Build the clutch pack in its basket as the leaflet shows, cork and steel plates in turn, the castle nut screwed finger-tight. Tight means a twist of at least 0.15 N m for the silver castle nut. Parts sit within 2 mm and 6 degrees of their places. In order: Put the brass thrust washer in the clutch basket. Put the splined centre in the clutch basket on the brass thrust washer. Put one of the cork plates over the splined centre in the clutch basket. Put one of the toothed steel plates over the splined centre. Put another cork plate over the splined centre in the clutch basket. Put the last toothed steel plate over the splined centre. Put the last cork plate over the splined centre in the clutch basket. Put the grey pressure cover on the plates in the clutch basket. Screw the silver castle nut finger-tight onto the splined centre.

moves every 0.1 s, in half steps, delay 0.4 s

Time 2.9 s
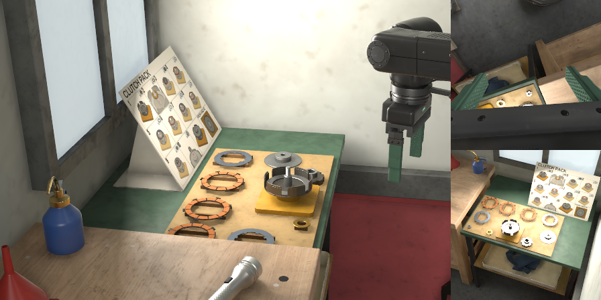C524 R579644548500600500450500414110e625564471

hold
B501498501
B505492504
R500500500 B510483507
B514474510
B518467514
B523460517
B527455519
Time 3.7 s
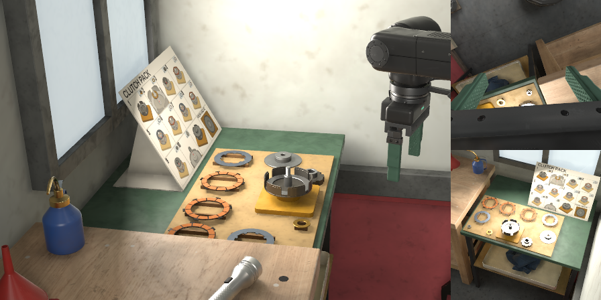C524 R578644551500600500451500413110e625564475

B529450521
B531446523
B533443524
B534442525
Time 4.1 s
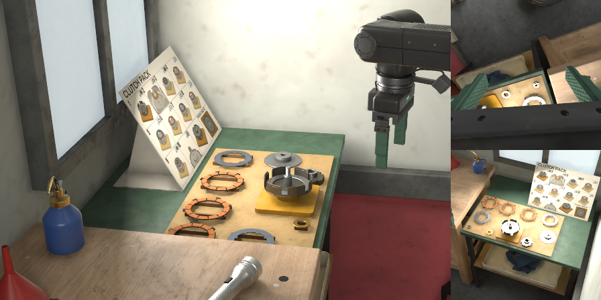C524 R573644567500600500455500411110e624564493

B534442525
B534443524
B533445523
B530448522
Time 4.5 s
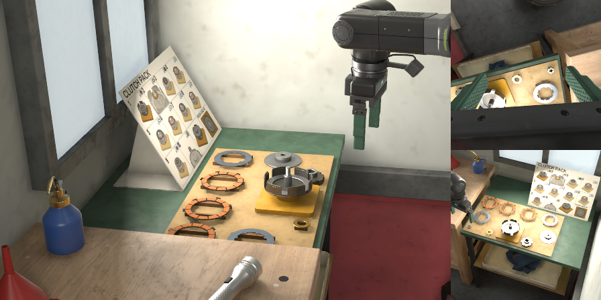C524 R565644591500600500462500408110e621564521

B527453520
B524459518
B520465515
B516472512
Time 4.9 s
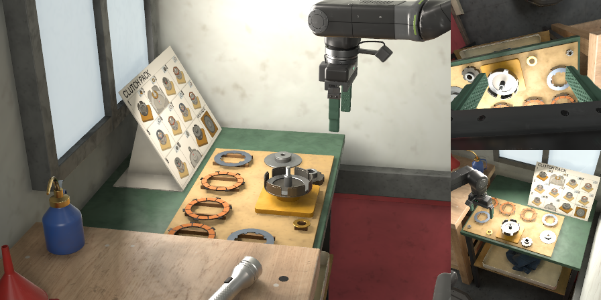C524 R555644613500600500469500405110e616564547

B511480509
B507488505
hold
hold
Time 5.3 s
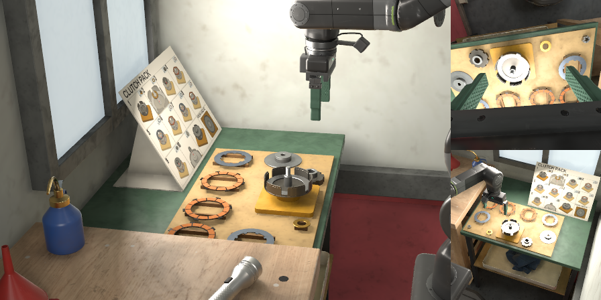C524 R548644628500600500473500404110e612564564

hold
hold
hold
hold
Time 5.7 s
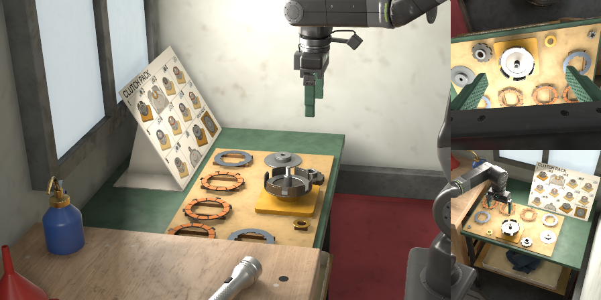C524 R546644630500600500474500403110e611564567

R499508494500486500500
R495520487500470500500
R492540477500456500500
R487558468500446500460
R484572459500438500460
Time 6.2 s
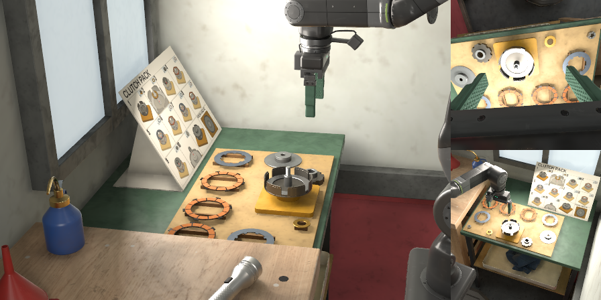C524 R546644630500600500475500403110e611564567

R482580455500430500460
R483584452501426502500
R482586455499424503460
R486588462498424501472
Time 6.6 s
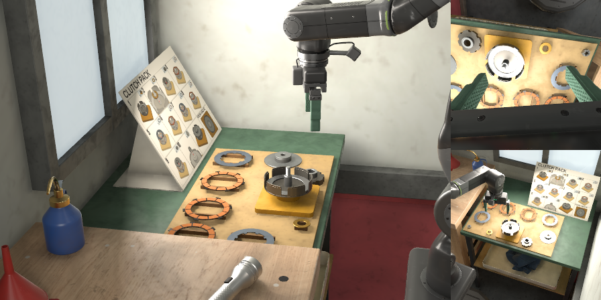C524 R544655624500600500511500401110e609565568

R488590470500426500500
R494588481501432502500
R497584490501438502500
R500572496500448500500
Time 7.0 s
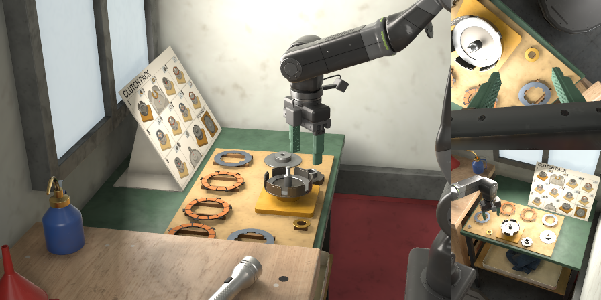C524 R539674614500600500563500423055e601565570

R501558497500460500500
R502538499498476501500
R502522499
R500508500501498502500
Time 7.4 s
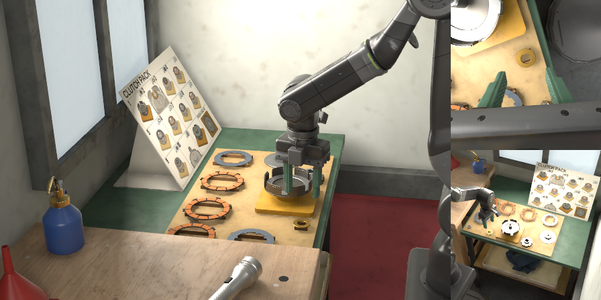C524 R538693611500600500593500463054e589568574

hold
R502498499
hold
hold
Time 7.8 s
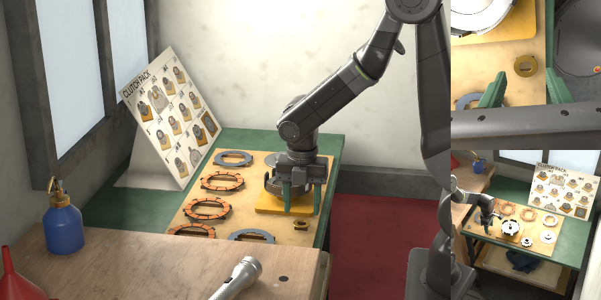C524 R538701611500600499597500478054e584570576

hold
R500512500
R500524500
R500532500499500498500
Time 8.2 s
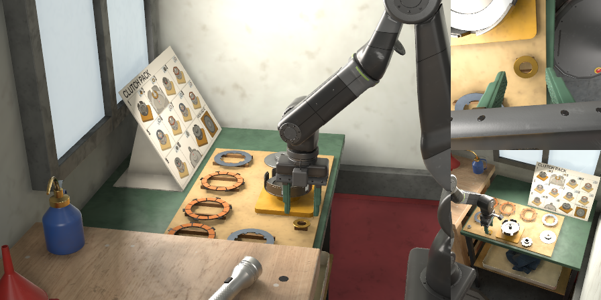C524 R538701611500600500598500478054e584570576

R502530499
R502520499
R502508499
hold
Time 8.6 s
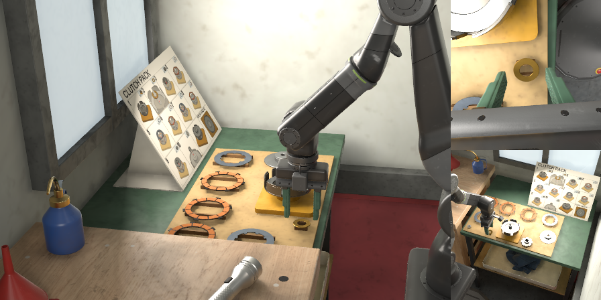C524 R538705611500600500597500478054e580571578

hold
R502498499500500500481
hold
hold
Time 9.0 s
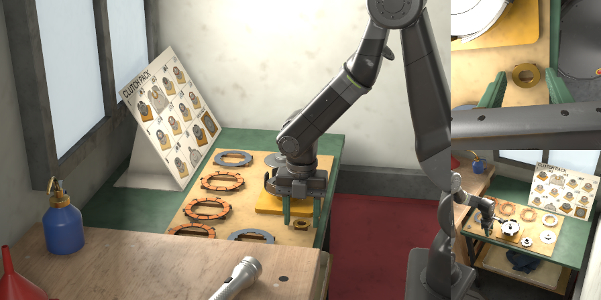C524 R538708611500600500597500478054e577573579

R500500500
hold
hold
R502500499500500500494
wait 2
R502490499
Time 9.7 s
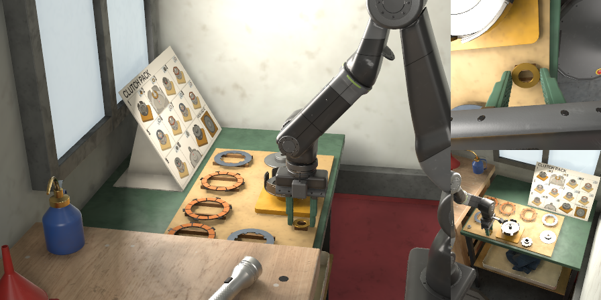C524 R538708611500600500597500478039e577573579

R501476502
R499456503
R499438507
R498424522
R494420538
R488438561
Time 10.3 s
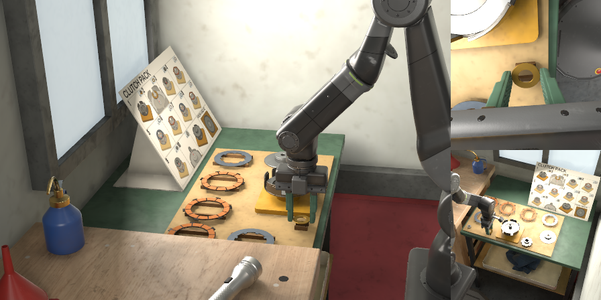C524 R538703611500600499597499478039e582571577

R487460579
R484482587
R485494584
R488500569
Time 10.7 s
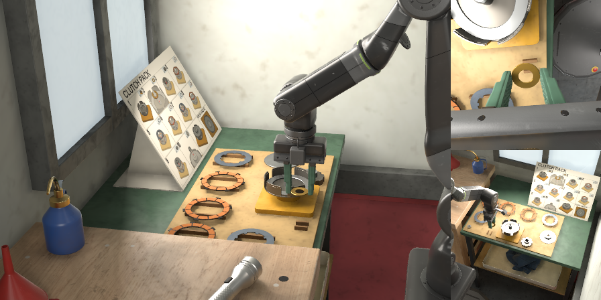C524 R536687620500600499597500478039e590568576

R491502553
R494502535
R497500520
R499500507
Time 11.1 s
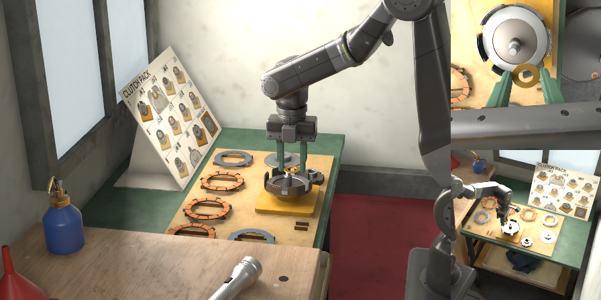C524 R533685637501600499598499478039e585571585

R500500500501500502500
hold
hold
hold
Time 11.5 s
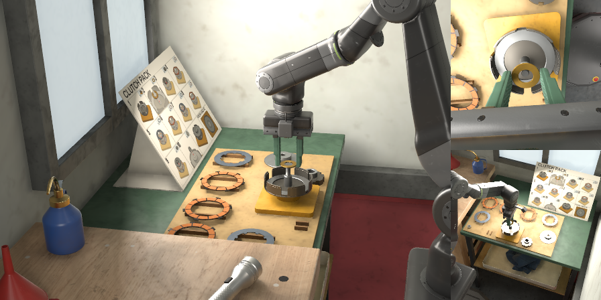C524 R533686643501600499597499478039e582572588

hold
R503498496
R503496496
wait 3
R502512499
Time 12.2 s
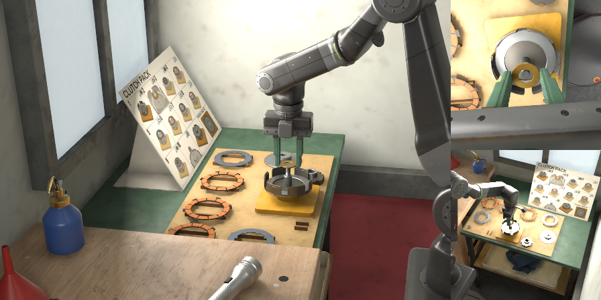C524 R533686643500600500598500478039e583572587

R500524500
R500530500
R501532497
R501532497
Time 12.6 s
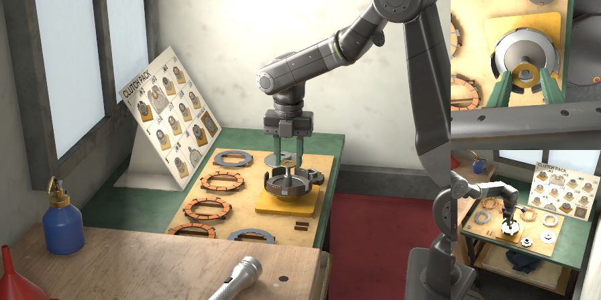C524 R533686643500600500598500478039e582572588

R502528499
R502528499
R502528499
R501518497
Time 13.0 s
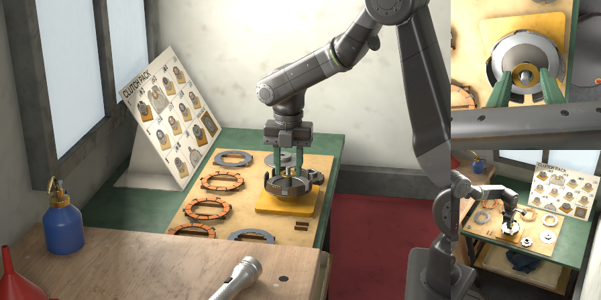C524 R532694643500600500598500478039e579574590

R502506499500500500514
R502502499500500500508
hold
hold
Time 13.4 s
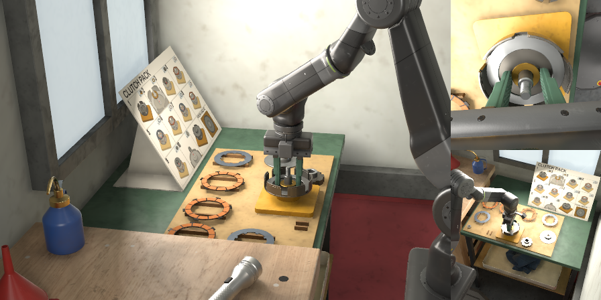C524 R532699643500600500597500478039e576576592

hold
hold
hold
hold
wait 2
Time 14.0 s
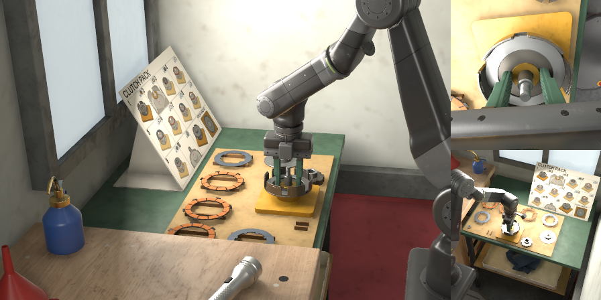C524 R533699643500600500598500478047e576576592

R501490497
R501478497
R502462499
R503450501500500500504
R504442503
R509444511
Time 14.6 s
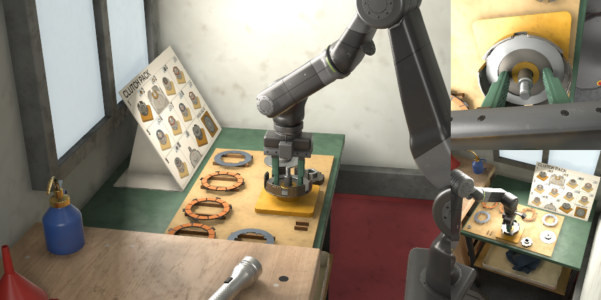C524 R532697643500600500597500478047e577575591

R524462539500500500497
R541484569
R550498585
R551506584
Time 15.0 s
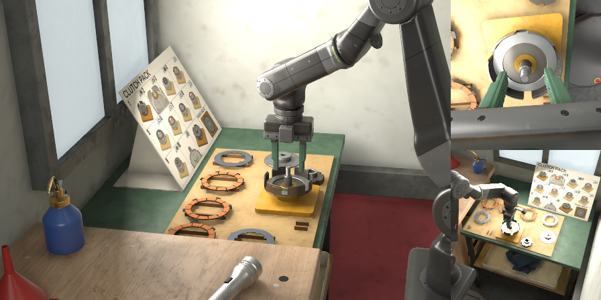C524 R533686644500600500597500478051e583572588

R545524573
R537542562
R524552539
R512550516
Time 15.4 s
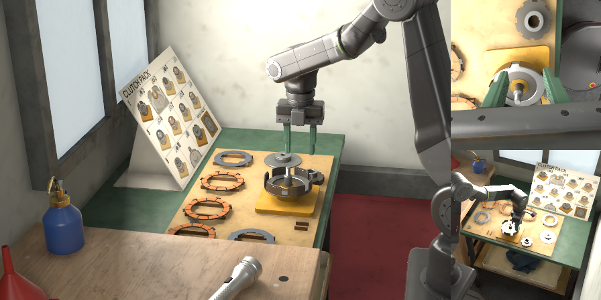C524 R543684661500600499597500478048e585574596

R504536503
R502522499
hold
hold
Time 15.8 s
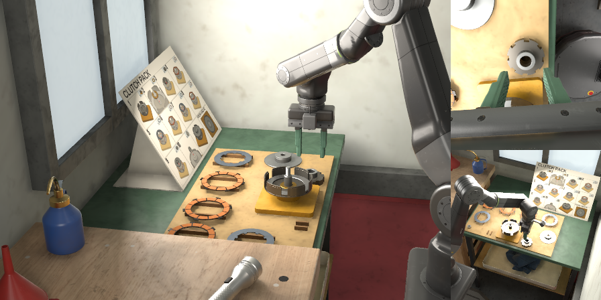C524 R549695670500600499598500478048e582579606

R501498497
hold
hold
R501506497
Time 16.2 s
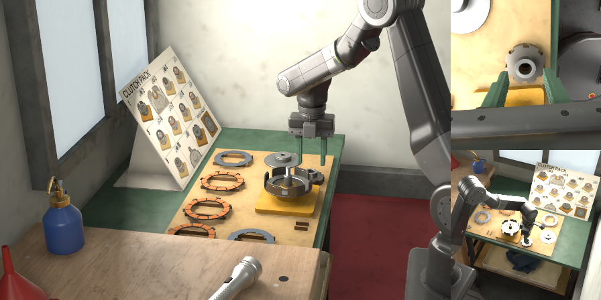C524 R549698670500600500597500478048e581580607

R502514499
R500524500
R499530498
R501528497
R501520497
R501512497
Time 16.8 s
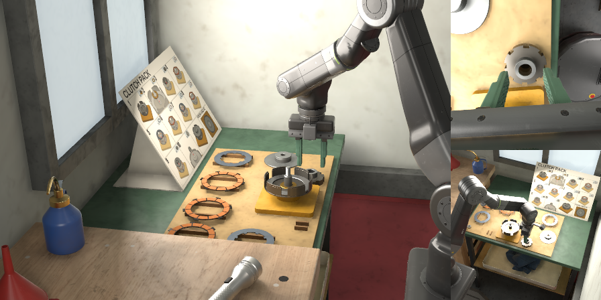C524 R549700671500600499597500478048e579581608

hold
R502500499
R502498499500500500478
hold
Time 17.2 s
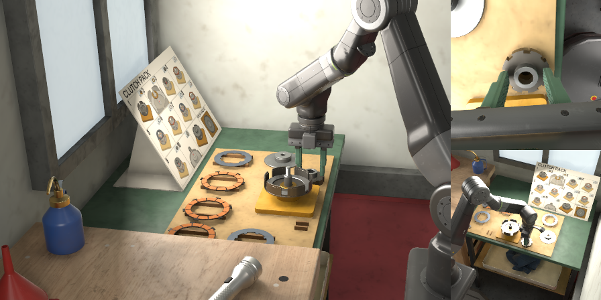C524 R549706670500600499597500478048e577583611

R501498497
hold
hold
hold
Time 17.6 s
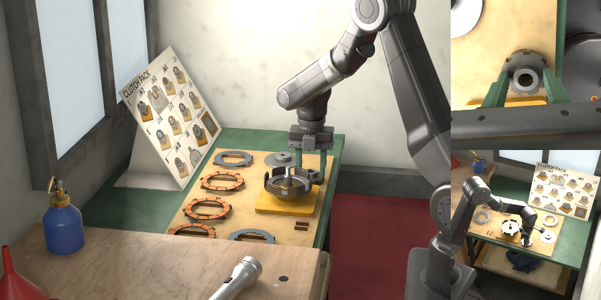C524 R549707671500600499597500478047e577583611

R501488497
R501474497503500501490
R500450496
R498428492500498500500
R492414482500496500500
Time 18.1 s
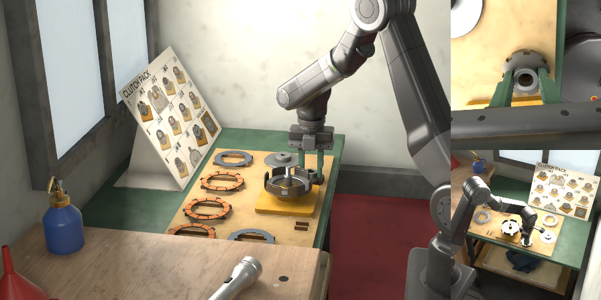C524 R549706671500600499597500478033e577583611

R483410470500494500500
R472426449500492500500
R462448432500492500500
R456470421500492500500
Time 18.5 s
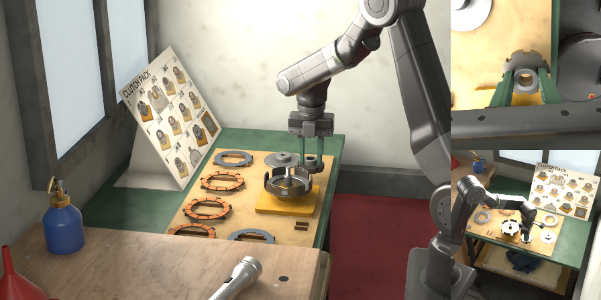C524 R548692669500600500598500479033e582578603

R459488422498492501500
R466498434498492501500
R473498448500494500500
R480498465500496500500
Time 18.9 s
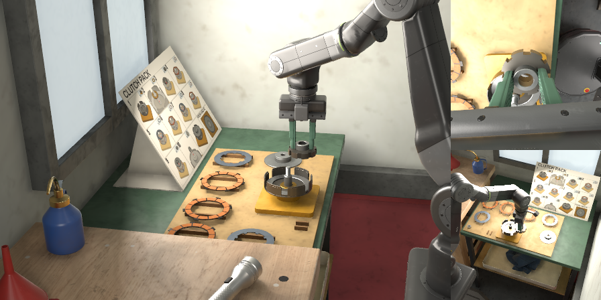C524 R540681655500600500599500485033e585573592

R488500479
R497500490
hold
hold
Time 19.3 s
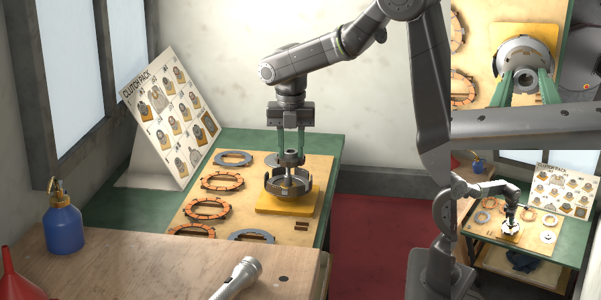C524 R533681644500600500599500490033e585571587

R501508497501498502500
R501520497
R501526497500500500500
R502528499
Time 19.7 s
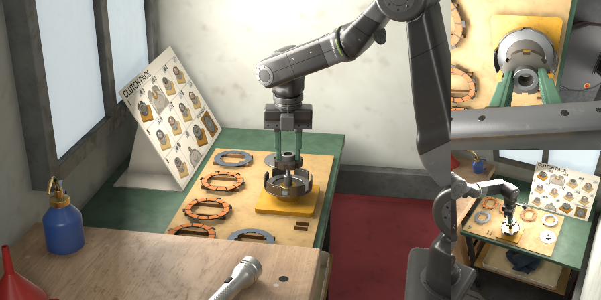C524 R532681643500600500599500490033e584571586

R502528499
R502526499
R502526499
R502524499
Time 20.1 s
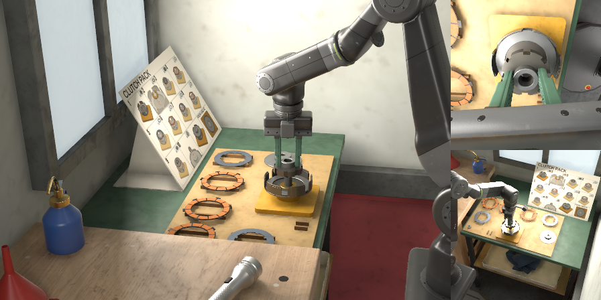C524 R532687643500600500600500491033e582573588

R501514497
R501506497500500500514
R502500499500500500509
hold
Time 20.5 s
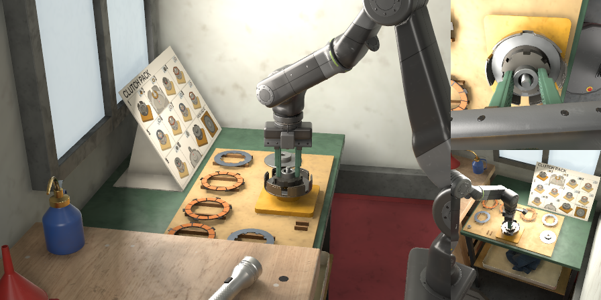C524 R532694643500600500600500491033e578575591

hold
hold
hold
hold
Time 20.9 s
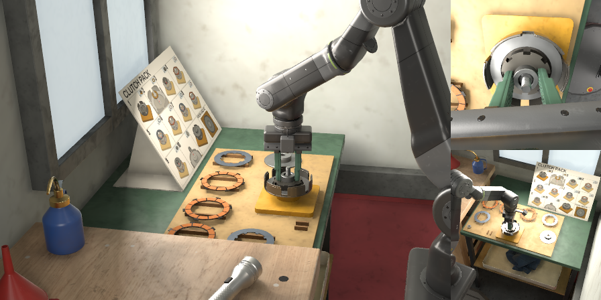C524 R532695643500600500600500490033e578575591

hold
R501488497
R501476497
R500456500
R495444503500500500505
R470446517
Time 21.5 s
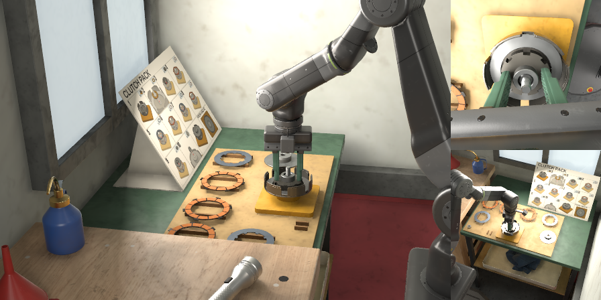C524 R532695643500600500600500490042e578575591

R444462531
R425482542
R418494546
R414500548500500500497
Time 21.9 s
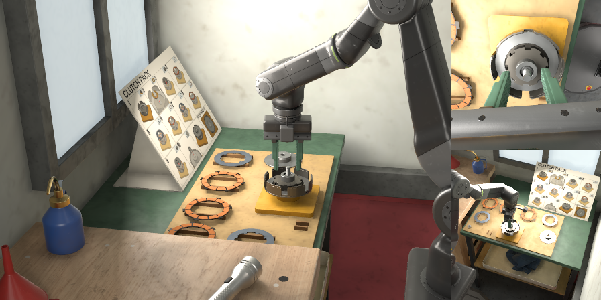C524 R531685644500600500600500491042e581573588

R415502550
R419512548501502502500
R426526544501502502507
R439546534
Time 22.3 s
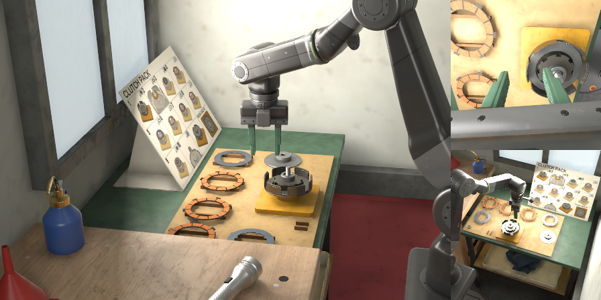C524 R514681654500600500600500491047e569581596

R455562525
R476562514
R491552505
R499534498
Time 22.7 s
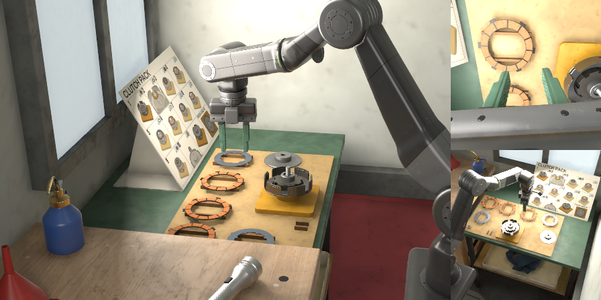C524 R497686665500600499599500490044e555593605

R501522497
hold
hold
R502498499
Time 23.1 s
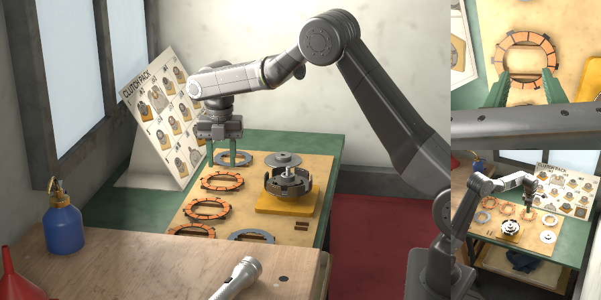C524 R492699668500600499599500490044e550599609

hold
R502500499
R501510497
R501522497
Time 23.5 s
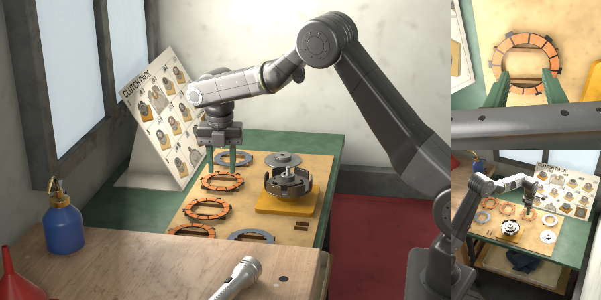C524 R492701667500600500599500490044e550600609

R502528499
R502528499
R502518499
R501506497500500500515
R501500497
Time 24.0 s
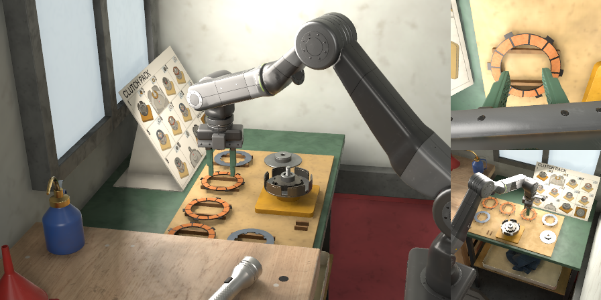C524 R492704667500600500599500490044e549601610

hold
hold
hold
hold
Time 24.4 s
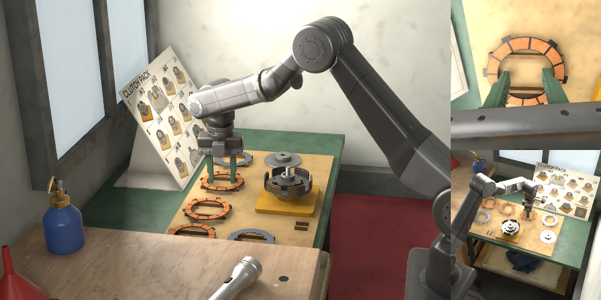C524 R492708668500600500599500490044e548603610

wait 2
R502488499
R502474499
R505450497501502502500
R511432491501504502500
R527422483500508500500
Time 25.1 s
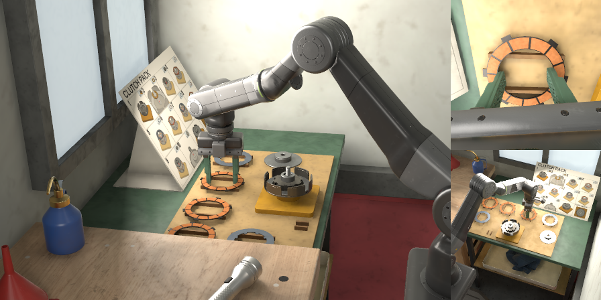C524 R492708667500600499599500490057e548602610

R546422472499514498500
R565438461500520500500
R579460453500522500500
R586480449500524500500
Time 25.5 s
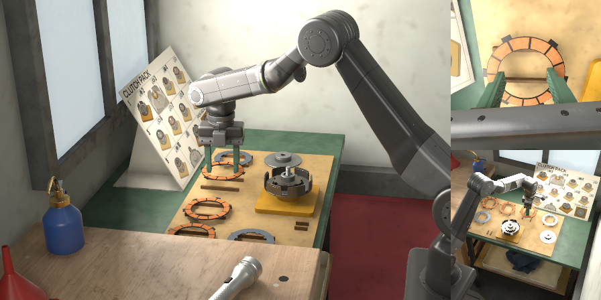C524 R494696667499600500599501487057e554595606

R585494448500526500500
R584498449499526498500
R579498453499524498500
R567500460500522500500
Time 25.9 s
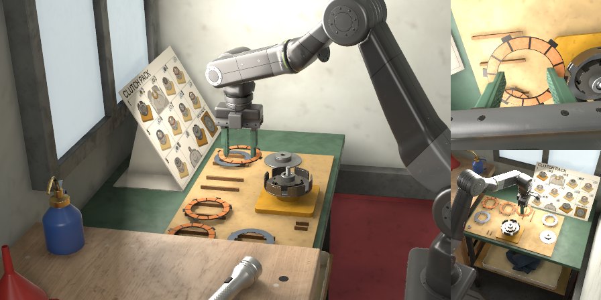C524 R508685658499600500596501473057e568582597

R553500468500518500500
R536500478499512498500
R520500487499508498500
hold
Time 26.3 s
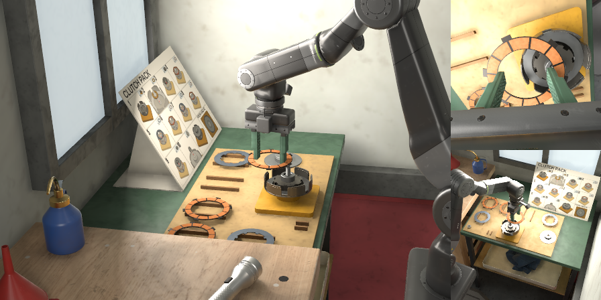C524 R526685647499600500589501455057e579574590

R503498498
hold
hold
R501510497
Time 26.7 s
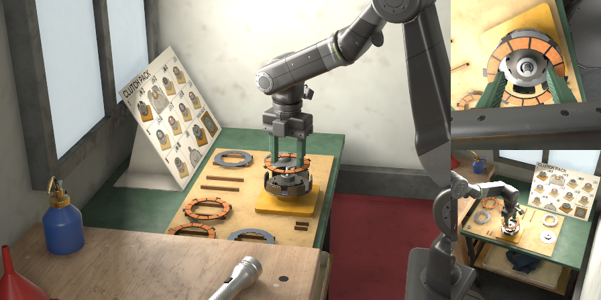C524 R532686643500600500585500447057e583572587

R501522497
R502530499
R502534499
R502530499
R500522500
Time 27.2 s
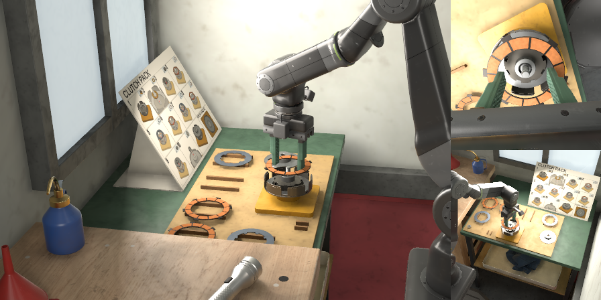C524 R532688643500600500585500447057e582573588

R502512499
R501504497
hold
hold
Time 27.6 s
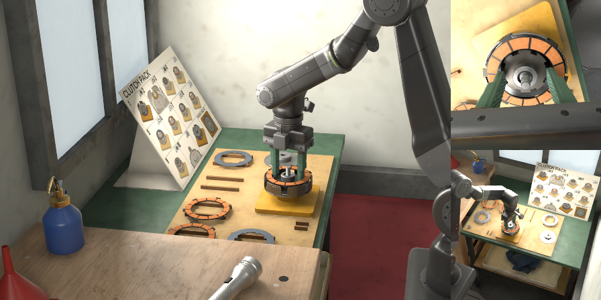C524 R532695643500600500585500447057e578575591

R502500499500500500490
R502500499500500500490
R502500499500500500490
hold
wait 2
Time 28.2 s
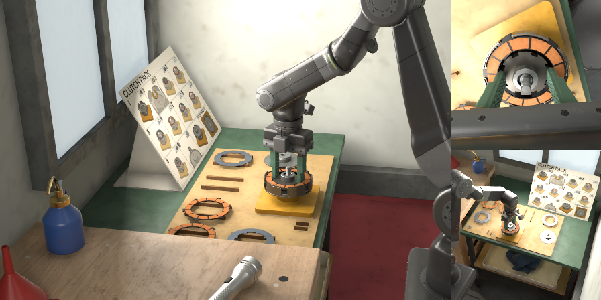C524 R532695643500600500585500447057e578575591

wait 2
R501488497500500500505
R501474497
R501456497
R498448492500500500486
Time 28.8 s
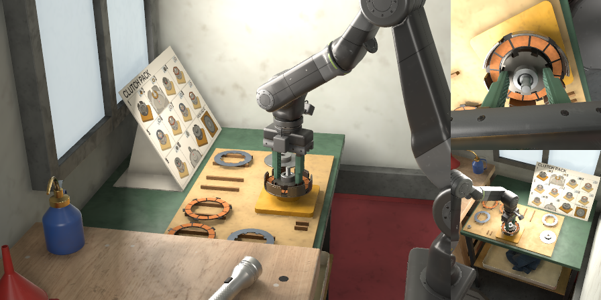C524 R532695643500600500585500447047e578575591

R485456465500498500500
R472472433
R462486411500498500500
R457496403500496500500
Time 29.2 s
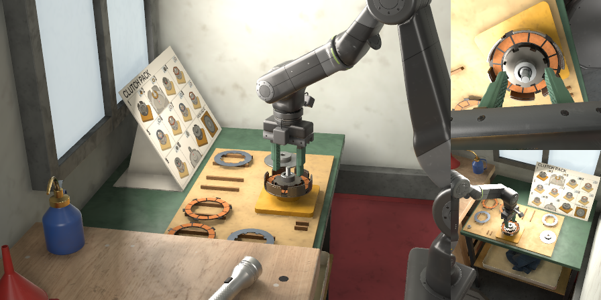C524 R532687642500600500585500447052e582573588

R456498401500496500500
R456500401500496500500
R456506401498496501500
R458514404498496501500
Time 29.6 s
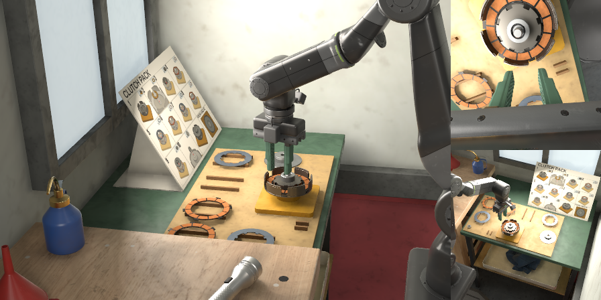C524 R524683625500600500586500449033e583571579

R462534416498496501500
R468552431498496501500
R480560456500496500500
R493558479
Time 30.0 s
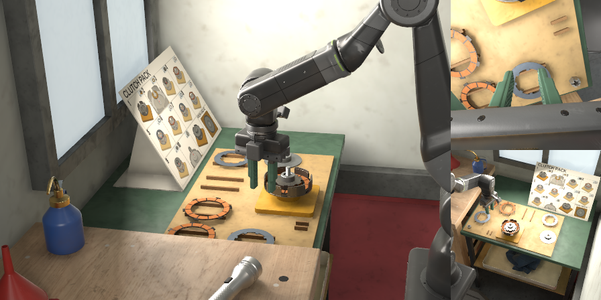C524 R514685604500600500588500452033e580571572

R498544492498498501500
R501526497
R503512501
hold
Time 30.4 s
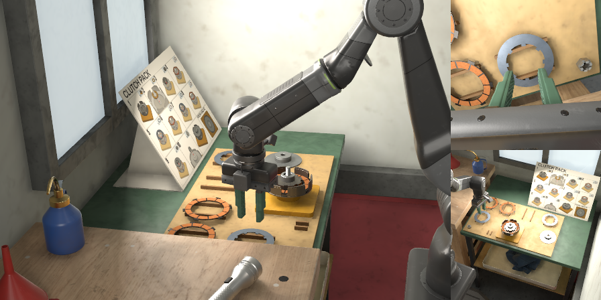C524 R508697593501600501589500454033e571574569

hold
hold
hold
hold
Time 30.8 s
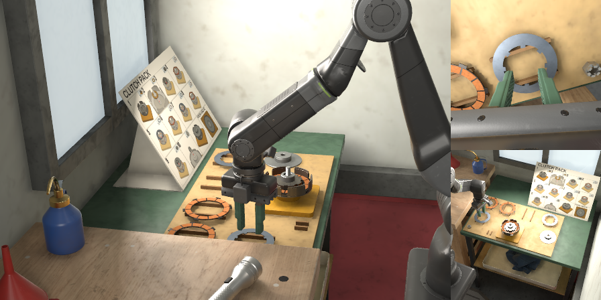C524 R508701593500600500589500455033e568576570

R501498502
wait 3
R503512501
R503524501
R502530499
R502528499
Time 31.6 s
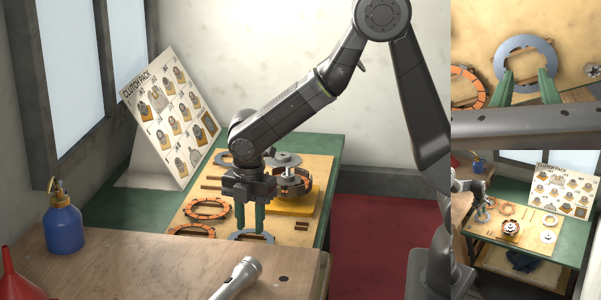C524 R508701593500600500589500455033e568576570

R502518499
R501508502501500502514
hold
hold
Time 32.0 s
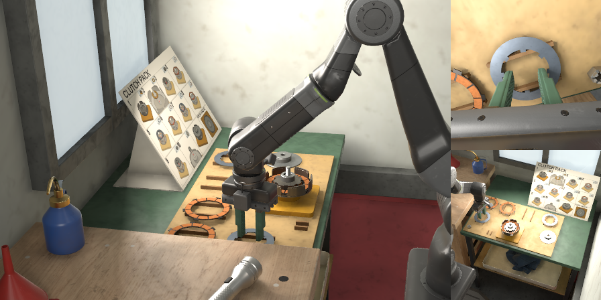C524 R508707593500600500589500455033e564578570

R502498499
hold
hold
R502486499
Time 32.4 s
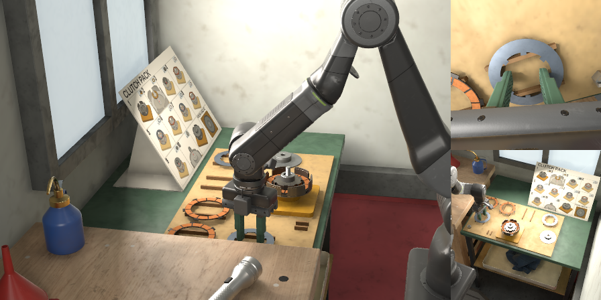C524 R508708593500600500589500455044e563578570

R503468501
R506444506500498500500
R509424516
R518416536500496500500
R529424560500492500500
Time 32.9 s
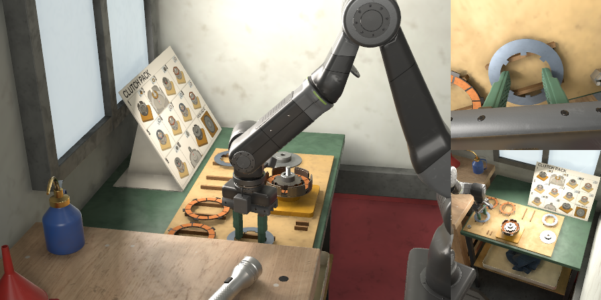C524 R508705593500600500589500455044e566577570

R539448581500490500500
R545474594500488500500
R547490597500486500500
R547496600502486499500
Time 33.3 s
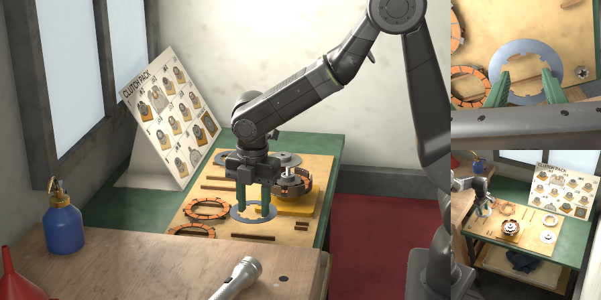C524 R512688601499600500591501458044e578572571

R546500598502488499500
R543502593502488499500
R538502580502488499500
R531500563502490499500
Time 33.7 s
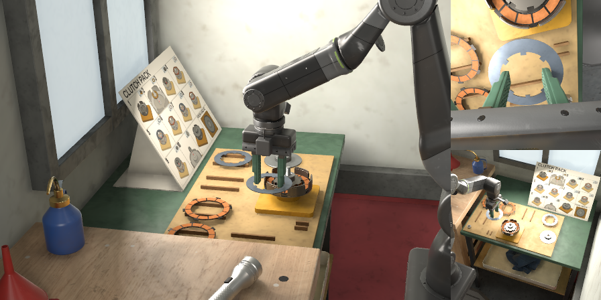C524 R522685622499600500594500467044e583571579

R522502543500494500500
R514502524500496500500
R506500510
hold
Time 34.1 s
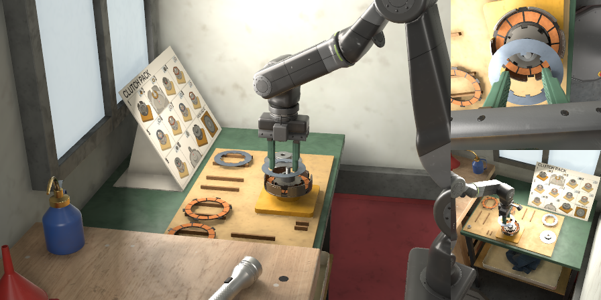C524 R531685640500600500597500475044e583572586

hold
hold
hold
hold
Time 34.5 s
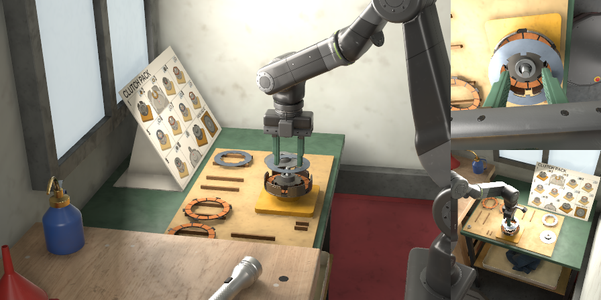C524 R532685643500600500597500477044e583572588

R501498497
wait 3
R501510497
R501522497
R501530497
R502534499
R502530499
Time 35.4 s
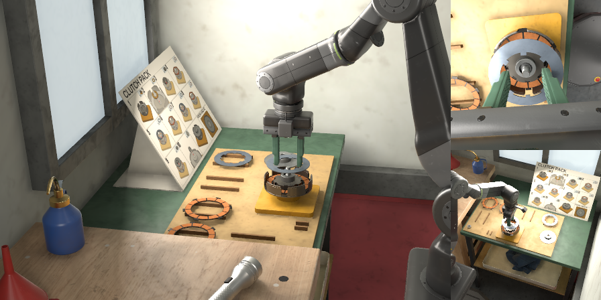C524 R532686643500600500597500477044e582573588

R502522499
R501512497
R501504497
hold
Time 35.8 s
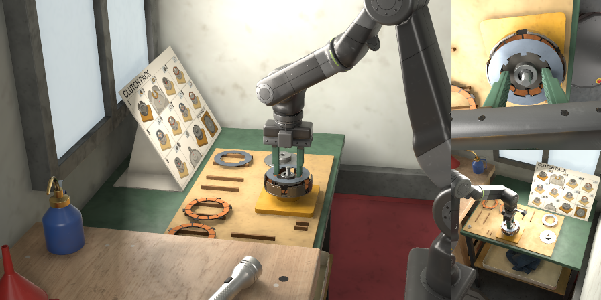C524 R532693643500600500597500477044e579574590

R502500499500498500492
hold
hold
hold
hold
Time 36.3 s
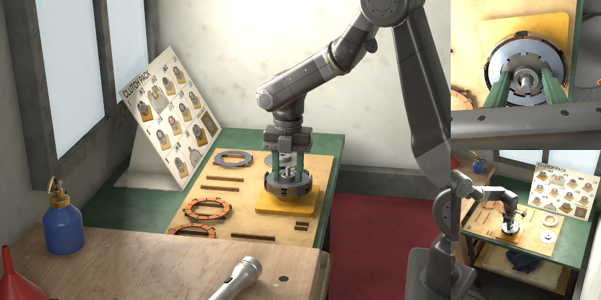C524 R532695643500600500597500477044e578575591

hold
hold
hold
R502488499500500500506
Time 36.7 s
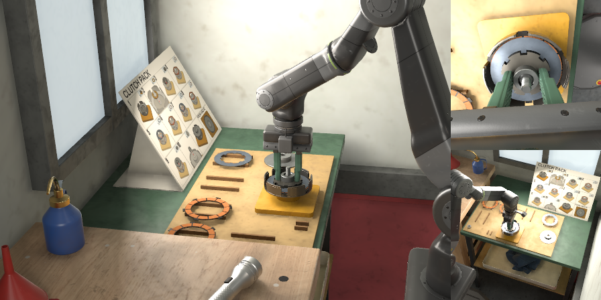C524 R532695643500600500598500478036e578575591

R501474497
R499454498
R491440496500502500508
R462446489
R434464480500502500500
R413482475500504500500
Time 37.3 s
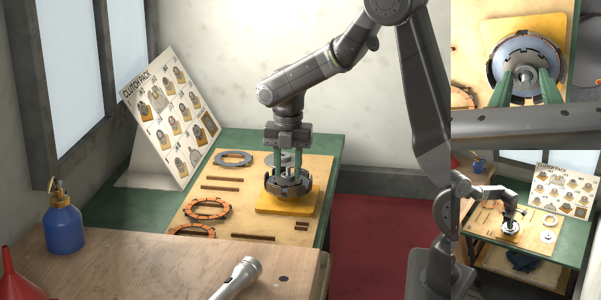C524 R532690643500600500598500478042e580574589

R405494473500504500500
R402498472500504500500
R402502472501506502500
R405510473501506502500
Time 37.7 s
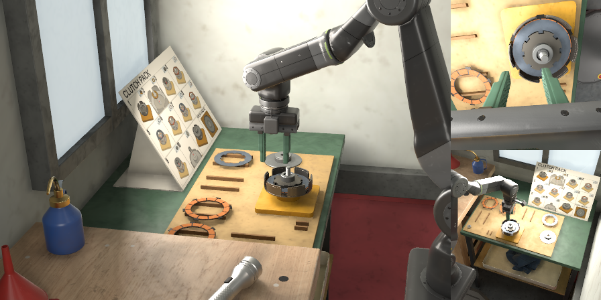C524 R519681640500600500597500476044e577574587

R410524475500506500500
R426544477498506501500
R445560483499506503500
R469562490
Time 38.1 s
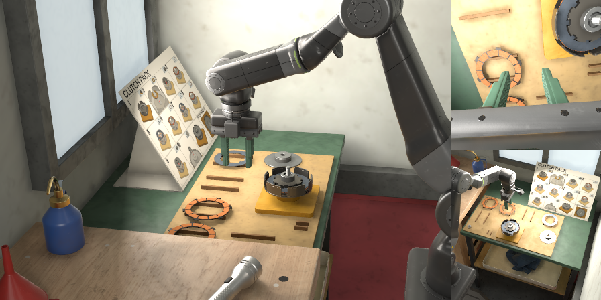C524 R497682634500600500596500472044e564581587

R488556495501504502500
R497540499
R500524500
R502510499
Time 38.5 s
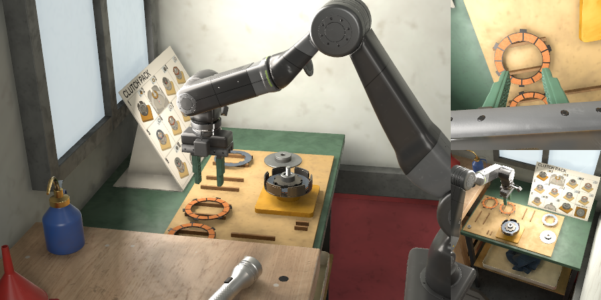C524 R484694631500600500595500468044e552589588

hold
hold
hold
hold
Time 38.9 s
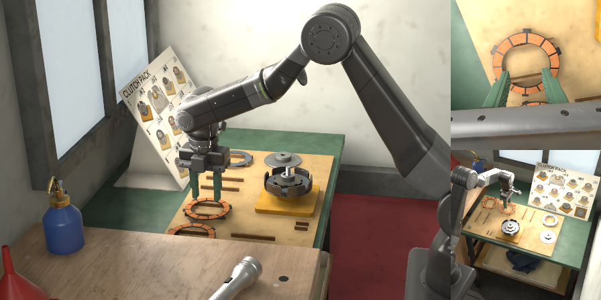C524 R483701631500600500594500467044e549591589

hold
R503498501
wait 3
R500510500
R500524500
R502530499
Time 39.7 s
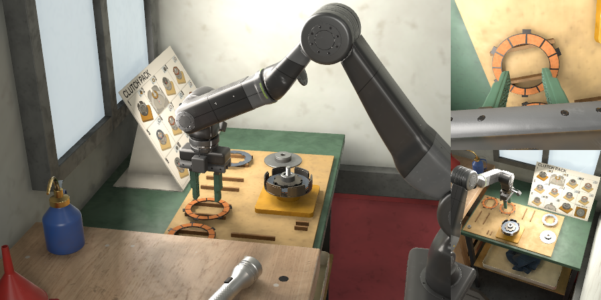C524 R484701631500600500594500467044e549591589

R502528499
R502518499
R502508499500500500516
hold
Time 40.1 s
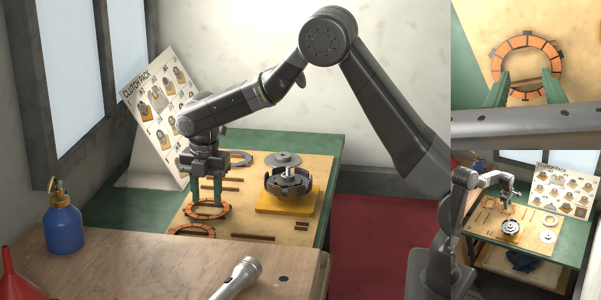C524 R483705631500600500594500467044e547593590

hold
hold
hold
hold
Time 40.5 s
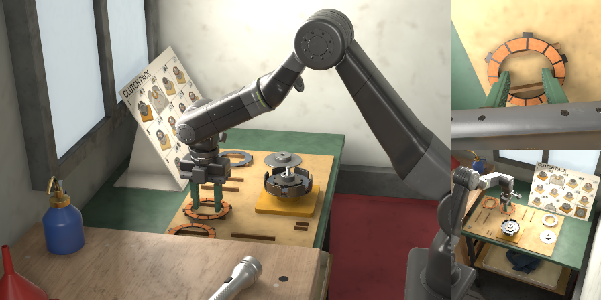C524 R483708631500600500594500467044e546594590

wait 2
R502486499
R502472499
R506450499
R514430501500498500500
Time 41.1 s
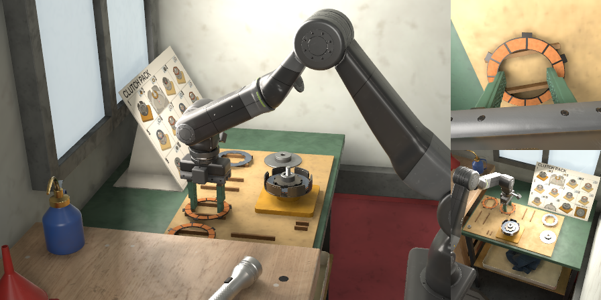C524 R483708631500600500594500467057e546594590

R534418508500496500500
R556422514500492500500
R578442521500490500500
R592466524500490500500
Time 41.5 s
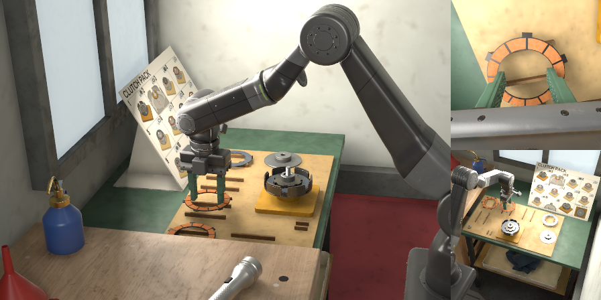C524 R485698631500600500595500467057e551590589

R599484525499488498500
R601494526499486498500
R600498524500486500500
R595500523502488499500
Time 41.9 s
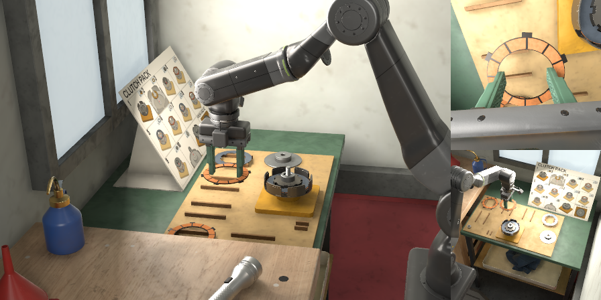C524 R500685635499600500597501474057e565580587

R580500520502490499500
R562500516500492500500
R543500511500494500500
R525502504
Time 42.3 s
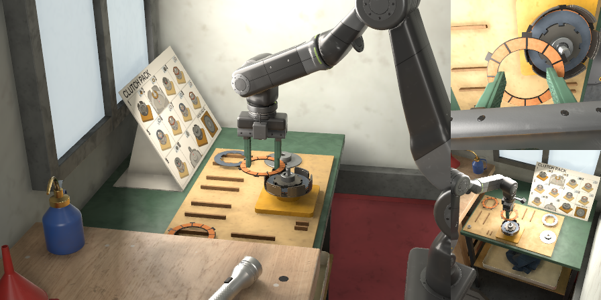C524 R522685641499600500599501484057e578574587

R512500500501498497500
hold
R502498499500500500500
hold
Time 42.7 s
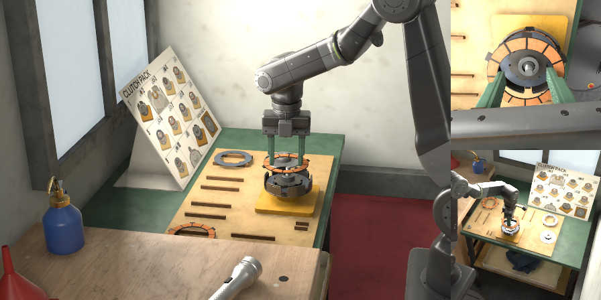C524 R532685643499600500599501488057e583572588

R501500497
R499510498
R499520498
R502530499
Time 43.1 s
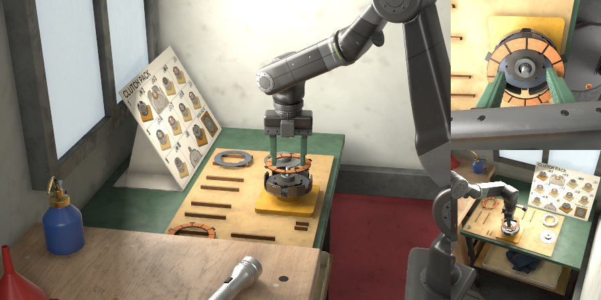C524 R533685643500600500599500489057e583572588

R502536499
R502530499
R501522497
R501512497
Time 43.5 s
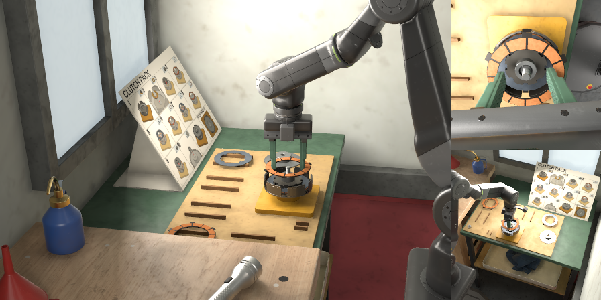C524 R532690643500600500599500489057e581573589

R502504499
R502500499
hold
R502498499500500500490
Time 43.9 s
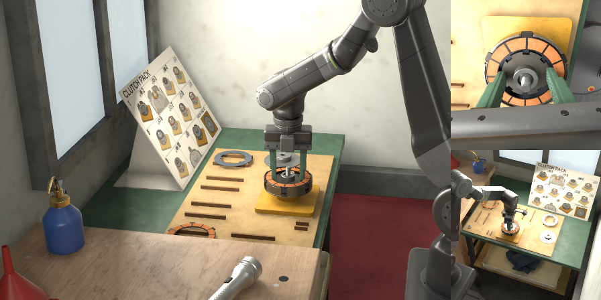C524 R532695643500600500599500489057e578575591

R502498499500500500490
R502500499500500500490
hold
hold
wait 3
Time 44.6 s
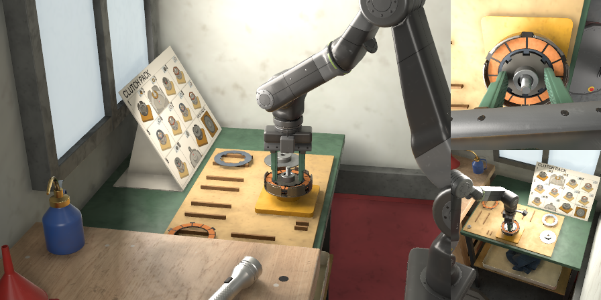C524 R532695643500600500599500489047e578575591

R501486497
R502470499500500500505
R499450503
R493438513
R477446540
R460468568500500500481
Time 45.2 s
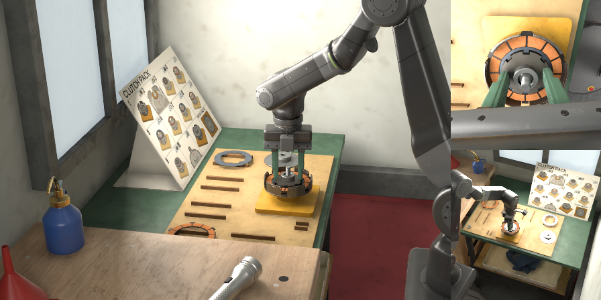C524 R532692643500600500599500489047e579574590

R450488587
R446496592500502500500
R445500595
R444500593
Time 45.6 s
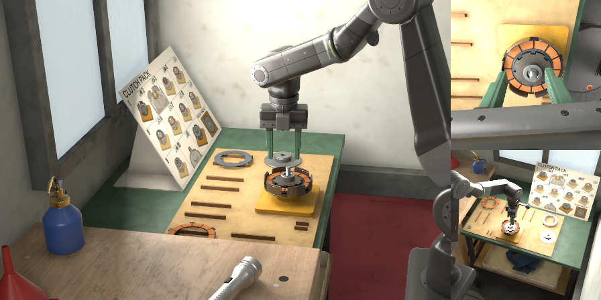C524 R528682652500600500599500489052e579575592

R446498592
R446500592
R449506593501502502500
R450518587
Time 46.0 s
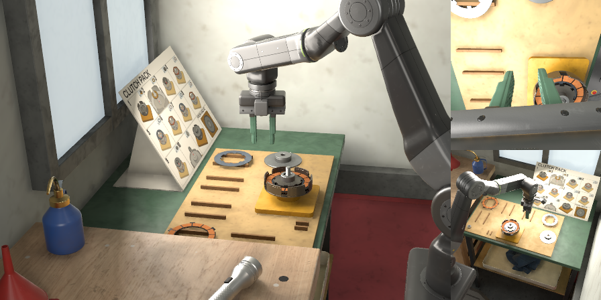C524 R515681673500600499599500488033e567586606

R457540575503502501500
R466560558
R478564535
R490560515
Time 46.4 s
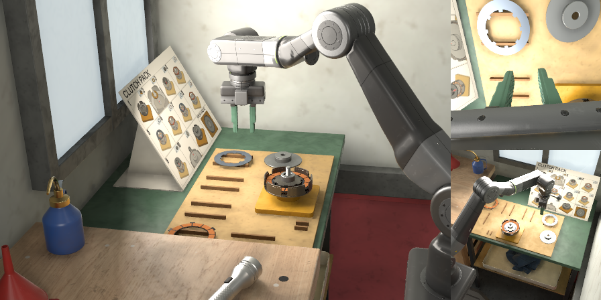C524 R504683694500600499599500487033e557603621

R497542502
R499526498
R501510497
hold
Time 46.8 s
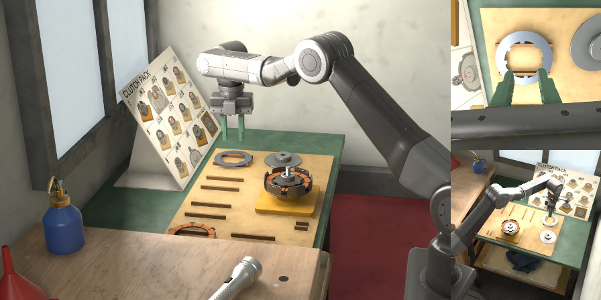C524 R499697703500600500599500487033e550617629

hold
hold
hold
hold
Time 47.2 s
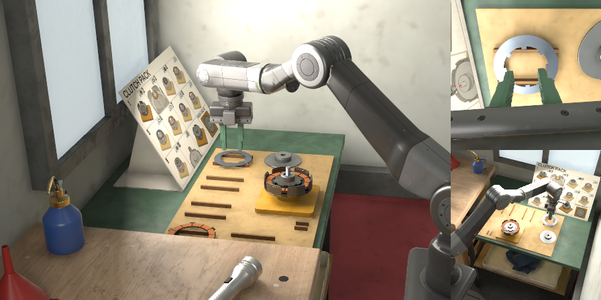C524 R499701703500600500599500487033e550618630

hold
R503498496
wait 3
R501510497
R501524497
R499530498
R500526500
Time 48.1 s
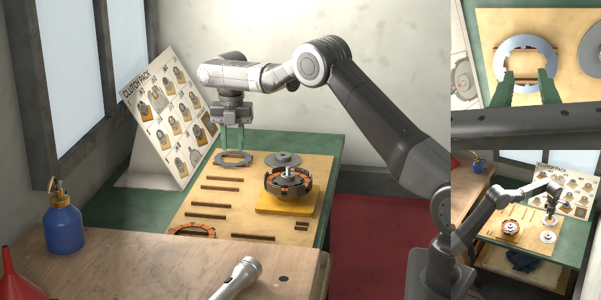C524 R499701703500600500599500487033e550617629

R502518499
R503508496500502500515
hold
hold
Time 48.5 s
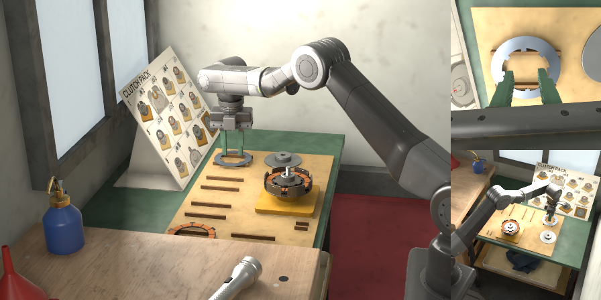C524 R499706703500600500599500487033e549620630

hold
hold
hold
R502498499
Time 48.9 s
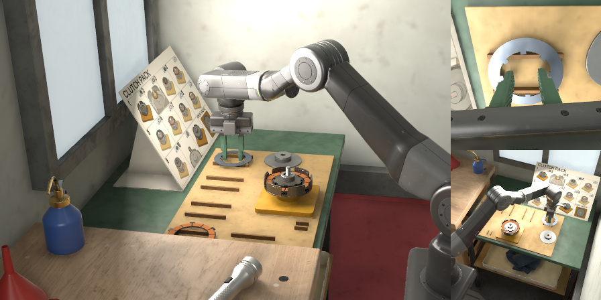C524 R499708703500600500599500486033e549620630

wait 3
R501486497
R501472497
R504452495
R508434489
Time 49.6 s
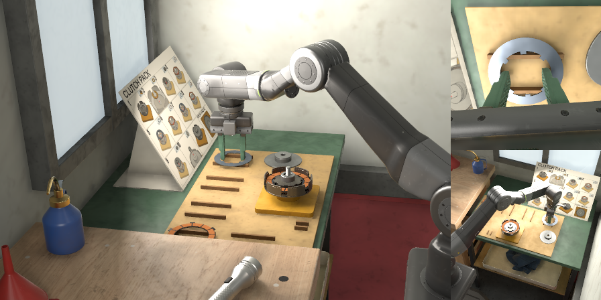C524 R499708703500600500599500486044e549620630

R515420473
R525420454
R537436436500502500500
R547460421
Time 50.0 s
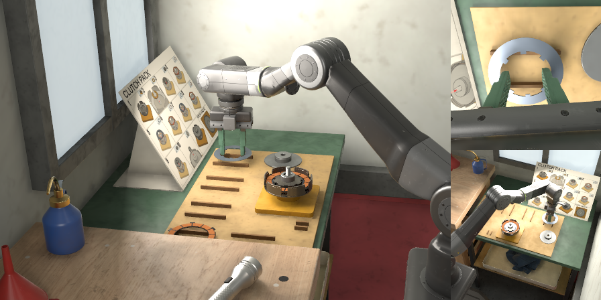C524 R499701703500600500599500486044e551616629

R551480414500504500500
R551492412
R551498412500504500500
R551498412499504498500
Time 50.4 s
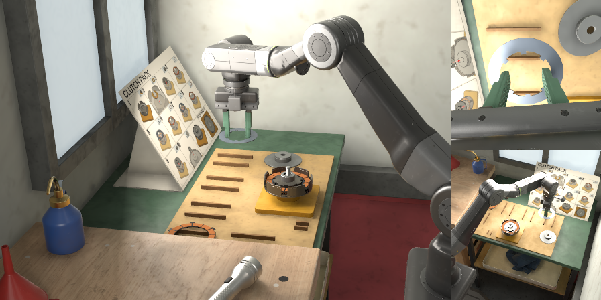C524 R505686692500600500599500485044e559598618

R551496412499504498500
R550496410500504500500
R551498414498504501500
R547498421498504501500
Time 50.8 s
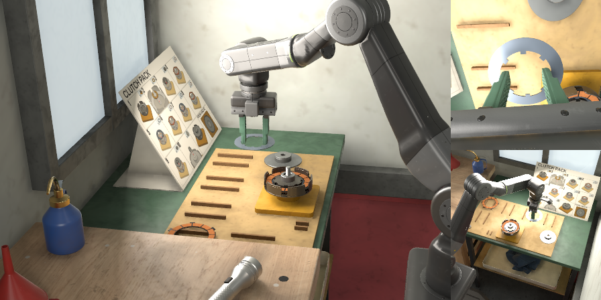C524 R516685672500600501598501482044e568584605

R539498435499504498500
R530500447
R519502464500502500500
R512500480
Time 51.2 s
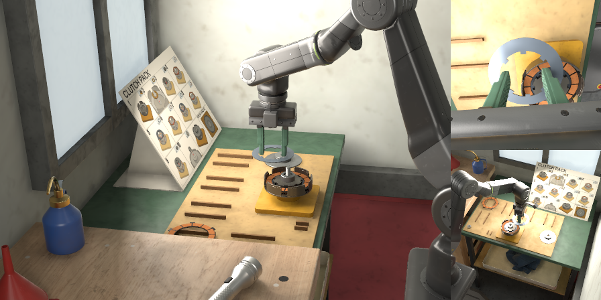C524 R527685653499600500598501479044e578575593

R506498490
R503498496
hold
hold
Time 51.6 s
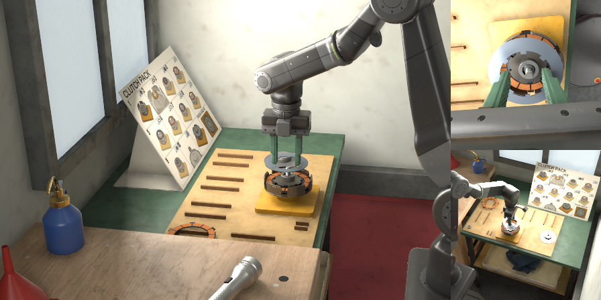C524 R532685643500600500597501477044e583572587

R502510499
R502522499
R502530499
R499534498
R499530498
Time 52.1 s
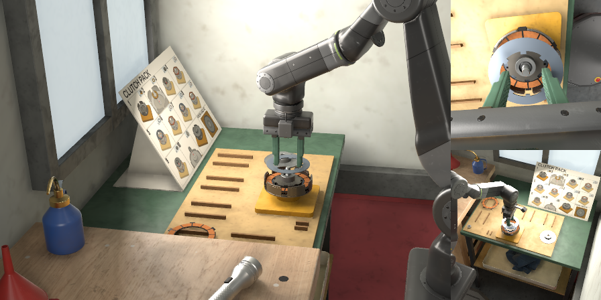C524 R532686643500600500597501477044e583572588

R502520499
R503512498
hold
R501500497
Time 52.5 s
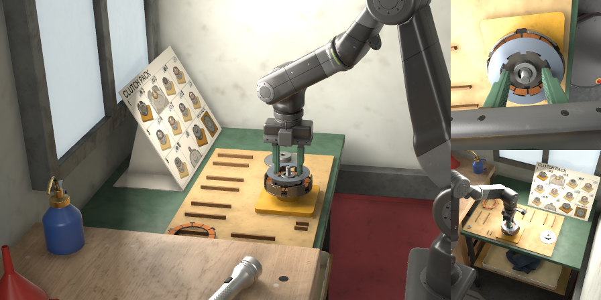C524 R532693643500600500597500477044e579574590

R500498500500500500492
hold
hold
hold
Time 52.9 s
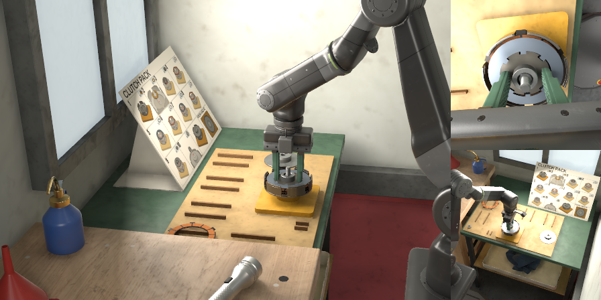C524 R532695643500600500597500477044e578575591

hold
hold
R501488497
R501474497500500500505
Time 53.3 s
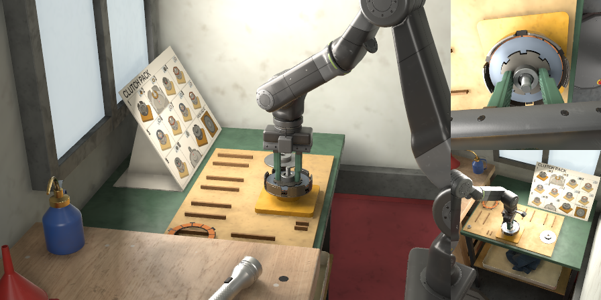C524 R532695643500600500597500477036e578575591

R501456497
R494442494
R473446476
R448462456500498500507
R430480445
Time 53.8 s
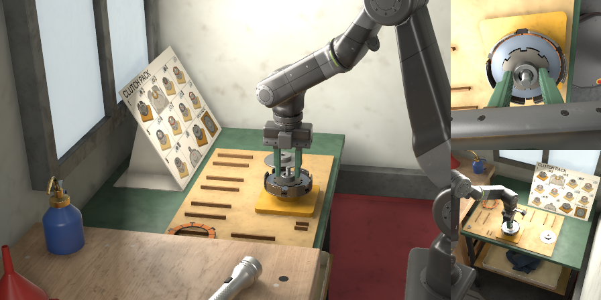C524 R532690643500600500597500477036e581573589

R425494439500496500500
R421498436
R420498435498496501500
R423500435498496501500
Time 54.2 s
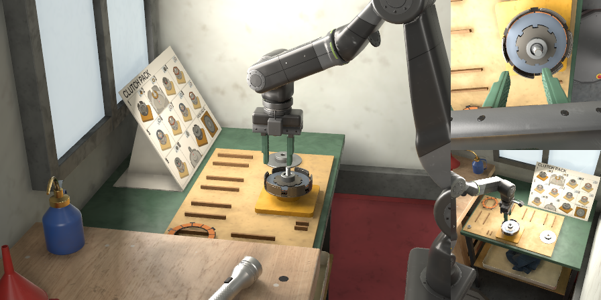C524 R522681635500600500598500478044e580572584

R423500435500496500500
R421498436500494500500
R421502436498494501500
R425512439499496503500
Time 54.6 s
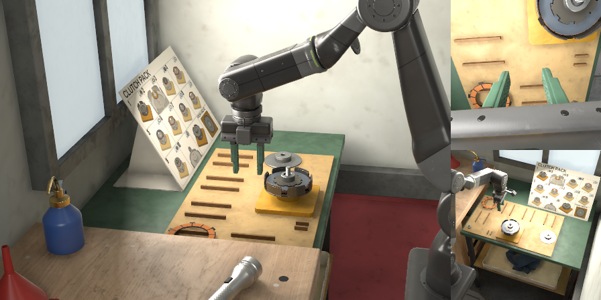C524 R504681621500600500598500481044e572575580

R431524442499496503500
R444544453500494500500
R458562466
R475564480499496503500
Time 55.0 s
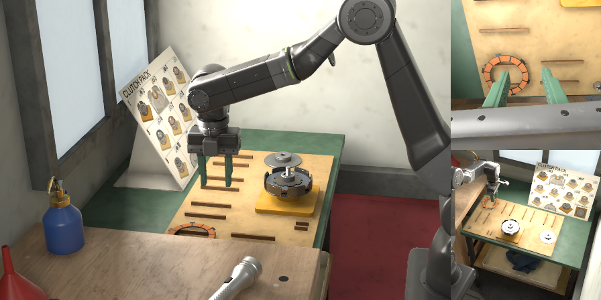C524 R486683608500600500599500485044e561580575

R490554490
R501536497
R502522499
hold
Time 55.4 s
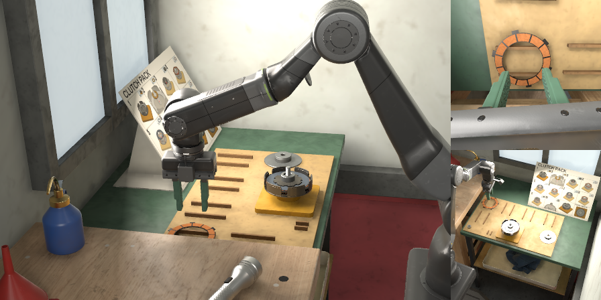C524 R476695600500600500599500488044e550587573

R503502501
R503498501
hold
hold
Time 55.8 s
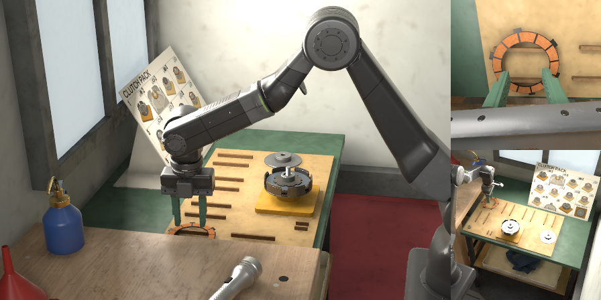C524 R475701599500600500599500489044e547589573

hold
hold
R501498502
hold
R503500501
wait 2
R502510499
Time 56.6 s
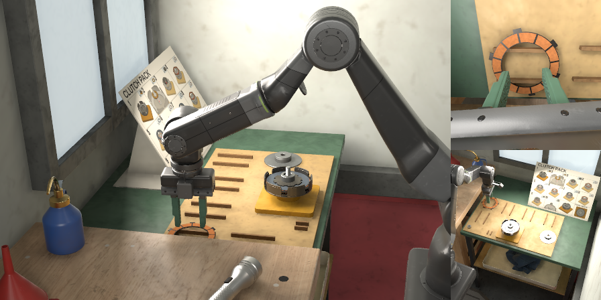C524 R475700600499600500599500489044e547589573

R503524501
R501530502
R500528500
R502520499
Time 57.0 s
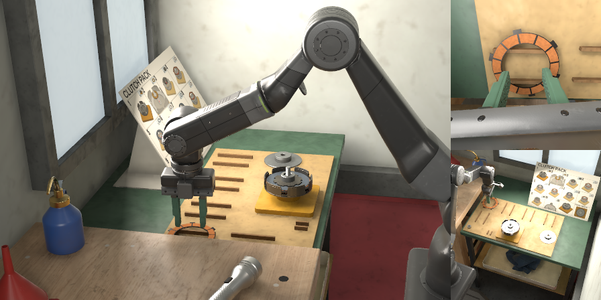C524 R475701600499600500599501489044e547590573

R502508499500498500515
hold
R502498499500500500500
hold
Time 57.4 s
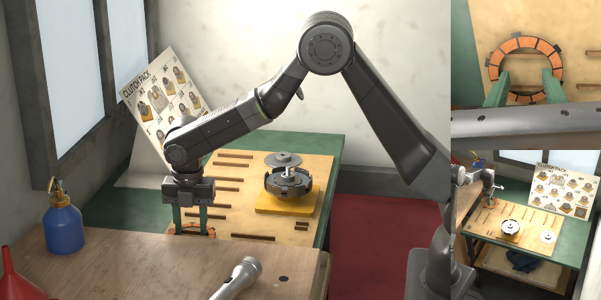C524 R475707600500600500599500489044e544592574

hold
hold
R501498502
hold
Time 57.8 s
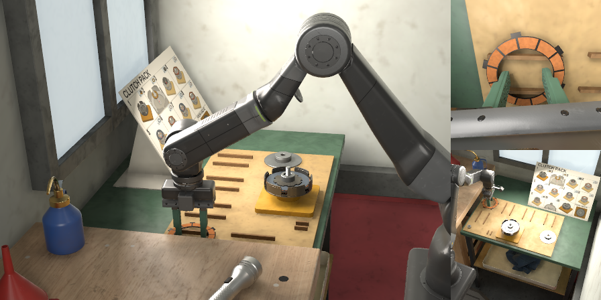C524 R475708600500600500599500489057e544592574

hold
hold
R502488499
R502472499
R505450502
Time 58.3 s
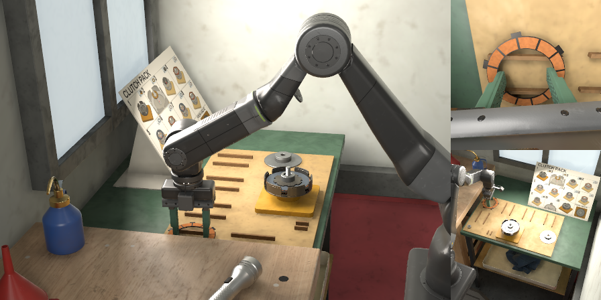C524 R475708600500600500599500489056e544592574

R511432508
R527420519500502500500
R544422533500504500500
R560440546500506500500
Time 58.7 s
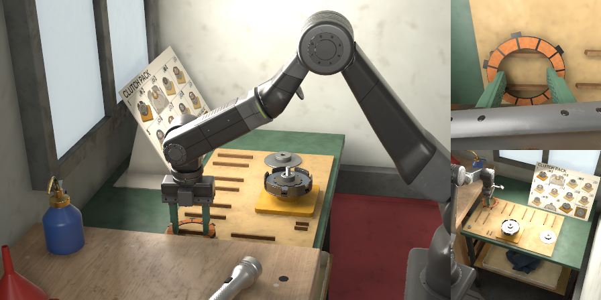C524 R476702600500600500599500489056e547590574

R572462556500508500500
R580482561500508500500
R583494563499510498500
R583500563501510497500
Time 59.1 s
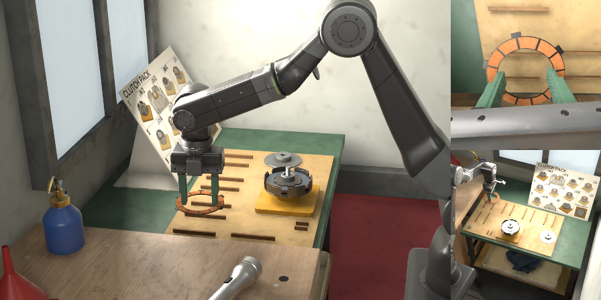C524 R484687607499600500599501486056e559582575

R582500564502510499500
R581498563500510500500
R583498562500510500500
R580498561502510499500
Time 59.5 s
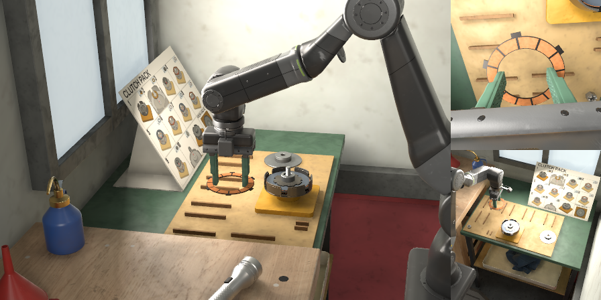C524 R502685620500600499598500479056e569576580

R575498557502510499500
R562500546500508500500
R548500537500506500500
R533500525
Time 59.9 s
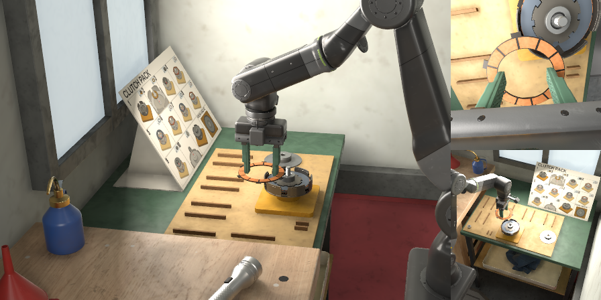C524 R520685634500600499596500472056e578573584

R518500513502502499500
R509500504
hold
hold
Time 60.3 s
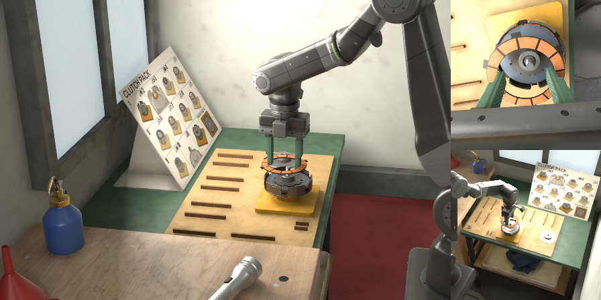C524 R531685642499600499595500467056e583572587

hold
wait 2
R501498497
hold
hold
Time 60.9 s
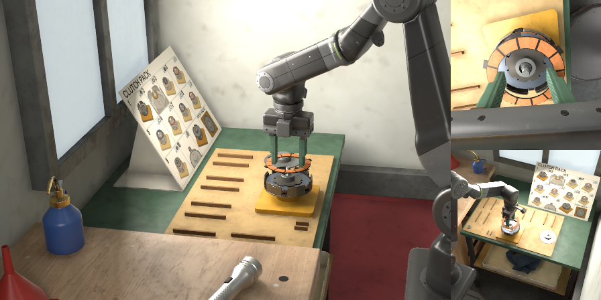C524 R532685643500600500594500467056e583572588

hold
R502510499
R502522499
R501532497
R501536497
R502530499
R502520499
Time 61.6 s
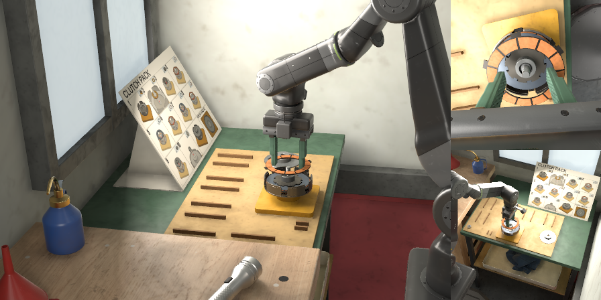C524 R532688643500600500594500467056e582573588

R502512499
R501506497
hold
hold
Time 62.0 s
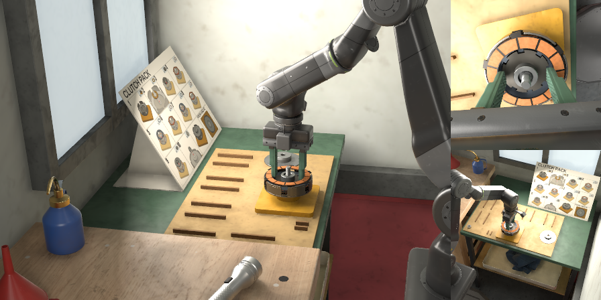C524 R532694643500600500594500467056e578575591

R502500499500500500490
R502500499500500500490
R502500499500500500490
hold
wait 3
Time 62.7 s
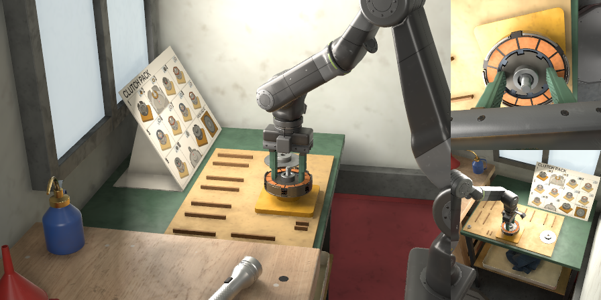C524 R532695643500600500594500467056e578575591

hold
hold
R501500497500500500505
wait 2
R502486499
R502472499500500500505
R500456500500500500497
R499448507
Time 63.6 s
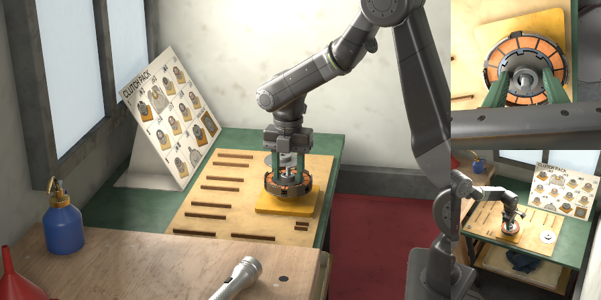C524 R532695643500600500594500467046e578575591

R500456541
R502474577500498500511
R501490600
R500496607500496500500
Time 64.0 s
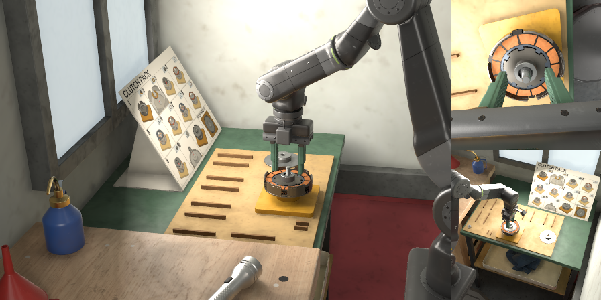C524 R532687644500600500594500467049e582573588

R501500609500494500500
R501500609
R501500609503496501500
R500500607503494501500
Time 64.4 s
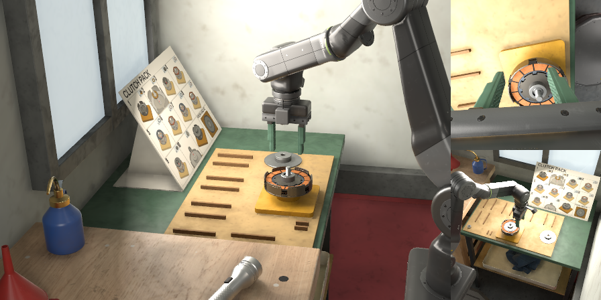C524 R533683664500600499595500469060e578577599

R499504601500494500500
R500514590500496500500
R502532556503496501500
R502548524503496501500
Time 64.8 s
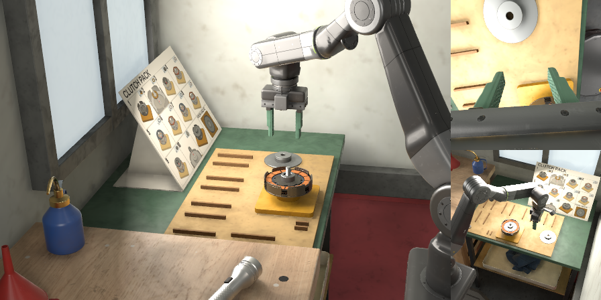C524 R533684688500600500596500473060e574587615

R502554503503496501500
R501552497500496500500
R501538497
R501524497
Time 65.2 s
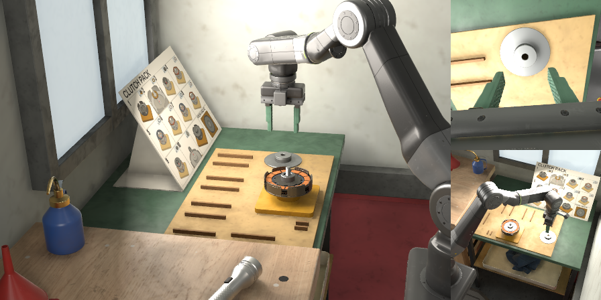C524 R533691702500600499597500476060e570596625

R501510497
hold
hold
hold
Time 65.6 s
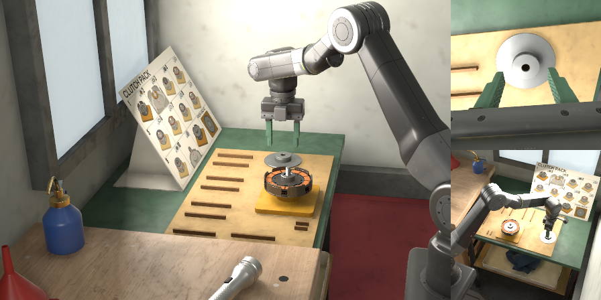C524 R533700702500600499597500477060e569599628

R501504497
R501514497
R502524499
R502530499
R501528497
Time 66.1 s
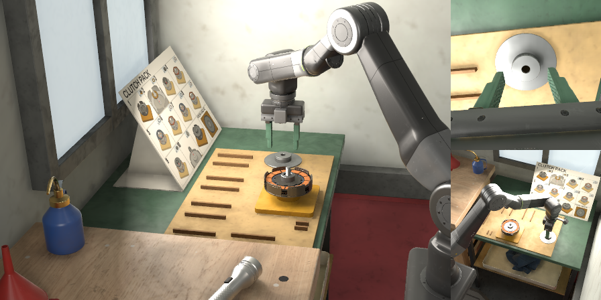C524 R533701702500600499597500477060e568600628

R501520497
R501512497
hold
hold
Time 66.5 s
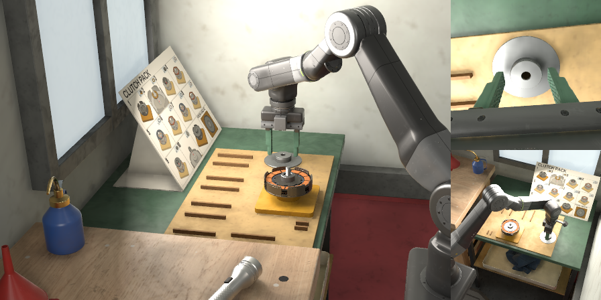C524 R533707702500600499597500477060e567602630

R502498499501500502478
hold
hold
R501498497
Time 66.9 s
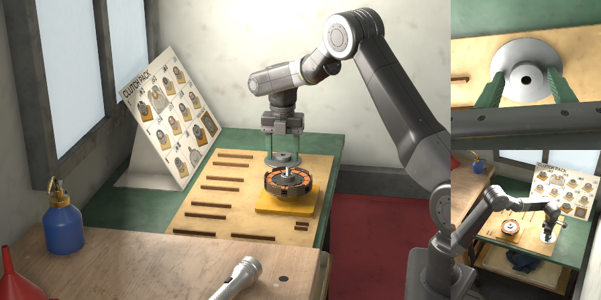C524 R533709702500600499597500477060e567603630

hold
hold
hold
R501498497502500499490
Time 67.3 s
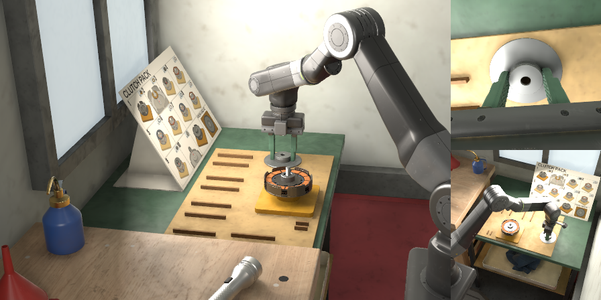C524 R533709702499600500597501477045e567603630

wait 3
R502488499
R501472497
R502446495500500500500
R502426487
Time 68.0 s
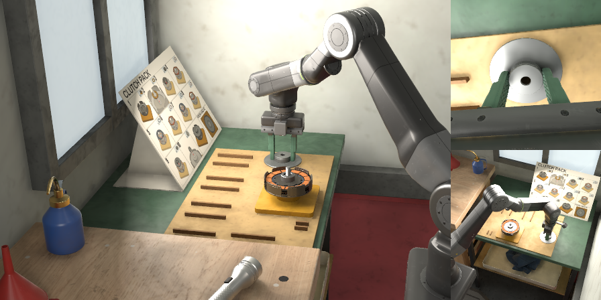C524 R533709702500600500597500477045e567603630

R502414471
R501414453
R502430430
R502454409
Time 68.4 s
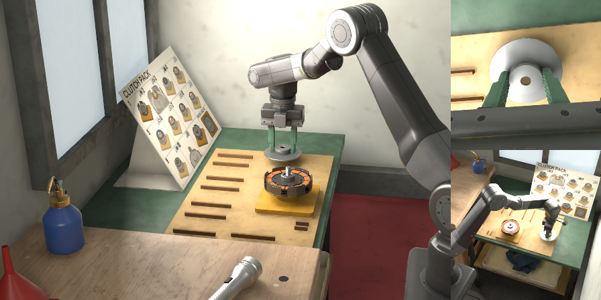C524 R533699701500600500597500477045e569598626

R501476399
R502490396
R503496395
R503496395
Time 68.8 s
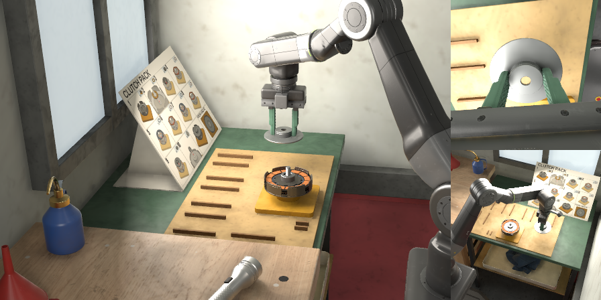C524 R533684687500600500597500477045e574586613

R502498398
R503498402
R503498418
R502498437
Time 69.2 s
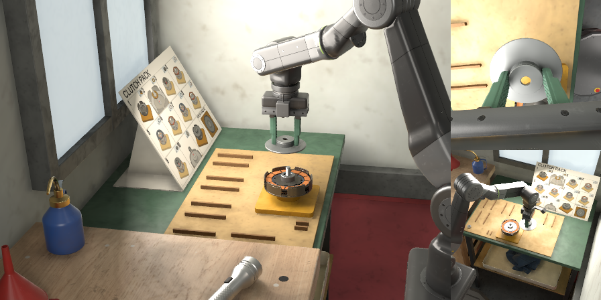C524 R533683664500600500597500477045e579577599

R502500458
R501500474
R502500487
hold
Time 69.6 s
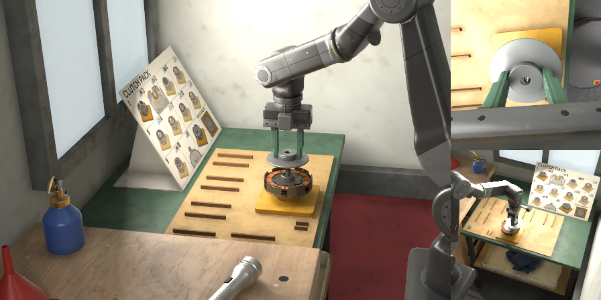C524 R532683646500600500597500477045e583573589

hold
hold
R501506497
R501516497501500502500
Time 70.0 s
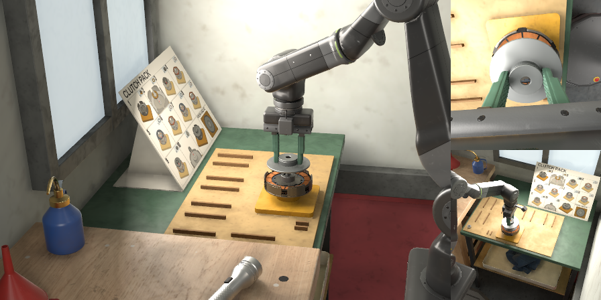C524 R532684643500600500597500477045e584572587

R502522499
R503524498499500503500
R501524497
R502520499
R502518499
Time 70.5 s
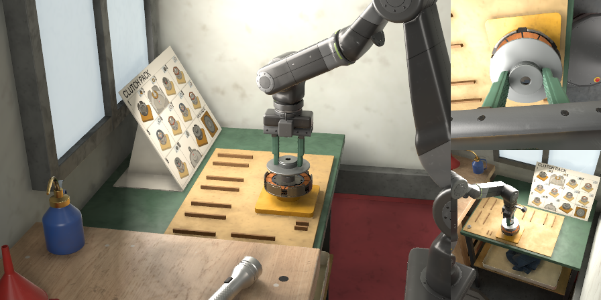C524 R532686643499600500597501477045e582573588

R502516499
R501512497
R501506497501500502514
R502502499501500502508
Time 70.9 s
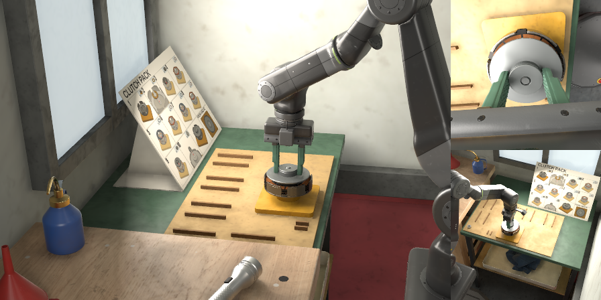C524 R533692643498600500597502477045e580574590

hold
hold
hold
hold
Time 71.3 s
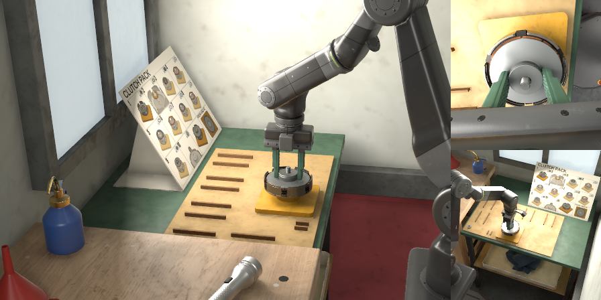C524 R532694643498600500597502477045e579574590

hold
hold
R499488498
R501476497
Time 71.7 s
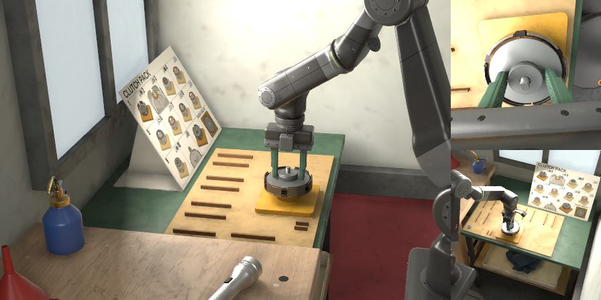C524 R533694643498600500597502477053e579574590

R503458496
R500448488
R501460456500498500500
R500478422500494500482
R501492403500492500500
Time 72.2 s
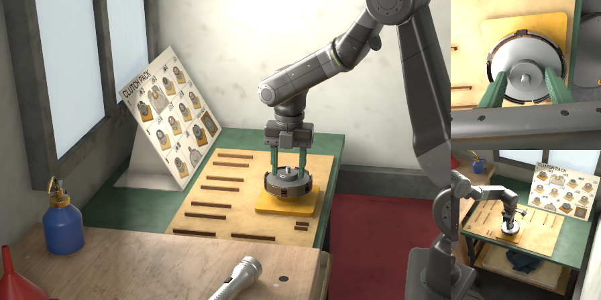C524 R533691643498600500597502477053e582573588

R502496396499492498500
R502498393499492498500
R502500393499490498500
R502500393500490500500
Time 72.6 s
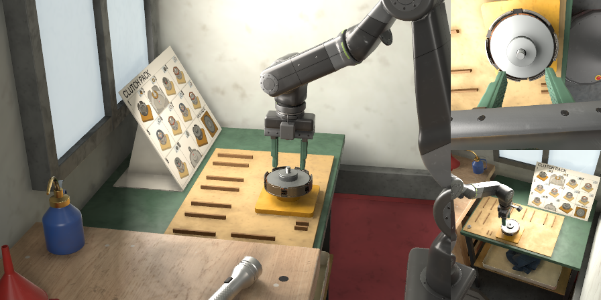C524 R532683631498600500598502480053e589569579

R500500393498490501500
R501506394497488499500
R501516399497488499500
R500536413497490499500
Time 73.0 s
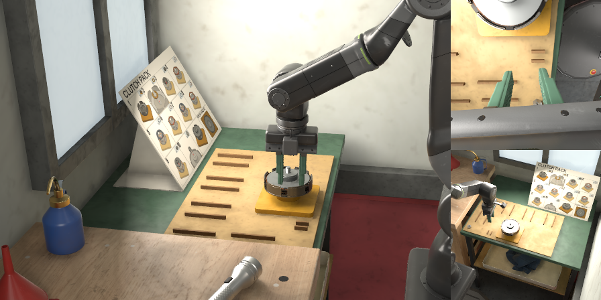C524 R532683608499600501599501487035e595566570

R499552429499490498500
R500560454499492498500
R502556478498494501500
R501542493498496501500
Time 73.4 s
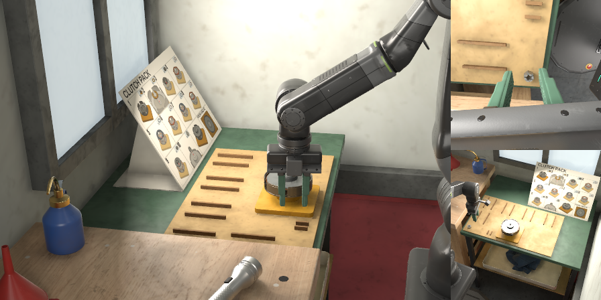C524 R531686586499600501600501496035e597566565

R501526497498496501500
R500510500
R501502502500500500500
hold
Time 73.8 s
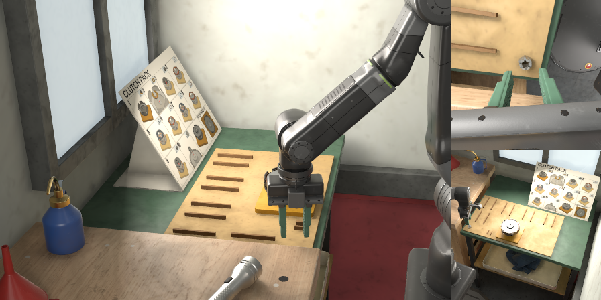C524 R531698577500600500600500501035e587568563

hold
hold
hold
hold
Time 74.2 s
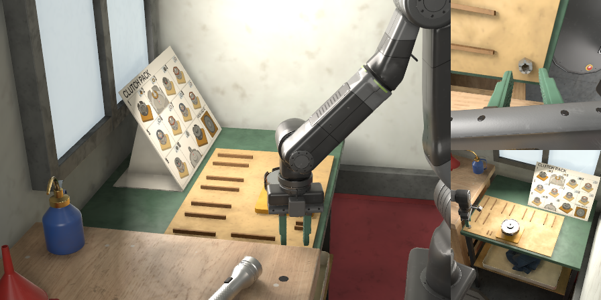C524 R531700577500600500600500502035e586569563

R501500502
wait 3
R501508502
R501516502
R500524500
R502530499
R502530499
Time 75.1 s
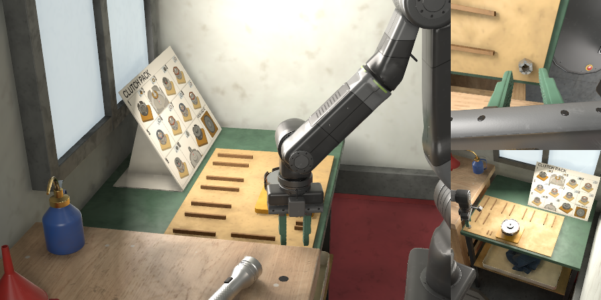C524 R531701577500600500600500502035e585569563

R503522501
R501512502
R500506500
hold
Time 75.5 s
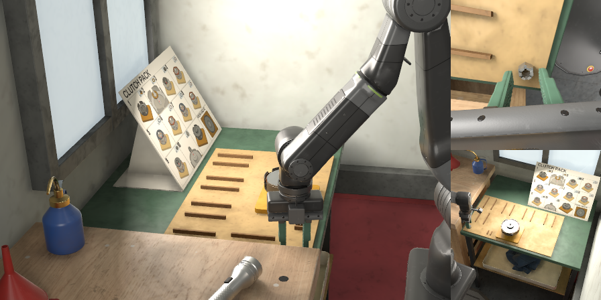C524 R531707577500600500600500502035e579571563

hold
R501498502500500500474
hold
hold
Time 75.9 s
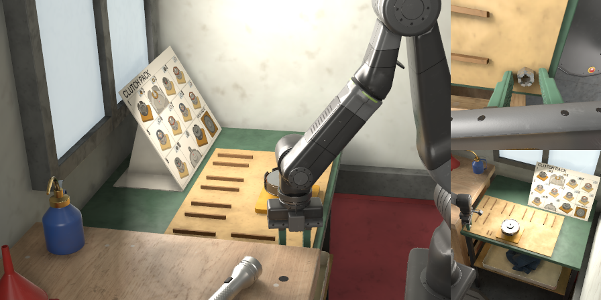C524 R531709577500600500600500502035e577572563

R502500499
hold
hold
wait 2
R502486499
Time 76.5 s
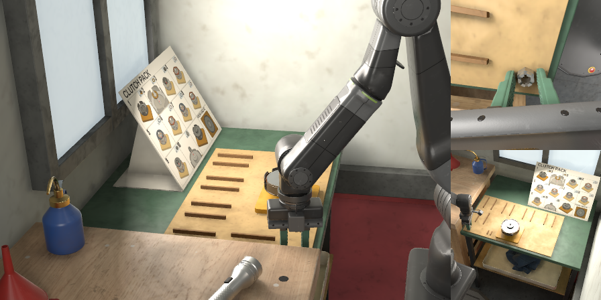C524 R531709577500600500600500502021e577572563

R501470502
R501444506
R501422513500498500500
R502412533500494500500
R502416556500492500500
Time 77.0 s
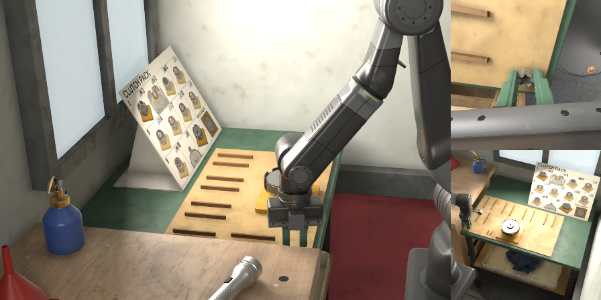C524 R531706578500600500600500502021e580570563

R499438581500488500500
R500464598500484500500
R500484607502482499500
R501496612502480499500
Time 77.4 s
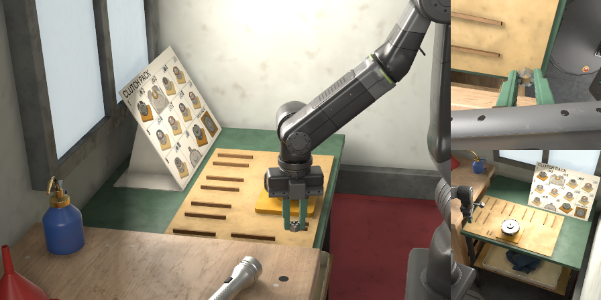C524 R531688585499600500600501506021e596566565

R499502613502478499500
R499502613502478499500
R501502609502480499500
R501502605503482501500
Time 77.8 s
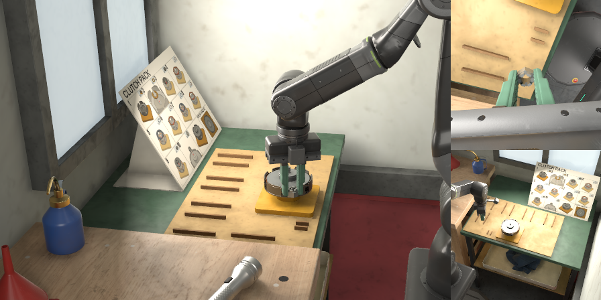C524 R532683607500600499598501519021e594567571

R500502590503482501500
R501504571502486499500
R501504547502490499500
R499502528501494502500
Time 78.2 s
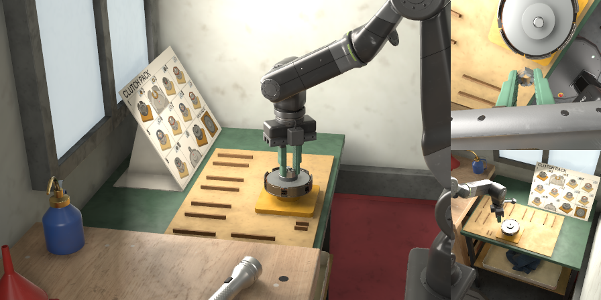C524 R532683631500600499594501534021e587570581

R501500511
R501500502
hold
hold
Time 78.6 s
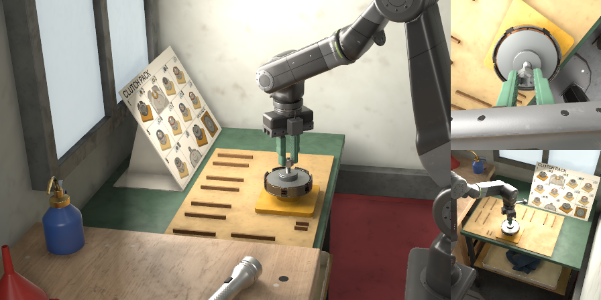C524 R532684643500600500591500542021e583572587

hold
R502498499
hold
R501496497
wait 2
R502500499
hold
R502502499
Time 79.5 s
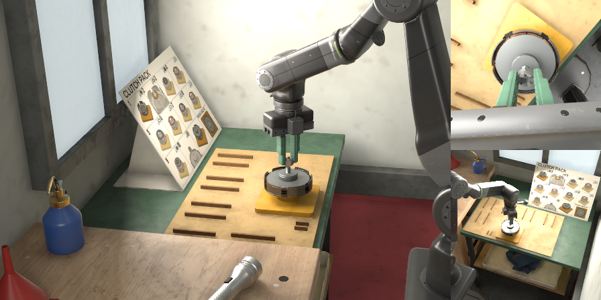C524 R532684643499600500591501542021e583572587

R501506497
R501508497
R502510499
R502510499
R502510499
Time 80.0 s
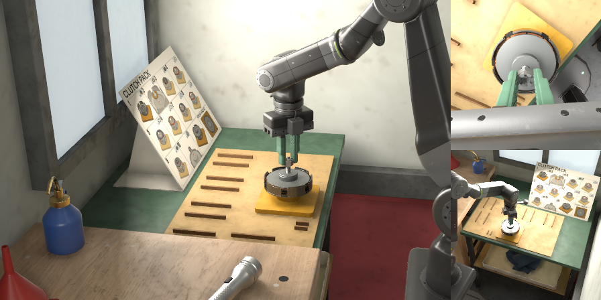C524 R532685643500600500591501542021e583572587

R502508499
R502506499
hold
hold
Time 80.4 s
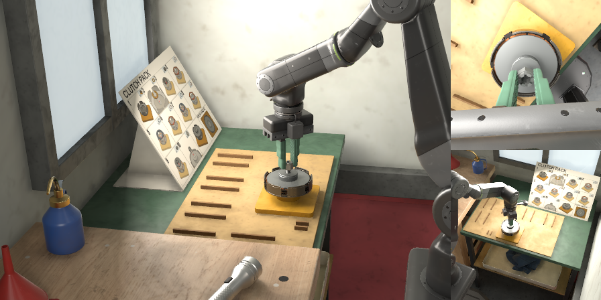C524 R532687643500600500591501542021e582573588

R502502499500524500500
R502502499500552500500
R502502499500580500500
R500502500500604500500
R500502500499614498500
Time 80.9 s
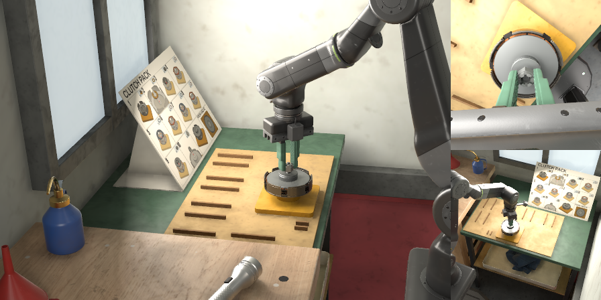C524 R532688643500600500592501540021e582573588

R500502500500616500500
R500502500500616500500
R500502500500616500500
R500502500500616500500
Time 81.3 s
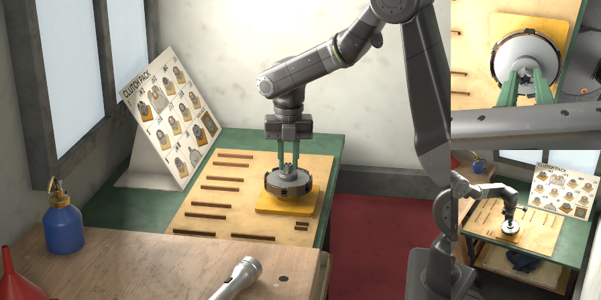C524 R532688643500600500597500475021e581573589

R500502500500614500500
R500502500500614500500
R500502500500616500500
R500502500500616500500
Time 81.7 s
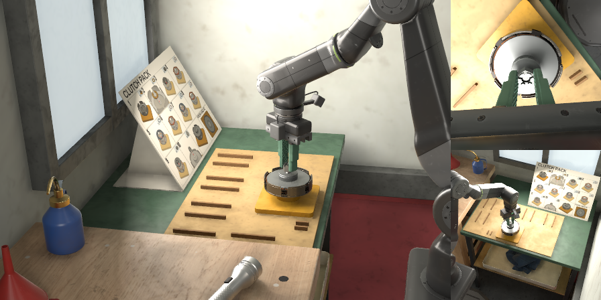C524 R532688643500600500543500410021e582573588

R500502500500616500500
R500502500500616500500
R501502502498616501500
R501502502498616501500
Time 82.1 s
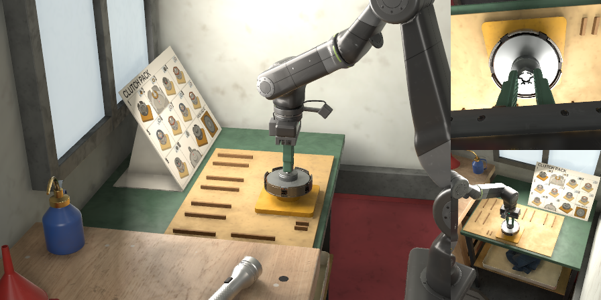C524 R533688643500600500459500409021e582573588

R501502502500616500500
R501502502500616500500
R501502502500616500500
R501502502500616500500
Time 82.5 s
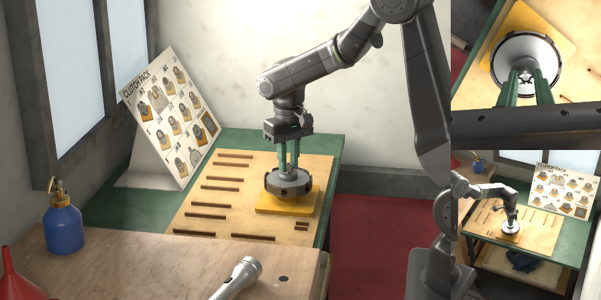C524 R532688643500600500404500473021e582573588

R501502502500616500500
R501502502500616500500
R501502502500612500500
R501502502500592500500
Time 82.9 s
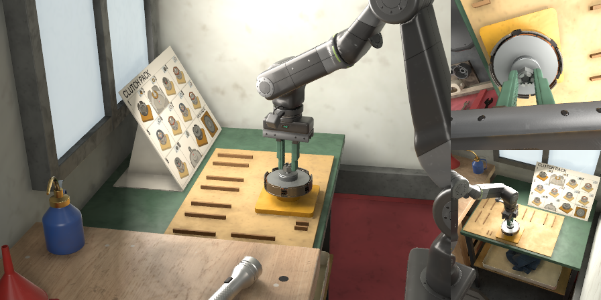C524 R532688643500600500417500556021e581573588

R503502501500566500515
R503502501500536500512
hold
hold
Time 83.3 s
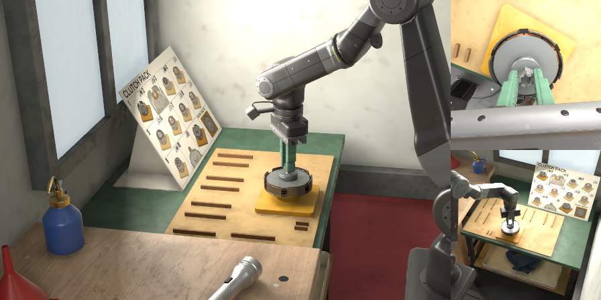C524 R532688643500600500487500599021e581573588

hold
hold
hold
hold
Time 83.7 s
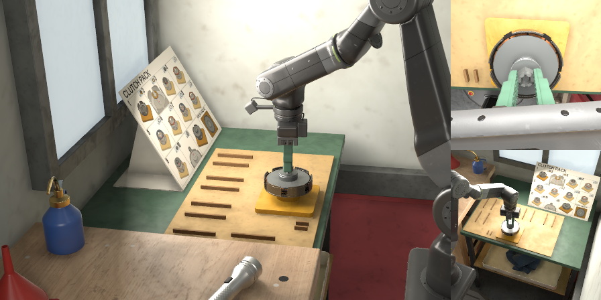C524 R532688643500600500509500600035e581573589

R501498497500476500500
R501498497500448500500
R500498500500420500500
R500500500500398500500
R502500499500388500500
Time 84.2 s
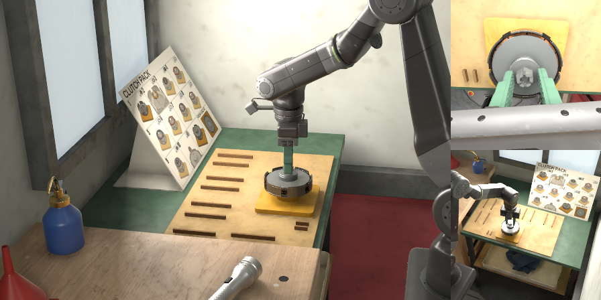C524 R532689643500600500507500600033e581573589

R501498497500386500500
R502498499500386500500
R502500499500384500500
R502500499500384500500
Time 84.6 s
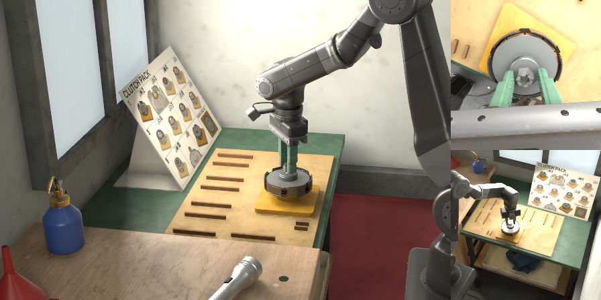C524 R532689643500600500444500583033e581573589

R501498497500386500500
R501498497500386500500
R502498499500386500500
R502500499500386500500
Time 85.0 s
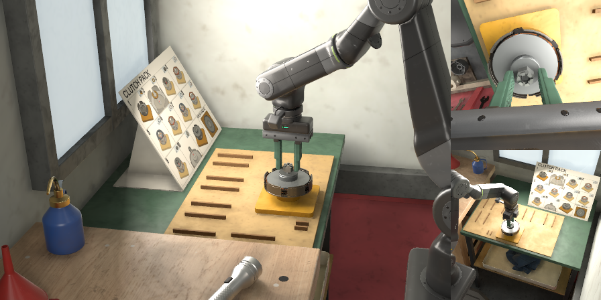C524 R532689643500600500400500510033e581573589

R502500499500386500500
R502498499500386500500
R502498499500386500500
R501498497500386500500
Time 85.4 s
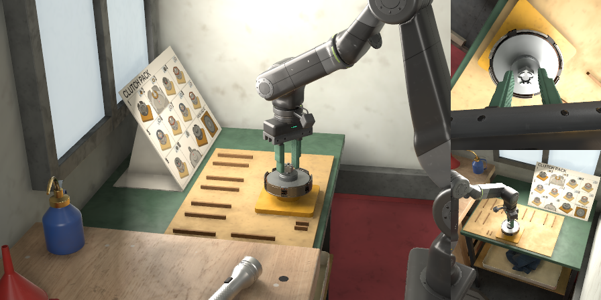C524 R532688643500600500428500430033e581573589

R501500497500386500500
R502498499500386500500
R502498499500386500500
R502498499501386502500
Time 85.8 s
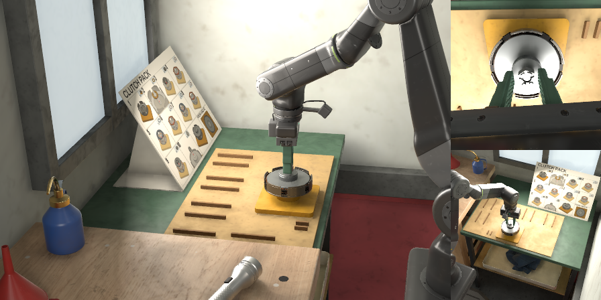C524 R532689643500600500507500400033e581573589

R501500497501386502500
R502500499500386500500
R500498500500390500500
R500498500500410500500
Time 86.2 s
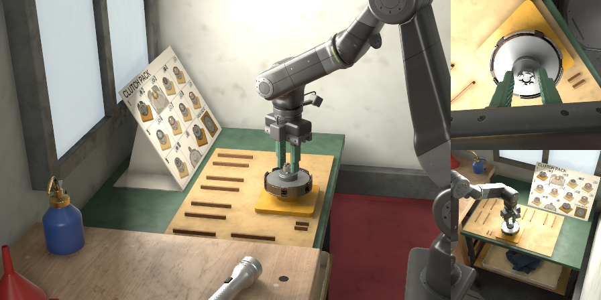C524 R532688643500600500581500441033e581573589

R501498497500434500477
R501500497500464500500
hold
R502498499
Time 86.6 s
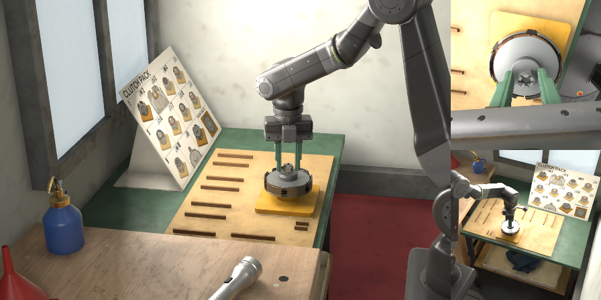C524 R532689643500600500598500520033e581573589

hold
hold
hold
hold
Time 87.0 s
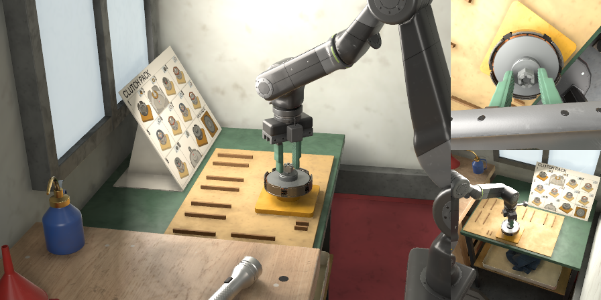C524 R532689643500600500591500542021e581573589

R502498499500524500500
R502498499500552500500
R502498499500582500500
R501498497500604500500
R501498497500612500500
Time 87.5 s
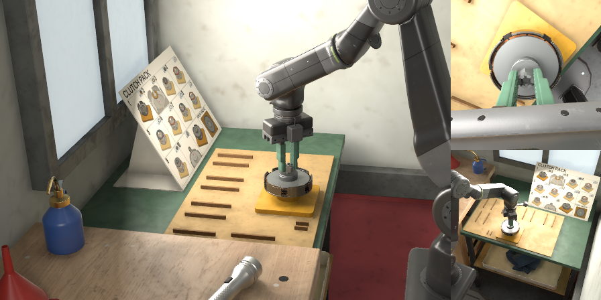C524 R532689643500600500594500535021e581573589

R501498497500614500500
R499498498500614500500
R499498498500614500500
R499498498500614500500
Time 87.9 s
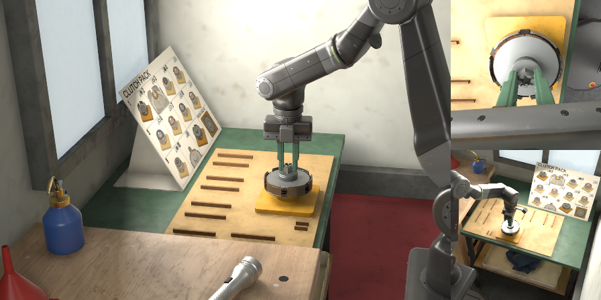C524 R532689643500600500593500464021e581573589

R499498498500614500500
R498498501500614500500
R498498501500614500500
R498498501500614500500
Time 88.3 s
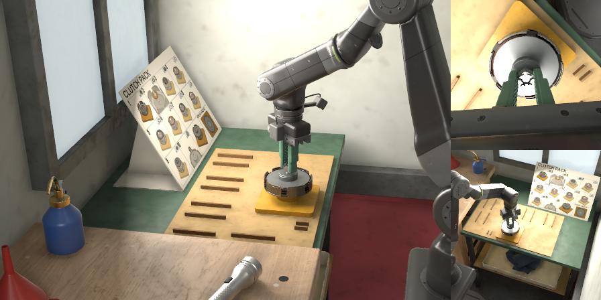C524 R533689643500600500533500406021e581573589

R498498501500614500500
R498498501499614498500
R499498503500614500500
R499498503500614500500
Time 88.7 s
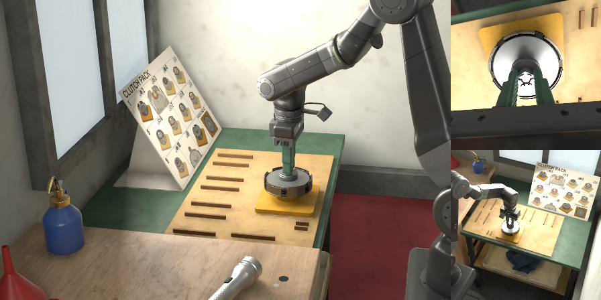C524 R533689643500600500449500414021e581573589

R499498503500616500500
R499498503500616500500
R501498502500614500500
R502498503500614500500
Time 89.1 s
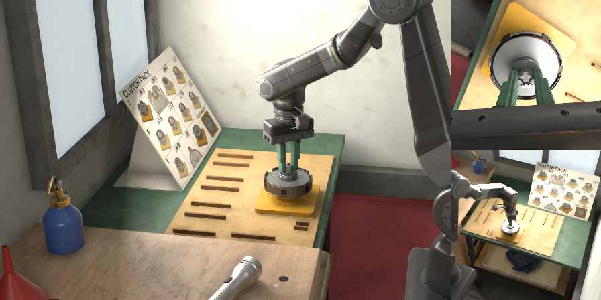C524 R532689643500600500401500484021e581573589

R502498503500614500500
R502498503500614500500
R503498501500610500500
R503498501500590500500
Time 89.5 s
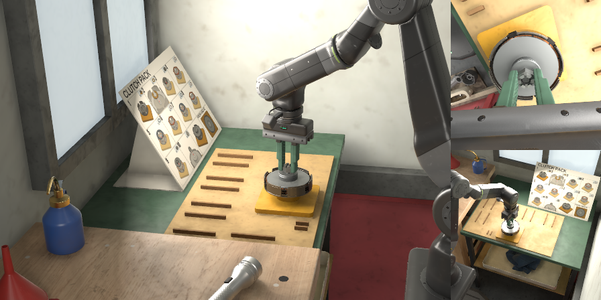C524 R532689643500600500424500565021e581573589

R503498501499564498515
R503498501500536500512
R503498501500512500500
hold
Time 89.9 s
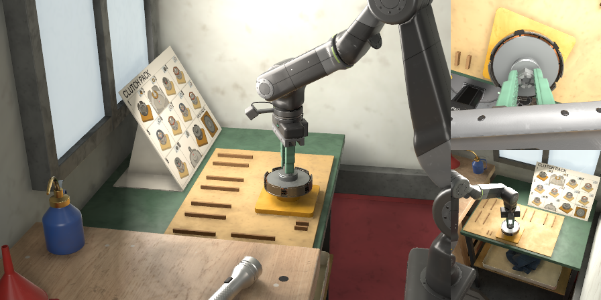C524 R532689643499600500493500600021e581573589

hold
hold
hold
hold
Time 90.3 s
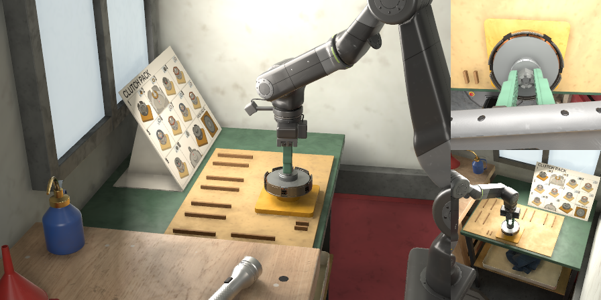C524 R532689643500600500510500600033e581573589

R502498499500476500500
R502498499500448500500
R502500499500418500500
R501500497500396500500
R501498497500388500500
R502498499501386502500
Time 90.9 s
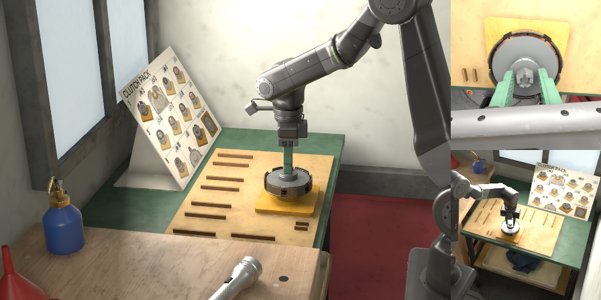C524 R532689643500600500496500600033e581573589

R502498499501386502500
R502498499500386500500
R501498497500386500500
R501500497500386500500
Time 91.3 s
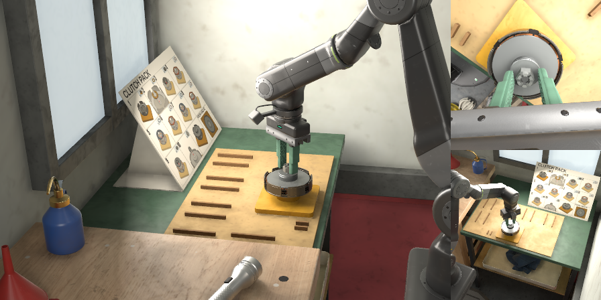C524 R532689643500600500427500569033e581573589

R502500499500386500500
R502500499500386500500
R502498499500386500500
R502498499500386500500
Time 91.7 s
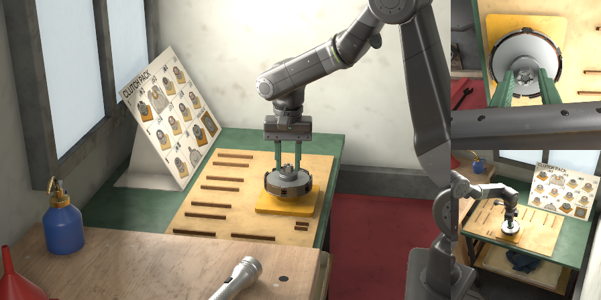C524 R532689643500600500401500489033e581573589

R502498499500386500500
R501498497501386502500
R501498497501386502500
R502498499500386500500
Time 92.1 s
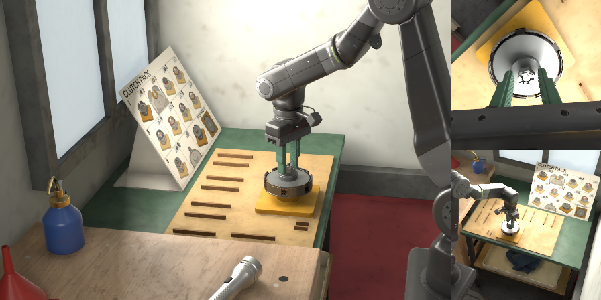C524 R532689643500600500445500417033e581573589

R502500499500386500500
R502500499500386500500
R502498499501386502500
R500498500501386502500
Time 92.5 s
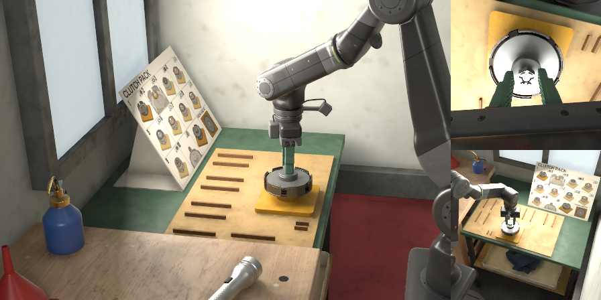C524 R532689643500600500528500404033e581573589

R502498499500386500500
R501500497500388500500
R501500497501410502500
R502498499501436502477
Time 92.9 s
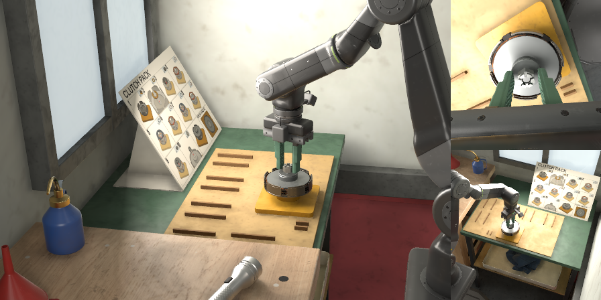C524 R532689643500600499592500460033e581573589

R502498499500466500500
R502498499500490500500
hold
hold
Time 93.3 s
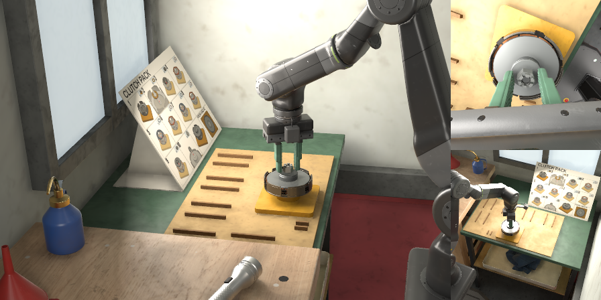C524 R532689643500600500595500532033e581573589

hold
hold
hold
R502500499500524500500
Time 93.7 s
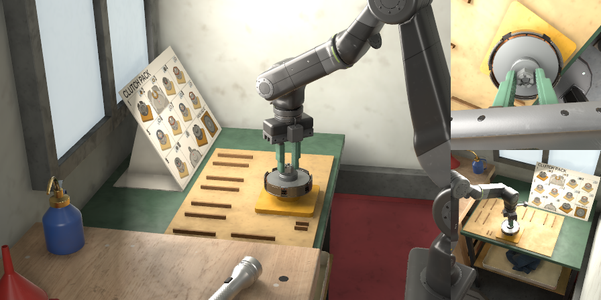C524 R532689643500600499591501541021e581573589

R502500499500552500500
R502500499500580500500
R502500499500602500500
R501500497500612500500
R501500497499614498500
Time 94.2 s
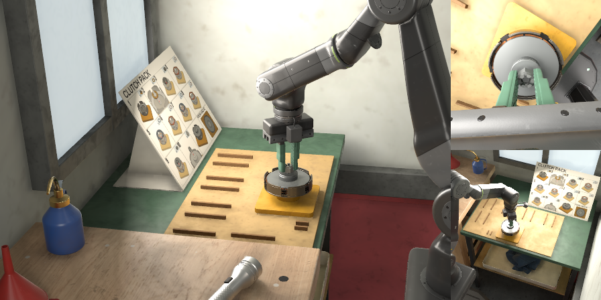C524 R532689643500600500597501523021e581573589

R499500498499614498500
R499500498500614500500
R499500498500614500500
R499500498500614500500
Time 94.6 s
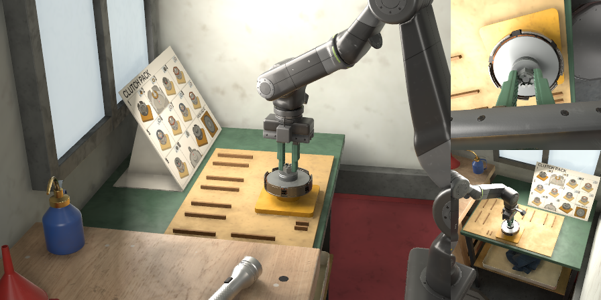C524 R533689643500600500583500445021e581573589

R498500501500614500500
R498500501500614500500
R498500501500614500500
R498500501500614500500
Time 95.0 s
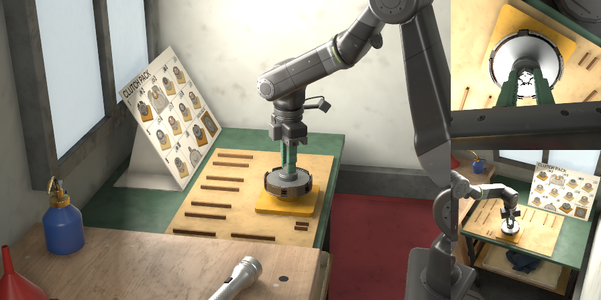C524 R533689643500600500512500401021e581573589

R498500501500616500500
R498500501500616500500
R499500503498614501500
R499500503498614501500
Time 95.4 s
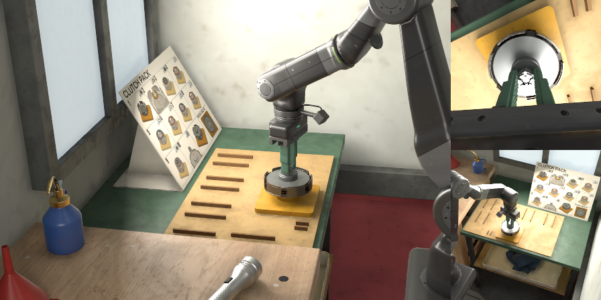C524 R533689643500600500432500427021e581573589

R499500503500614500500
R501500502500614500500
R501500502500614500500
R501500502500614500500
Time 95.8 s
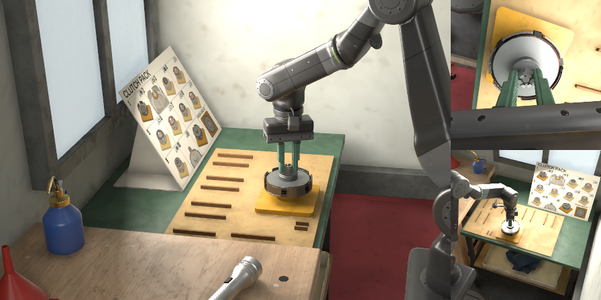C524 R532689643500600500400500506021e581573589

R501500502500614500500
R503500501500610500500
R503500501500590500500
R503500501499566498514
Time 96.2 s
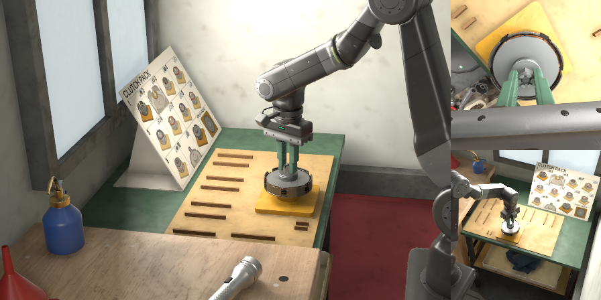C524 R532689643500600500440500580021e581573589

R503500501499536498512
hold
R503500501500500500500
hold
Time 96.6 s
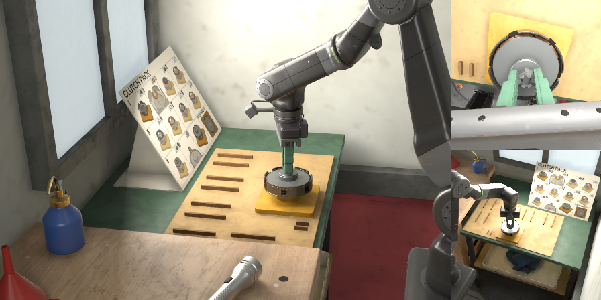C524 R532689643500600500504500600021e581573589

hold
hold
hold
R502498499500476500500
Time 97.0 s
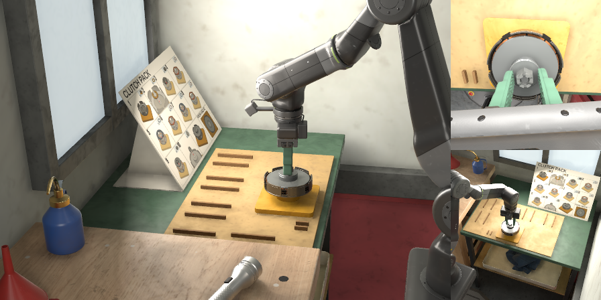C524 R532689643500600500509500600033e581573589

R502498499500448500500
R501498497500420500500
R501498497500398500500
R502498499501388502500
R502498499501386502500
R502500499500384500500
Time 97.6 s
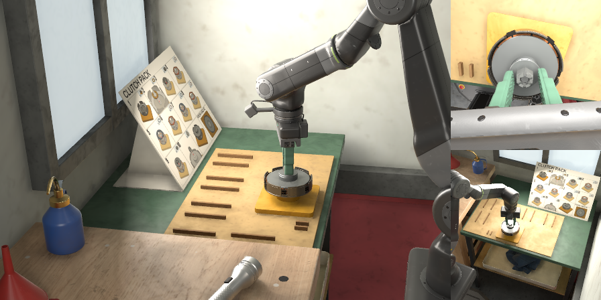C524 R532689643500600500482500598033e581573589

R501500497500384500500
R501498497500386500500
R502498499500386500500
R502498499500386500500
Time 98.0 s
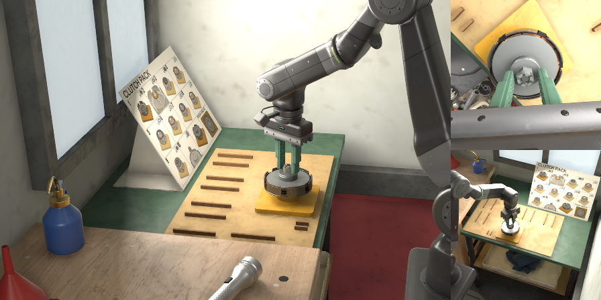C524 R532689643500600500414500552033e581573589

R502500499500386500500
R502500499500386500500
R502498499500386500500
R501498497500386500500
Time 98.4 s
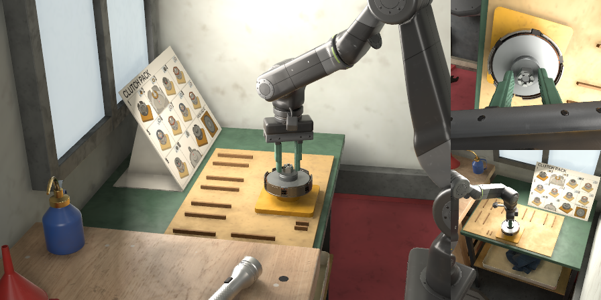C524 R532689643500600500406500467033e581573589

R501498497500386500500
R502500499501386502500
R500498500501386502500
R502498499500386500500
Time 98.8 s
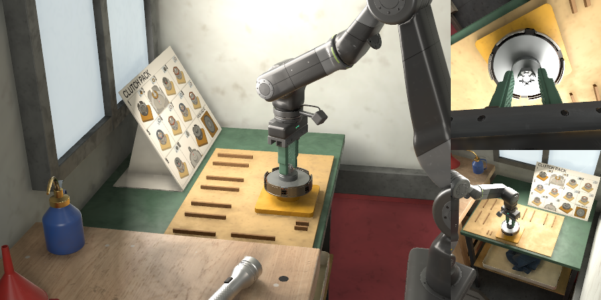C524 R532689643500600500464500407033e581573589

R501498497500386500500
R502500499500386500500
R502500499501386502500
R502498499501386502500
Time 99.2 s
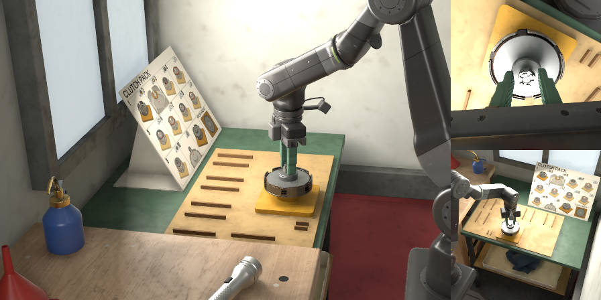C524 R532689643500600500548500413033e581573589

R501498497500390500500
R501498497500410500500
R502500499500436500477
R502498499501466502500
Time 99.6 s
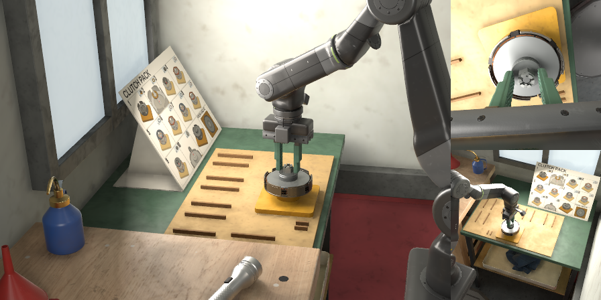C524 R532689643500600499598500481033e581573589

R500498500501488502500
hold
hold
hold
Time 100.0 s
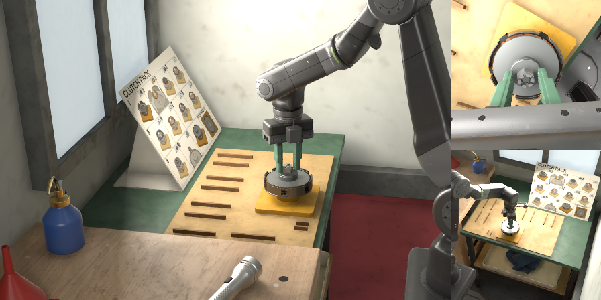C524 R532689643500600499592500540033e581573589

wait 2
R502500499500524500500
R502500499500554500500
R502500499500582500500
R502500499499602498500
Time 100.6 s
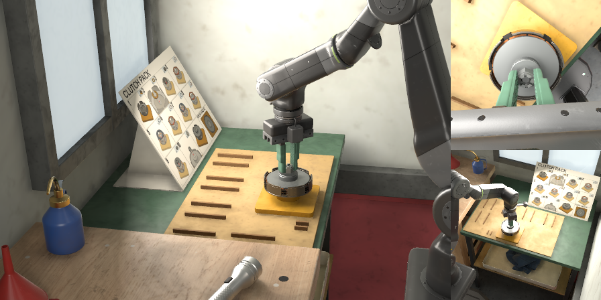C524 R532689643500600500591501542021e581573589

R501500497499612498500
R501500497500614500500
R499500498500614500500
R499500498500614500500
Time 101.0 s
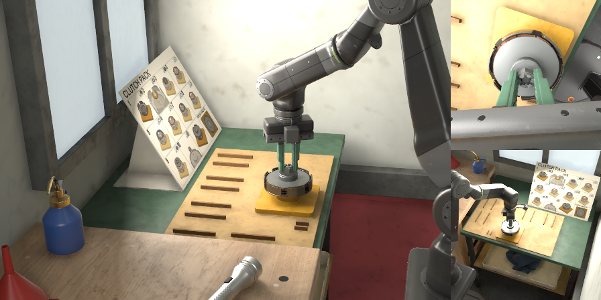C524 R532689643499600500600501496021e581573589

R499500498500614500500
R500500500499614498500
R500500500499614498500
R498500501500614500500
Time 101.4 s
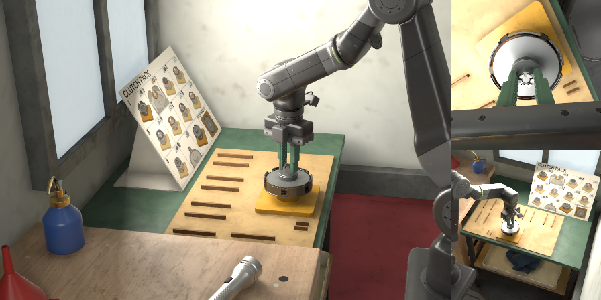C524 R533689643500600500561500421021e581573589

R498500501500614500500
R498500501500614500500
R498500501500614500500
R498500501500614500500
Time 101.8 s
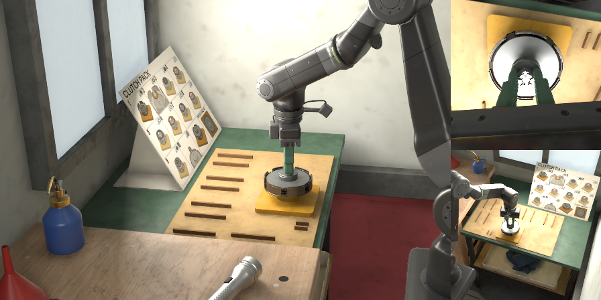C524 R533689643500600500479500402021e581573589

R499500503500616500500
R499500503500616500500
R501500502500614500500
R501500502500614500500
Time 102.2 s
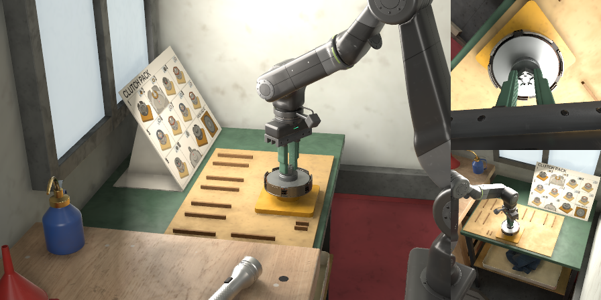C524 R532689643500600500412500453021e581573589

R501500502500614500500
R501500502500614500500
R501500502500614500500
R503500501500610500500
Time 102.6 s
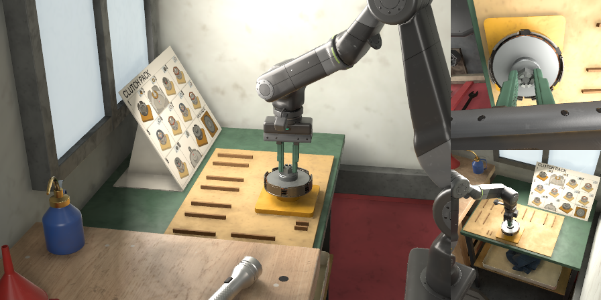C524 R532689643500600500407500538021e581573589

R503500501500590500500
R503500501500566500514
R503500501500536500512
hold
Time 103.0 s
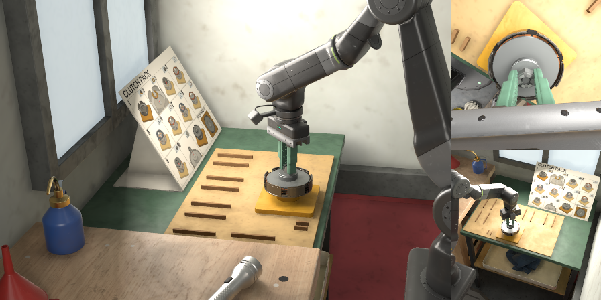C524 R532689643500600500469500595021e581573589

hold
hold
hold
hold
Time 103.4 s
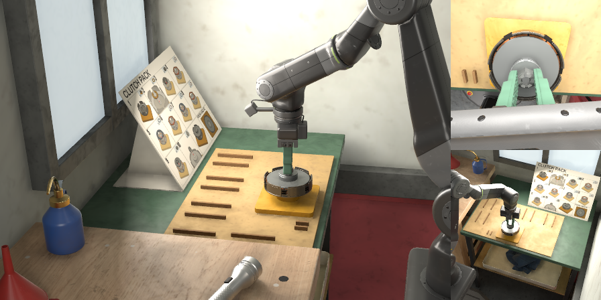C524 R532689643500600500510500600022e581573589

hold
R502498499500476500500
R502498499500448500500
R501498497500418500500
R501498497500396500500
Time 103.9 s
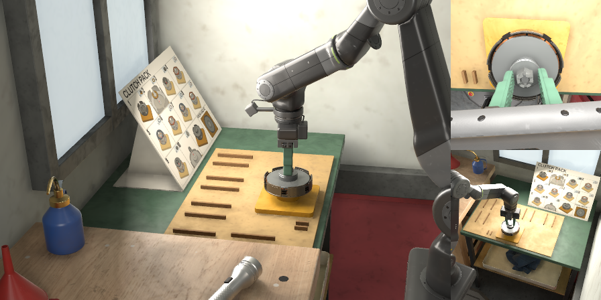C524 R532690643500600500509500600033e581573589

R502498499500388500500
R502500499500386500500
R502500499500386500500
R501498497500386500500
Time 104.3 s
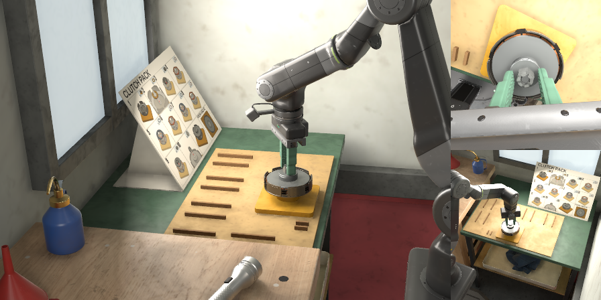C524 R532689643500600500453500588033e581573589

R501498497500386500500
R502498499500386500500
R502500499500386500500
R502500499500386500500
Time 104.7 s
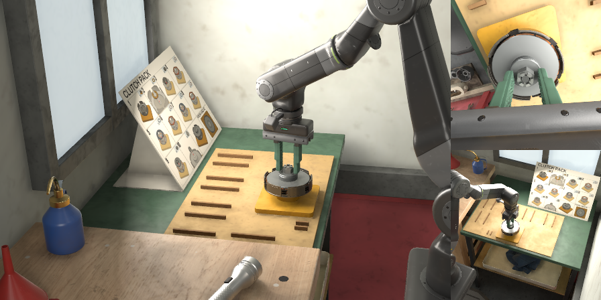C524 R532690643500600500402500521033e581573589

R502498499500386500500
R502498499500386500500
R501498497500386500500
R501500497500386500500
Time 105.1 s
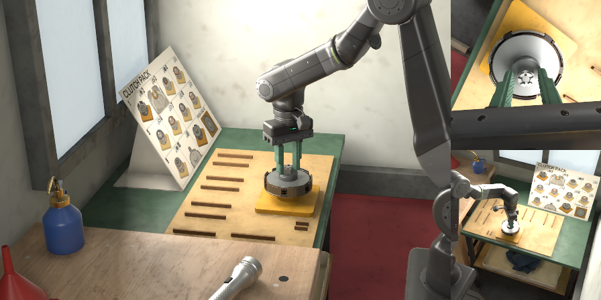C524 R532690643500600500421500439033e581573589

R502500499500386500500
R502498499500386500500
R500498500500386500500
R499498498501386502500
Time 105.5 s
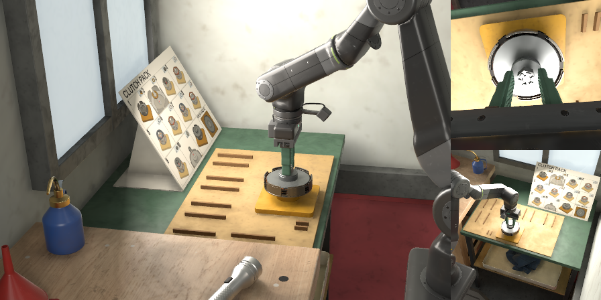C524 R532690643500600500496500400033e581573589

R501498497501386502500
R503498498500386500500
R502500499500386500500
R500500500500390500500
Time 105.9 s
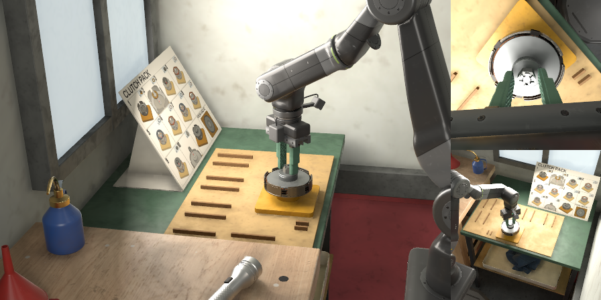C524 R532690643500600500574500433033e581573589

R502498499500410500500
R502498499500436500477
R502498499500466500500
hold
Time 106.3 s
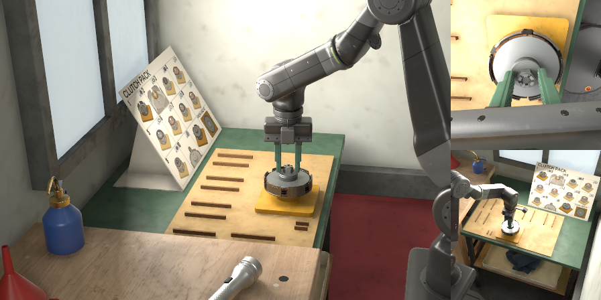C524 R532690643500600500599500512033e581573589

hold
hold
hold
hold
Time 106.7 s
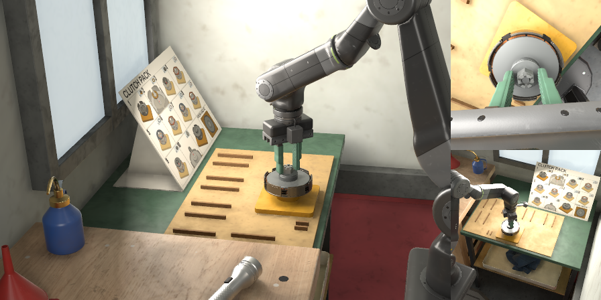C524 R532689643500600500591500541025e581573589

hold
R501500497500522500500
R501500497500550500500
R501500497500576500500
R501500497500598500500
R501500497500608500500
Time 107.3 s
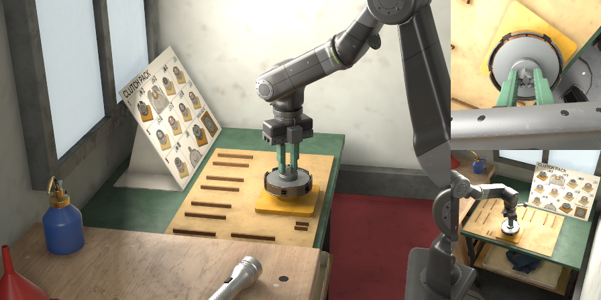C524 R532689643500600500594500535021e581573589

R501500497500610500500
R499500498500608500500
R499500498500608500500
R499500498500610500500
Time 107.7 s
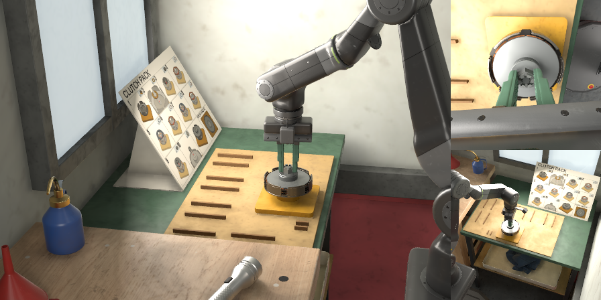C524 R532690643500600500594500467021e581573589

R499500498500610500500
R497500499500610500500
R497500499500610500500
R498500501500610500500
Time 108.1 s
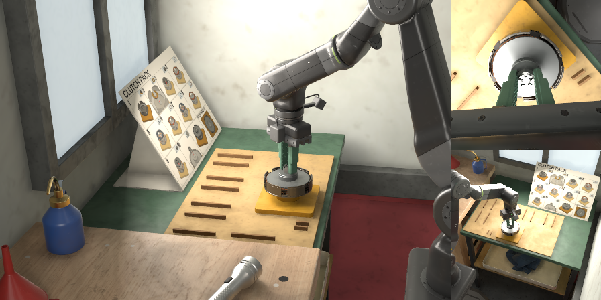C524 R533690643500600500539500408021e581573589

R498500501500608500500
R498500501500608500500
R498500501500610500500
R499500503500610500500
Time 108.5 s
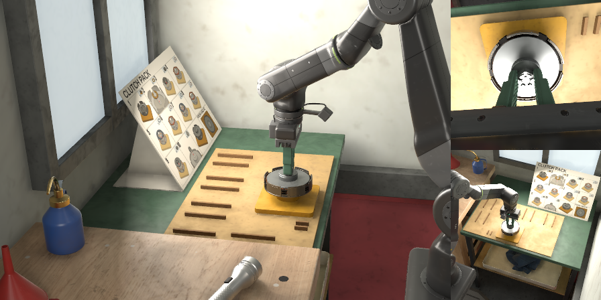C524 R533690643500600500458500409021e581573589

R499500503500610500500
R499500503500610500500
R499500503500610500500
R501500502500608500500
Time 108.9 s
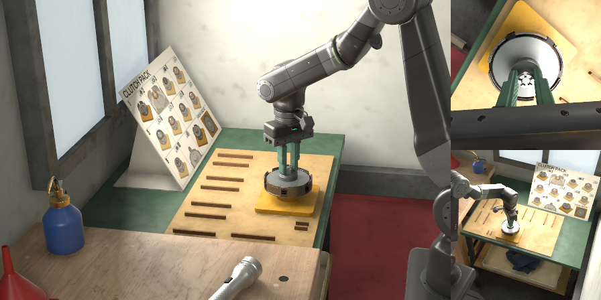C524 R532690643500600500405500470021e581573589

R501500502500608500500
R502500503500610500500
R502500503500608500500
R504500503500588500500
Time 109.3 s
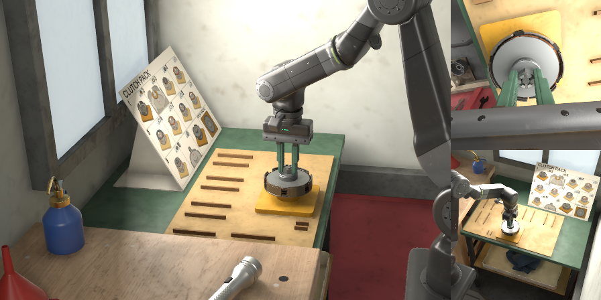C524 R532690643500600500413500550021e581573589

R503500501500564500500
R503500501500536500500
R503500501500516500500
hold
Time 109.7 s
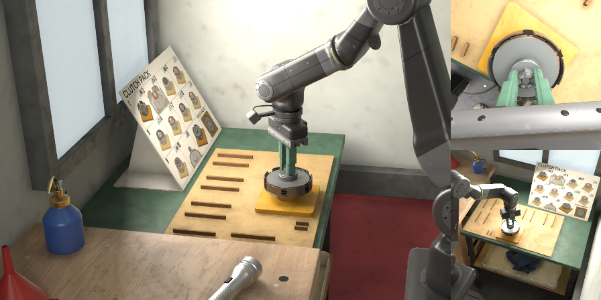C524 R532690643500600500470500595021e580573589

hold
R500498500500502500515
hold
hold
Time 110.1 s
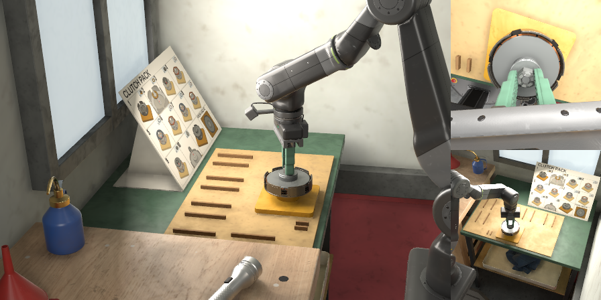C524 R532690643500600499485501599022e581573589

hold
R502498499500500500540
R502488499500500500540
R502472499501500502540
R502444499501500502532
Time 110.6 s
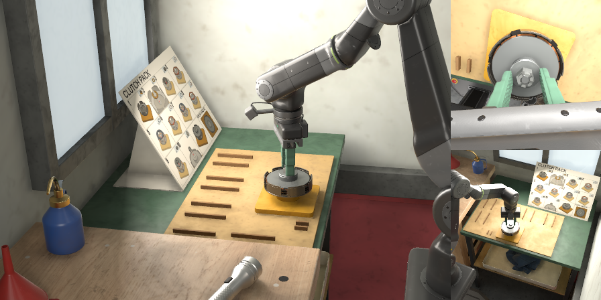C524 R532690643500600499486501599037e580574589

R502422499
R502406499
R501402497
R501412497
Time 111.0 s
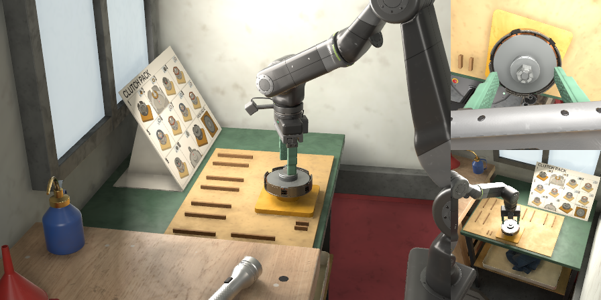C524 R532683643499600500486500599077e584572587

R502430499
R502454499
R502472499
hold
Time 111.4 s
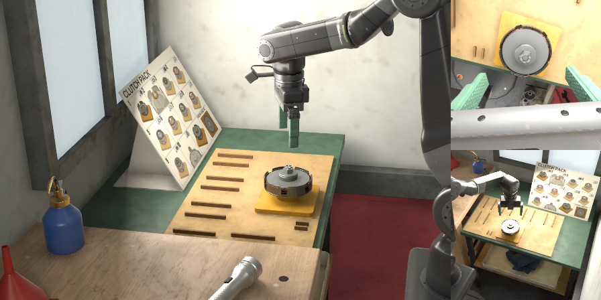C524 R532663643499600500486500599109e592569581

R502496499
hold
hold
hold
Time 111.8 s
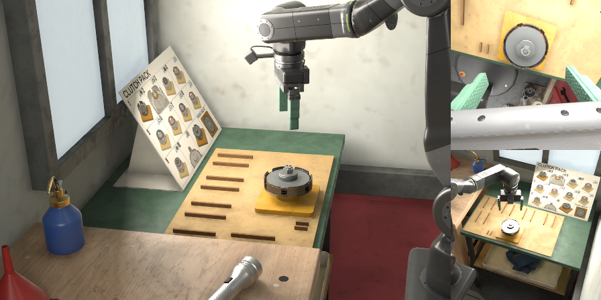C524 R532656643499600500486500599109e594568580

hold
hold
hold
hold
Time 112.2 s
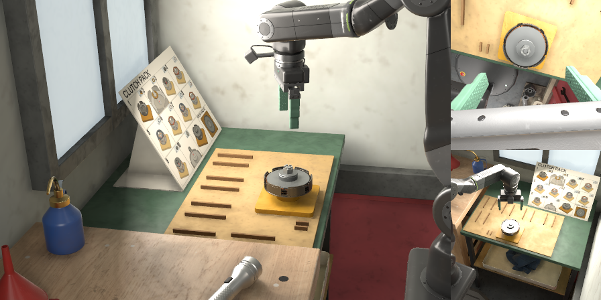C524 R533656643499600500486500599109e594568580

hold
hold
hold
hold
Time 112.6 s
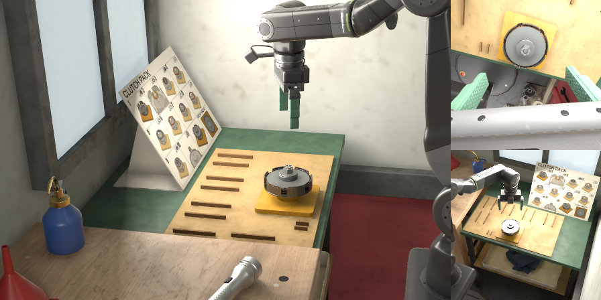C524 R533656643499600500486500599109e594568580

done
